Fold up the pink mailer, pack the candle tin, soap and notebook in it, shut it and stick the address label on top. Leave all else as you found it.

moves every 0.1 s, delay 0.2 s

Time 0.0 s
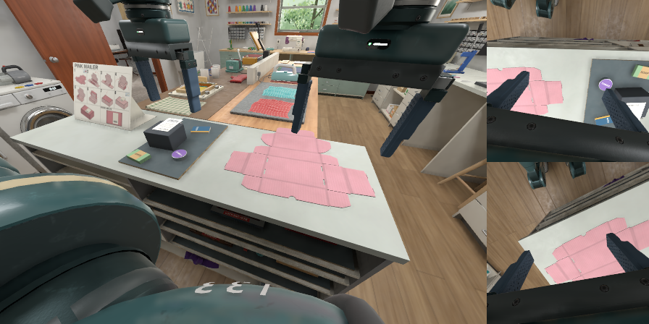C540 R533533302500600499415501552110e586491250 L463530333500600500415500552110e401493295 E531539

hold
B498499506
B492498521
B485495538
B480493551
B479493554
B481494548
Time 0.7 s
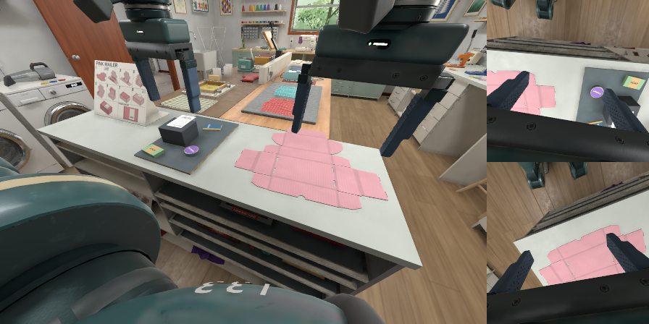C540 R533533302500600499415501552110e587491249 L463530333500600500415500552110e403493298 E531539

B487496533
B494498514
hold
hold
hold
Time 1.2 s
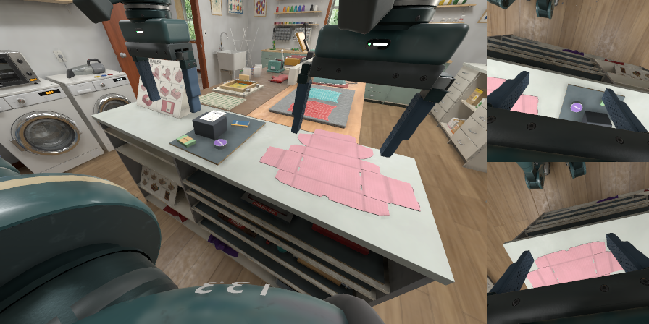C540 R533533302500600499415501552110e586491251 L463530333500600501415500552110e401493296 E531539

hold
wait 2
E491503
E467511
E437521
E415529
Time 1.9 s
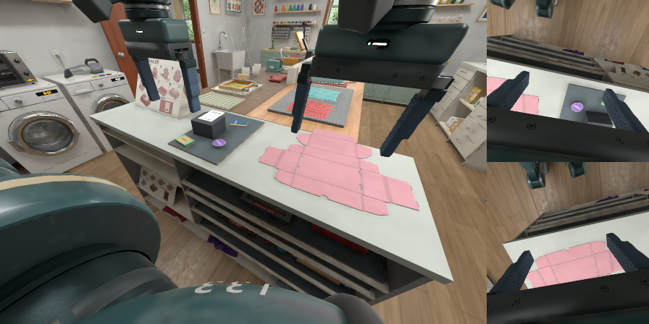C540 R533533302500600499414501552110e586491251 L462530333500600500414500551110e400493295 E531540

E413530
E435522
hold
hold
hold
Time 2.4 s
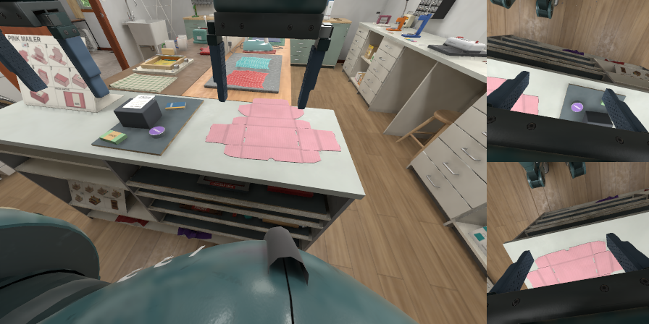C547 R503531311500600499401501516110e572488283 L426527313500600500401500516110e383491255 E509547

hold
hold
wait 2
R500497500 L500497500
R500490500e500491500 L500490500e500491500
R500482500e500482500 L500482500e500482500
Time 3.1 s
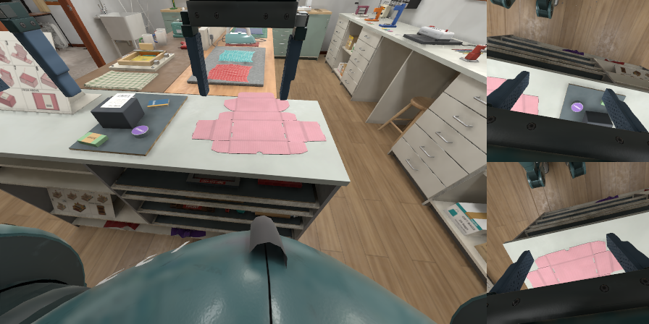C548 R499530311500600499401501511110e569488287 L422527309500600500401500511110e382490249 E506548

R500478500e500478500 L500479500e500478500
R500479500e500479500 L500479500e500479500
R500483500e501481501 L500483500e499481500
R500491500e501488501 L500491500e499489500
R500498500
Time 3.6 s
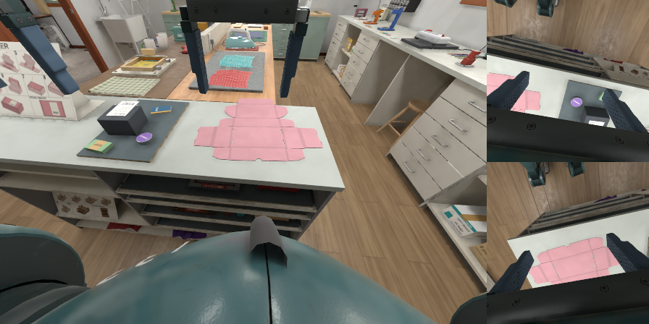C548 R499529311500600499401501511110e569489287 L422526310500600501401500511110e382491249 E506548

hold
hold
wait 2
L500501501
L500502503502501499500
L499504506503501499500
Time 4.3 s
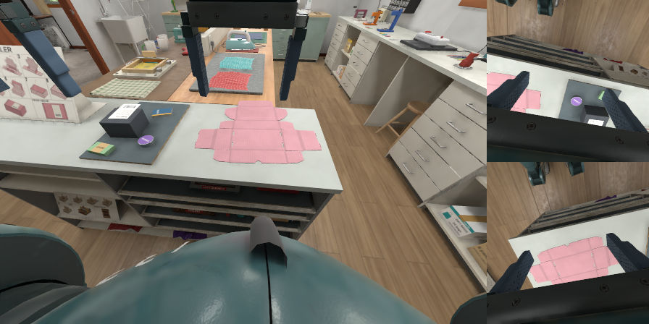C548 R499530311500600499401501511110e569488287 L422527309500600500401500511110e382490249 E506548

L498505510504501499500e498503499
L498507513506502498500e498503499
L497508516507503498500e496505498
L496509518509504498500e495507499
L496510521510505498500e494508499
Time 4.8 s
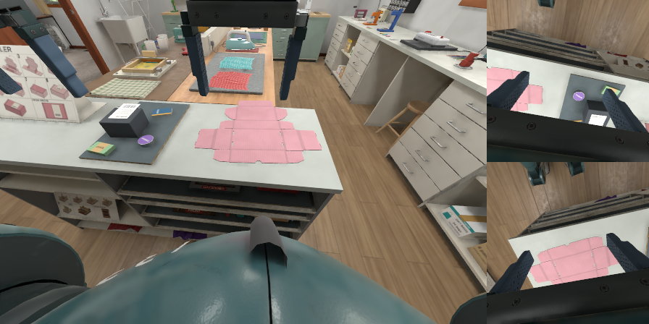C548 R499530311500600499401501511110e569488287 L421529314502600507401501513110e380492249 E506548

L496511524511506498500e493509499
L496512527513507498500e493511499
L496512528515508498500e492513499
L496511529516508498500e492513499
L497511531517509499500e491515500
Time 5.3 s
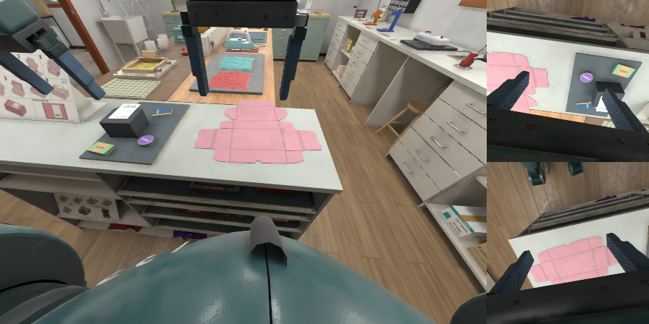C548 R499530311500600499401501511110e569488287 L419535326508596526403502523110e377496249 E506548

L498510531518511500500e492515500
L500510531520512501500e492516500
L503508531521513501500e491518500
L506506529522515502500e491520501
L509505527524516503500e492521501
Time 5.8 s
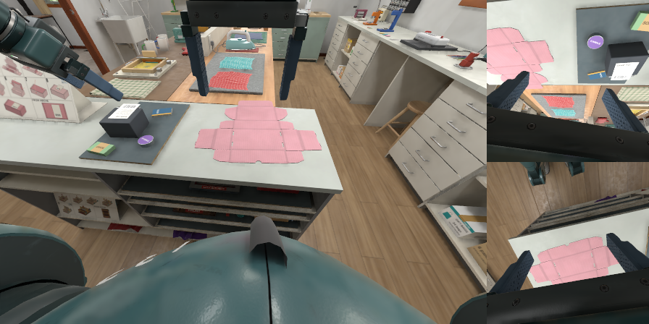C548 R499530311500600499401501511110e569488287 L418541343517583553409492541110e373504249 E506548

L513502524525516503500e492521501
L518500520526517504500e493521502
L521497516528518505500e493524502
L523491513532519507500e493527502
L520483510536519511500e494527502
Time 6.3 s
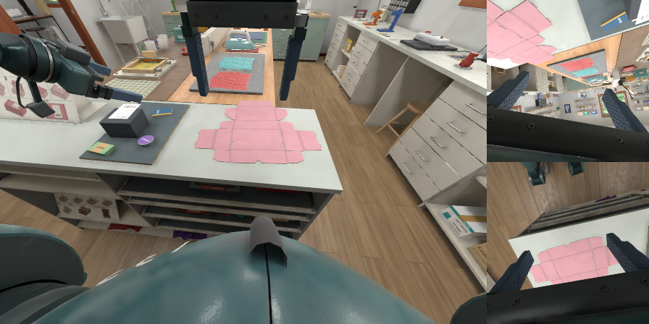C548 R499530311500600499401501511110e569488287 L424543357533554577426464557110e368515250 E506548

L515478507539516516500e495527502
L511476505539513520500e497527505
L512477502538511523500
L514479499537510524500
L519482495537510525500
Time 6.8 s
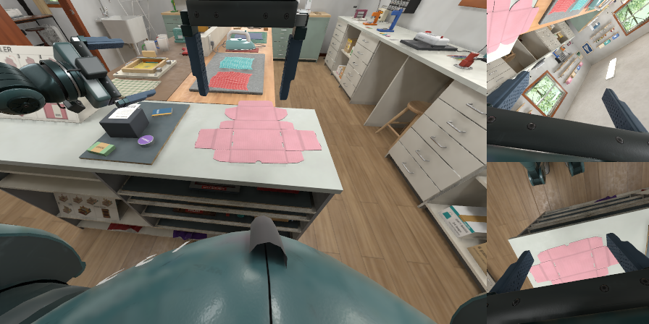C548 R499530311500600499401501511110e569488287 L434534362552509585459416535110e366530251 E506548

L523487492537510526500
Re499500500 L529492489538510526500e503520515
L534497485538511527500
L537501482538512528500
L538510480537513528500
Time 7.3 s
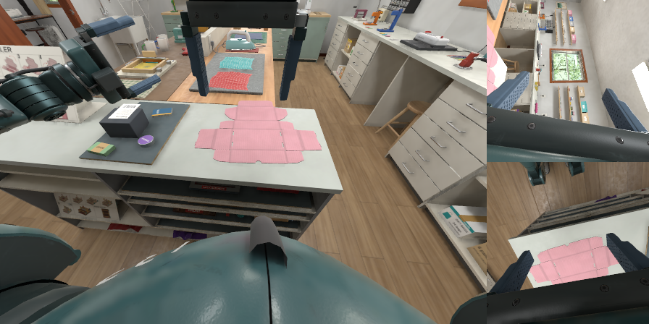C548 R499530311500600499401501511110e569488287 L445526359570483569506405470110e366541257 E506548

L538515479537513527500e507510520
L537520479537514527500e507505520
L536525479536515527500e508503521
L533531480535516528500e510502523
L528534483535516528500e510501522
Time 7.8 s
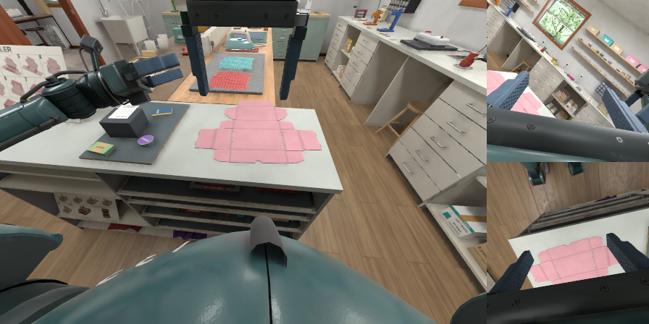C548 R499530311501600499401501511110e569488287 L466532348592488536529460413110e370548268 E506548

L523537485534517527500e510499521
L518539488532517527500e511496521
L512539493531517527500e511491521
L506538497530517526500e511491519
L501536501528517526500e511490518
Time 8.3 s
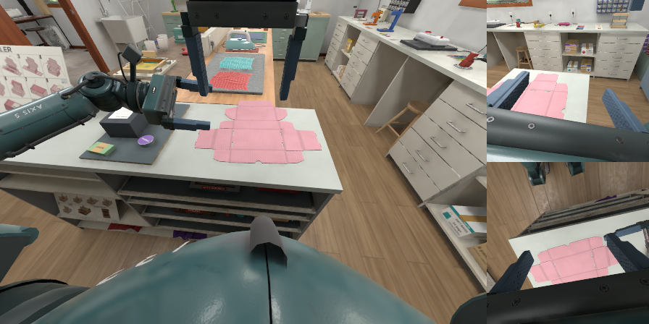C548 R499530311501600499401501511110e569488287 L480551339597524509501532405110e376548280 E506548

L496534505526516526500e511489517
L492530509524515525500e512490516
L489525512522515524500e510488514
L487522514520514523500e511489513
L485518515518512522500e509489512
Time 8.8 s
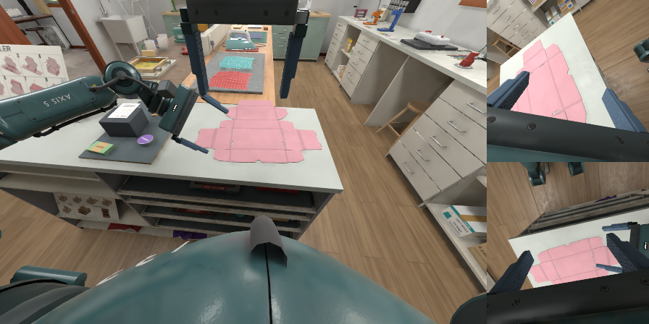C548 R499530311500600499401501511110e569488287 L480570340576565505450563440110e381542290 E506548

L484513516517511521500e508488509
L484509516516510520500e509489509
L485506517514509518500e507490507
L486503516511507516500e506491506
L486501514510506515500e507491506
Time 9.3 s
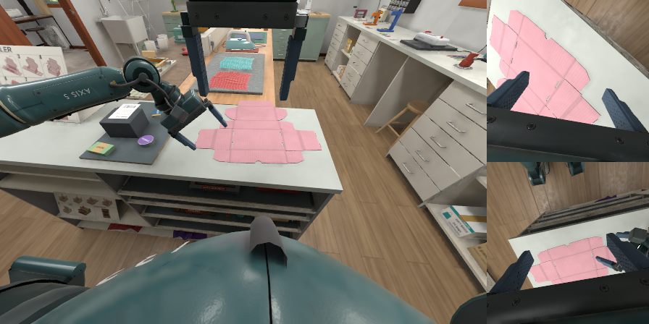C548 R499530311501600499401501511110e569488287 L472579349546587517416549476110e386536296 E506548

L488500512508505512500e505492504
L490499510507504510500e504494503
L492498508506503508500e503494502
L495498506504503506500
L497499503502502504500
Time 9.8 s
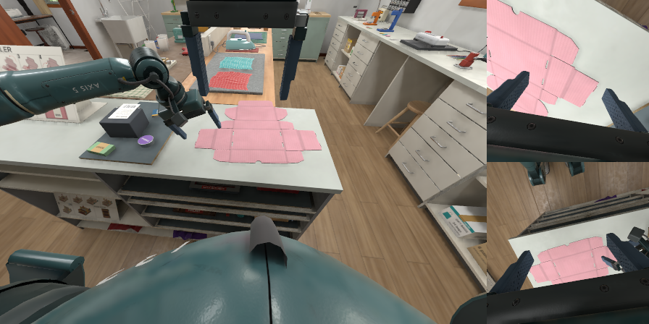C548 R499530311500600499401501511110e569488287 L465579356525592529404529493110e389532298 E506548

hold
hold
R513513515502501501460 L498511523501500500460
R526526531504502502460 L496522545501499500460
R533532538505502502460 L497527553501499499460
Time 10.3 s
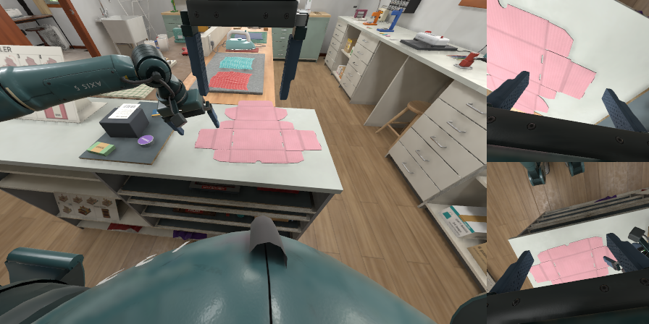C548 R499530311500600499401501511110e569488287 L464579358520593532403522497110e390530299 E506548

R532531537506502502460 L497526552502500499460
R530529535506502502460e525517502 L496525551502500500460
R531530536505502502460e523517501 L496524549502500500460
R532531536505502502460e522519501 L498515531501500500460
R531530535505502502460e520520501 L500505510501499500460
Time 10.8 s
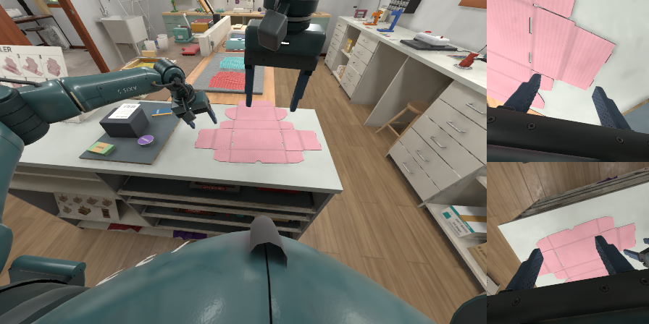C548 R515546329497600509401495515074e583498290 L462591384521592534403523497073e402538308 E506548

R531529535506502502460e518520501 L500499501501499500460
R531530536506502502460e517521501 L500500500501500500460
R531531537506503502462e514520501 L500501501500500499463
R531530536506503502500 L500501500
R531529536505502503500 L500500500500500500500
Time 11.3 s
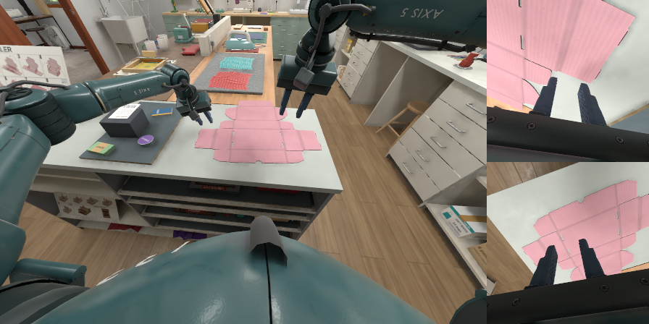C548 R532563349493598518402490518029e594509291 L461595392520591536403523497028e408540311 E506548

R531529536505502503500
R531530536506502502500
R530530536506502502500
R530529535506502502500
R531529535506503502500
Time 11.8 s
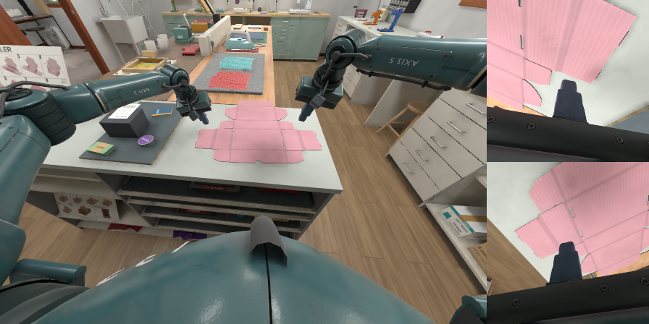C548 R549580369490595528404483521000e598521292 L461595392521591535403523497000e408540311 E506548

R530529536506503502500
R527527534505502502500
R517517521503501501500
hold
R499498501 L500499499
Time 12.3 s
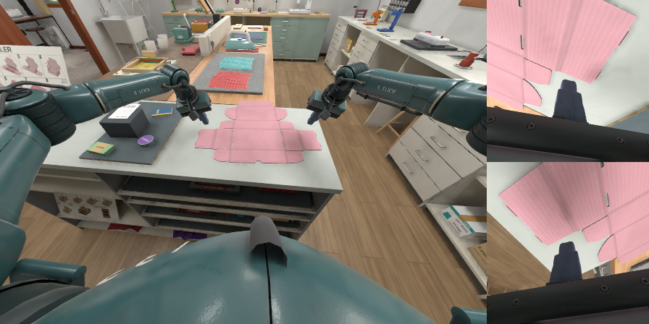C548 R566596388487592537405478523000e596535296 L461595392521591535403523497000e408540311 E506548

hold
R499502500 L500503500
R498515502 L499518502
R498528503 L499532503
R498529503 L500529503
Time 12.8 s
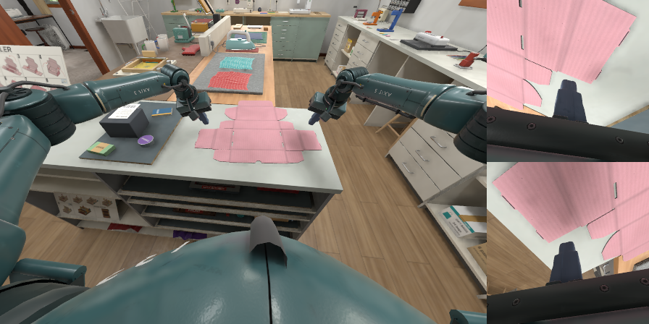C548 R567598389487591539405477523000e595536296 L461596392521591535403523497000e408540311 E506548

R499522501 L500517501
R499514500 L499507500
R499510500
L500501500
hold
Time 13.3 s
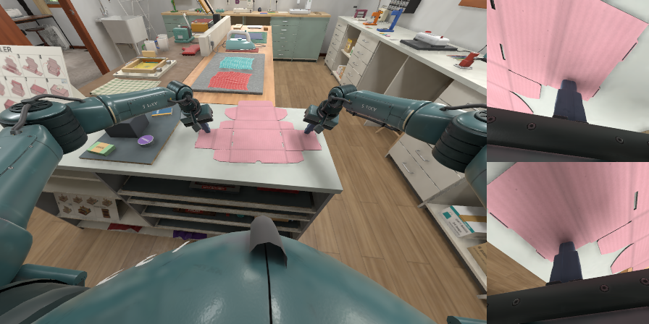C548 R566610390487591539405477523000e592543298 L461607393521591536403523497000e409546312 E506548

hold
L500503501
L500505501
L500505501
L500505501
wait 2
R498505490 L499505492
R497505478e522489487 L498505482
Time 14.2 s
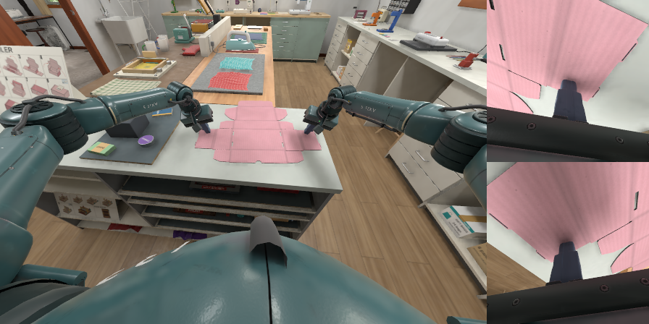C548 R566610391487591539405477523000e592543298 L461607394521591536403523497000e410546312 E506548

R497505467 L498505473
R496505461 L497505469
R496506457 L497505466e477493486
R496507453 L497504463e478495485
R496507451 L497505461e479499484
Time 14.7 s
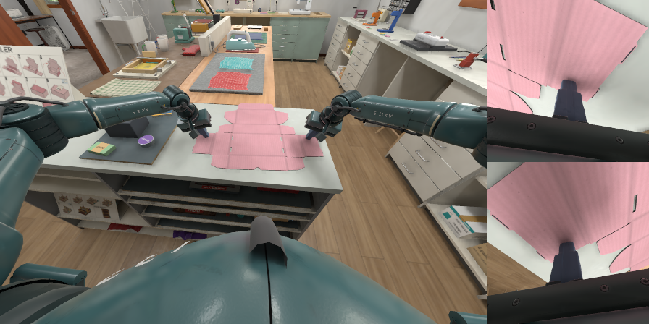C548 R565609379488591540405477523000e603538292 L460607384521591537403523497000e401545308 E506548

R496507451 L496505461e480499484
R496507451 L496505462e481499484
R496507452 L496504463e483500484
R496507455 L497504464e485499485
R497507458 L497504467
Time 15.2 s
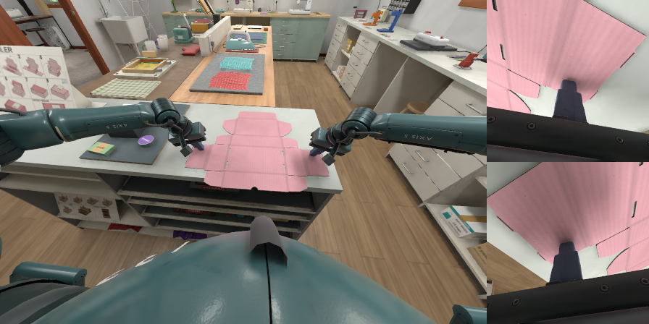C548 R563609355488590541405477522000e616533279 L458607365521591537403523497000e390542299 E506548

R497507463 L498504472
R498507469 L498504477
R499506480 L499504486
hold
R500506496498500501500 L500503498
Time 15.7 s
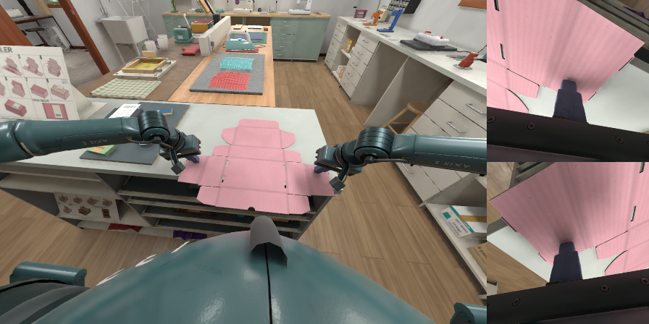C548 R561609336488590541405477522000e623533269 L457607349521591536403523497000e383542291 E506548

R500506497
hold
R497503498497502502540 L505502498
R482488506494511512540 L530496493
R468471516491520523540 L560489487
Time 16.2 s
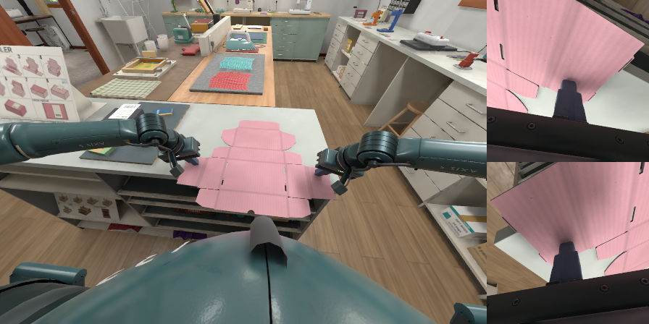C548 R561609334487590541405476522000e624534267 L457608348521591536403523497000e382542291 E506548

R478469523489522526540 L571485486500501500500e544497541
R494477523488521526540 L568485482500502500500e549493538
R505484524487520525533 L553491471499504501500e540495527
R510486525486519524500 L537497460498506501500
R511487525486518524500 L527500454498506502500
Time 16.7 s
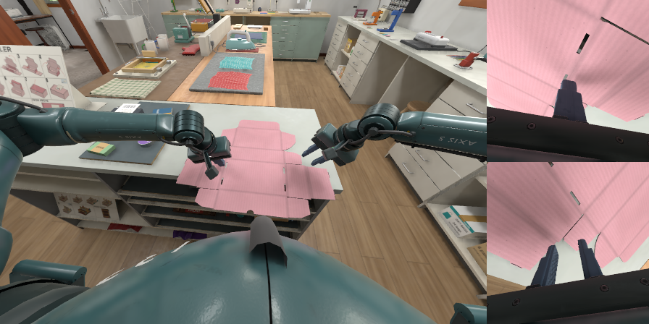C548 R553598342466588533431453555035e622533271 L484602341521591535403523498000e400541307 E506548

R511488525487518524500 L523502452497507502500
R512490525486518524500 L523503451497507502500
R510494525485517524500 L521504453497507502500
R507503524485516524500 L516509465498505502500
R505513522485514524500 L509515480499503501500
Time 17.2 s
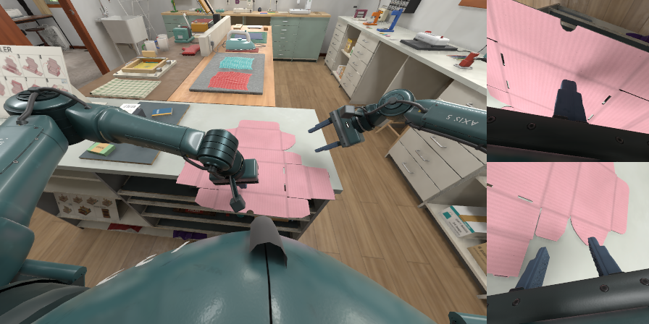C548 R558592356439574528479451585059e621539272 L500602316521594529402519509000e416542314 E506548

R503523521484511526500 L504520492
R502527519484509525500 L502523500499501500500
R501518511491506515500 L501523503
R501506504497503505500 L500521504
L500513503
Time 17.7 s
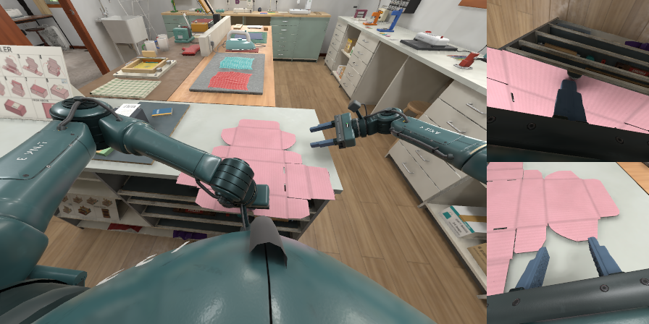C548 R561599368416548526519480596059e612554281 L505611306520595525402517514000e424547316 E506548

hold
hold
hold
R483502504502499508500
R467503507503498516500
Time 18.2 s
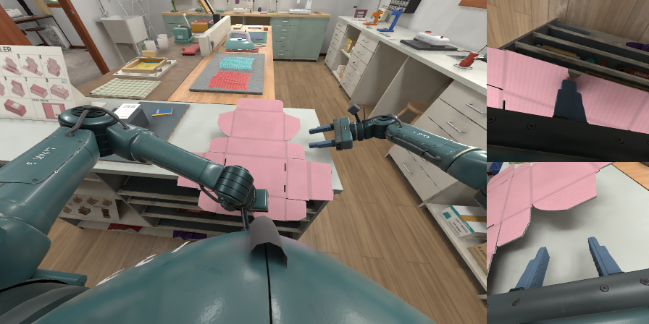C548 R561601369415545527522483596059e611556281 L505616307520595525402517514000e424551316 E506548

R459504508502498516500e476520514
R460501509502499512500
R459499509502499508500
R461500508501500504500 L500499500501500500540
R476499505 L500488501506499501540
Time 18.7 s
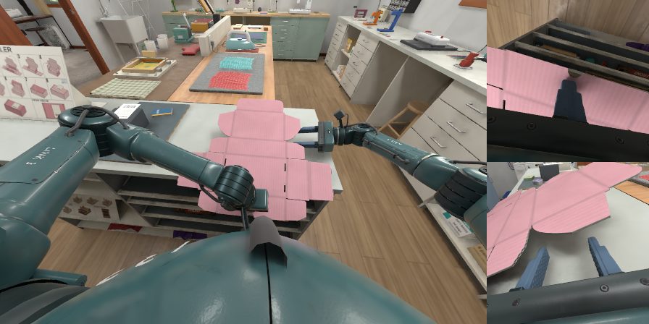C548 R545602372407525526523485596059e601564287 L505616308520595525402517514000e424551316 E506548

R492499501 L500476502511498502540
R500500500500500500500 L500470503513498502540
L501472506513498503540
L508479520514498503540
L516486534515498503540
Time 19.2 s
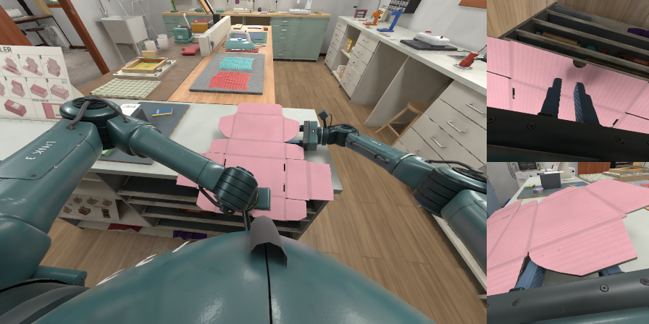C548 R534602374406521526523485596059e596566289 L505608308518591538402513514024e428546317 E506548

L520491543516498503537
L522492547517498503500
L520496545516498502500
L518500539513499502500
L511511523508499501500
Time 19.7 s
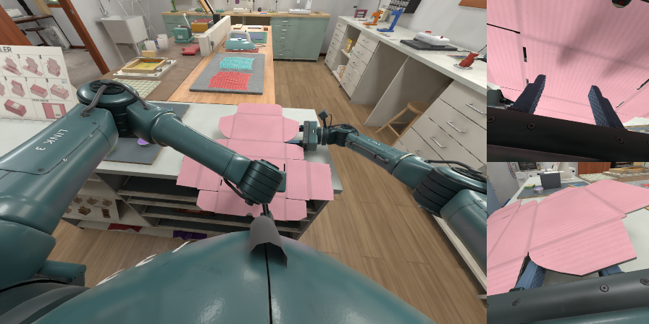C548 R534602374406521526523485596059e596566289 L513600326511577563401504512069e440540319 E506548

L504521508503500500500
L501526501
R500499499499499501500 L500525500
R498495494495496505500 L499521498499500500500
R497490489491492508500 L499517497
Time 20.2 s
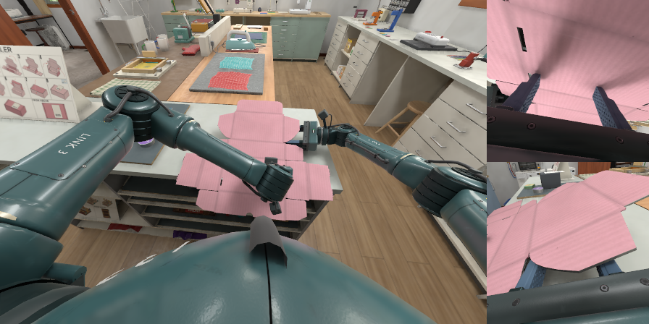C548 R534602374406522526523484596060e596566289 L519605338508567573401500511080e447543319 E506548

R496489484489490508500
R495491481489490507500
R495494478490491505500
R495496477490491503500
R496500477490492501500
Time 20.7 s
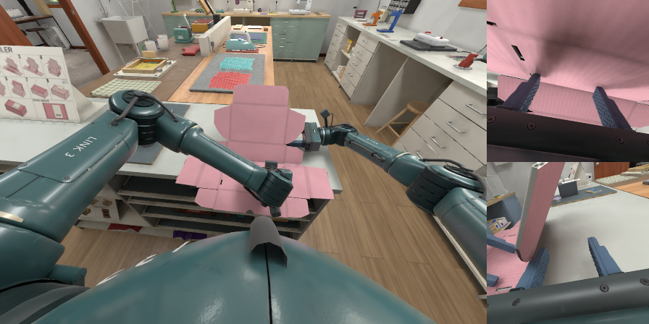C548 R533598368401513511511500599059e594567291 L519607338508565575401500511079e449544319 E506548

R496502479492493499500
R497504480493494497500
R497506481494495496500
R498508482496495496500e510494495
R498509482497496495500
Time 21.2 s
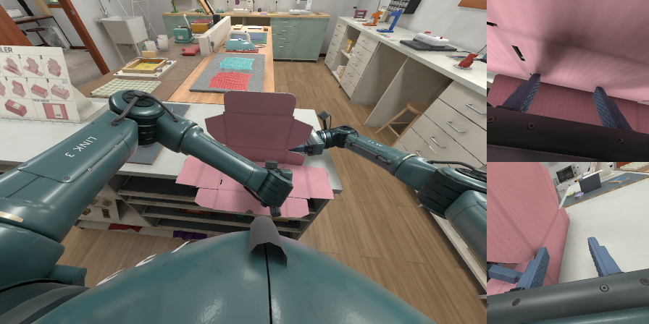C548 R530597356401513496498516599059e598566289 L519607338508565575401500511079e449544319 E506548

R499510482498497494500
R499510483498497494500
R499508488
R501505496500498499482
R504499506506498501500
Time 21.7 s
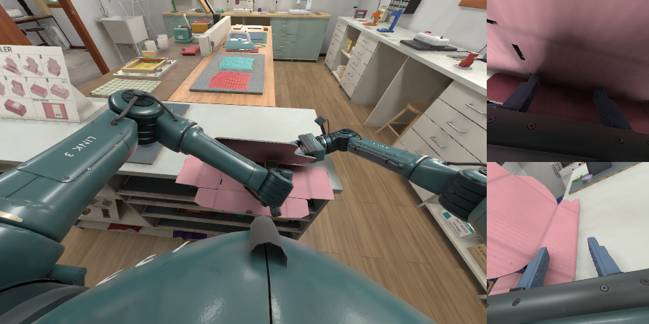C548 R529600347403521490495522597058e604563285 L519607338509565575401500511079e449544319 E506548

R507495516512497503460
R510495520516496502460
R513497518519495500466
R517502514522494496500
R519507510523493493500 L498513498
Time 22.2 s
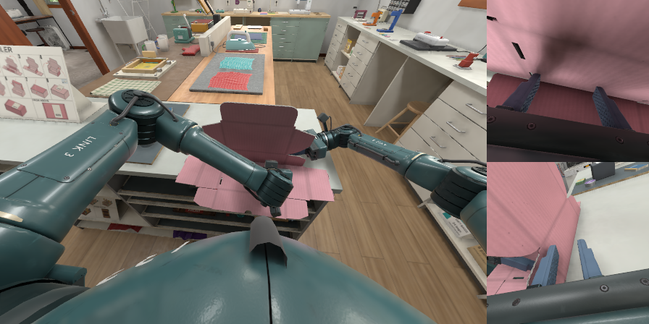C548 R531598351403520488490508599025e601563288 L519607338508565575401500511079e448544319 E506548

R521510509524493492500 L498502499495500500500
R520510509524492492500 L496492499493500501510
R518509507525492491500 L487490501484500502500
R514508503526492490500 L478494499473500503500
R510507499525492488500e517487491 L474499498468500503500
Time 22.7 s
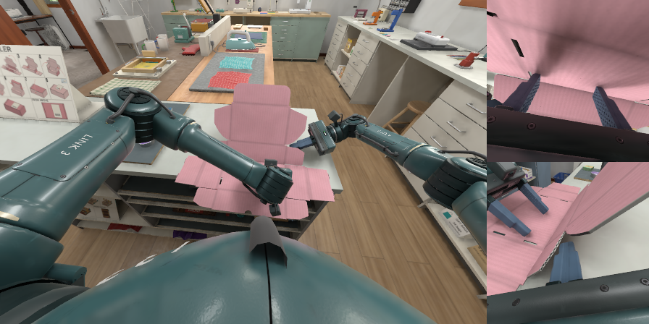C548 R541601356408536488475467591000e598561290 L518605337508569572401500511079e447542319 E506548

R506505497525492488500e520486489 L474499498467500503500
R503504495525491488500 L475500497468500504500
R501504494523492488500 L479502497472500503500
R501502496515495493500 L486507497482500502500
L493512498491500501500
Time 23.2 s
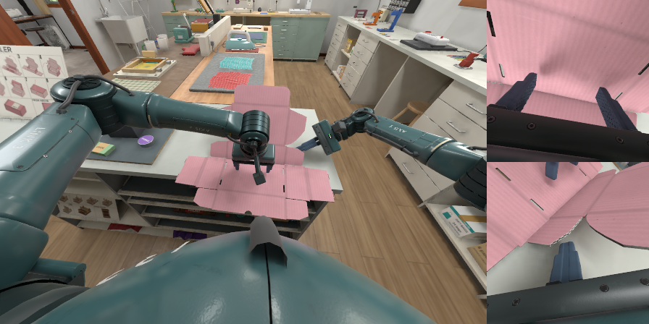C548 R546605356419559497452437561000e606555286 L505604337503597525401500511089e430538318 E506548

L498516499
R499501500499500500500 L499517500
L500511500
hold
hold
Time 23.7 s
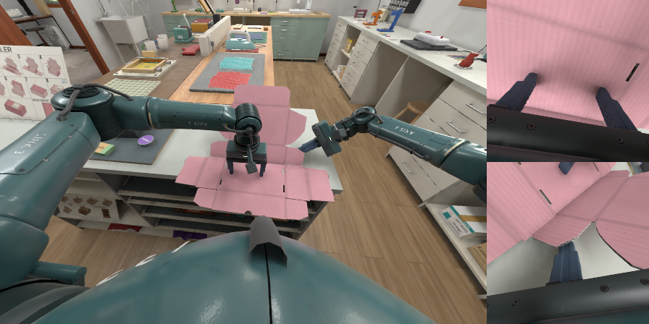C548 R546605355423564501445433550000e609554284 L501609336501600507401500511089e428542318 E506548

hold
hold
R501501502
hold
hold
hold
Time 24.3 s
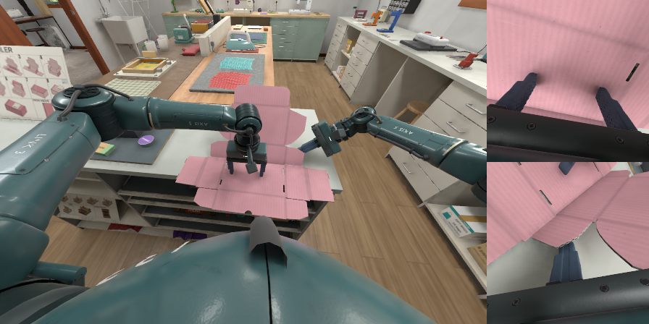C548 R546605355423564501445433550000e609554284 L501609337501600507401500511089e429542318 E506548

R502499489502501498500
R502496478504501496500
R499492475506500495500
R493491477506499494500
R488491481506499492500
R482490485507498490500
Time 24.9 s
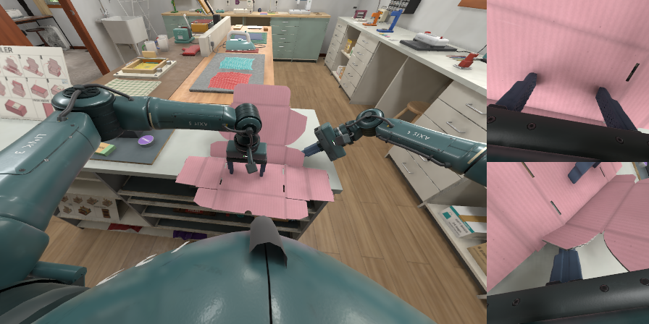C548 R547603347426568506442433547000e616551277 L501609337501600507401500511089e428542318 E506548

R478491490507498488500
R476494495505499487500e491478515
R475498501504500487500e485479521
R476501506503501488500e482486523
R479504510502501492500e481492521
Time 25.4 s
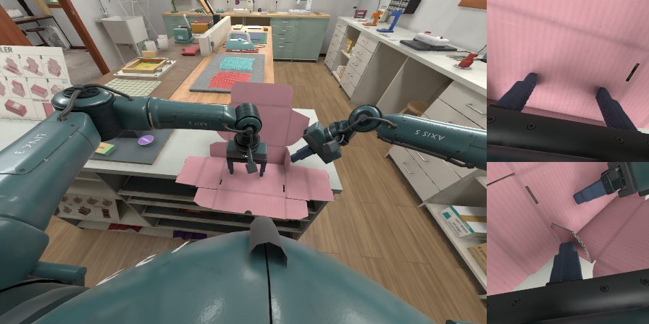C548 R537598340442580513428441537000e618542277 L501608337501600507401500511089e428542318 E506548

R482507513501500495500e481498520
R486510515501500497500
R490510515501501498500
R495507510
R499501503
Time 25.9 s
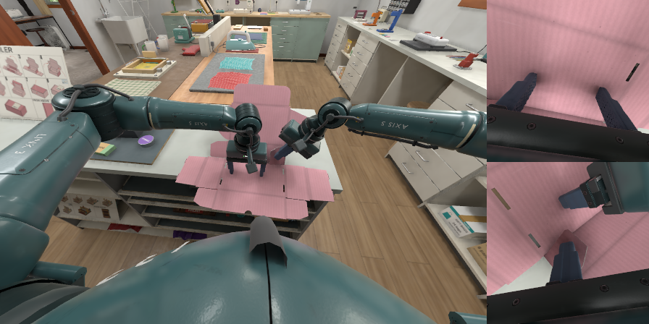C548 R526601345454587517420451536000e608538288 L501609337501600507401500511089e429542318 E506548

R505491497
R510482496
R512475501
R512474505499500501500
R513480498498500503500
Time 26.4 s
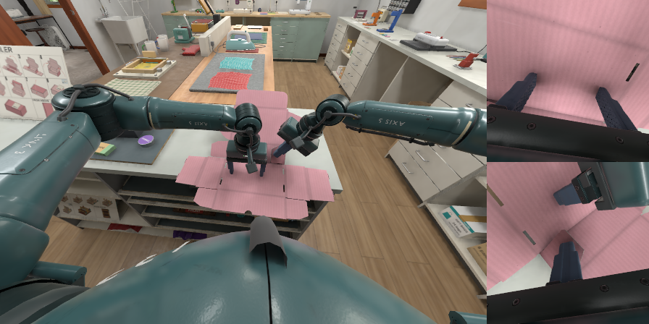C548 R527598346455587518420452536000e608537288 L501609337501600507401500511089e429542318 E506548

R514488486498502504500
R515498471497504505500
R516506459496505506500e528501465
R517509454496506506500
R517508453497506506500
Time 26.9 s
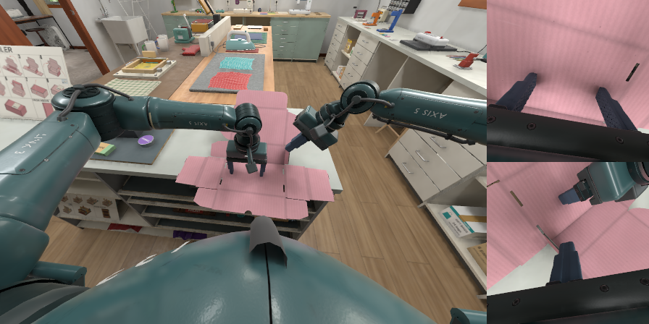C548 R534589340451585517424448540000e616535279 L502609336501600507401500511089e429542318 E506548

R517509453496505506500
R516511454496505506500
R512513455496505506500e515505452
R506517457497505506500
R495523463498503507500
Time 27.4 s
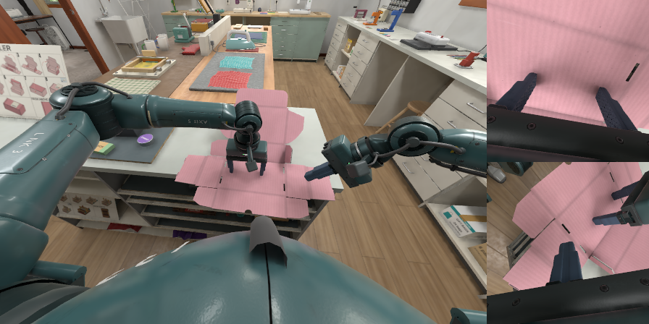C548 R543592314443580518436443551000e630537254 L501607336501600507401500511089e428541318 E506548

R487529467498502508500
R482533469498502508500
R480532471498502507500
R487519483499501504500
R495506495
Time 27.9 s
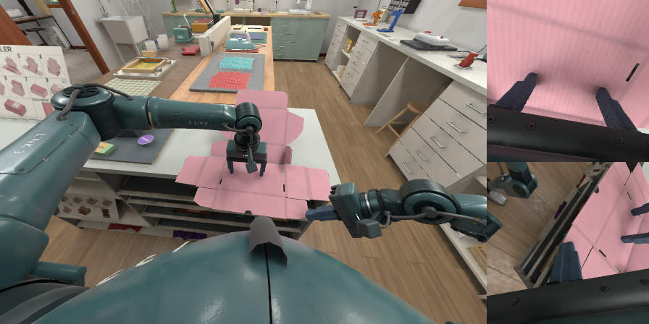C548 R540606293434573519448437557000e633543239 L501608336501600507401500511089e428542318 E506548

hold
hold
hold
hold
R491507503503501500500
R480513505507503500500
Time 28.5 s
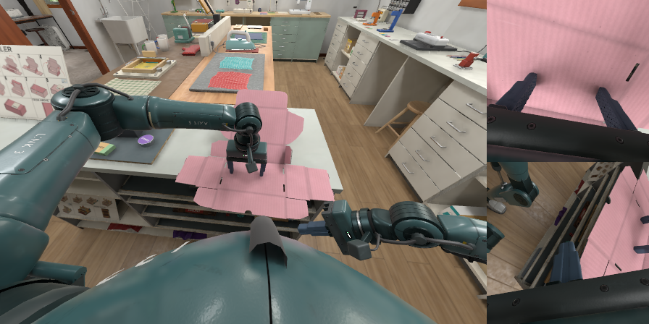C548 R536611288432570519450436558000e633544240 L501608337501600507401500511089e428542318 E506548

R474514505509503500500e492528518
R471514507511504499500e489541514
R470515511512505499500e484549511
R473509521513506499500e481549508
R477501530513506498500e477551501
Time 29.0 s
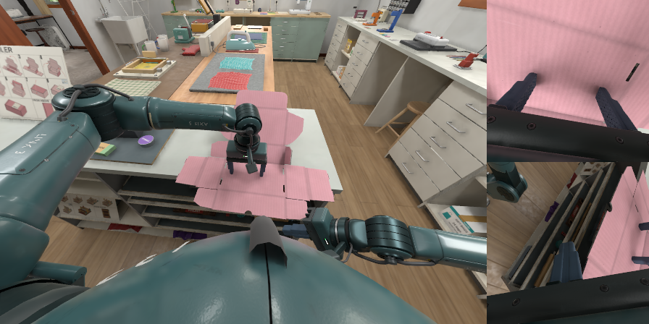C548 R526617290433568531452429552000e629557248 L501609337501600507401500511089e429542318 E506548

R484491524509505498500e481540496
R492481510
R495476503
R495475502500499499500
R496477504499498499500
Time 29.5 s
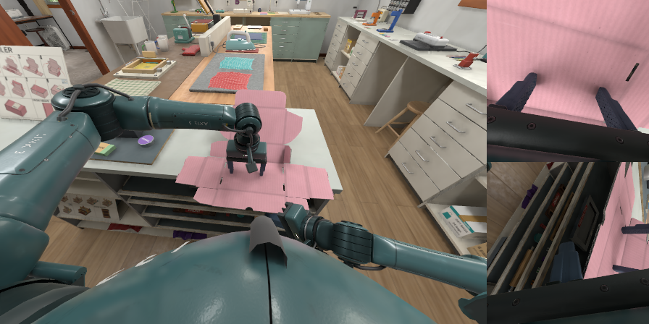C548 R515616300438562548455422543000e620578249 L501608337501600508401500511089e428542318 E506548

R497480506499498499500
R499482510499497498500
R499483513498496497500
R499486516498496497500
R500487518498496497500
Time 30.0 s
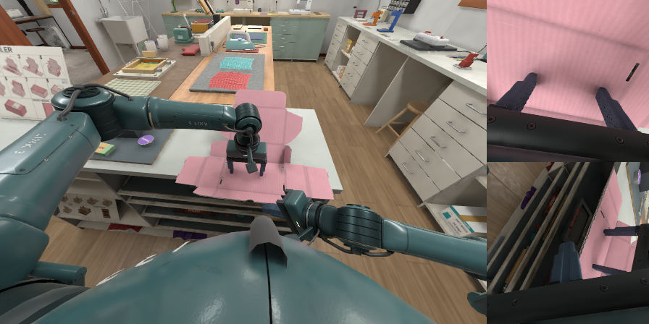C548 R513605302439564546452423543000e619574256 L501609337501600508401500511089e428542318 E506548

R501490521497496496500
R501493524497495496500
R501497526497495496500
R501500525497496497500
R502504523498497499500
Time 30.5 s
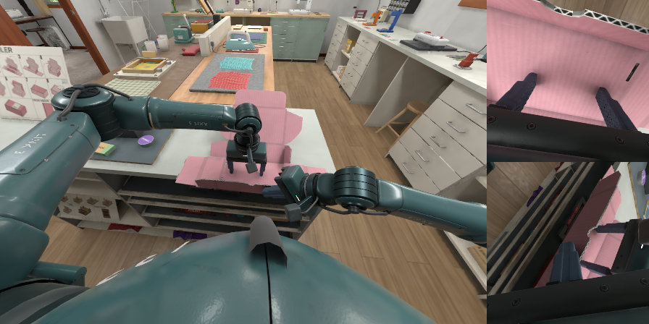C548 R514599311440571538444430544000e617568267 L501609337501600508401500511089e428542318 E506548

R503506522498498500500
R503506516
R502504508
R502500496
R502496483
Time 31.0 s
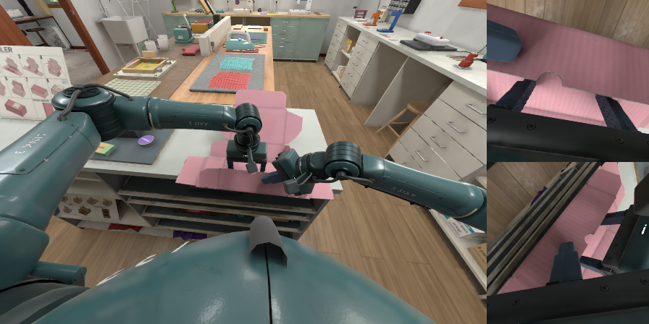C548 R514600321440574531440433544000e615566272 L502609337501600508401500511089e429542318 E506548

R505497475500500499500
R510503472501499498500
R516509474502499497500
R520512475502499497500
R526511479501499497500
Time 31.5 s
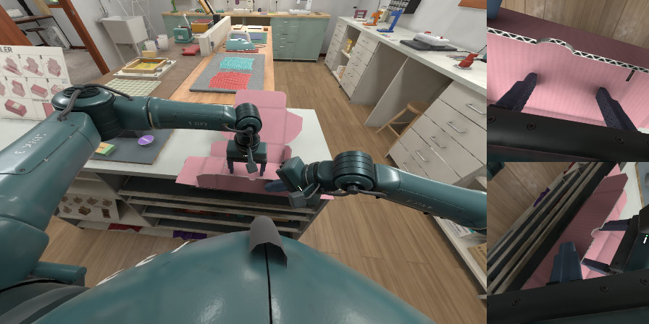C548 R516600312441574532439433543000e619565267 L502609337501600508401500511089e429542318 E506548

R531509486499499497500
R535506492497499498500
R537503494495499498500
R528501497496499499500
R513500500
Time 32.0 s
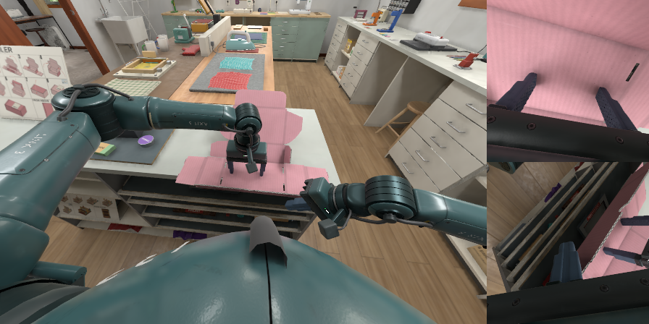C548 R531604302444577531435436542000e628558250 L501609337501600508401500511089e429542318 E506548

hold
hold
R500501503499500499500
R506499513498497498500
R510495523497495497500e497497516
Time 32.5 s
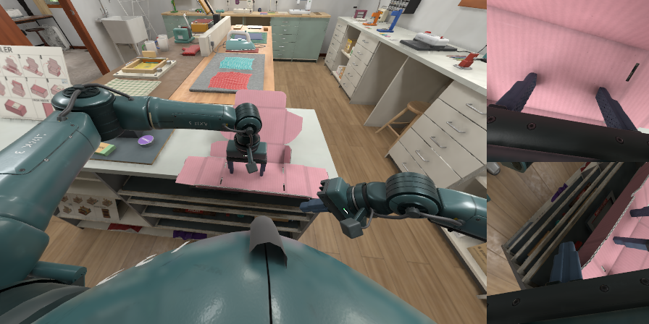C548 R539604301445578528434438543000e631553243 L501609337501600508401500511089e429542318 E506548

R507494527497494496500
R500493527499495496500
R493493525500496496500
R487492523501496496500
R482493518501496496500
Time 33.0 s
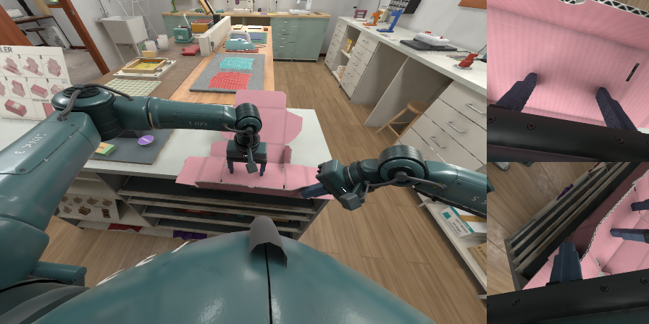C548 R541602311447582520428444540000e629553253 L501609337501600508401500511089e429542318 E506548

R479496513500497496500
R477499507499498497500
R476501503499499498500
R477504497
R479506493499500499500
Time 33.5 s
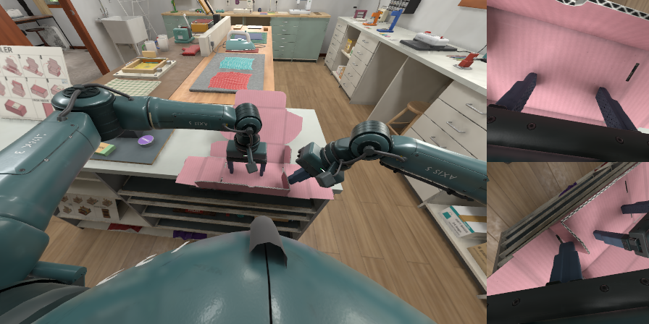C548 R531599320452586517421450535000e620556269 L501609337501600508401500511089e428542318 E506548

R482507489
R487507488499500499500
R493505492499500499500
R498501498
R506491504
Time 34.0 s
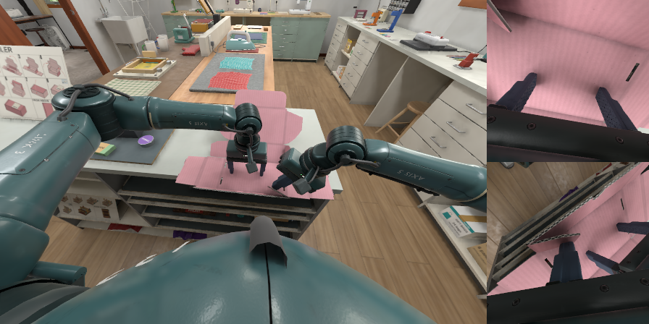C548 R521602315454588515420452535000e615559276 L502609337501600508401500511089e429542318 E506548

R512481507 L499508498
R513473502 L499500498
R510471499500499499500 L497491498499500499460
R504476510501497493500 L484485500501497489460
R499484525501494485540e476480533 L469486502502493479460
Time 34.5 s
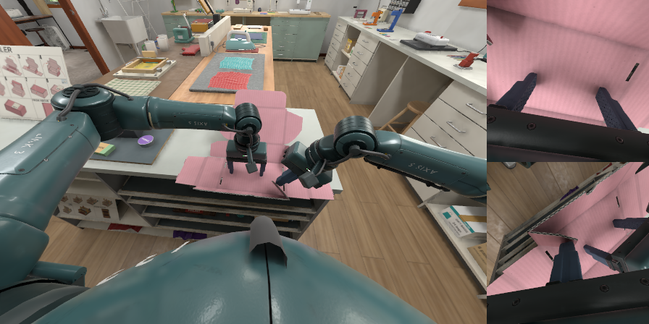C548 R524595316455588515420452536000e616556275 L501608336501600507401500511089e428542318 E506548

R491496536500491477540 L458491506497491475460
R485509539500489474540 L457493511492492476460
R479524529499488476540 L457495515488493477460
R475533517498489480540 L456495517485494477460
R481536508498493487540 L455495519484494477462
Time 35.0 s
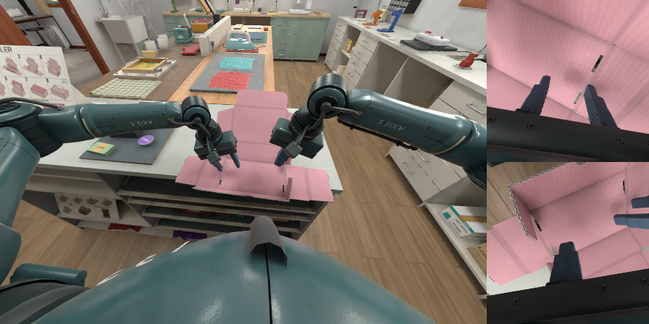C548 R522589329481598511405479523000e601546292 L485602339534594505406534498047e399545305 E506548

R491534503499497494540 L458495520484494478500
R498530501500499498540 L469496525485495480500
R500524501500500500540 L480499532486497483500
R499518500500500501540 L492502535488498488500
R500512500500500500539 L501504535491499492500
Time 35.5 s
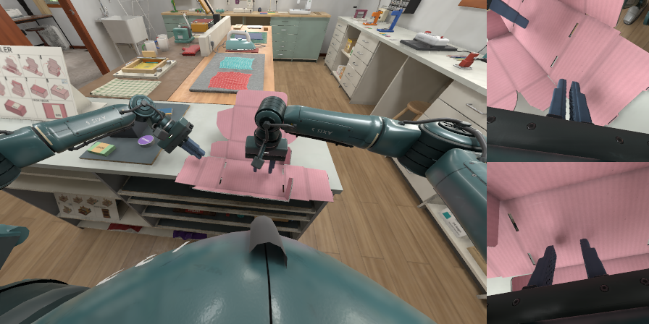C548 R515607334501600507401501512042e583550301 L462599350570571487429565474002e386552293 E506548

R501511499 L506504533492500493500
R503512499 L514507527493500495500
L524509518495500497500
L533511506497500498500
L535512497
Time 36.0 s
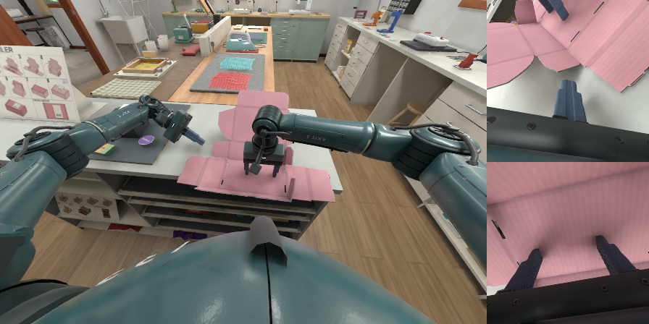C548 R514610334502600507401501512086e583552301 L463601368581554477442571461000e407559308 E506548

L522507495
L508502499
hold
L500501501
hold
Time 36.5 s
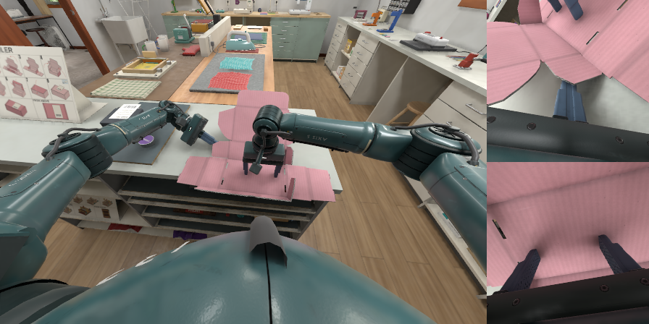C548 R514610334501600507401500512088e583552301 L475605368582551475443571459000e414562310 E506548

hold
hold
L501502502
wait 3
L499498492505500506500
L498495483510500511500e460484486
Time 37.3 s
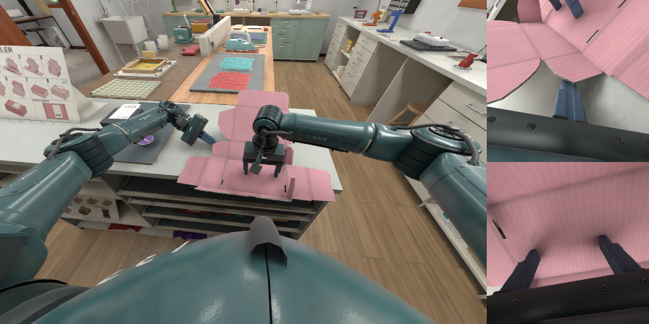C548 R514610334501600507401500512088e583552301 L475605368582552475443571459000e414562310 E506548

R504512499500500500500 L497493479512500512500
L500492477510501509500
L503490476509501507500
L509489477509502507500
L514489480510502508500
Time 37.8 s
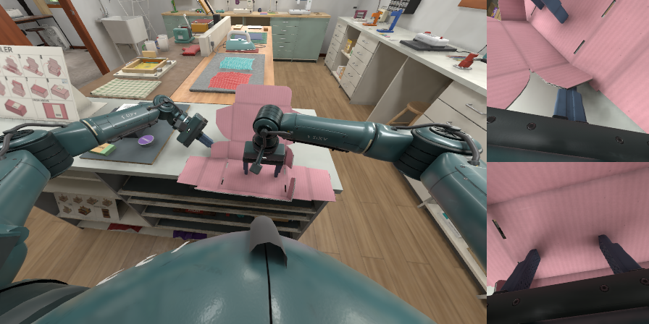C548 R514610334501600508401500512088e583552301 L475602359573567485432567470000e398555303 E506548

L519490485510502509500
L522494489509502511500
L524498494508501511500
L525501499506499511500
L524505504504499508500
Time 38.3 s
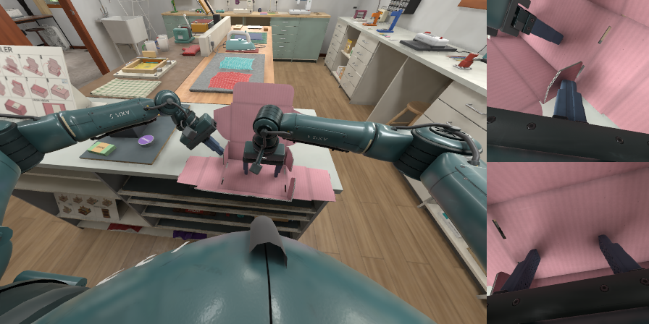C548 R514610334501600508401500512088e583552301 L482597349560580497421559484000e394548302 E506548

L522507507503499505500
L518510510502499503500
L514510511502500502500
L508507508
L502501503
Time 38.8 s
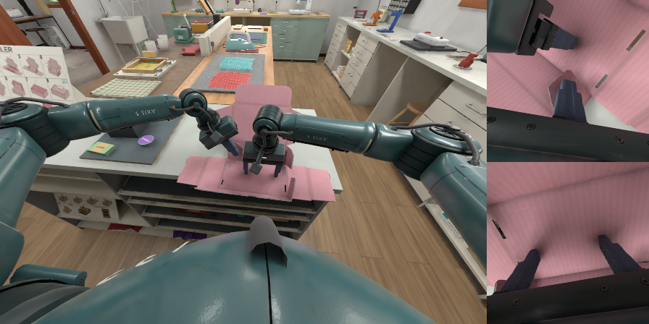C548 R514610334501600508401500512088e583552301 L494599351549587504414549487000e404545309 E506548

L495491500
L489481499
L489475504499500499500e491486496
L490473509
L486477505499499498500
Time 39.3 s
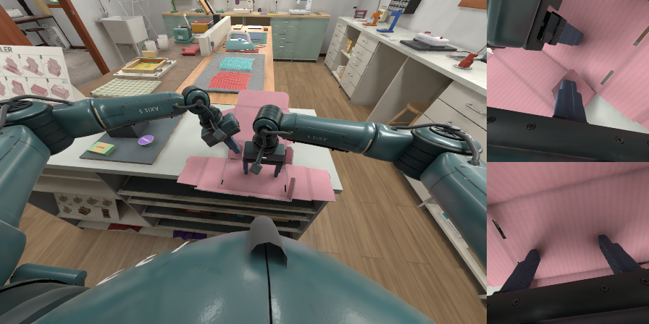C548 R514610334501600508401500512088e583552301 L494597352548588505413548487000e404544309 E506548

L479483495499498496500
L471490482500497495500
L465496472501495494500
L464504469501495492500
L465511469501496490500
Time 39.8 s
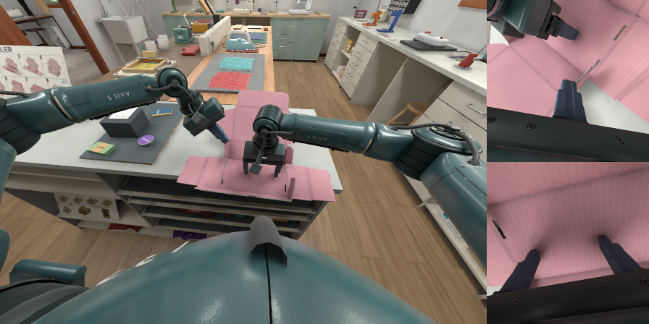C548 R514610334501600508401500512088e583552301 L483585350553585506417553485000e394540303 E506548

L468518470501496489500
L470522470501496487500
L474522468502497487500
L479520464503498487500
L484518459503499487500
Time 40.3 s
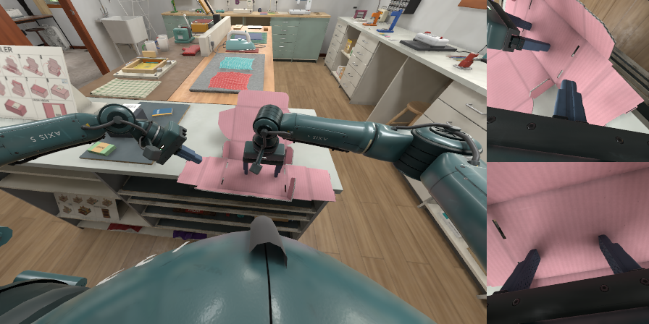C548 R514610334501600508401500512088e583552301 L464592333568572514430569480000e373544275 E506548

L489517457504499488500
L502515466504499492500
L516512479502500496500
L528510490501500500500
L533509497500500502500
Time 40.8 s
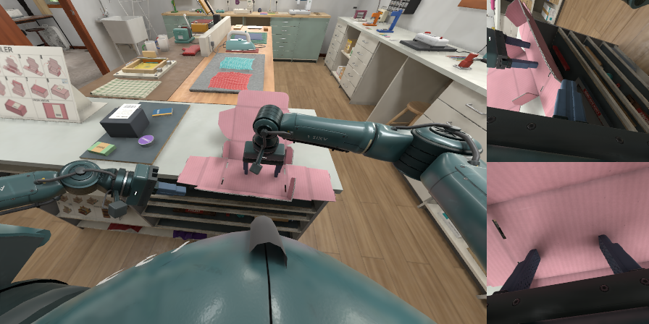C548 R514610335501600508401500512088e583552301 L457601312581555521448583483000e366540253 E506548

L526505500
L511502501
hold
hold
R504512502 L500498509496502509500
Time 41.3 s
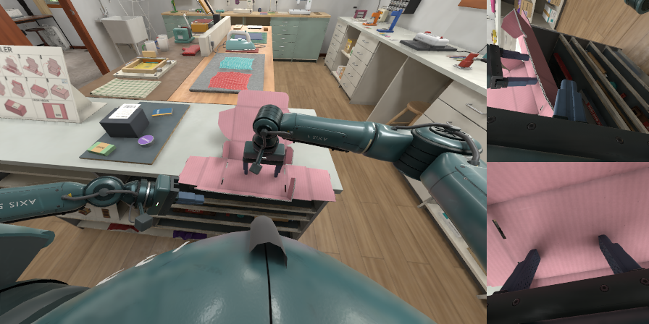C548 R514610334501600508401500512088e583552301 L470605309581555521447583484000e367545261 E506548

R504512504 L499495519492504518500e508500527
R504512506 L498494525491504522500e511498536
R504512507 L498495525492503521500
R504512506 L502494525495503515500
L507493526498504509500
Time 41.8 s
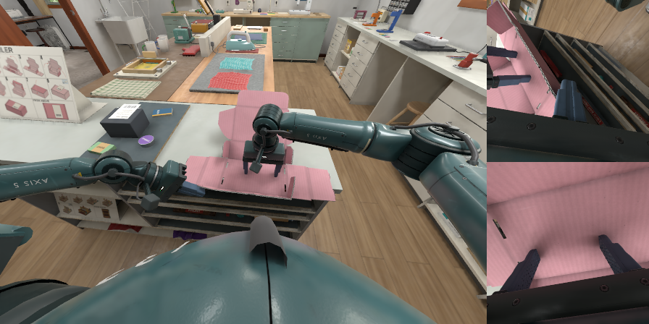C548 R514610335501600507401500512089e582552302 L469603315568572512430569480000e370545271 E506548

L513493523500504506500
L518493519502504505500
L523494513502504504500
L525496508501504503500
L525498502500503502500
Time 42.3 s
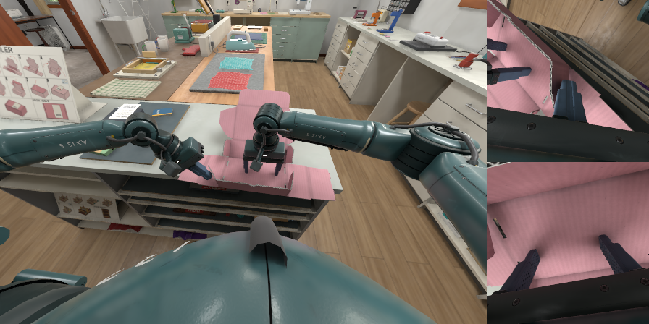C548 R514610336501600507401500512089e582552302 L474599327553584505417553483000e380545288 E506548

L524501496500501502500
L521504491e515499514
L518506488499500501500e512499511
L514507486498500501500e509502508
L510508486e506502505
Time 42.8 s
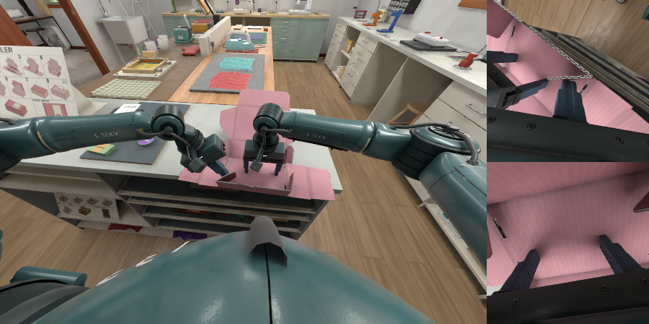C548 R514610336501600507401500512089e582552302 L487598326549587504414549487000e390545299 E506548

L505506492499501501500e503500503
L501501499e501500501
L496492506
L491483509
L489476506500499500500
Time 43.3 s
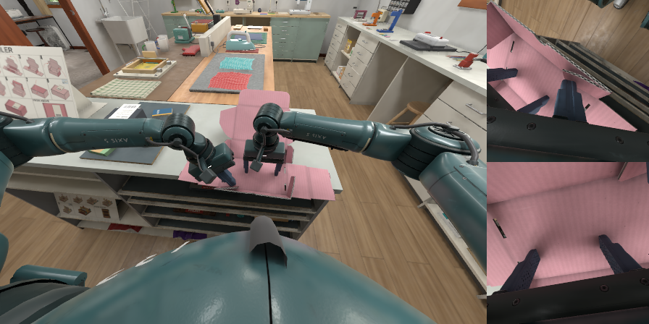C548 R514610336501600507401500512089e582552302 L491600321548588502413548487000e393545301 E506548

L490474502500498500540
L491477504497493501540
L494482510494486503540
L496489519489476507540
L497495526485469510540e519485516
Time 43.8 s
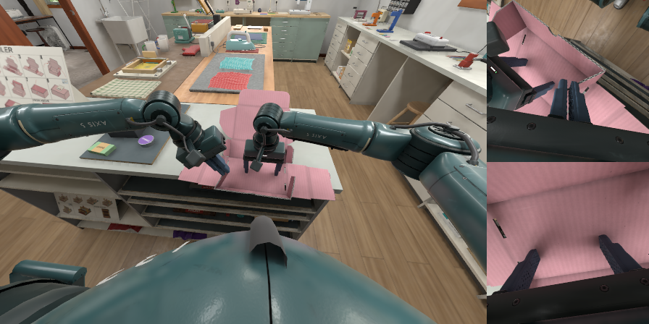C548 R514610336501600507401500512089e582552302 L486588323547588503414547482009e389540298 E506548

L498498529484465511540
L498498529484464511540
L498497529484464511540
L499498528484464511540
L499498528484464511540
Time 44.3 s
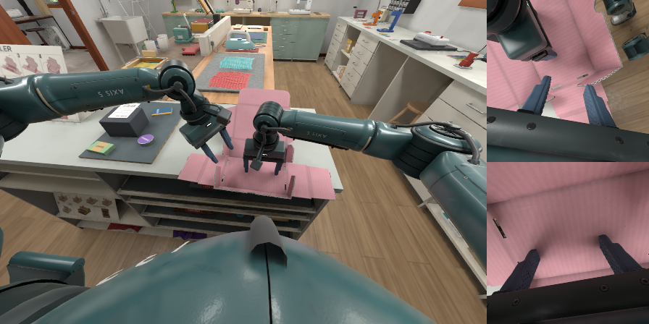C548 R514609336501600507401500512089e582551302 L484583335530595502435522428054e399532306 E506548

L499497525485467510538
L499499516491479506500
L500501506
L500501502
hold
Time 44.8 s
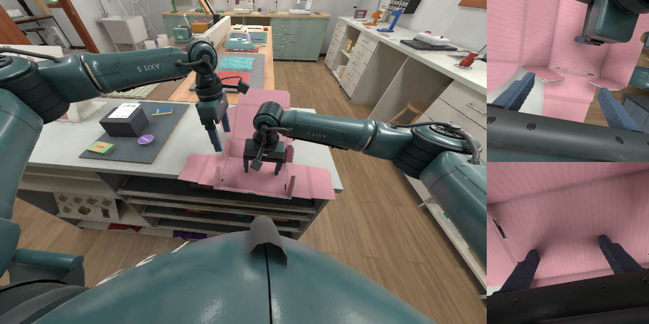C548 R514609336501600507401500512089e582551302 L483581348516598488486491401099e412529313 E506548

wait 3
L500502502
hold
hold
L501501502
hold
L501505503498500500500
L501511505496501501500
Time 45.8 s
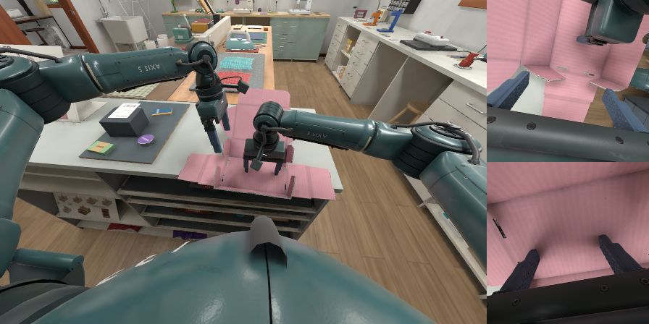C548 R514609336501600507401500512089e582551302 L483581348516598489486491401110e412529313 E506548

L500515506495501501500
L500516504495501501500
L499513497495501501500
L498507487496500500500
L497503483497500500500
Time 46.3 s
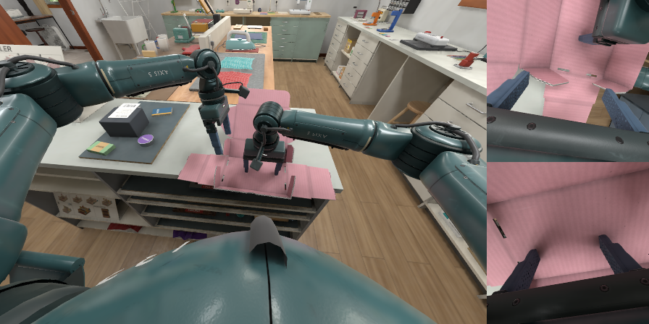C548 R514609336501600507401500512089e582551302 L484586350515597483485485402110e416532315 E506548

L497504483e492497497
L498506485498500501500
L497507485
L497509486
L497510487
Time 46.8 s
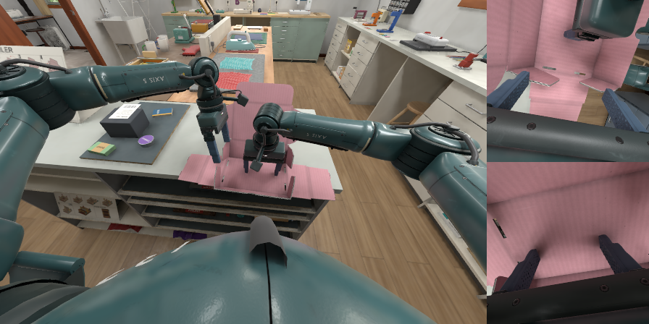C548 R514610336501600507401500512089e582552302 L483588342514597480485482403110e412532313 E506548

L498512489501500500492
L498515493506500499500
L499515497506500499482
L500510502
L501508506499500501487
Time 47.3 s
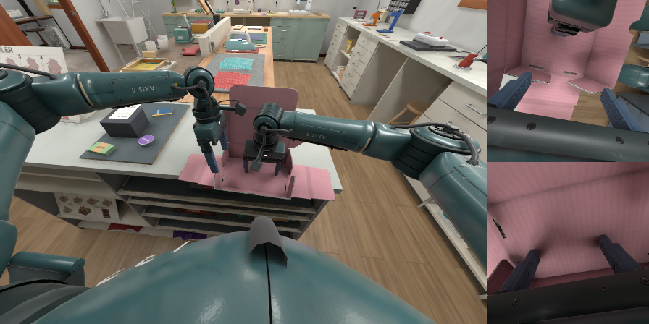C548 R514610336501600507401500512089e582552302 L482591335515598486484488402101e406533311 E506548

L502509507
L502509506500500500487
L502509507501500500500
L502509506503500500488
L502509507506500499500
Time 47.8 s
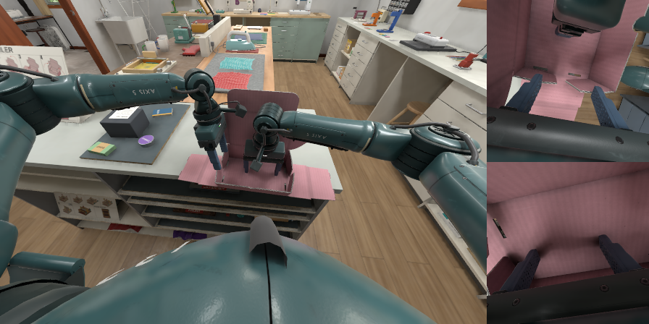C548 R514610336501600507401500512089e582552302 L482592337516598487484490402070e407534311 E506548

R502501502500500500460 L501509506508500499489
R501482501501500501460 L501510506510500499500
R504465497503504504460 L501509503509500499500
R509460492506510509460 L500509501505500499500
R514467489508513513460
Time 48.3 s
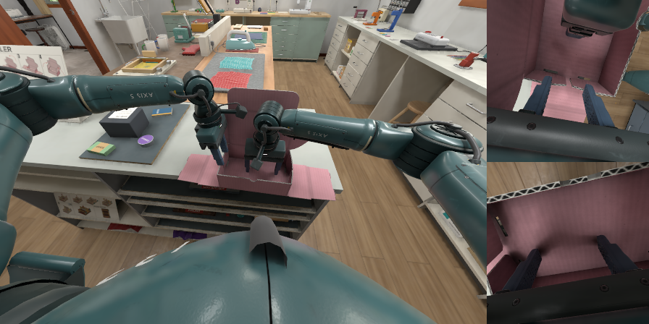C548 R514607336501600507401500513080e583550301 L483593340518598499485502401047e405533310 E506548

R518470488509515515460
R524476485505518518460
R533486482500520521460
R541494480496521523465
R545499479494522525500
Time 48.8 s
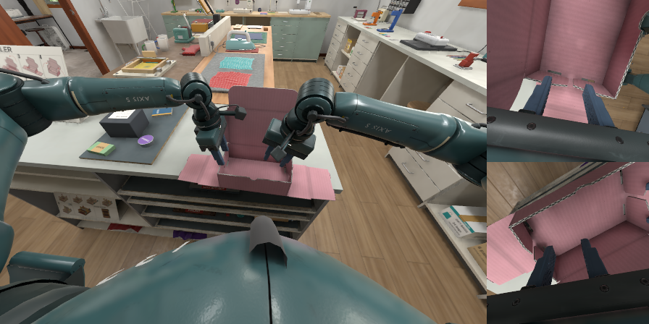C548 R523589330480595522411473536035e603547291 L483593341519598504485507401047e404533309 E506548

R546504479492522525500
R546509479489521523500
R546514480486520522500
R544519483485520521500
R541523488485521521500
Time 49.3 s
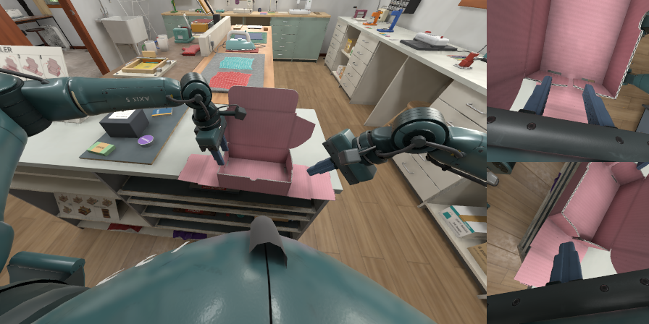C548 R547589318450582526452448571000e629549253 L483593341519598504485507401047e404533309 E506548

R538527493484521522500
R537530497484521521500
R537532499484522521500
R527525500488517516500
R512512501494508508500
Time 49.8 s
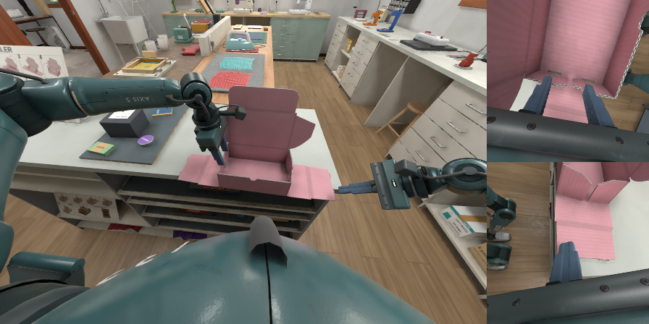C548 R569601311430565529504464593000e634542229 L483593341519598504485507401047e404533309 E506548

R502502500
R499500500
hold
hold
hold
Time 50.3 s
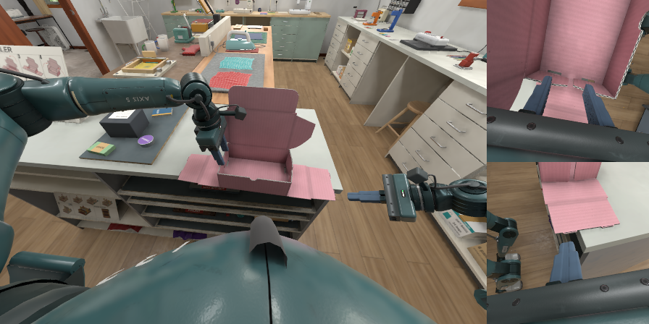C548 R576608311425558533524476594000e634542227 L483593341519598504485507401047e404533309 E506548

R498499501
hold
R499500500
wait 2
R494514503
R487527505
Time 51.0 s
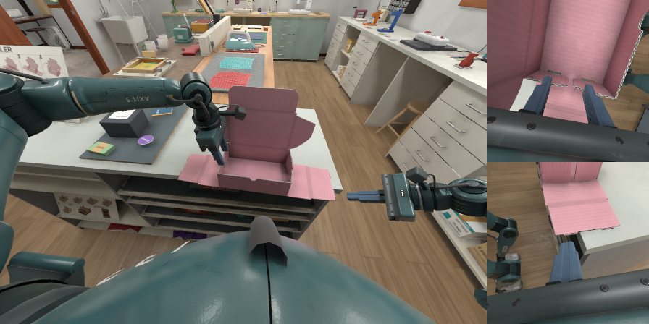C548 R576608311425558533524476594000e634542227 L483593341519598504485507401047e404533309 E506548

R479524506
R475512506
R478497504
R486484503
R492474502501499499500
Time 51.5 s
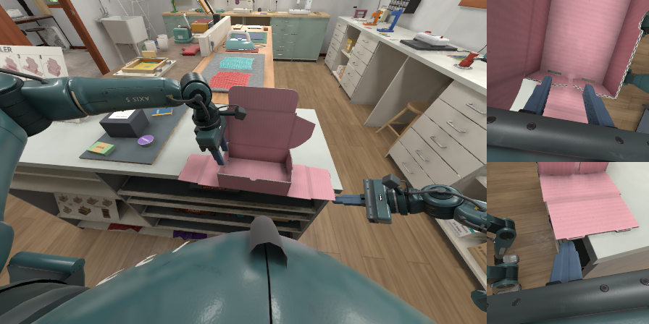C548 R567616313425558533524476594000e633549233 L483593341519598504485507401047e404533309 E506548

R495468501502497498500
R492466501505494496500
R488467502508491494500
R485467503510489492500
R483469503511488491500e500496509
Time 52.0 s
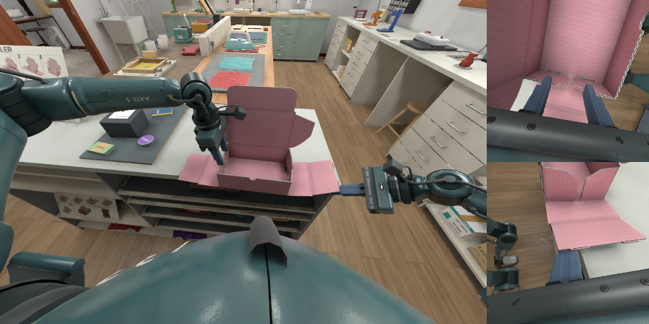C548 R562602314426559532518472594000e633545232 L483593341519598504485507401048e404533309 E506548

R478473504511487490500
R473477505510487489500
R473482505510487489500
R479487504512487489500
R504508501514488492500
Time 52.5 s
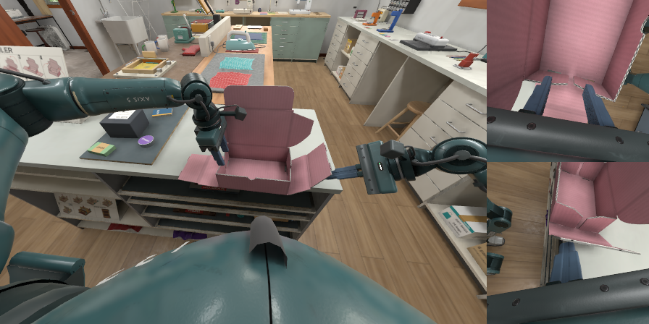C548 R552587315431566528491453588000e633545239 L483593340519598504485507401047e404533309 E506548

R530530498515489495500 L499509499
R540539503516490496500
R536536511518490495500
R526527524520491493500
R516517533520491490525
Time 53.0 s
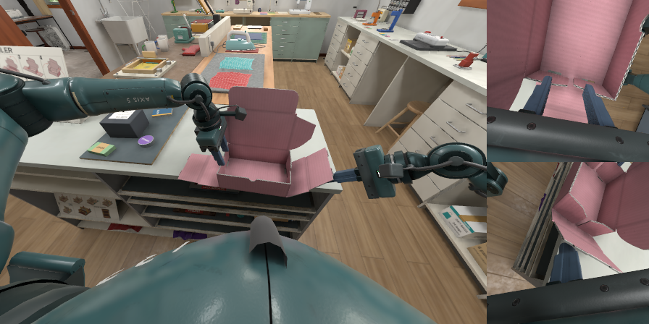C548 R557594316434568531465435567000e633545236 L483593341519598504485507401047e404533309 E506548

R505502534518491489500
R497488528516493488500
R490477517514494488500
R484472507511494488530
R479474504508495488500e498494515
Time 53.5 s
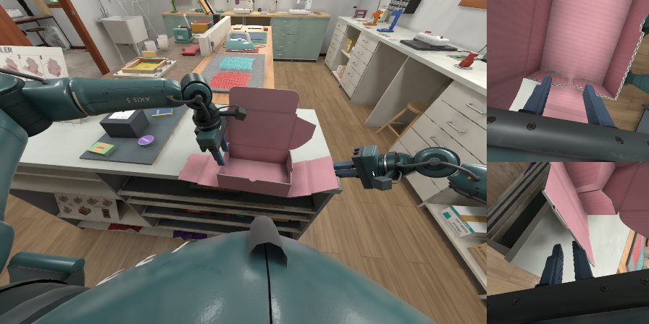C548 R564599331439566544444425535020e632550241 L483593340519598504485507401048e404533309 E506548

R475479504507497488500
R472483505506497488500
R472486505506497488516
R474492506506496488500
R475497506506495488500
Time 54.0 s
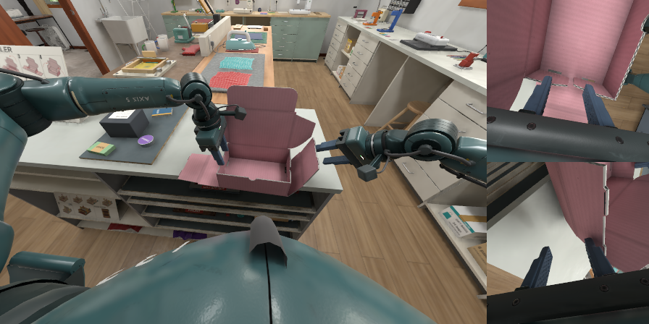C548 R553586334451571550425436518050e630548251 L483593341519598504485507401047e404533309 E506548

R477501507506495489500
R479504506505496490500
R480507505504497492500
R481511504503498493500
R484515503502500494500
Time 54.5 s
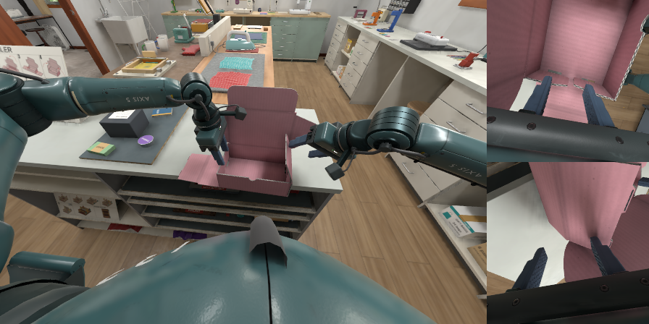C548 R540584337463575555412452505066e623551266 L483593341519598504485507401047e404533309 E506548

R487516502502501494492
R489517501501502494500
R492518501501503493500
R496519500501503491500
R499517500501503489493
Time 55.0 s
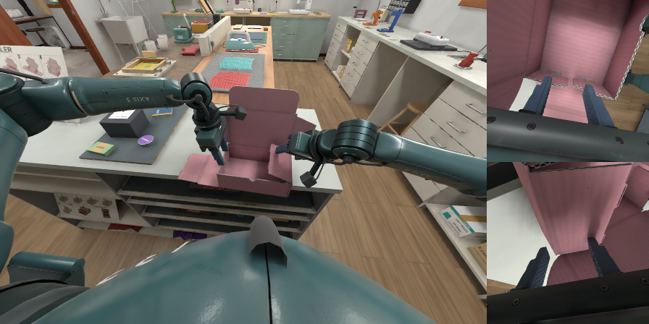C548 R532591339472576559407463503057e616555276 L483593341519598504485507401047e404533309 E506548

R501516499500504488500
R502516499499504488497
R504515500498504489500
R504515500497504489500
R504514501496504488500
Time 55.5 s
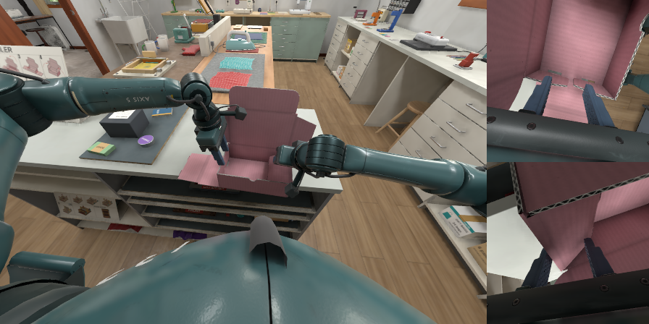C548 R531599338492578562402482509048e608558283 L483593341519598505485507401047e404533309 E506548

R504512502495504489460
R504508501497502494460
R504503501499500500461
R504501500500499503500
R503501500500498503500
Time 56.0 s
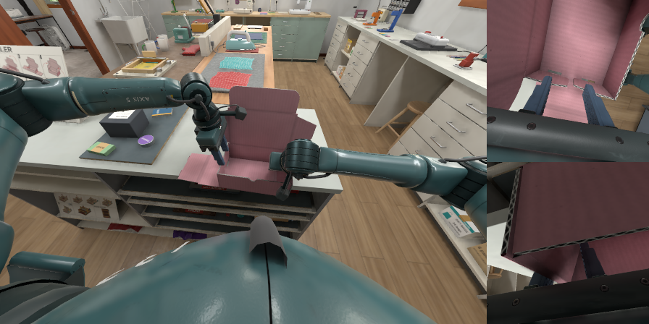C548 R533605338510582557401501516031e601559289 L483593340519598504485507401047e404533309 E506548

R501502500500498502500
R499502500500498502500
hold
R498502500500498502500
R498503500500498501500
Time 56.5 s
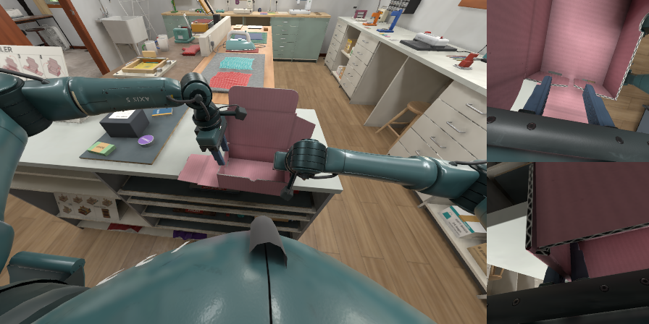C548 R536605338508582557401499516009e604559287 L483593340519598505485508401048e404533309 E506548

R498504500499499500500
R498504500499499499500
R498505500499500499500
R498505500499500499500
hold
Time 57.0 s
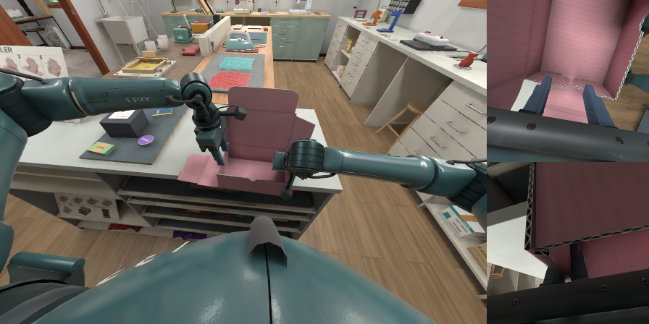C548 R535605338510582557401501516009e603559288 L483593340519598505485508401047e404533309 E506548

hold
R499508500499500499508
R499512500499500498500
R499514500499500498508
R499515500
R500515500499501497500
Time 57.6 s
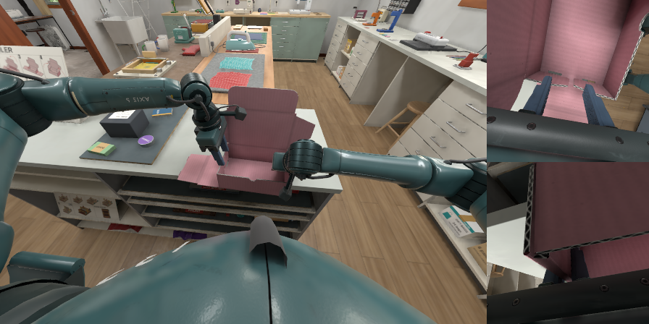C548 R535606338511581557401501516010e602559288 L483593341519598505485508401047e404533310 E506548

R500517500499501496500
hold
hold
hold
R500519501
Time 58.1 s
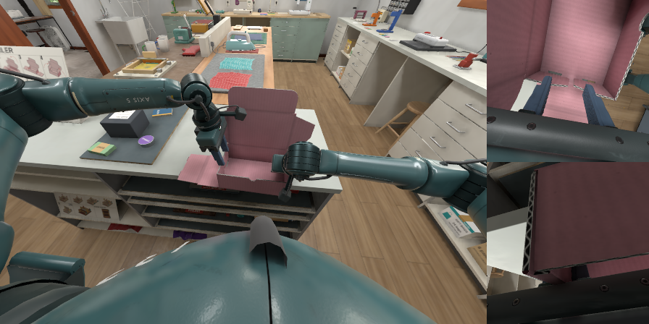C548 R535608338511582556401503516010e602560289 L483593341519598505485508401048e404533310 E506548

R500522501
hold
hold
hold
R500519502502501497490 L499507500
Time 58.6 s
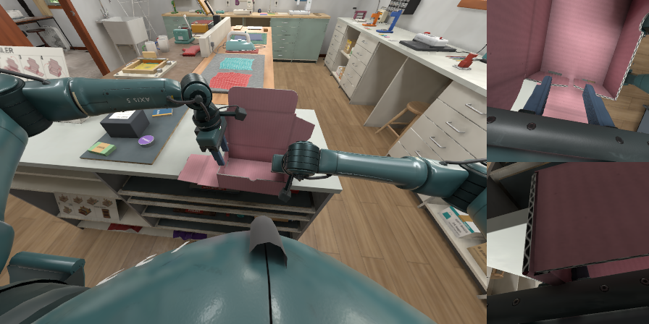C548 R535608338511583555401503516010e602560289 L483593341519598505485508401048e404534310 E506548

R500510501 L499501501
R500501501 L499492501499500501460
R500499501 L493483499500500501460
L486478496501501499460
R501501502501500497500 L479484492503505495464
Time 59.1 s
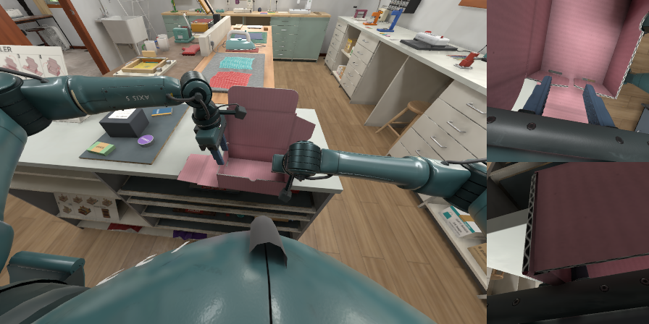C548 R535608337511583555401502516009e602559288 L483592340518598504485507401045e404533309 E506548

R500502503500498497500 L474494489506510490500
R500501503500498497500 L470504485509515485500
R500501502500498497500 L468510482511518481500
R501501502500497497500 L468513481511519479500
R501502503500497497500 L468513482510517480500
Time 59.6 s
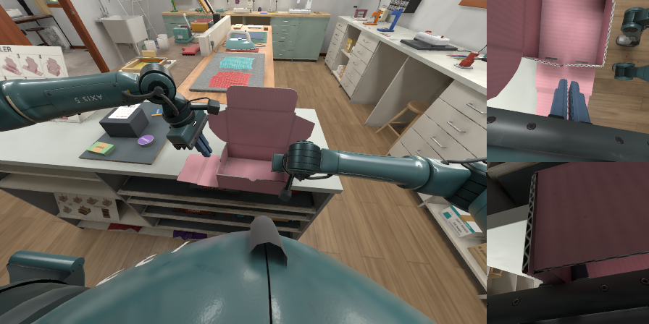C548 R535607338510582556401502515009e602559288 L471586335533594509473519406000e387534296 E506548

R500502503500497497500 L467516485506509481500
R500502502501497497500 L467519490500501482500
R501503501 L468523495492492483500
R501505500 L468527499486486484500
L468529502483482485500
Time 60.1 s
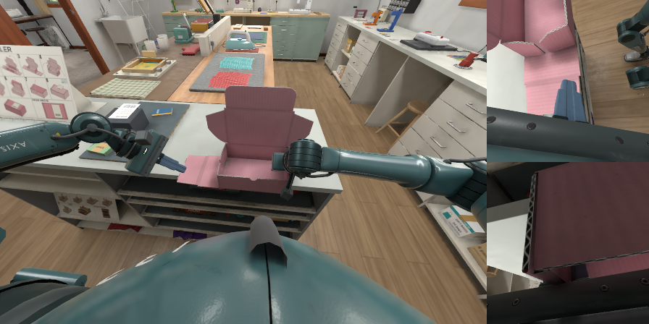C548 R535607339509582557401503511009e603558288 L453594327566574511466543416000e368541265 E506548

L471527503483482486500
L483516502489489491500
R501504499500499497500 L494505500496496497500
L500501500
hold
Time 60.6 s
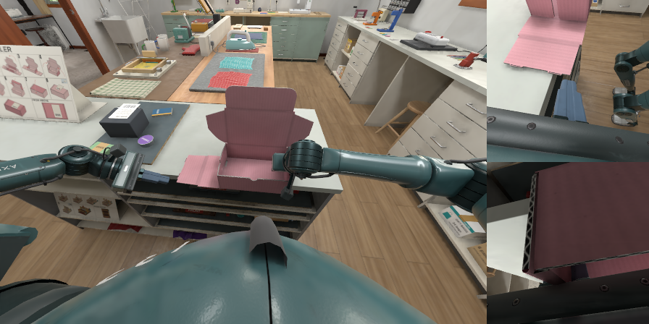C548 R535608340508582557401502511009e603559288 L438607327580558515500524403000e366542258 E506548

hold
hold
L501499499
L501499498
hold
L500500500
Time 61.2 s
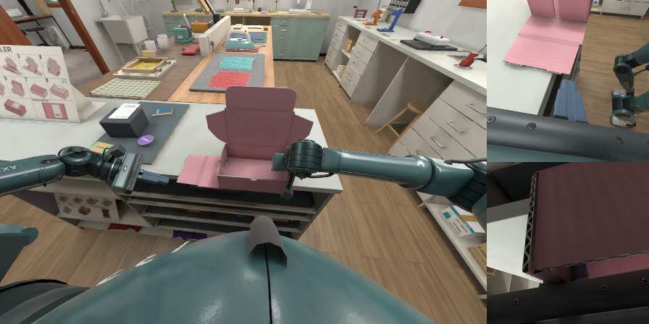C548 R535608340508582557401502511009e603559288 L438607327580558515501523403000e366542258 E506548

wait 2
L504512502500501500500
L509523503500502500500
L517521501500502500500
L522511499e504503515
L520498498500501500500e503500509
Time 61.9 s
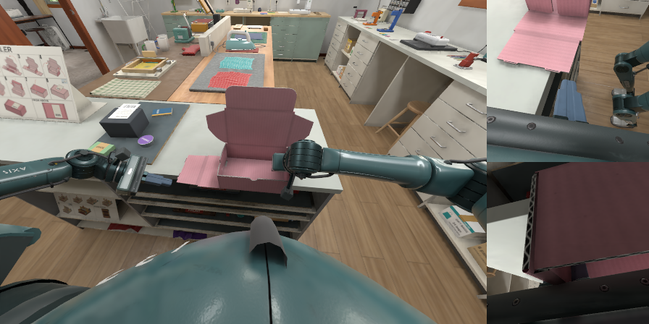C548 R535608340508582557401502511009e603559288 L440611327580558513499523403000e367544261 E506548

L515484499500501500512
L508476499501501500500
L504470501504502501500
L504470504511507504500
L508472505519512507500
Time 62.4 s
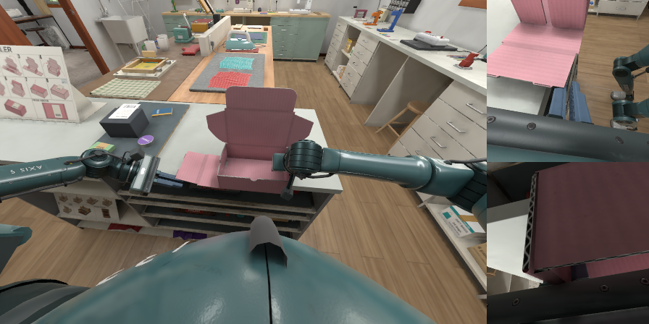C548 R535608340508582557401502511009e603559288 L449608327581558512497524403011e368544263 E506548

L510474506524515509500
L511476507525516510523
L513480511526517510500
L515484516528517511500
L517486519528517511500
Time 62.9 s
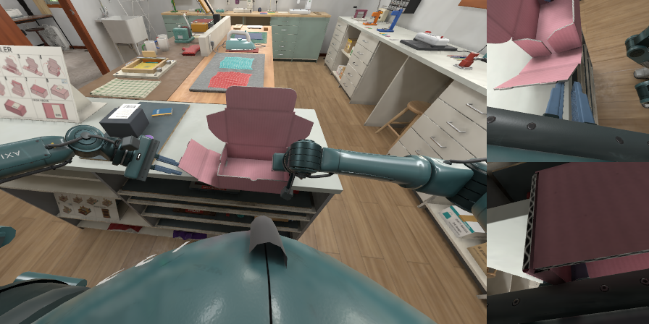C548 R535608340508582556401502511009e603559288 L453593329575564516472553420016e367541262 E506548

L517487519527517512516
L519489521527517514500e509496525
L520490523526516516523e512492529
L521491524525516518500e515493530
L522492522524515518500
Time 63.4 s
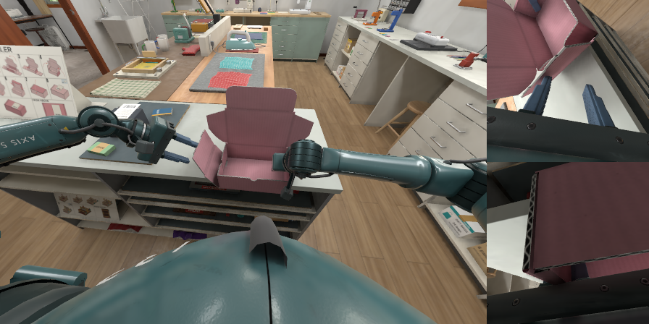C548 R535608340508582556401502511009e603559288 L462585339567569528438572470050e371540272 E506548

L522495514519511515500
L522499506513508511500
L522502502509505509500
L521505500507503508500
L519508500506502507500
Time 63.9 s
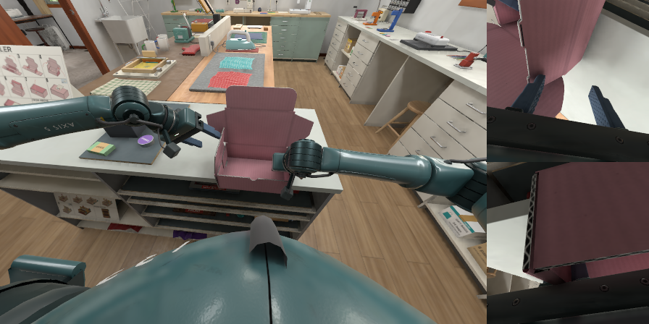C548 R535608340508582556401502511009e603559288 L474582347554574541417553513066e380537288 E506548

L518511499504501505497
L515514499503500505500
L512516498503499505495
L509517498504498506500
L506517498503497507493
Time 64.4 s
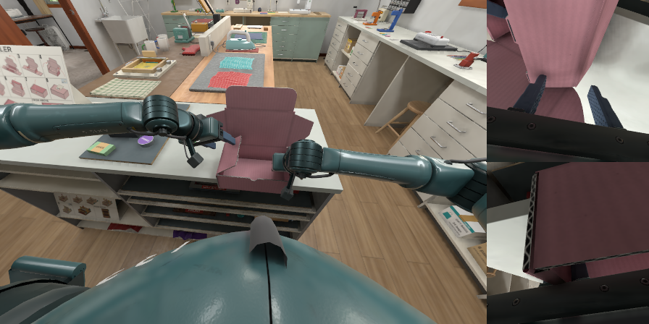C548 R535607339508582557401502511009e603559288 L484586347546575547411541521063e388538297 E506548

L503517499503497509500
L500516499503497511500
L498514499503496511500
L497514500503496511497
L496514501502496511500
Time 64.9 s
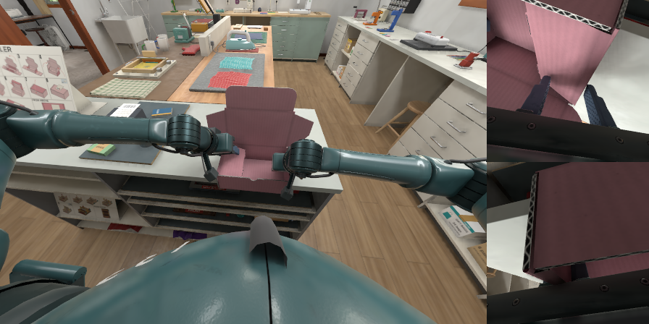C548 R535608339508582556401502511009e603559288 L487595346532578554405526518051e397541304 E506548

L495513501500496512500
L496513501499496512500
L497512501498497511460
L497508501498498506460
L496502501499500501460
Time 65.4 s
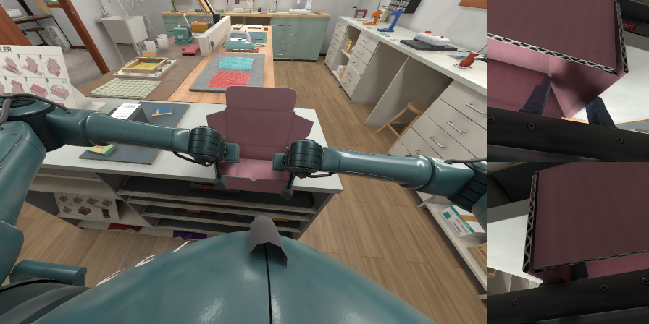C548 R535608340508582556401502511009e603559288 L485601346511581558401505511048e406542310 E506548

L495500501500501498500
L495500502500501497500
L498501501500501497500
L500501501500501498500
L500501501500501498500
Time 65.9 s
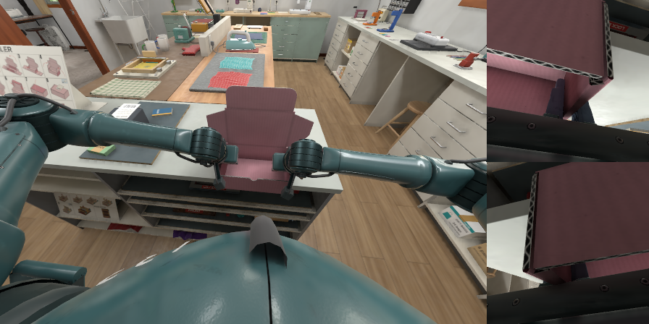C548 R535608340508582556401502511009e603559288 L483603347509582557401503511010e405542310 E506548

L500501501500501499500
L501502501500500499500
L501503501500500500500
L501503501500500501500
L500504501500499502500
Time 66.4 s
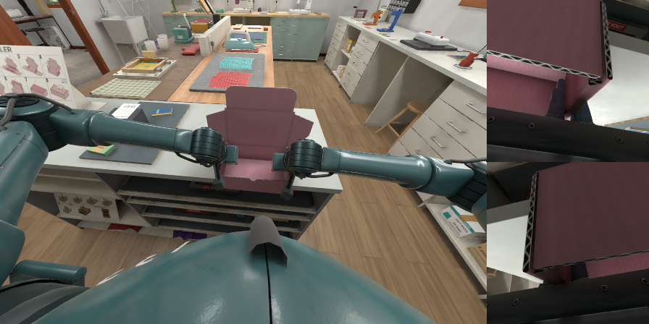C548 R535608339508582556401502511009e603559288 L483603347507582557401501511009e406542310 E506548

hold
hold
L500508501500499502508
L500511501
L500514500500499502508
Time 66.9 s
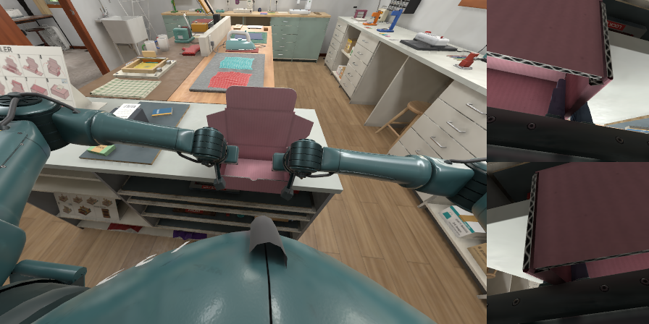C548 R535608339508583556401502511009e603559288 L483603347506582557401500510009e407542311 E506548

L500515500500498503500
L500514500500498503500
L500516500
L500516500
L500515500501498503500
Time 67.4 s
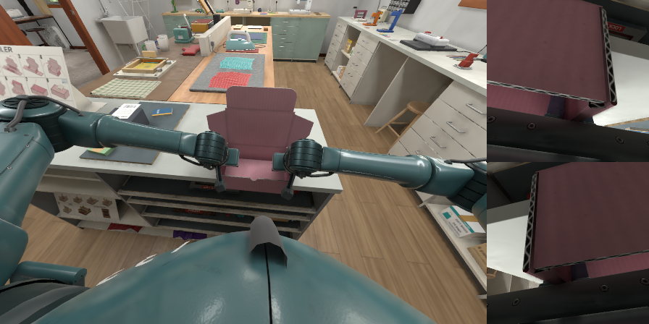C548 R535608340508583556401502511009e603559288 L483606347504582557401498510010e408544311 E506548

hold
hold
L500519501
L500522501
R500503501 L500523501
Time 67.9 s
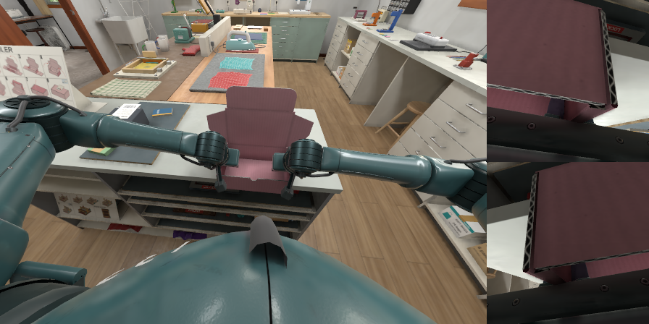C548 R535608340508583556401502511009e603559288 L483606347504582556401498510010e408544312 E506548

hold
hold
R500498501 L500508501
R500493500 L500496501e505495503
R503491497 L503492499e510492505
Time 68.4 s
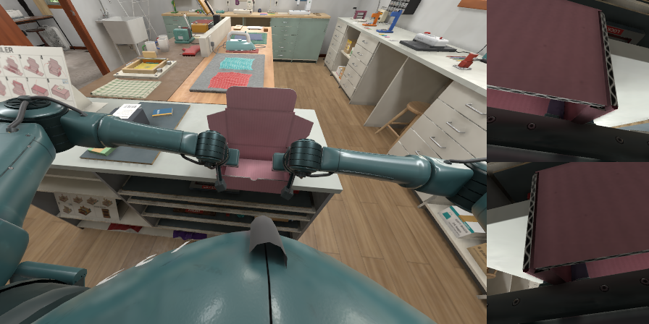C548 R535608340508583556401502511009e603559289 L483607347504583555401498511010e408544312 E506548

R506493492 L506492495503499502508e511496505
R507496490 L508494493
R507497491 L508495494
R507498490 L509496493
R507498490 L508496494
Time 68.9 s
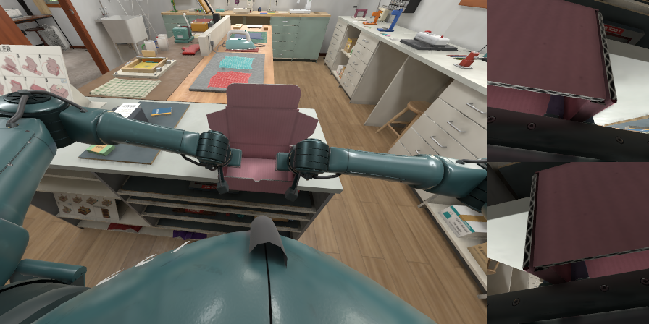C548 R537604337509581558401503510009e605557286 L485604344503582557401497510011e410542312 E506548

R504499494 L505497497
R501500497 L502499500
hold
hold
hold
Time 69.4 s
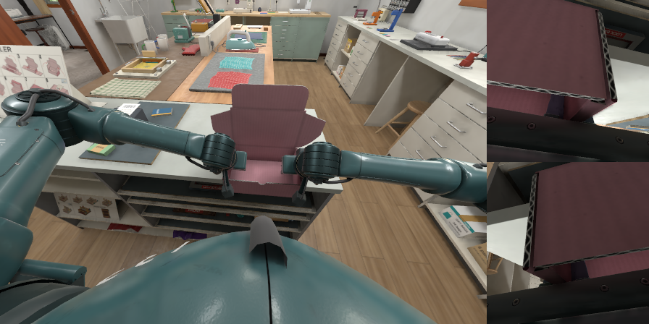C548 R540603334509581558401503510009e609556283 L488603341503582557401497510011e413542313 E506548

B503504500
B509510500
B515516500
B521522500
B525528500
B528531500
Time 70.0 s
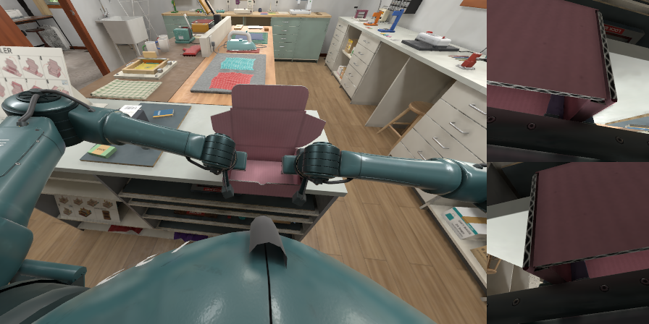C548 R540603334509581558401503510009e608556284 L488603341503582557401497510011e413542313 E506548

B529533500
B530534500
B530533500
B528531500
B524527500
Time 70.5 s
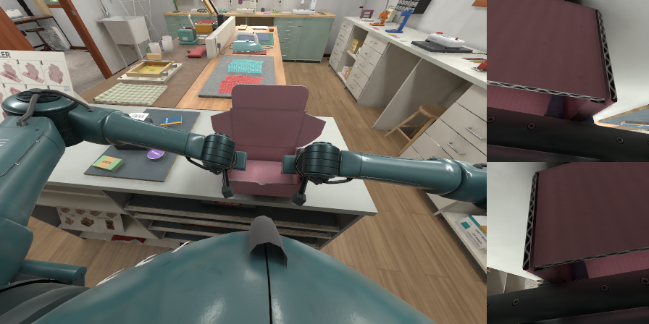C548 R540603334509581558401503510009e608556284 L488603341503582557401497510011e413542313 E506548

B520522500
B515516500
B508509500
hold
hold
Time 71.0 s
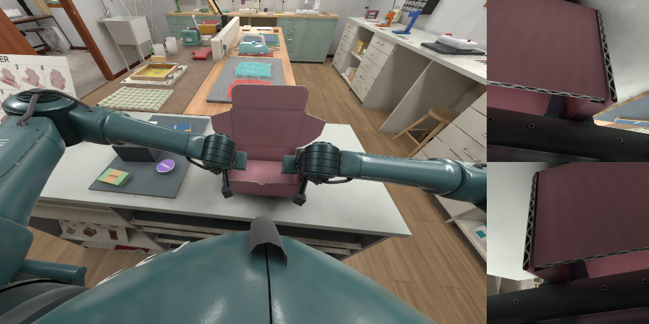C548 R541603334509581558401503511009e609556283 L488603341504582557401497510011e413542313 E506548

hold
hold
hold
hold
R500504500500500500500 L500504500500500500500
R500508500 L500508500
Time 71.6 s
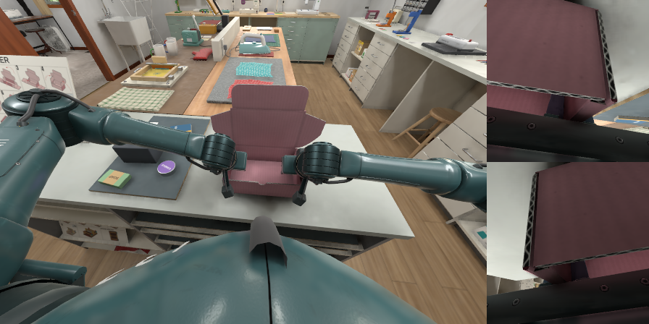C548 R540603334509581558401503510009e609556283 L488603341503582557401497510011e413542313 E506548

R500510500 L500510500
R500509500 L500509500
R500506500 L500507500
hold
hold
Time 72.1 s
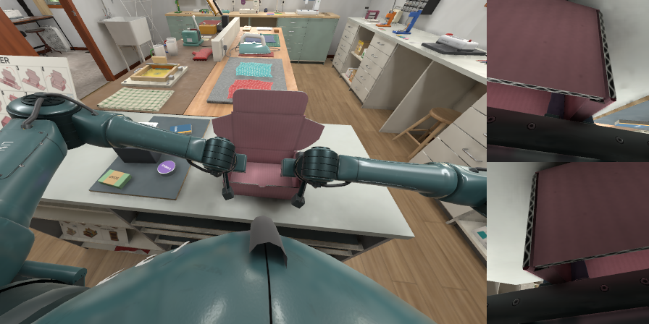C548 R540607334507582557401502511009e609558283 L488606341504583556401498510010e413543313 E506548

hold
R500502500502500498519 L499505499502500501518
hold
hold
R500502501
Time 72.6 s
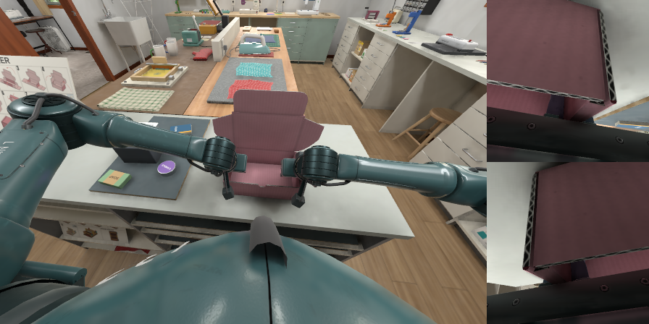C548 R540607334508582556401502511013e609558283 L488606341504583556401497511015e413544313 E506548

hold
hold
R500493500 L500495500
R500476500 L500478501
R501461499 L499462500
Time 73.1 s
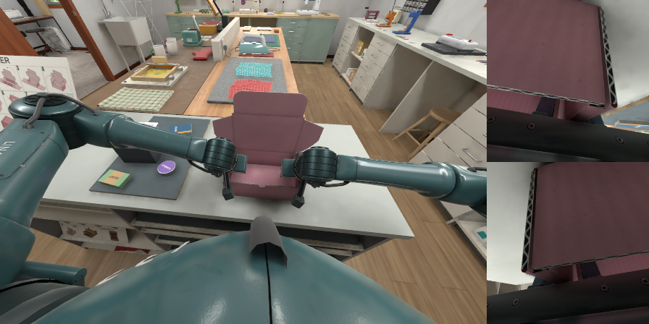C548 R541607334509582557401503511028e608558283 L488606341503583556401497511028e413544314 E506548

R504457495 L496458497
R509462492499502503530 L491462495499496499540
R513469492496505509500 L485466493496490499540
R515479494492509516500 L479473492493480498540
R517487496489513522500 L472480493489469496540
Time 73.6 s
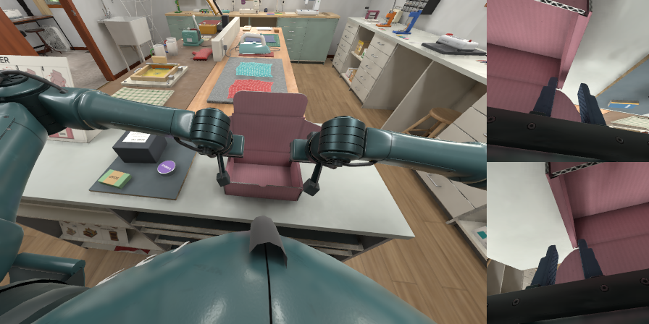C548 R543588332507582556401500513036e611549283 L485587339502583556400498506037e410534312 E506548

R519493497487515526500 L467486494486462494538
R519494498487516527500 L465490495486460493500
R518493499487516527500 L461494497488461492500
R518491499486516527500 L456497499489461490500
R517491501485516527500 L453500502490463489500e464502474
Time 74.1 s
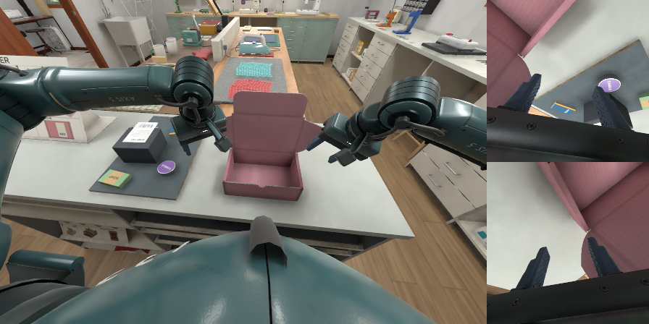C548 R553581330480590539416464541058e623547268 L468578335484594530416503446082e404531309 E506548

R516493505484516525500 L451502504492464489500e465504471
R516494511482516524500 L449502505493464489500
R514494517481516523500 L450502506493465488500
R512494522479516521500 L462502505494473491500
R511495525478515520500 L482501502497487496500
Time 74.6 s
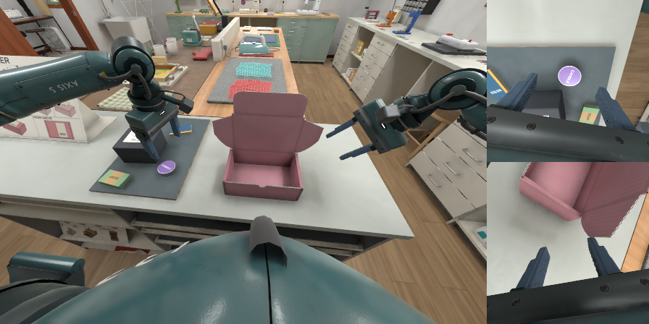C548 R562577333447582523457451576058e628548257 L442578337494600504472503404088e386534294 E506548

R512495529477515520500
R512496530476514519500
R503495529478513518500
R488497527483512514500
R471498523488509510500
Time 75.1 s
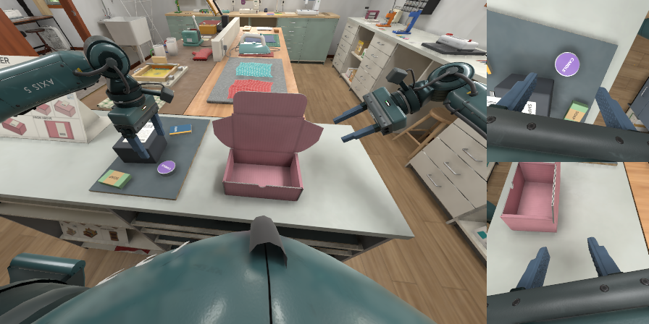C548 R568574348424564509496481598058e622552268 L434578338500600500490500401088e380535288 E506548

R456499520492506507500
R461500514495504504500
R480501506498502502500
hold
R501500500
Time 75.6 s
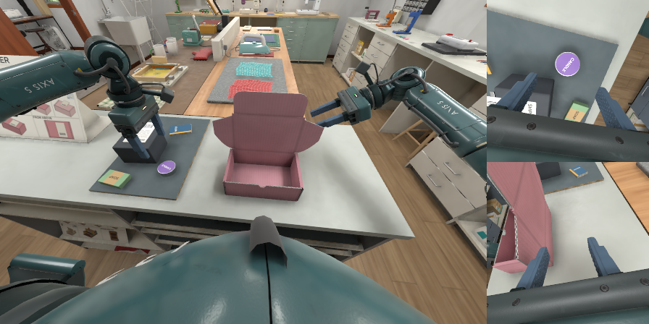C548 R552573358416553508510500599058e612555280 L435578338500600500489500401088e380535288 E506548

hold
hold
hold
R501500499
hold
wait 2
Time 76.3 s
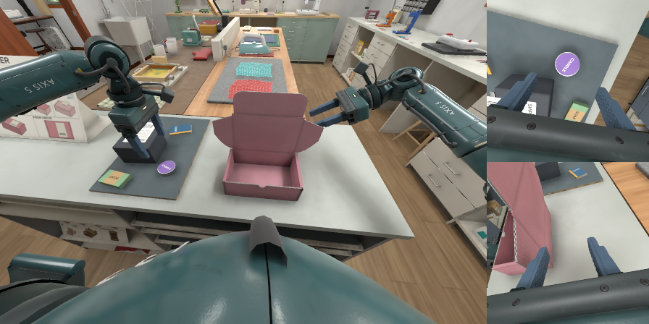C548 R552573358416553509510500599058e612555280 L435578338500600500489500401088e380535288 E506548

L500520500
L501539500
R500501500 L502546500
L502544500
L502536500
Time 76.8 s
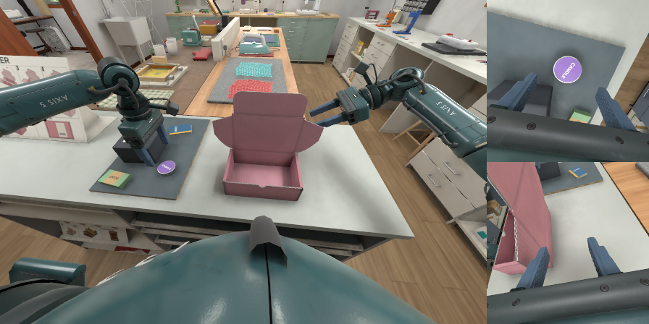C548 R552573358416553509510500599058e612555280 L435589338500600500490500401088e380538288 E506548

L501524500
L500517500e500502500
L500513500
L500506500
L500502500
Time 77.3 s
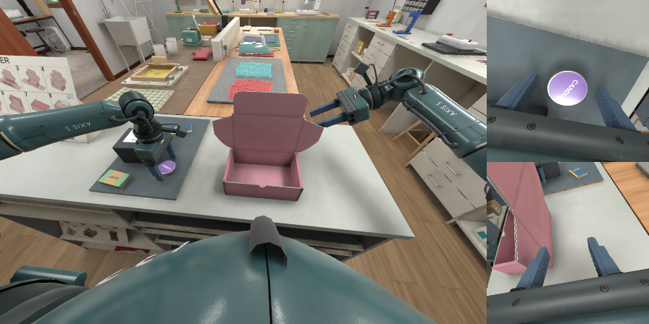C548 R552573358416553509510500599058e612555280 L435605338500600500490500401088e380543288 E506548

hold
L500500500500500500464
hold
hold
hold
hold
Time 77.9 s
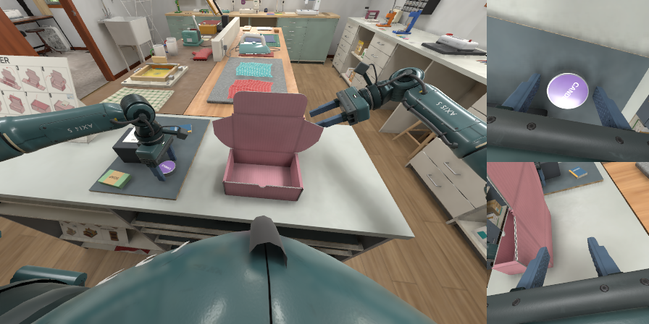C548 R552573358416553509510500599058e612555280 L435606338500600500489500401075e380543288 E506548

hold
hold
L500499500500500500494
hold
hold
L500500500
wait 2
L500491500
L500480500
L500468501
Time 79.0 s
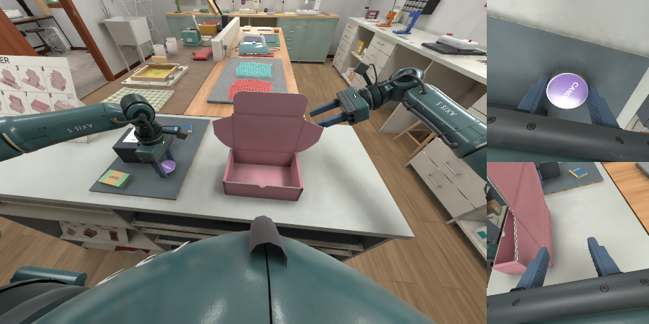C548 R552573358416553509510500599058e612555280 L435606338500600500489500401056e380543288 E506548

L500459501
L501453500
L505453499
L516463498
L528477497e515488517
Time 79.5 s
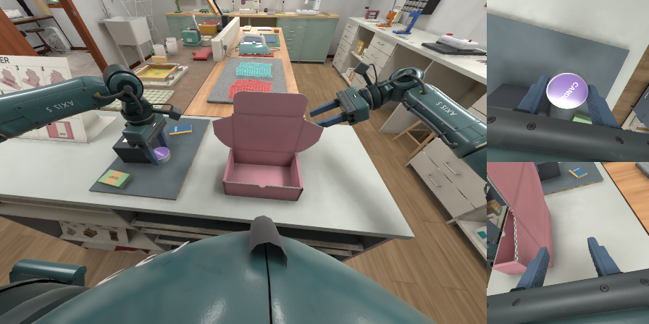C548 R552573358416553509510500599058e612555280 L435587338500600500489500401056e380538288 E506548

Re501497500 L541490495
L549499493
L553504493
L553505494
L553504495
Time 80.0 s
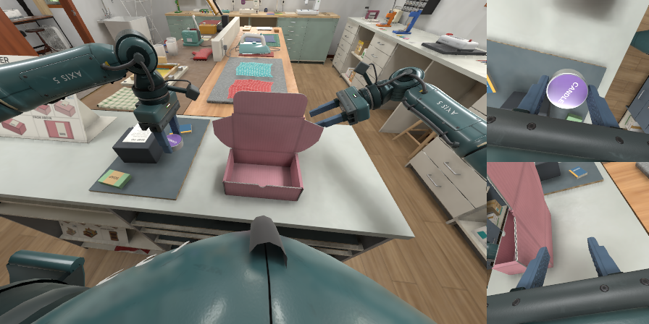C548 R552573358416553509510500599058e613554280 L453576336499600500489500401056e389532298 E506548

L553503494
L553504495
L553504496
L553504496
L553504496
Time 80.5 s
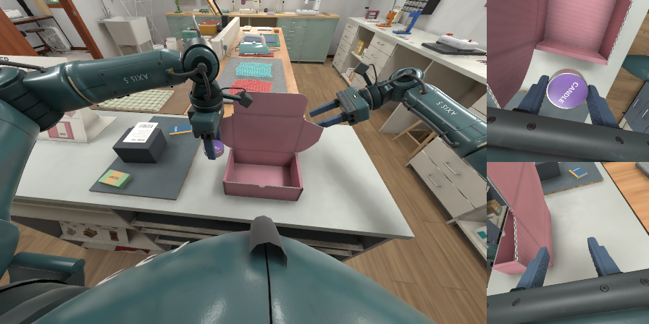C548 R552573358416553509510500599058e613554280 L482579333499600500489500401056e411532312 E506548

L553505496
L553505496
L553504496
L549504496
L531503497501500499500
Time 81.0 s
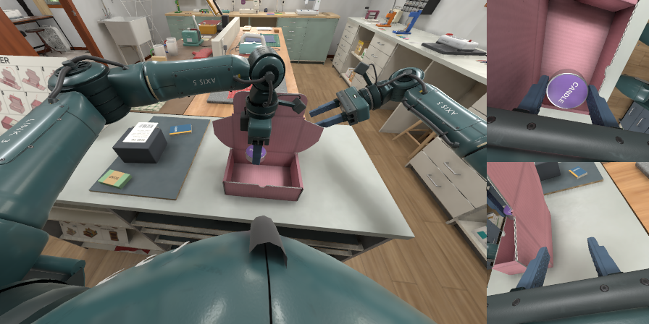C548 R552573358416553509510500599058e613554280 L511581331499600499490499401056e438533319 E506548

hold
hold
L499499501
hold
L500502500
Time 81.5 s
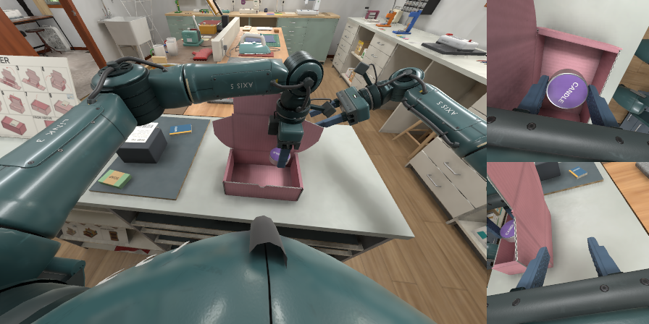C548 R552573358416553509510500599058e613554280 L525582330500600500490500401056e451533319 E506548

L499517499
L499534499
L499541498
L499539498
L500531499
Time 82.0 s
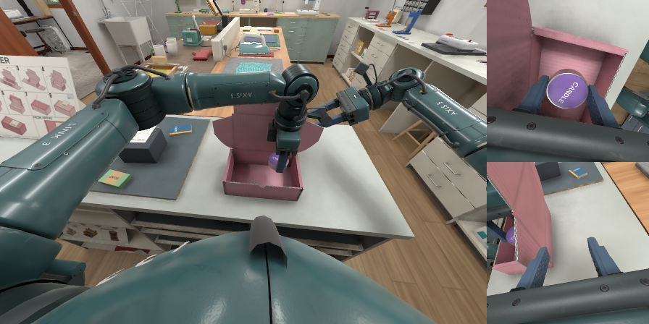C548 R552573358416553509510500599058e613554280 L525590329500600500490500401056e450537319 E506548

L500523500
L500517500
L500512499
L500507499
hold
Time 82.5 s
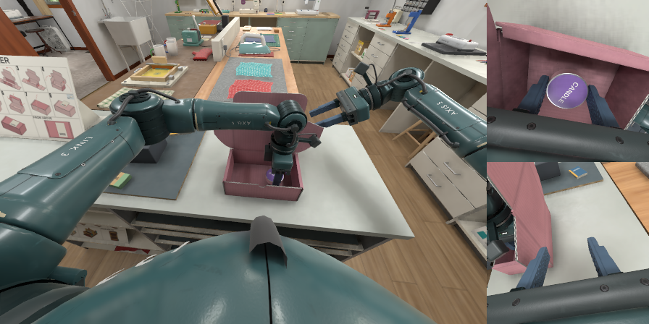C548 R552573358416553509510500599058e613554280 L524606329500600500490500401056e450545318 E506548

hold
L500500500500500500511
hold
hold
L500500500
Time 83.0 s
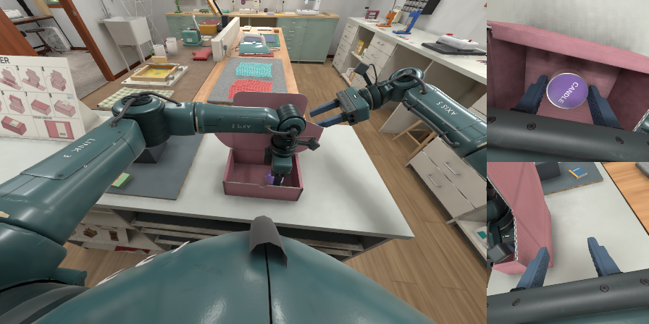C548 R552573358416553509510500599058e613554280 L524607329500600500490500401064e450546318 E506548

L500494500
L500482501
L500468501
L500457500
L495455500500500500513
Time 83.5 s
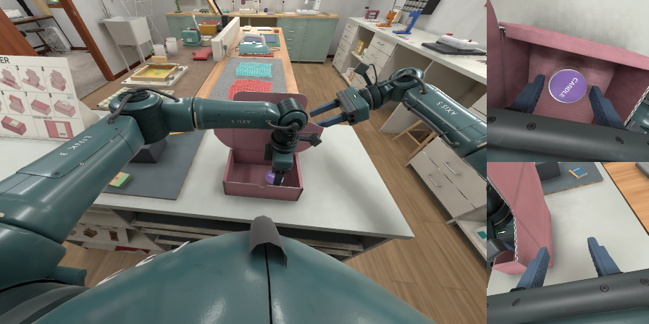C548 R552573358416553509510500599058e613554280 L524602329500600500489500401067e450544318 E506548

L487459500500500501500
L473470500
L459483500500501502500
L449493500500502503500
L445496499500502503500
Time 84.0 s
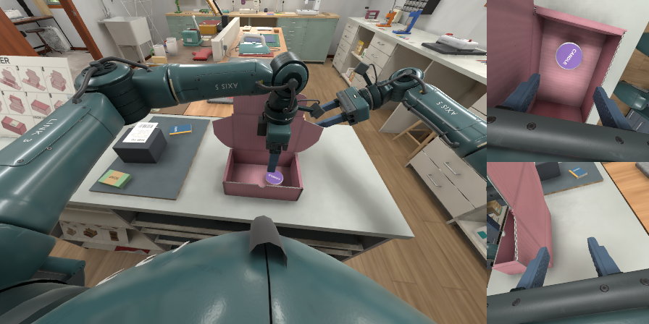C548 R552573358416553509510500599058e612554280 L516582329499600501489501401080e444533319 E506548

L443497499500502503500
L443497499
L444497499500501502500e453496483
L444497499500502503500
L443497499500502503500
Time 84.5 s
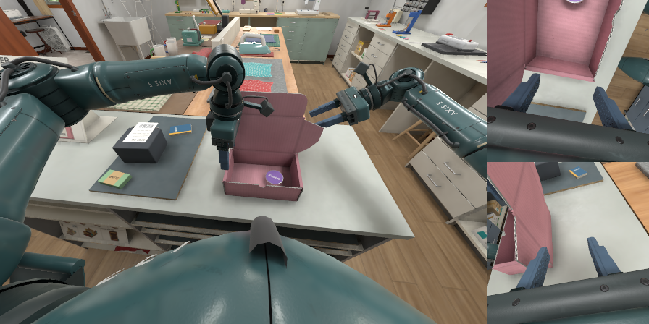C548 R552573358416553509510500599058e613554280 L486580328495600501486501401080e417532315 E506548

L444497499500502503500
L444497500500501504500
L443498500500502504500
L443499499500502504500
L444499499500502504500
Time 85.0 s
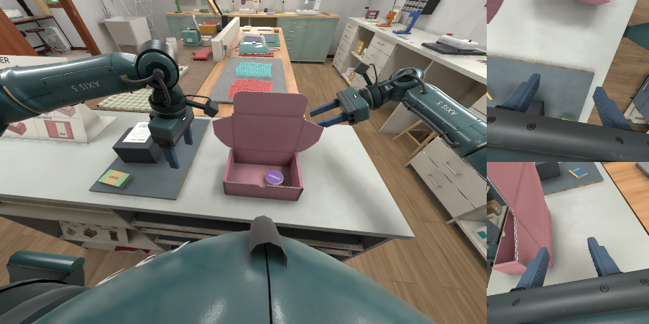C548 R552573358416553509510500599058e613554280 L454578328490599502483501402080e393532301 E506548

L443499499501502504500
L444500499501503504500
L444501500501503504500
L444501500500503505500
L443500499500502505500
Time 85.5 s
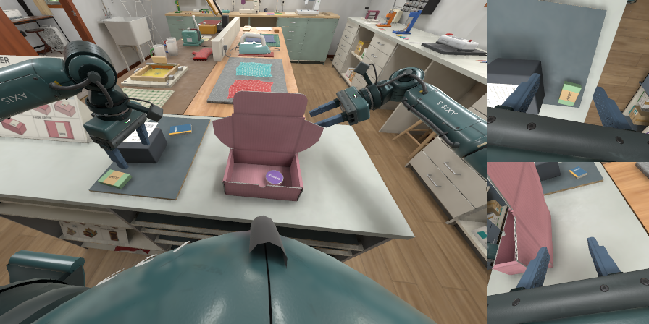C548 R552573358416553509510500599058e613554280 L423578327484599504478501403080e375534281 E506548

L443500499501502504500
L457500500501502503500
L480500500
hold
L501500500500500501500
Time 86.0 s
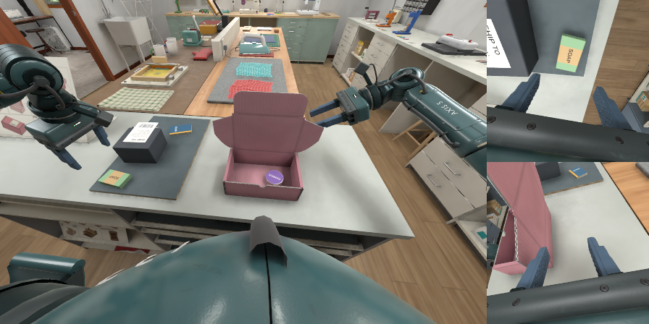C548 R552573358416553509510500599058e613554280 L396578327478597506474500403080e368537263 E506548

hold
L501511500
L502529501500501500500
L502542501
L502545501
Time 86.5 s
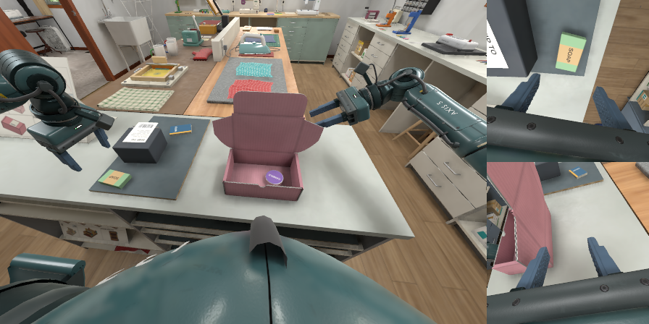C548 R552573358416553509510500599058e613554280 L396581327477597506474500404080e367537262 E506548

L502540500
L501530500
L500520500
L500515500
L500509500
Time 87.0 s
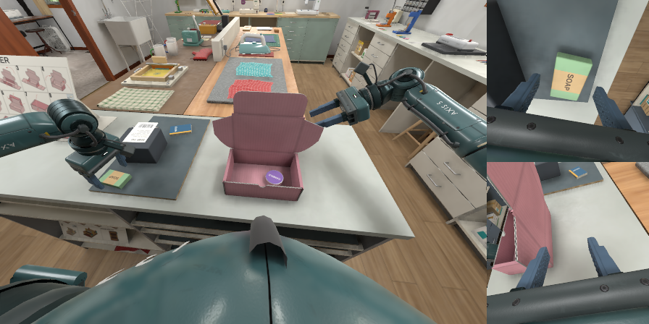C548 R552573358416553509510500599058e613554280 L397602328476597506473500404080e368540263 E506548

L500504500
hold
hold
L501499500500501500464
hold
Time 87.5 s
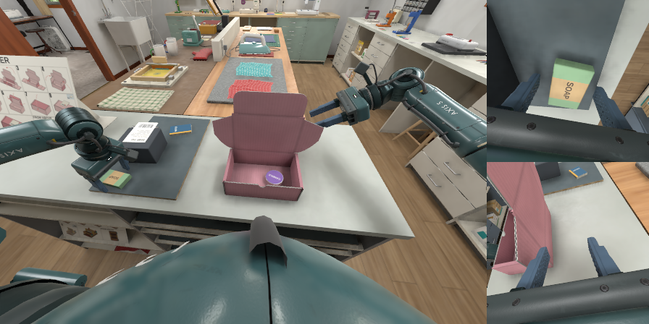C548 R552573358416553509510500599058e613554280 L397605328477597507473500404080e368540263 E506548

L500500500500500500500
hold
hold
hold
hold
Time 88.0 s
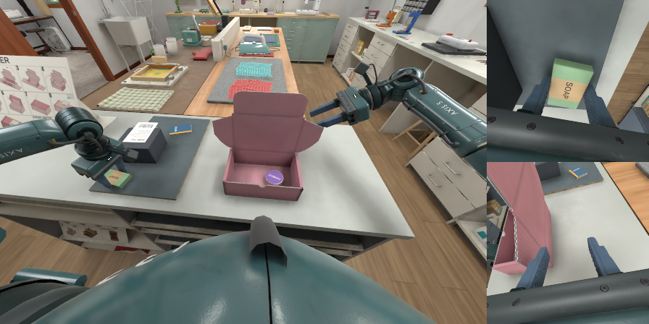C548 R552573358416553509510500599058e613554280 L397605328477597507473500404049e368540263 E506548

L500500500500500500493
L500500500500500500504
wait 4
L500491500
L500479500
L500466500
L500457501
L502452501
Re500501500 L506453500e502490506
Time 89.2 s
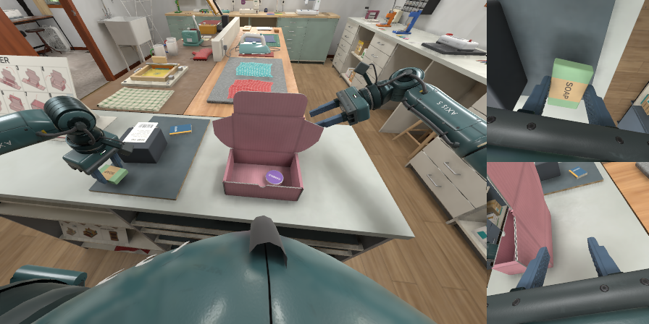C548 R552573358416553509510500599058e613554280 L397597328477597507472500404049e367539262 E506548

L517465500500499500500
L531478501500498500500
L544491501500497500500
L552499501500497500500
L555503500500497500500
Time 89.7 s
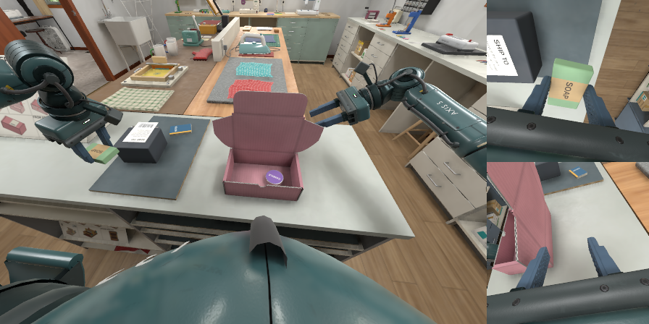C548 R552573358416553509510500599058e613555280 L405576328477597506474500403049e369535268 E506548

L555503501500497500500
L555503501500497499500e530492541
L555503501500498499500e533485538
L554503501500498500500e536484536
L554503500500497500500e539482533
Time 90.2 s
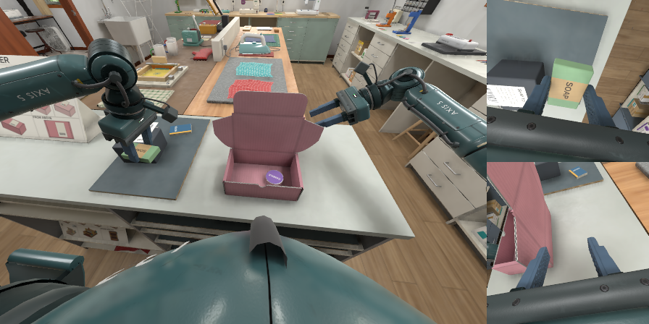C548 R552573358416553509510500599058e613555280 L434576328476597505479500402049e382532290 E506548

L555504500500497499500e543486531
L554504501501498499500e544494528
L554505501500498499500e548498526
L554504501500498500500
L554504501500498500500
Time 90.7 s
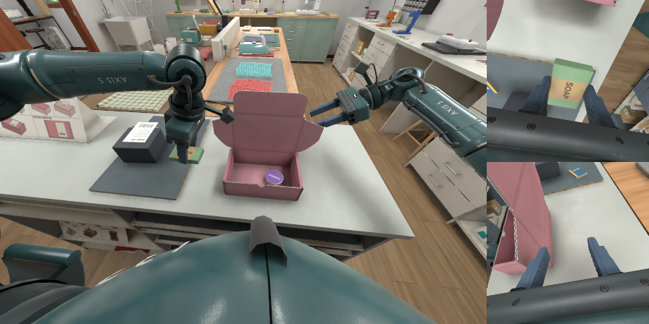C548 R552573358416553509510500599058e613555280 L464578328476597504484500401049e405524308 E506548

L555505501501498499500
L554505500501498499500
L551504500500498499500
L531502501
L510501501
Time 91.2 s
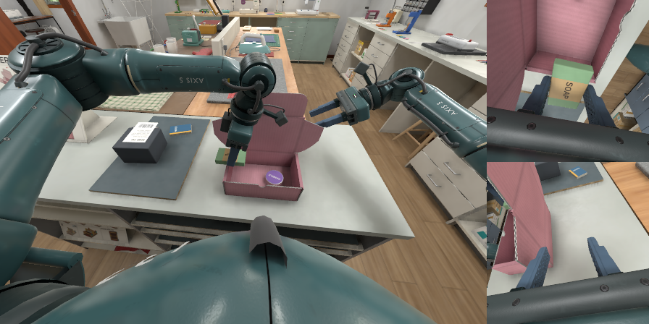C548 R552573358416553509510500599058e613555280 L494581329476597503488500401049e433525317 E506548

hold
hold
L499517500
L499535499
L499542500
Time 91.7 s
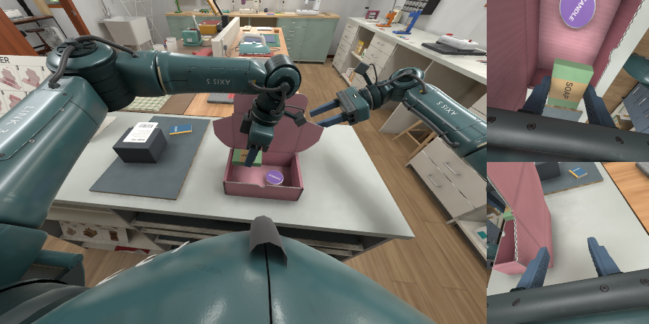C548 R552573358416553509510500599058e613555280 L502582329476597503489500401049e441526318 E506548

L500540500
L500531499
L500522499
L500516500
L500513500
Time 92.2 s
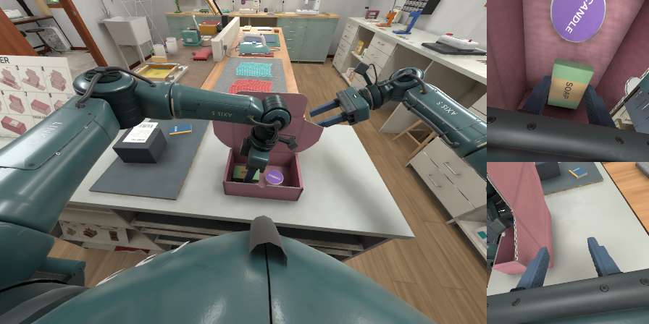C548 R552573358416553509510500599058e613555280 L502601329476597502489500401049e442536319 E506548

L500507500
hold
hold
L500501500500500500510
hold
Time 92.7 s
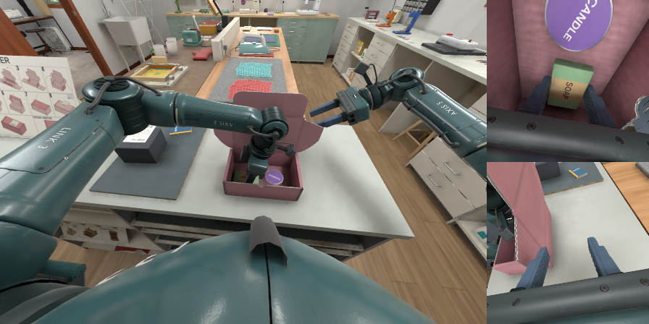C548 R552573358416553509510500599058e613555280 L502607329476597503489500401049e442539319 E506548

L500501500
hold
L500493500
L500482501
L500468501
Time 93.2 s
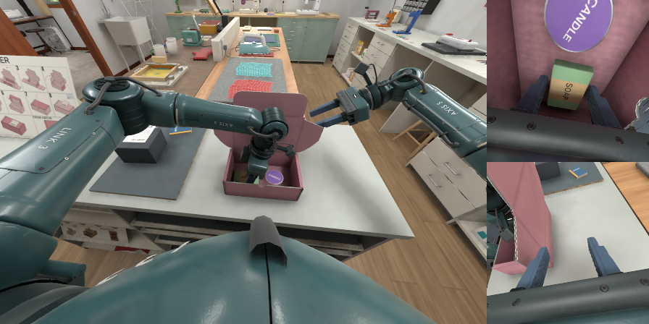C548 R552573358416553509510500599058e613555280 L502607329476597502489500401059e442539319 E506548

L500457500
L495455500500500500540
L487459500500501500540
L474469499500503500540
L459483498500505500540e460487493
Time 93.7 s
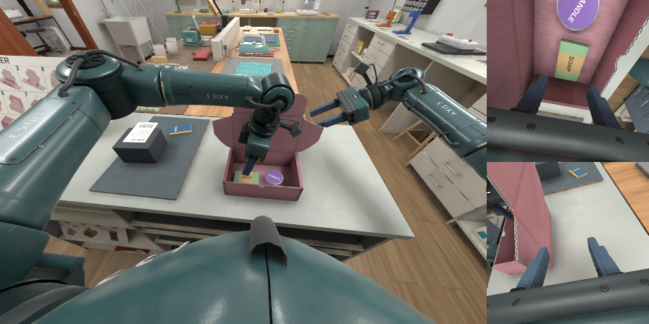C548 R552573358416553509510500599058e612555280 L500587329476597503489500401059e440530319 E506548

L450492498499505500540
L446495498499506500540
L445496497500506500540
L445496497500506500500
L446497499499506500500
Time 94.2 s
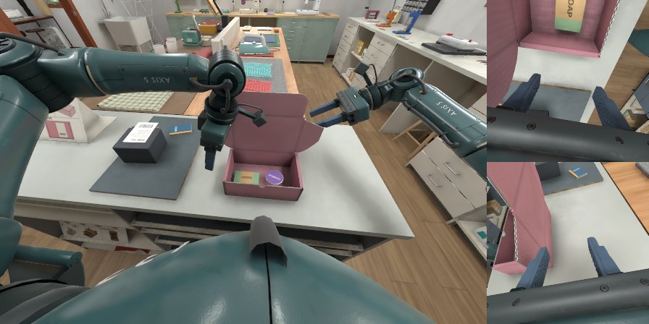C548 R552573358416553509510500599058e613555280 L476579328478597505479500402083e417524314 E506548

L450497504499508500500
L456497511500510500500
L462498519499513500500
L470499530499516499500
L478500540499519499500e494501494
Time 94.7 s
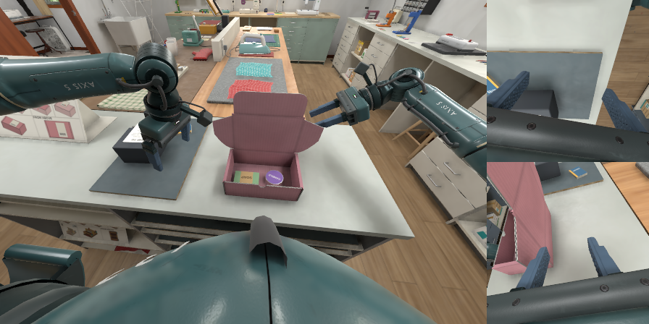C548 R552573358416553509510500599058e613555280 L449578330480598508464500407110e392527300 E506548

L484501547498521499500e503500503
L487501553498523499500e509501509
L489502555499524499500e514500513
L490502556499525499500e517502515
L491501554499525498500
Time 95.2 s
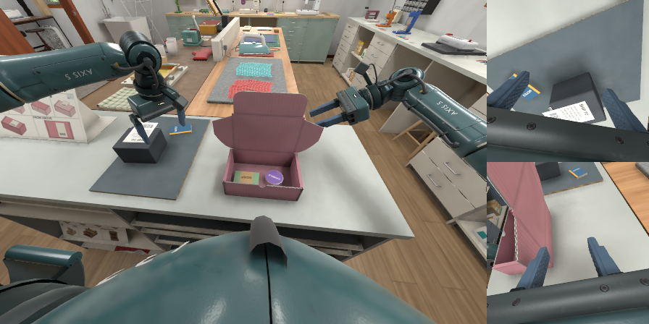C548 R552573358416553509510500599058e613555280 L438578355486598512432499427110e390528298 E506548

L491502555499525498500
L491502552499523499500
L493501546499520499500
L495501541499518499500
L497501526500512499500
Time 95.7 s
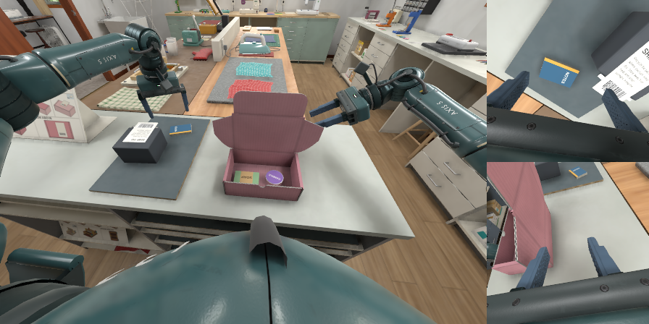C548 R552573358416553509510500599058e613555280 L432578384494599513407499464110e402530307 E506548

L500501511
hold
L501500500
L500501500
L501516500
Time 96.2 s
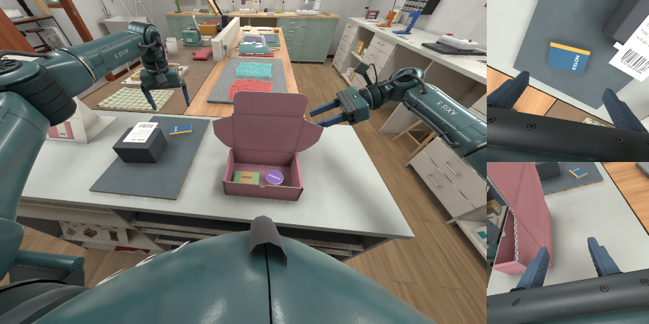C548 R552573358416553509510500599058e613555280 L431578393497599514403500477110e413531313 E506548

L501535501
L501545501
L501545501500499500500
L501536500
L501527500
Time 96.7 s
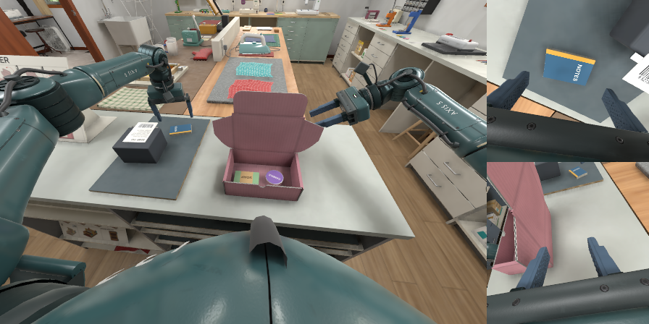C548 R552573358416553509510500599058e613555280 L431593393497599513403500477110e413536313 E506548

L500518500
L500513500
L500508500
hold
L500500500
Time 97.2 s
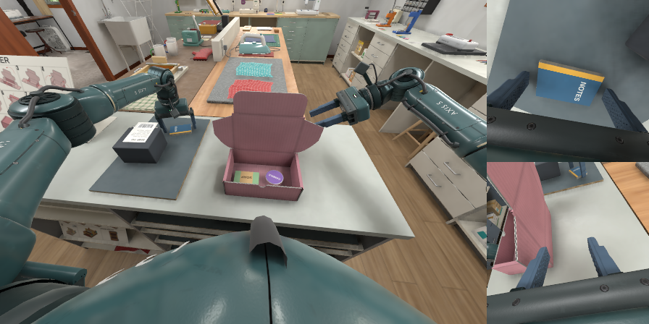C548 R552573358416553509510500599058e613555280 L432605393497599513403500476110e414543314 E506548

L500500500500500500472
hold
hold
hold
hold
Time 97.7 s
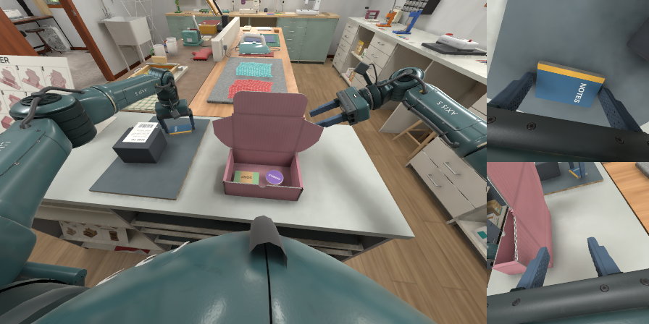C548 R552573358416553509510500599058e613555280 L431605393497599514403500476095e414543314 E506548

hold
hold
L501500500500500500493
L501500500500500500504
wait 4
L500490500
L500479500
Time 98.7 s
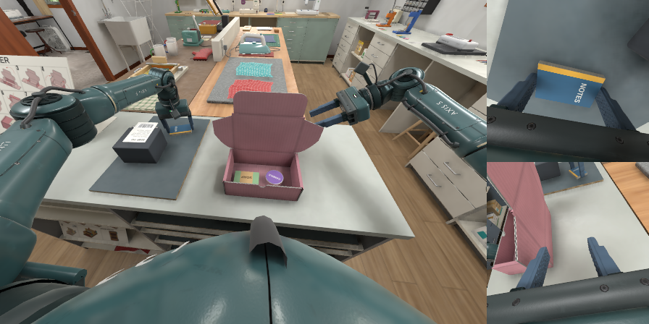C548 R552573358416553509510500599058e613555280 L432605393497599513403500476087e414543314 E506548

L499465501
L499456500
L500450498
L502452494
L505464481500502500500
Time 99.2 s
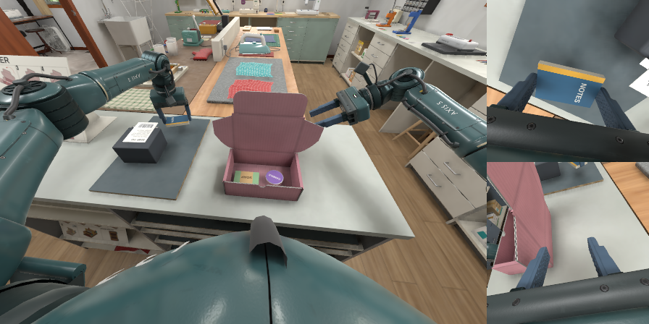C548 R552573358416553509510500599058e613555280 L432592393497599514403500476087e413537313 E506548

L508480467500503500500
L510492455500504500500
L512499449499505500500e464496476
L513502446499505500500
L513503444499505499500
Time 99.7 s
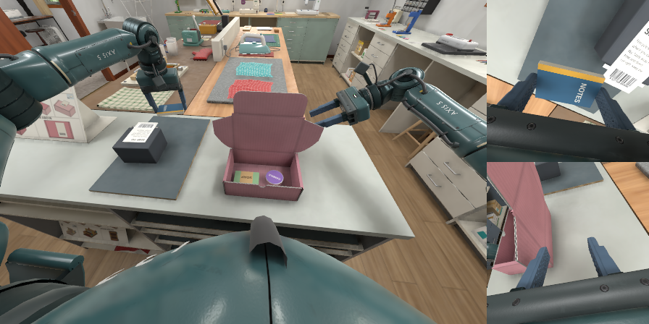C548 R552573358416553509510500599058e613555280 L435575380497599515402500480087e401530307 E506548

L513503445499505499500
L515502448499505500500
L520502452499506500500
L526503459499505500500
L533504468499505500500
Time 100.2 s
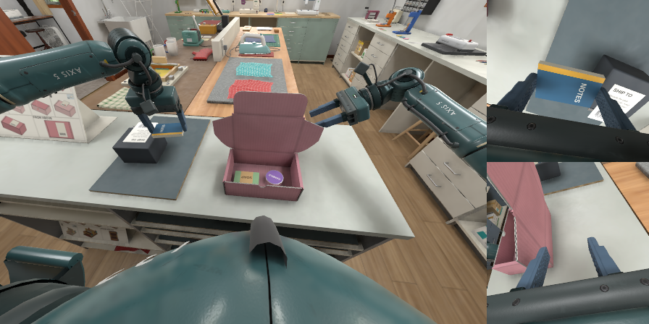C548 R552573358416553509510500599058e613555280 L442577351498599515401500489087e386530295 E506548

L540505476499505499500e515496515
L547504485500505499500e526493523
L553504492500504500500e535494529
L555504495500504500500e542496530
L556505496500504499500e546499528
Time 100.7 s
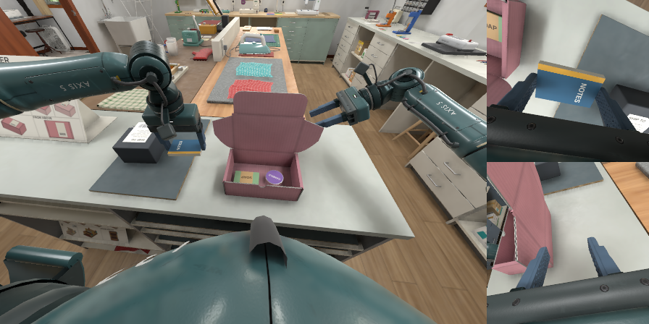C548 R552573358416553509510500599058e613555280 L462579335500599514400500499087e392528300 E506548

L556504497500504499500e547497524
L555504497500504499500e548497520
L556504496500505499500e551501517
L552504496500505500500
L531502498
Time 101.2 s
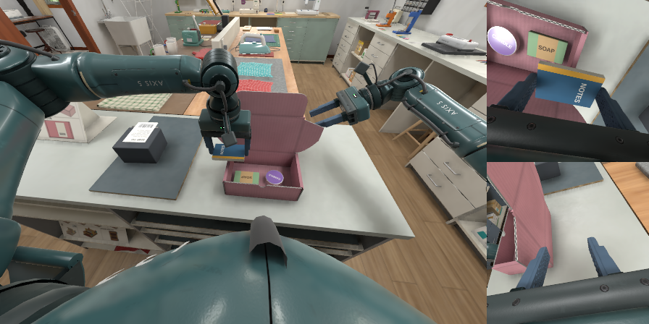C548 R552573358416553509510500599058e613555280 L492581332501599514400500506087e417526314 E506548

L510500500
hold
L499500500
L500502500
L500515500
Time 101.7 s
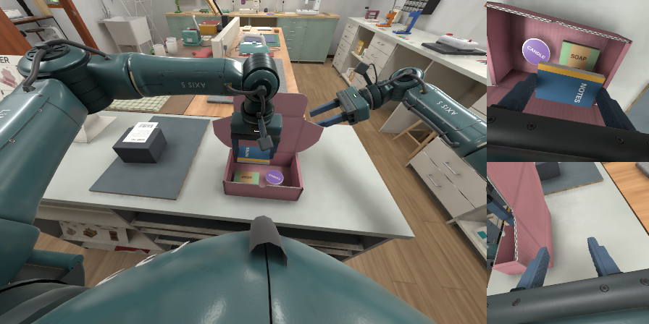C548 R552573358416553509510500599058e613555280 L506582331501599514401500511087e431527318 E506548

L499529499
L500535499
L500534500
L500525500
L500516500
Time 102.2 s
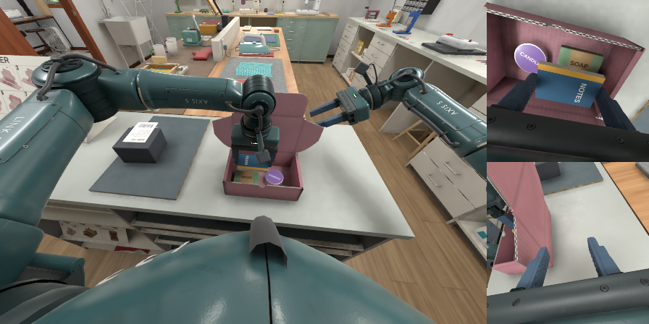C548 R552573358416553509510500599058e613555280 L506592331501599514401500511087e431532318 E506548

L500512500
L500510500
L500506500
hold
hold
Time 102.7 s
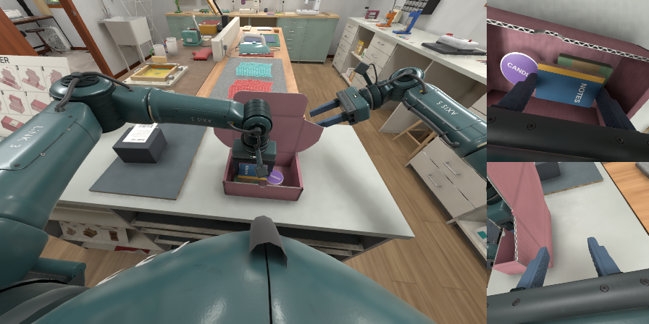C548 R552573358416553509510500599058e613555280 L506602331501599514401500511087e432537318 E506548

hold
L500500500500500500510
hold
hold
hold
L500493500
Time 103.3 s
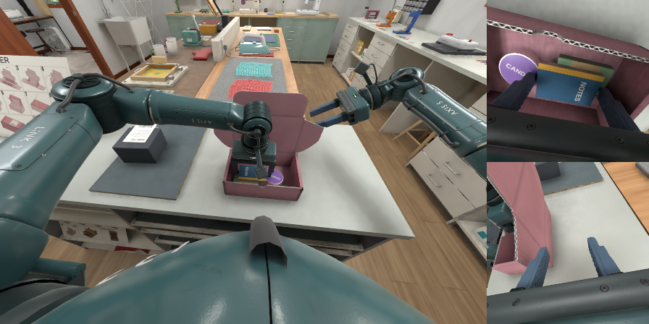C548 R552573358416553509510500599058e613555280 L506603331501599514401500511097e432538318 E506548

L500481500
L500468500
L500458500500499499500
L499460497497493497460
L498472492492482494460
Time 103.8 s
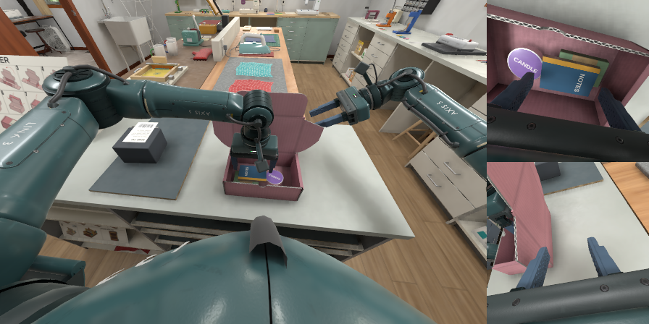C548 R552573358416553509510500599058e613555280 L506595331501599514401500511097e431534318 E506548

L497487487487471490460
L497496483484463487460e478509496
L497501481482459486460e471511493
L498502482482458486460
L498502483482458486465
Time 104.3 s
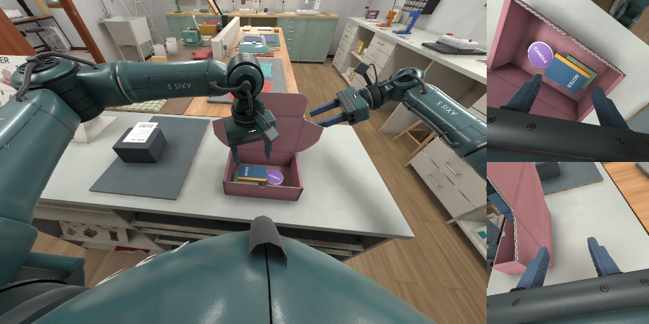C548 R552573358416553509510500599058e612555280 L505582326514599499406513470070e423532317 E506548

L498501483482458486500
L499503484482460486500
L499504487483462487500
L499510490487470489500
L499520494493483494500
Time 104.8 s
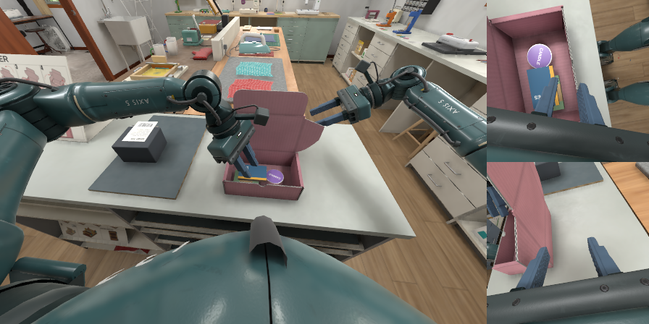C548 R552572358416553509510500599058e613554280 L504582317545589490460510409026e405539310 E506548

L499528498497493498500e495512495
L500532499e500511498
R500500499 L500525500500500500474
R499500498 L500513500
R498500492
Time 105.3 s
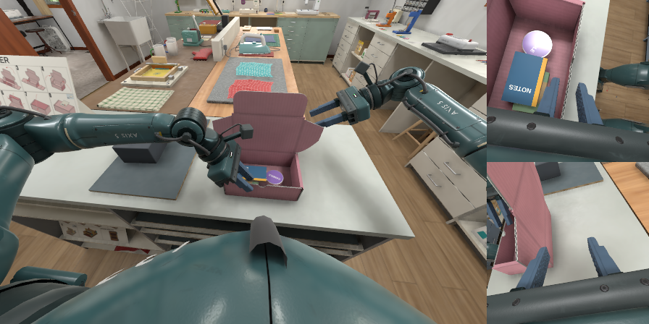C548 R552573358416553509510500599058e613555280 L504595314557582494490500401026e398547305 E506548

R497500482
R497500477 L500500500
R495500476 L500502500
R491500478 L500503500
R487500480
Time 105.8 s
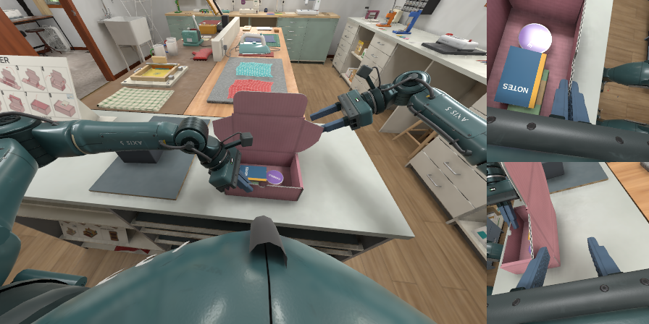C548 R551573351416553509511500599058e617555275 L504598314557582494490500401003e398549305 E506548

R482500484
R478501488
R475501494
R473500499
R474500503500500501488
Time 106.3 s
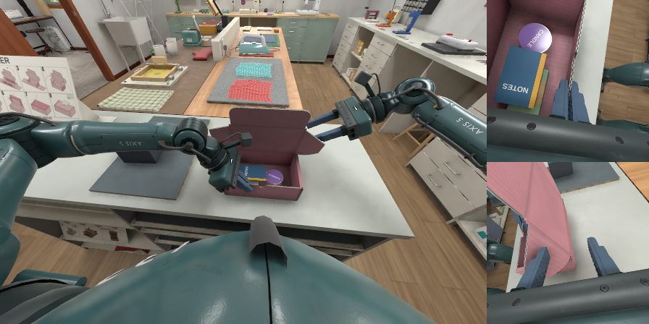C548 R544573342416553509511500599057e620556269 L503598314558581495490501400002e398549305 E506548

R478500506
R485500506500501500460
R491501504500501500460
R495502503500500500460
R496502502
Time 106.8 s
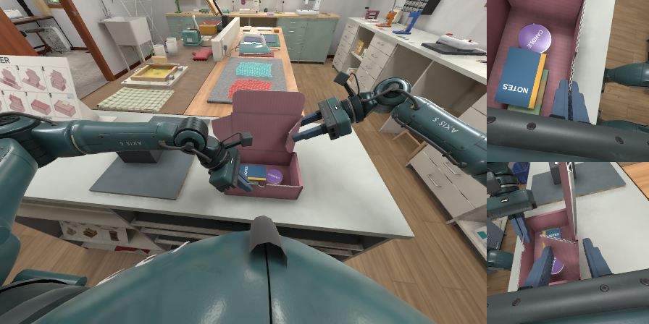C548 R533573343416553509510500599040e617557274 L504598314557582495491501400002e398549305 E506548

hold
R499501501
hold
hold
hold
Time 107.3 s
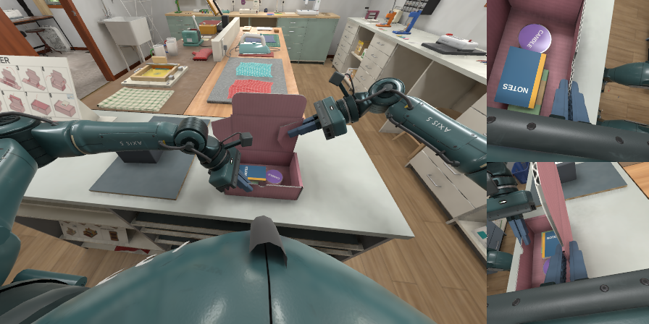C548 R531574343416553508509500600007e615557276 L504598314557582495490501400002e398549305 E506548

hold
L501503499499501500526
hold
hold
hold
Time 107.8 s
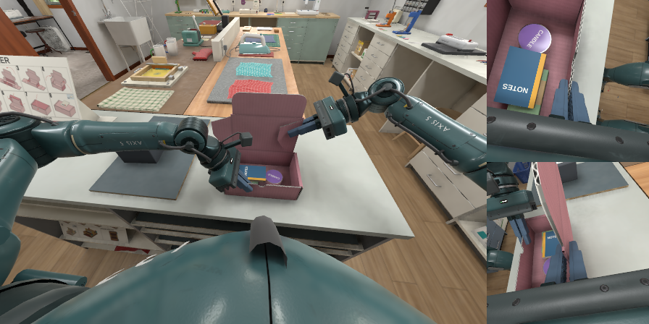C548 R531574343416553507509500600006e615557276 L504598314557582495490500400008e398549305 E506548

hold
hold
L500493500
L500480500500499500500
L499471501
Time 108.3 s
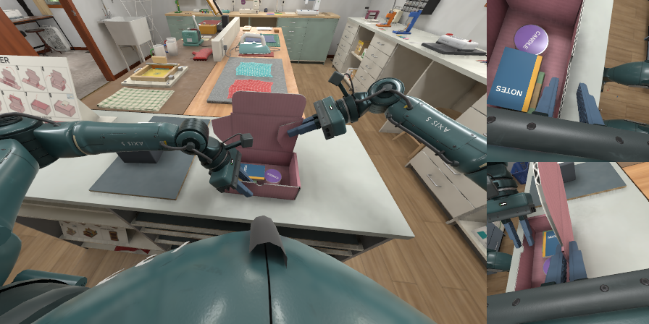C548 R531574343416553509510500600006e615557275 L504598314557582494490500401028e399549305 E506548

L498470502500499500500
L489473506500499498500
L474478514500499495500
L462482521499500493500
L457485524499500493500
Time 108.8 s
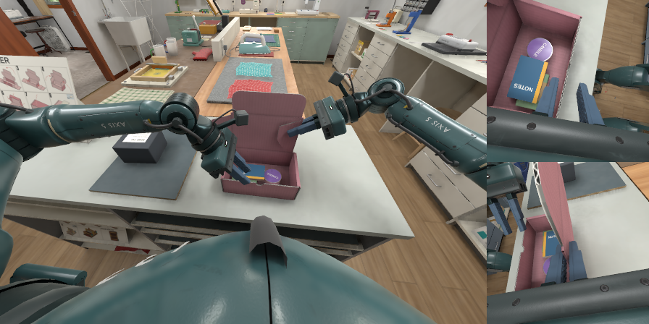C548 R531574343416553509510500599006e615557275 L500584316559581495492500400028e396543304 E506548

L455486524499500492500
L455486524499500492500
L458487527499500492471
L464487531500500492500
L475489537500500491500e500501500
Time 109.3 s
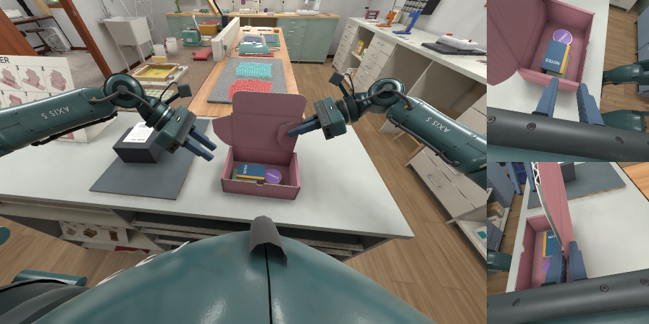C548 R531574343416553509510500599006e616557275 L476575329570571494492500400027e380544287 E506548

L486492546499500490500e511505515
L498495548499500490500e519506525
L508497543499500491500
L522497530500500493500
L538500513
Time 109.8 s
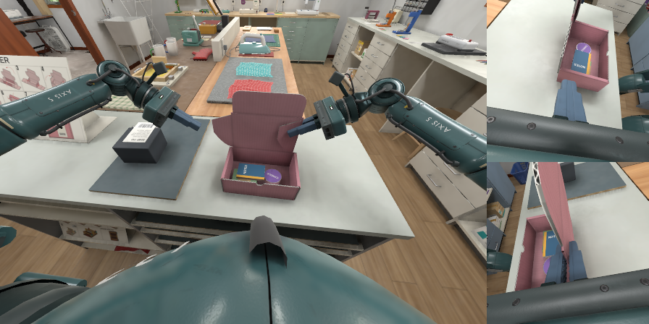C548 R531573343416553509510500599006e616557275 L467570351582557493492500400000e382546290 E506548

L537500496503499499500
L518500482507499500500
L502500475507499500500
L501500473504499499500
L506500475
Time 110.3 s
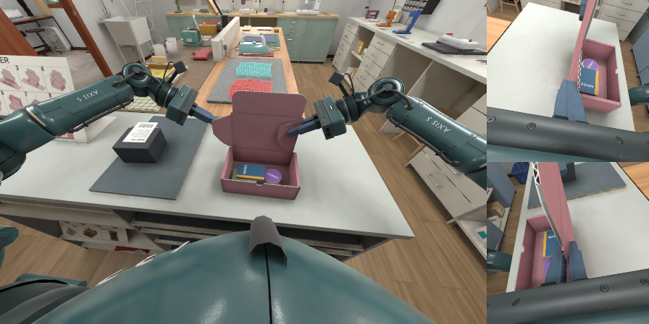C548 R531573343416553508509500600006e615557275 L480569352585553497493506400000e388548296 E506548

L511500478
L516500482500501500500
L519500486501501500500
L522500490502501500500
L523500495504501500500
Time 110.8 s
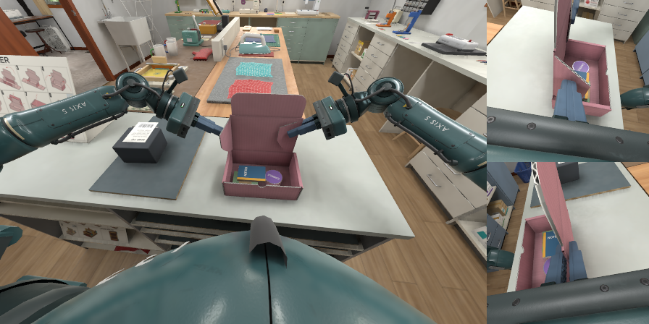C548 R531573343415553506507500600006e615558276 L485570341585552500494510401000e383548291 E506548

L518499499504501500500
L510499499
hold
hold
R499501495508501499500e508496491 L500504498504503500500
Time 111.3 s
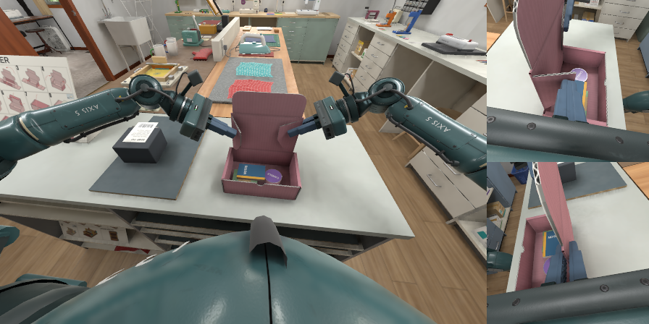C548 R531573343416553508510500600006e615557275 L493569339585553502493514401000e386548294 E506548

R498502490516501498500e514499481 L498507495507505500500
R498505485522501497500e516502475 L497511490509504499500
R498507483525500497500 L498513486511502499500
R498509482527499496500 L498516485512501500500
R498511483527499496500 L499517486512501500500e491500488
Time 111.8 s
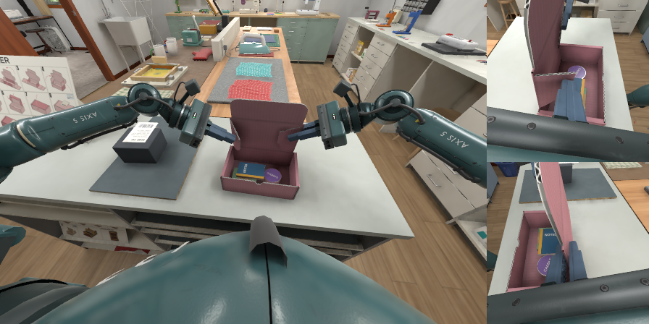C548 R530574339417551523511474596006e620557269 L492573336586552503488525404000e384550292 E506548

R498513485526499496500 L500518488511502500500
R499514486525499496500 L500517490510502500500
R499514488522499496500 L500517492509502500500
R499513491519500496500 L497514495509501501500
R500509495511500498500 L482506499508501502500
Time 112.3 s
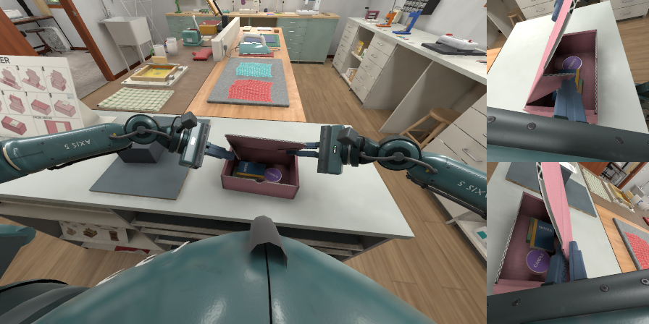C548 R529579331420538546508431572006e627559254 L491582329586550511485545412000e380551286 E506548

L469494501508502503500
R500503499 L468481501509502504500
L477471500510502505500
L490460499511501505500
R501502500 L502454497511500506500
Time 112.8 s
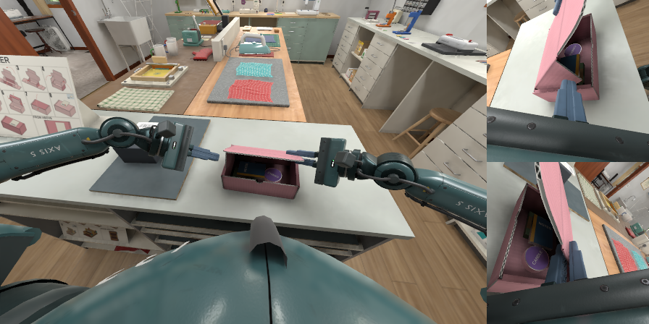C548 R529582329421533551506421561006e628560250 L480579328584552518480559421000e374548276 E506548

L520464494510500506500
L536477492508501505500
L547488490506501504500e526497544
L552494489506500504500e537496550
L555497487505500503500e545498551
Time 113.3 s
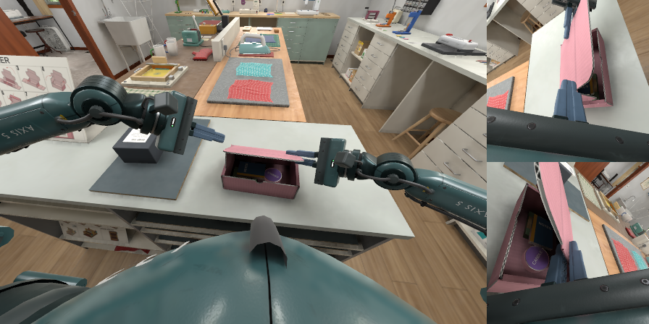C548 R529582329421533551506421561006e628560250 L489561325578556526473570434000e376543281 E506548

L554499486503500502500e550500547
L552501485e552501541
Re500497500 L547503486501499500500e550502533
L529502491e532501518
L510500497500500499500
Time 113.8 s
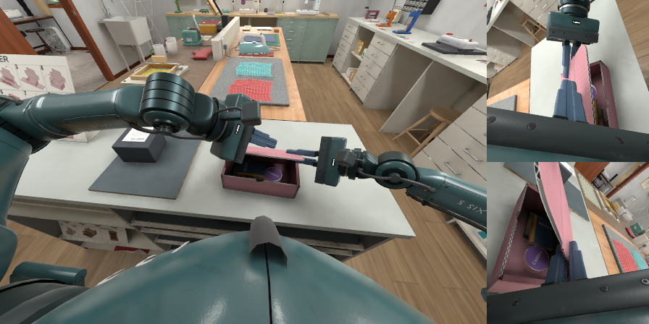C548 R529581329421533551507421561006e628560250 L518560317576558530469572438000e400541307 E506548

hold
hold
hold
hold
L498512493500503500500
L497524488500505500500
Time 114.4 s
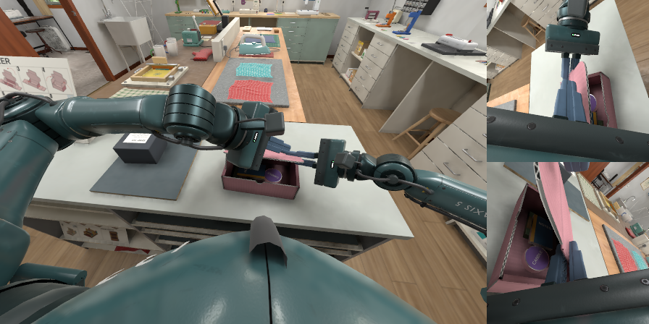C548 R529582329421533551507421561006e628560249 L523562316576558530470573438000e408543311 E506548

L498527491500504500500
L499528499
R500499501499500501500 L501529509
R498498499 L502528517
R497499496500499501500 L502522519
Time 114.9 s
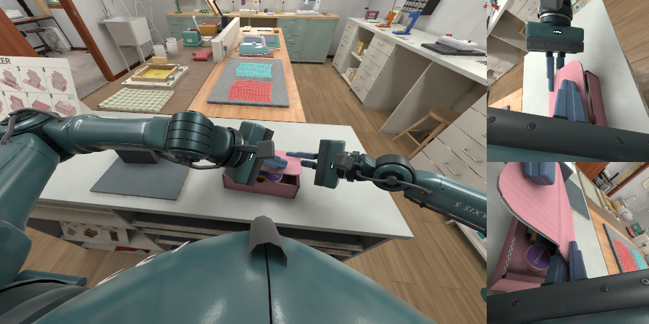C548 R529583329422534552505420560006e628560250 L522571312578557526467573441000e406550309 E506548

R497501495502498501500 L501516516
R497501495503498501500 L501511513
R496502494503498500500 L501507513
R496502494502499500500 L501504510
L500502507
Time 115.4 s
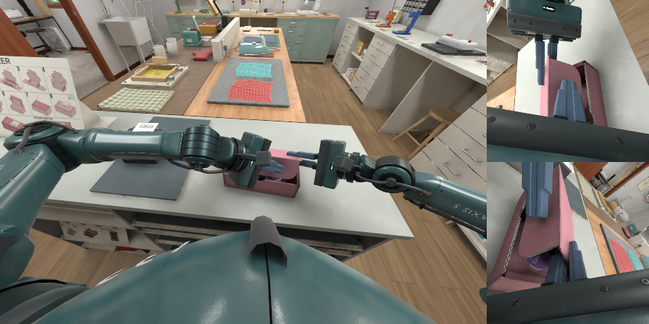C548 R530584329422532553506418557006e628560249 L523581318578557525466572440000e405555308 E506548

hold
R497500496499498501500
hold
hold
R497504494505498499500 L500505502500501500500
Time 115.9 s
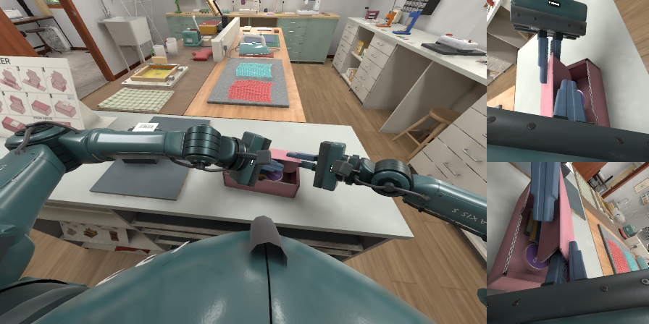C548 R530584329422531555505417555006e628561248 L523581319578558525466572440000e406555308 E506548

R496509492511498498500 L500510500500502500500
R496513492515499497500 L499513497
R496515492516499496500 L499511494501500500500
R496511493510498497500 L498497491501500500500e499497501
R497507495 L497480492502500501500e499487504
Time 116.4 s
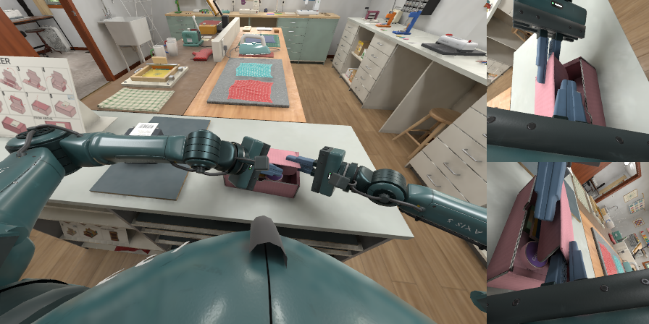C548 R529587328423524559503409541006e628564246 L523585318578558523464572440000e405557307 E506548

L494471501505501505500e500475506
L489470512507502509500e500464506
L486479518508503514500
L485488523508503516500
R499503499 L486500525507503516500
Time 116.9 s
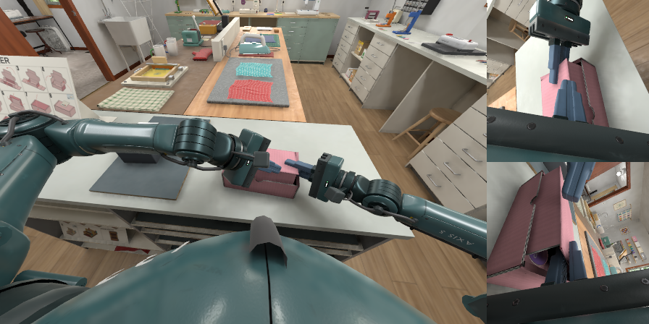C548 R529588326422520560501405532006e627566244 L519577316574563525457572445000e404547309 E506548

L487510524505503516500
L492516513503502510500
L496516501
L498511496
hold
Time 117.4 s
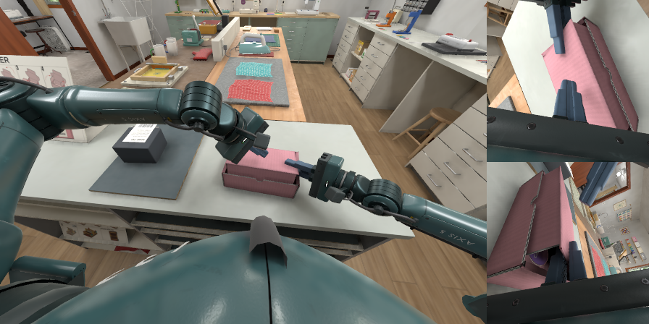C548 R529588326422520560501405532006e627565244 L513577327556577529436563456000e407537311 E506548

hold
hold
R499503499499500500521
hold
hold
hold
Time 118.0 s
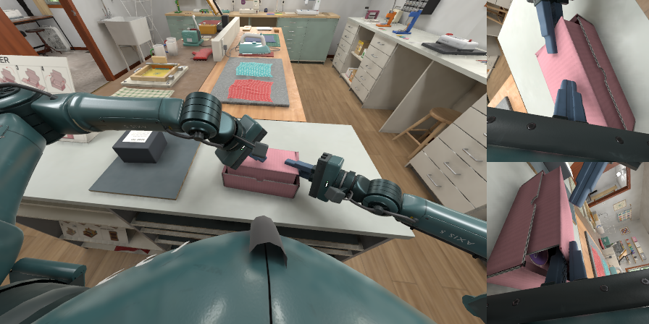C548 R529588326422520560501405532010e627566244 L512580326556577530436563456000e406539310 E506548

hold
L500501500500500501500
R503503497
R510502494
R518500492 L500501501
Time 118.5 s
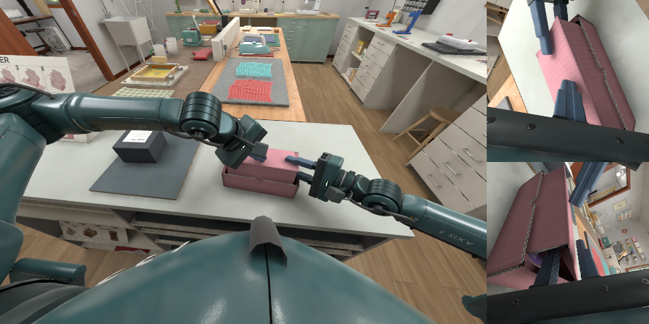C548 R529588326422520560501405532026e627566244 L512580326556577530436563456000e407539311 E506548

R524499491
R527498490499501499504
R526497493493504499500
R523497499486509498500
R521498506479514496500 L499504498
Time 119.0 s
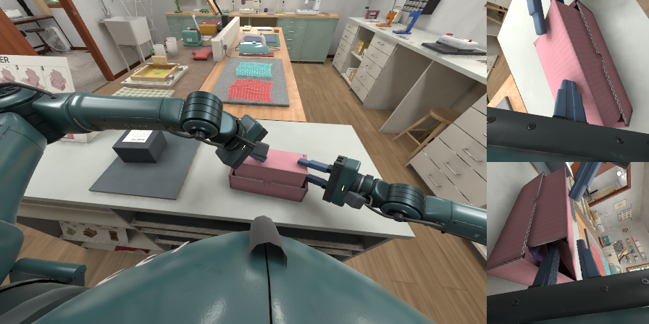C548 R538587322423521560500405533030e632549241 L512580326556578530436563456000e407539311 E506548

R519499511474517495500 L499509496500500499500
R519500514471520495500 L498513495
R520500514468522494500 L499514496
R518500510472519494500e497493525 L499515497
R509500504485510497500 L500516498
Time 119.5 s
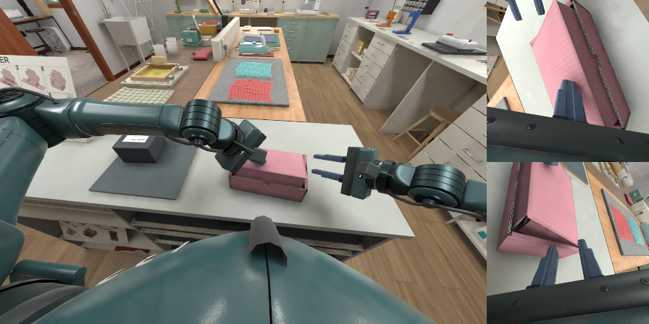C548 R549586325442551564508426567030e633544238 L512583325557577530437564456000e406541310 E506548

R503501501 L500514499
L500511500
L500510500
L500509500
L500508500
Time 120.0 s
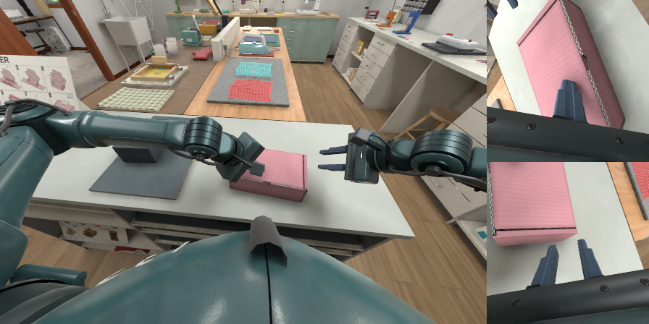C548 R554586328456569557518445581030e632542244 L512590324556577530436564456000e406545310 E506548

L500508500
hold
hold
L500510500
L500512500
hold
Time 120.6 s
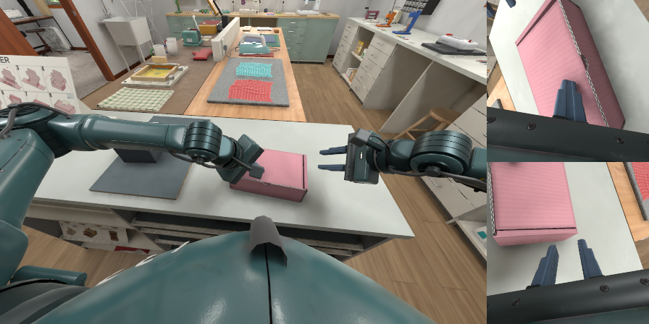C548 R554586328456569557518444581030e632542245 L512591325557576531437565457000e406546310 E506548

hold
hold
L500493501498500501536e502489502
L502476503496499497500
L512471513492498484500
L520475524487496472500
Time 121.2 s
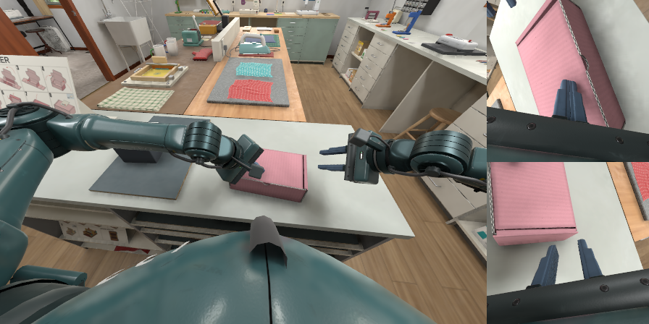C548 R554586328456569557518444581030e632542244 L511590325557576530437564456004e405545310 E506548

L523481531484495466500
L523481534483494463500
L517480535486493464500
L508480539489490465500
L490480544494486469500
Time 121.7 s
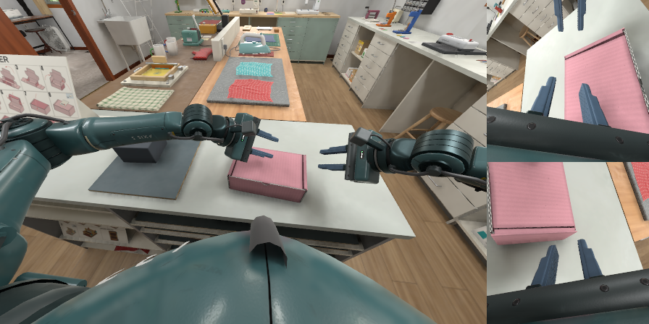C548 R554586328456569557518444581030e632542244 L521577337586546520476573436036e402553306 E506548

R500500500 L472481548498482475500
L454482551503477481500
L443482553506473484500
L436480554508472486500
L433481554508471487500
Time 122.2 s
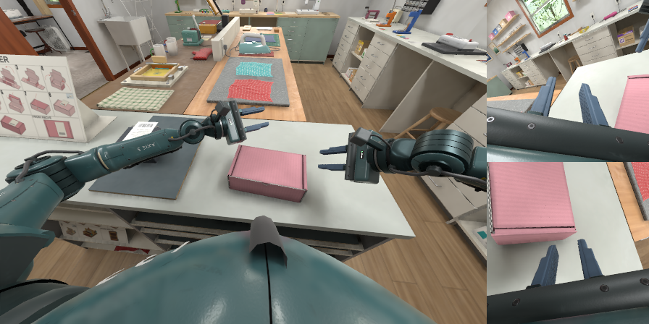C548 R554586328456569557518444581030e632542244 L512567361590500544533566432036e398568298 E506548

L433481553507471487500
L432483552507471487500
L435486547506471489500
L441490539504471491500e509504505
L450498527501469495500e509502506
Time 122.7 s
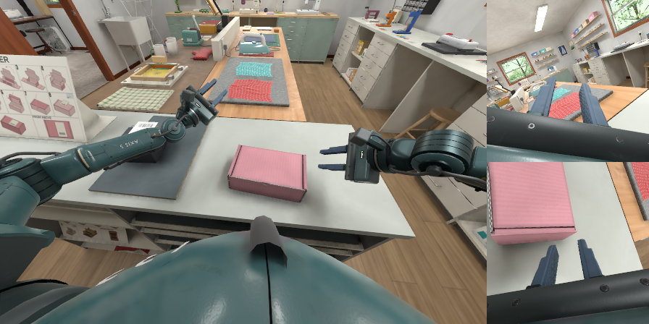C548 R554586328456569557518444581030e632542244 L476556390551472581576559472036e393566295 E506548

L460507514496468499500
L470516502490468503500
L476522492487468506500
L479526487485468508500
L480527484484467508500
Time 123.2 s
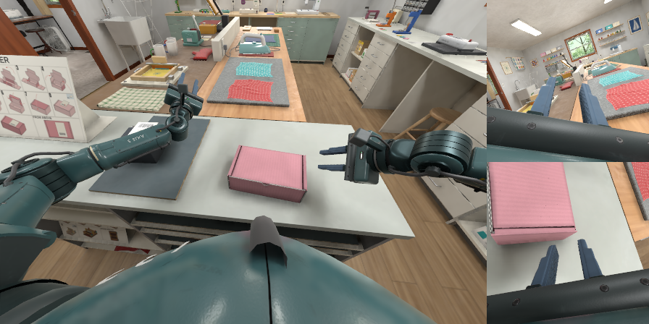C548 R554586328456569557518444581030e632542244 L449557402497473596582554518036e397568297 E506548

L481525484485467507500
L481525482485467507500
L481524481485467507500
L482524481485467507500
L482523480485467507500
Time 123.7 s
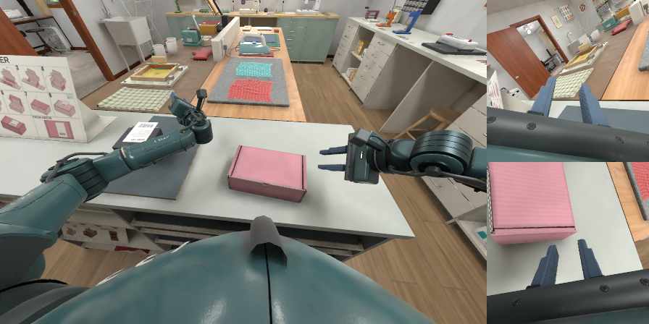C548 R554586328456569557518444581030e632542244 L437572394442495581553574542036e410574303 E506548

L483522479485468507500
L485519481486470507500e540506505
L486517482488472506500e546515499
L490515485490480505500e538514497
L496509492495491502500e519506497
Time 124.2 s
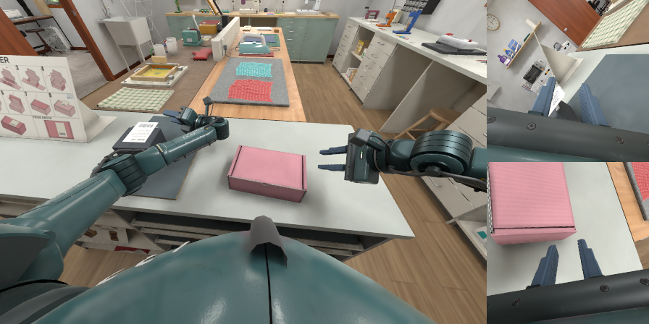C548 R554586328456569557518444581030e632542244 L427584383406502534516590540036e430577308 E506548

L499501499499498501500e505501499
L499500500500500500500
L500500501
L494499500500498500500
L483497500500493500500
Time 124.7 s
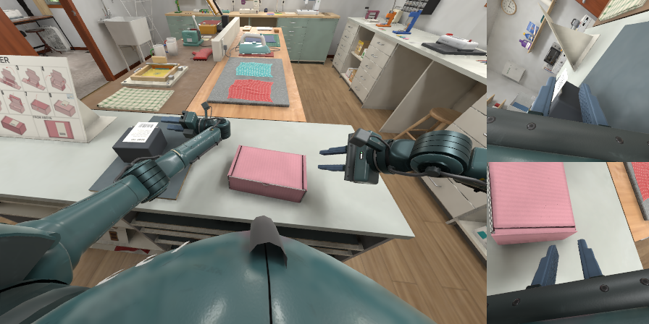C548 R554586328456569557518444581030e632542244 L425588379401500516505594534036e440580307 E506548

L476496500500491500500
L476497500500493500500
L476498500500496500500
L477499500
L483500499
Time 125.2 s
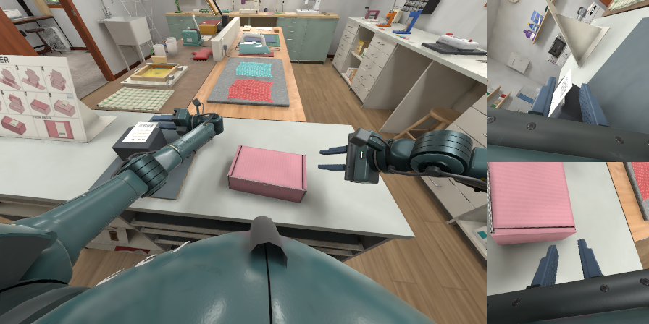C548 R554586328456569557518444581030e632542244 L416587379400500505502594534036e440577309 E506548

L492500499
hold
hold
L500500500500500500464
hold
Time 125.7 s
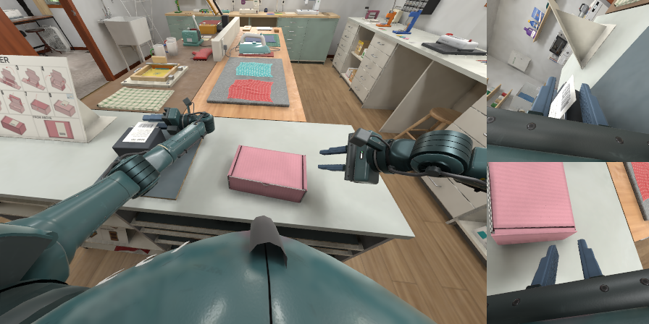C548 R554586328456569557518444581030e632542244 L409586379400500504501594534036e435577308 E506548

hold
hold
hold
hold
hold
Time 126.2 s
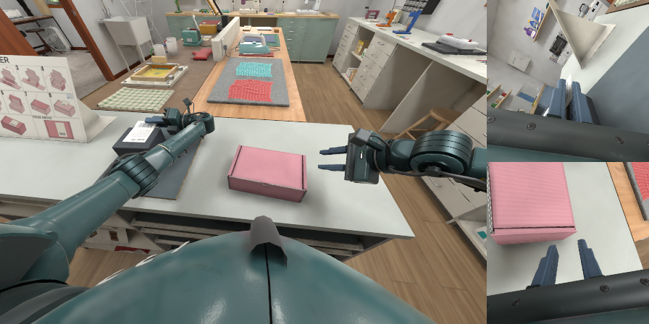C548 R554586328456569557518444581030e632542244 L409586379400500504501594534004e435577308 E506548

hold
hold
L500496501502500499500
L500487500503500499500
L500479500504500500500e495499500
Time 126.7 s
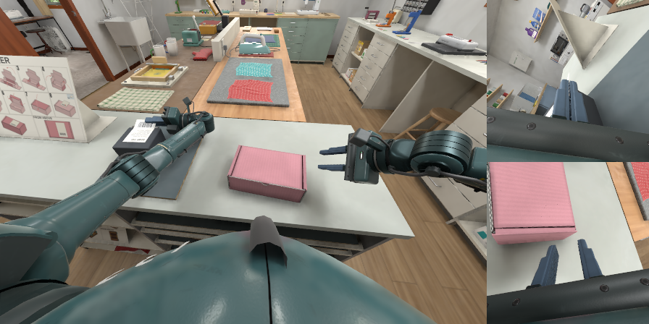C548 R554586328456569557518444581030e632542245 L409585379400499504501594534000e435577308 E506548

L500476499504500500500e498500499
L500476501504500500500e499498500
L500475502505500500500e500495503
L500473502505500500500e500494504
L500475502505500500500
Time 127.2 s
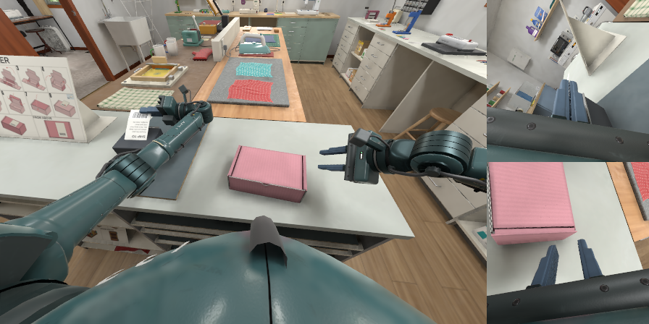C548 R554586328456569557518444581030e632542244 L409574379400500504501592540000e433577308 E506548

L500485502
hold
L500500500
hold
L502500503500502500500
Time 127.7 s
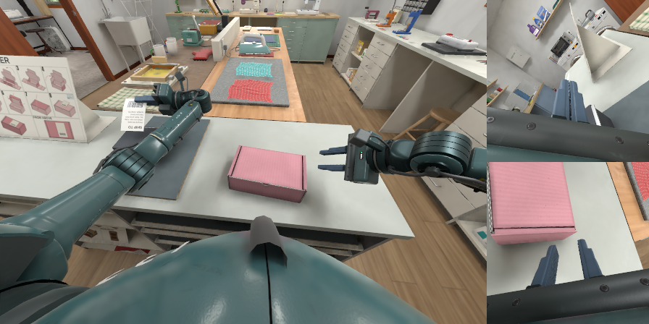C548 R554586328456569557518444581030e632542244 L409565380400500504502589545000e433574310 E506548

L511500519503514500500
L522499536505527500500
L528499543506533500500
L529499544506535500500
L530499544506535500500
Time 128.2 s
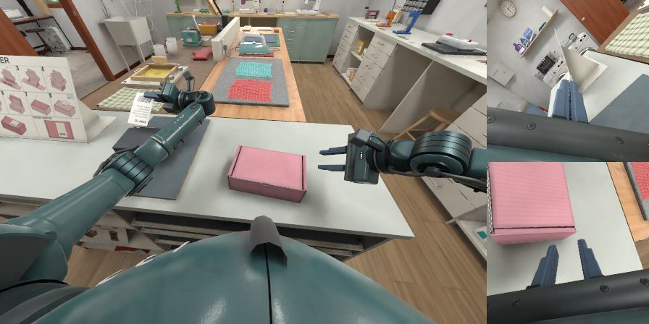C548 R554586328456569557518444581030e632542244 L415565390405499530514587548000e432576309 E506548

L531499541505535500500
L534498534505535499500
L536498524504535499500
L539499511503536500500
L541499497502535500500
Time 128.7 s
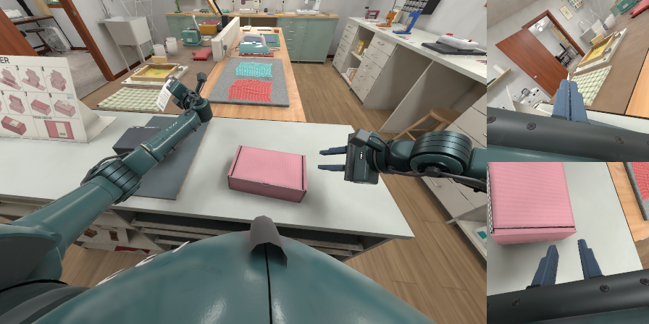C548 R554586328456569557518444581030e632542244 L433564411442493581543582538000e424579305 E506548

L545499481500535500500
L547498467499535500500
L548498458499536500500
L549499454499536500500e459481482
L550500451498536501500e465477486
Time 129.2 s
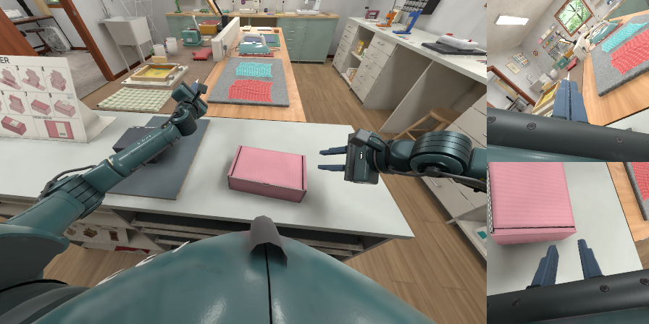C548 R554586328456569557518444581030e632542244 L456563403503492600558582505000e405580295 E506548

L549500449497535501500
L548499448498535501500
R499500501499500500470 L547499447498536501500
R495499505492499503500 L546499447498536501500
R490497510486497506500 L546499446498535500500
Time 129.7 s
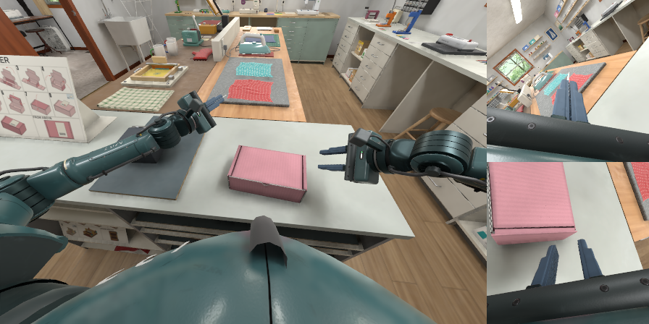C548 R554586328456569557518444581030e632542244 L483563376564496577546582466000e389570288 E506548

R488496512483496507500 L545499446498535500500
R488496511482497507500 L543499445498536501500
R488495511482497508500 L542499444498536501500
R488495511483497508500 L540499446498534501500
R487495511483497507500 L536501451498531501500
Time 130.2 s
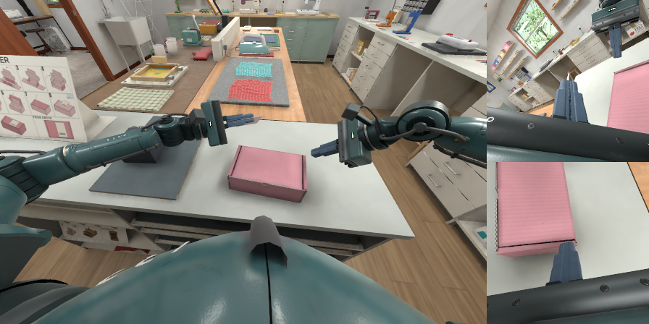C548 R548584333445577534518471594000e629542256 L507562346598499521514580442000e389562293 E506548

R488494510484497507500 L528504460499526501500
R492496506490498505500 L516509477499516500500
L505512493
R500500500 L500509499
hold
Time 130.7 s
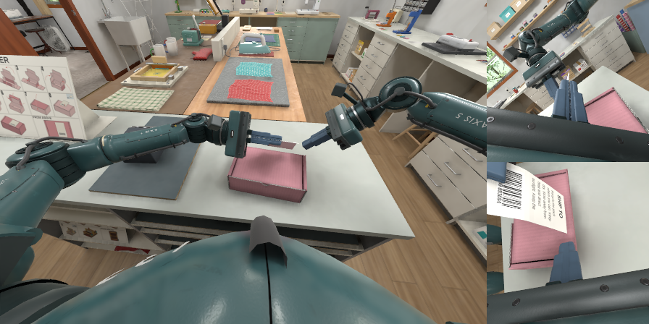C548 R543582338435575511515498599000e622543270 L522565326597500477486579440000e402562303 E506548

hold
hold
R493501502 L499503501
R485503504 L499507501
R482504505 L498509502
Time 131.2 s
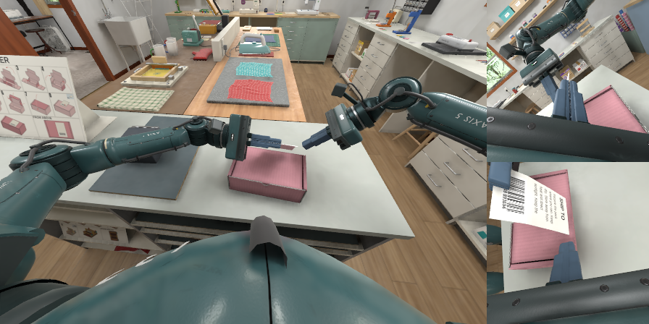C548 R543582338435575512515498599000e622543270 L522567326597500477486579440000e402564303 E506548

R483503504 L498509501
R483503504 L499509498497500501500
R483504504 L499508496494500502500
R483507504 L499507494492500502500
R483509504 L499507494492500502500
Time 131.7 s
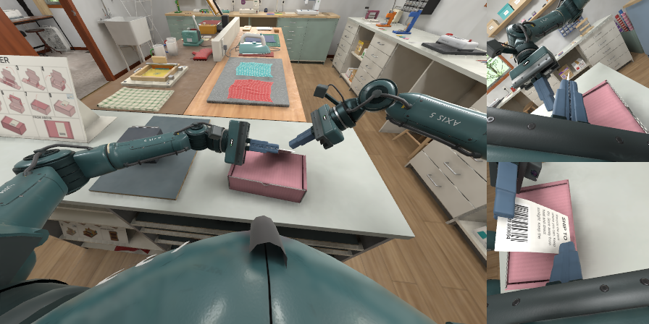C548 R533584340435575512515498599000e618544276 L521571326597500477486577438000e402566302 E506548

R483510504 L499505496
R485511503 L499502500498500500500
R491513501 L501500504498500500500
R497514501e498502502 L502500507497500501500
R500510500
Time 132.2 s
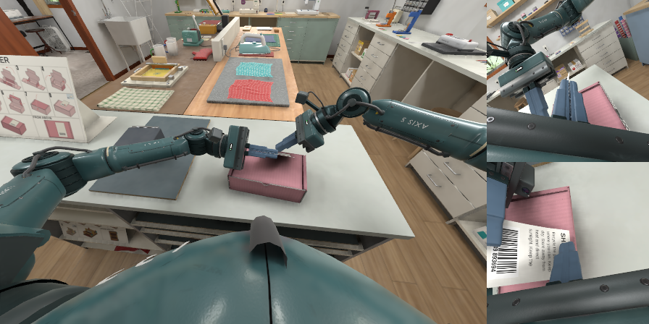C548 R525589342435575512515498599000e613546281 L521574325597500477484570431000e402567301 E506548

R501507501500500499500 L500499501499500500500
hold
hold
L500499500500500500520
hold
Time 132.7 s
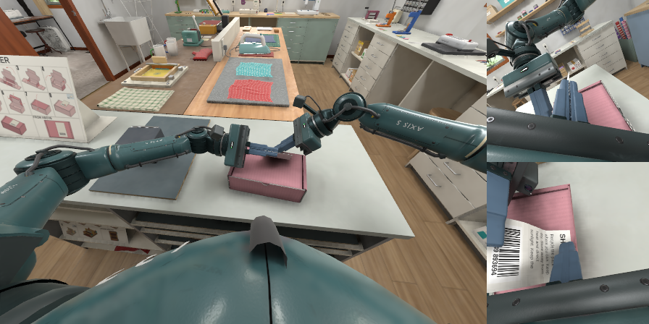C548 R524591342435575511515498599000e613546282 L521574326597500478484568429000e402567302 E506548

hold
hold
hold
hold
L500503498501497503500
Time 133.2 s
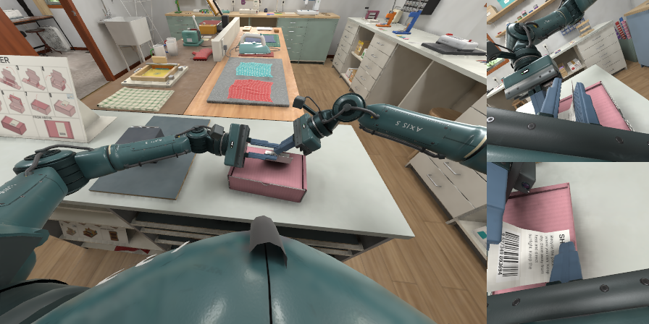C548 R524591342435575512515498599000e612546282 L521574326597500478484568429020e402566302 E506548

L499507493504491509500
L498510490506487513500
L497511489506487513500
L497511489505487512500
L498512490504488511500
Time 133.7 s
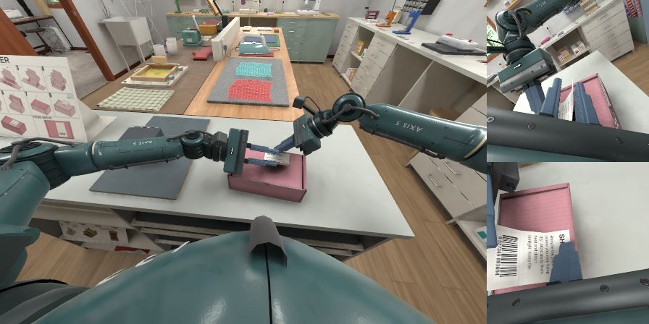C548 R524591342435575512515497599000e613546282 L521577323599515492484570431020e398561301 E506548

L497510489503490510500
L495507488502493507500
L494504486502496504500
L493503484501499503500
L487498490501502502500
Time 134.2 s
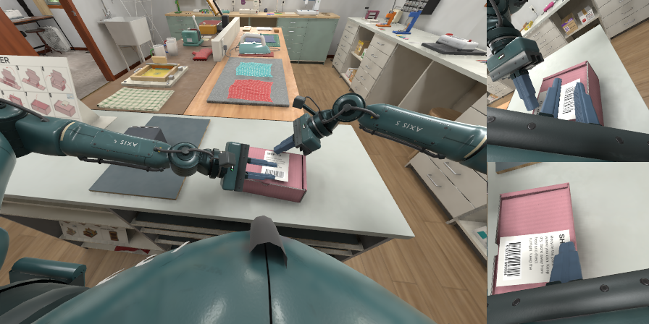C548 R524591342435575512515497599000e612546282 L518582316595531511485572432020e396541304 E506548

L477490500502506502500
L469485509502508502510
L465484515502509501500
Re500500500 L460485518502509501500e473502470
L456487522502508502500e478498473
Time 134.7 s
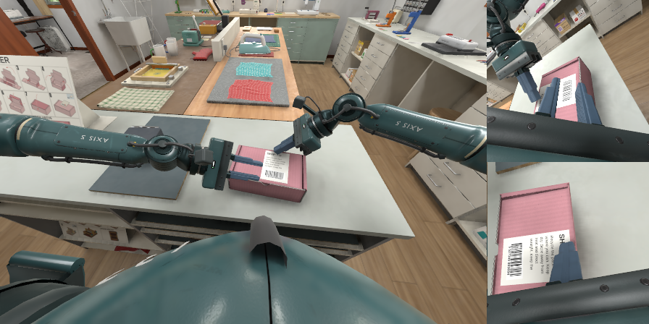C548 R524591342435575512515497599000e612546282 L507577315594534505477574437029e388536297 E506548

L454487524502507502500e484498477
L453489525502507502500
L464491519501506502500
L483496509500503501500
hold
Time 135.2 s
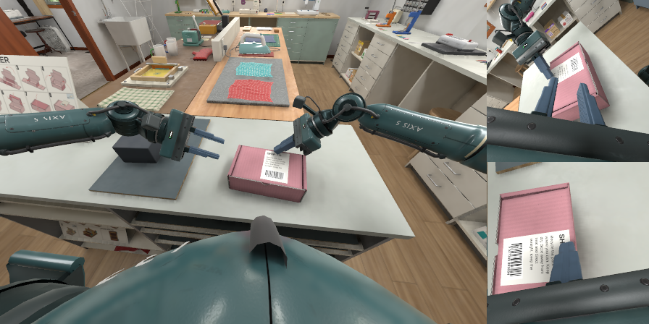C548 R524591342435575512515497599000e613546282 L483570327593537493466575444030e376536283 E506548

hold
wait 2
L501501501
L501502501
hold
hold
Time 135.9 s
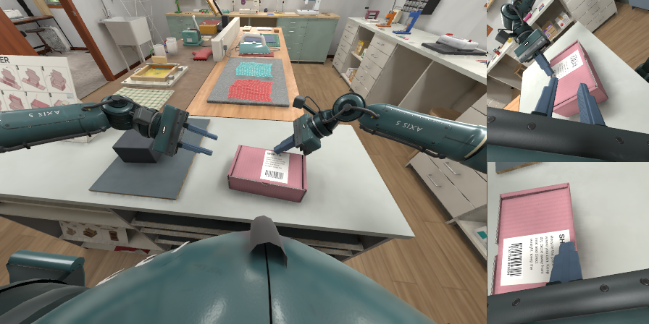C548 R524591342435575512515497599000e613546282 L481569328592537492465575444030e376536282 E506548

L500500501
hold
R500500499
R500492497
R498488491
R496492483
R496504481
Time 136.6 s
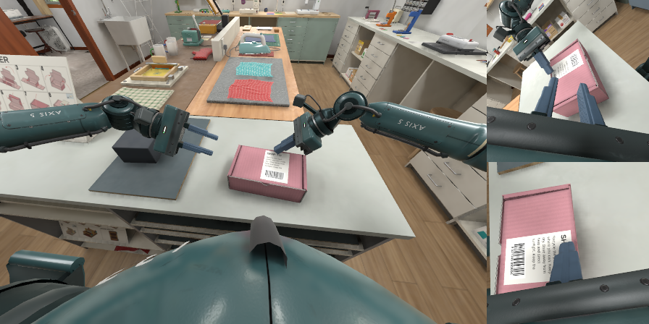C548 R524589341436576512515498599000e613546282 L481570328592537492465575444030e376536282 E506548

R498514487
R499514494
R500507499
R500500498
R499492496
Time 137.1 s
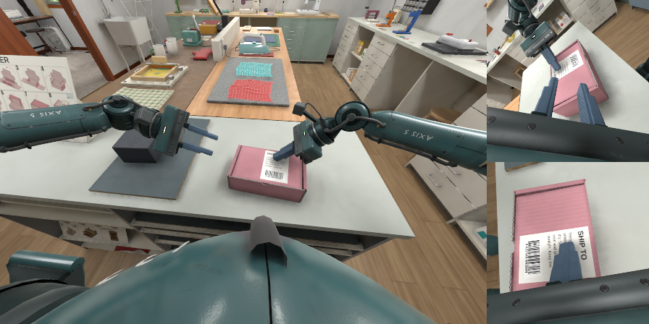C548 R523592335435575512515497599000e615546279 L481570328592537492465575444030e376536282 E506548

R497488490
R496492482
R496504482
R497514488
R499514494
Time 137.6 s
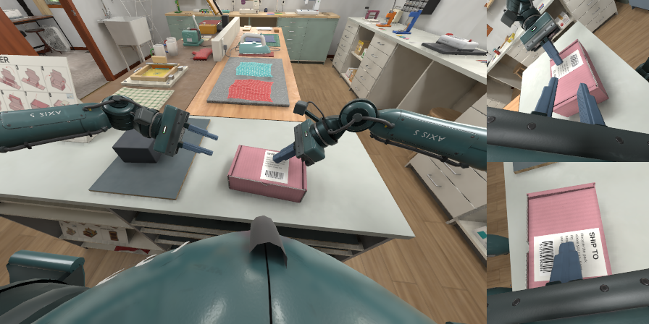C548 R521588329436576512515497599000e617544277 L481570328592537492465575444030e376536282 E506548

R500507498
R500500498
R499492496
R497489490
R496493482
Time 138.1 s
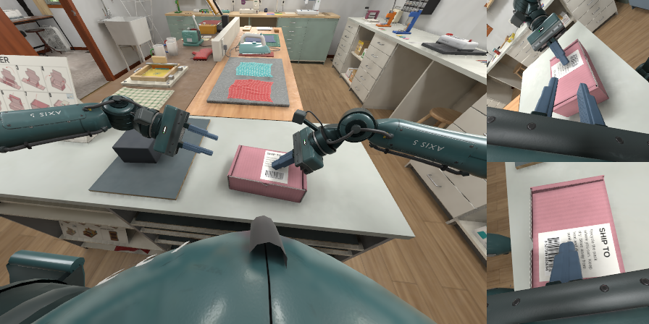C548 R521591326436576512515497599000e617546276 L481570328592537492465575444030e376536282 E506548

R496503481
R497513488
R499515494
hold
R500505499
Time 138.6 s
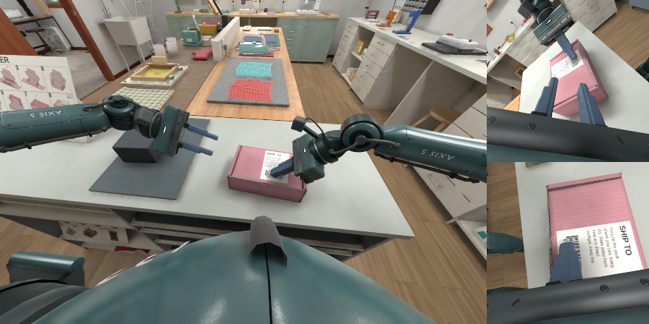C548 R519592319436576512515497599000e619545274 L481570328592537492465575444030e376536282 E506548

Re500497501
hold
hold
hold
R501492499
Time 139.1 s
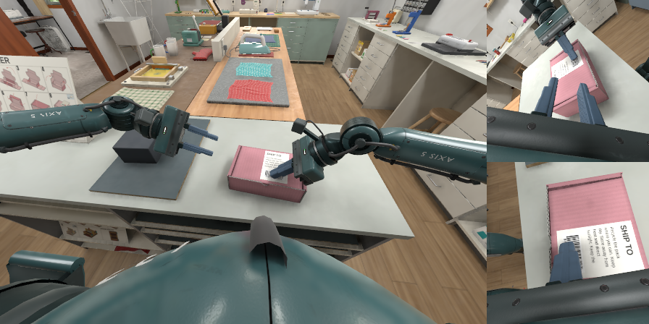C548 R519592319435575513515497599000e619545274 L481570328592537492465575444030e376536282 E506548

R505479499499500499540
R520470501500500500540
R537470501500500500540
R546472501500500500540
R548472501
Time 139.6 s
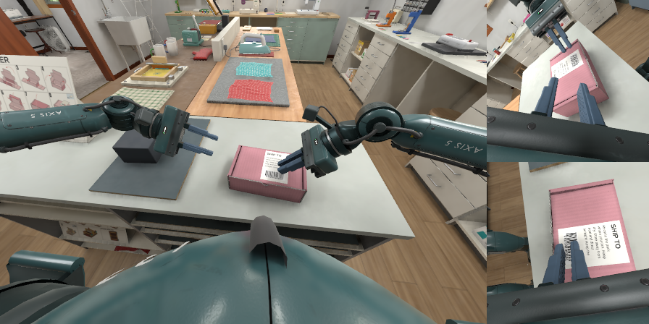C548 R525583319436576512515497599015e622542271 L481570328592537492465575444030e376536282 E506548

R548472501
R545474501
R527484501
R509494500
R500500500
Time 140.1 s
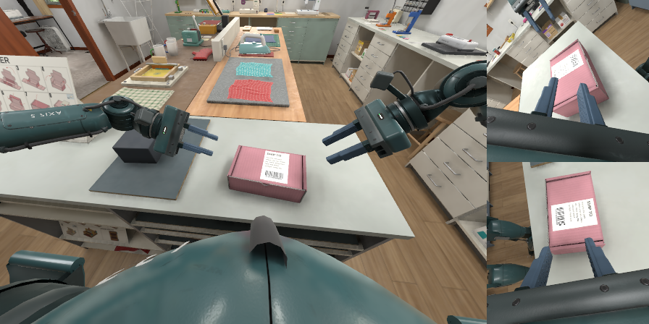C548 R550568320435575512516497599050e630538254 L481570328592537492465575444030e376536282 E506548

hold
hold
hold
hold
hold
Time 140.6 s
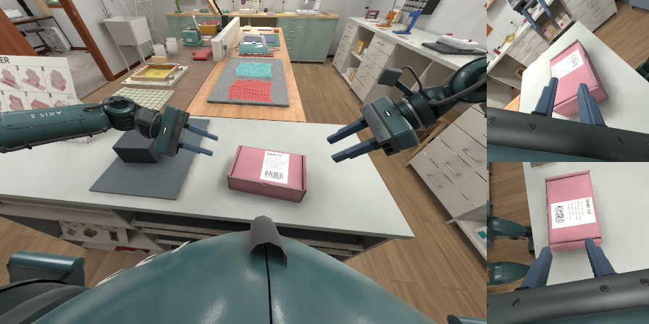C548 R551568319436576512515497599050e630538253 L481570328592537492465575444030e376536282 E506548

hold
hold
hold
hold
hold
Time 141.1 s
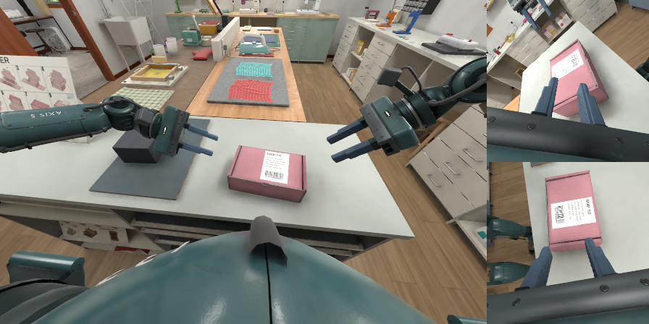C548 R551568319436576512515497599050e630538253 L481570328592537492465575444030e376536282 E506548

done
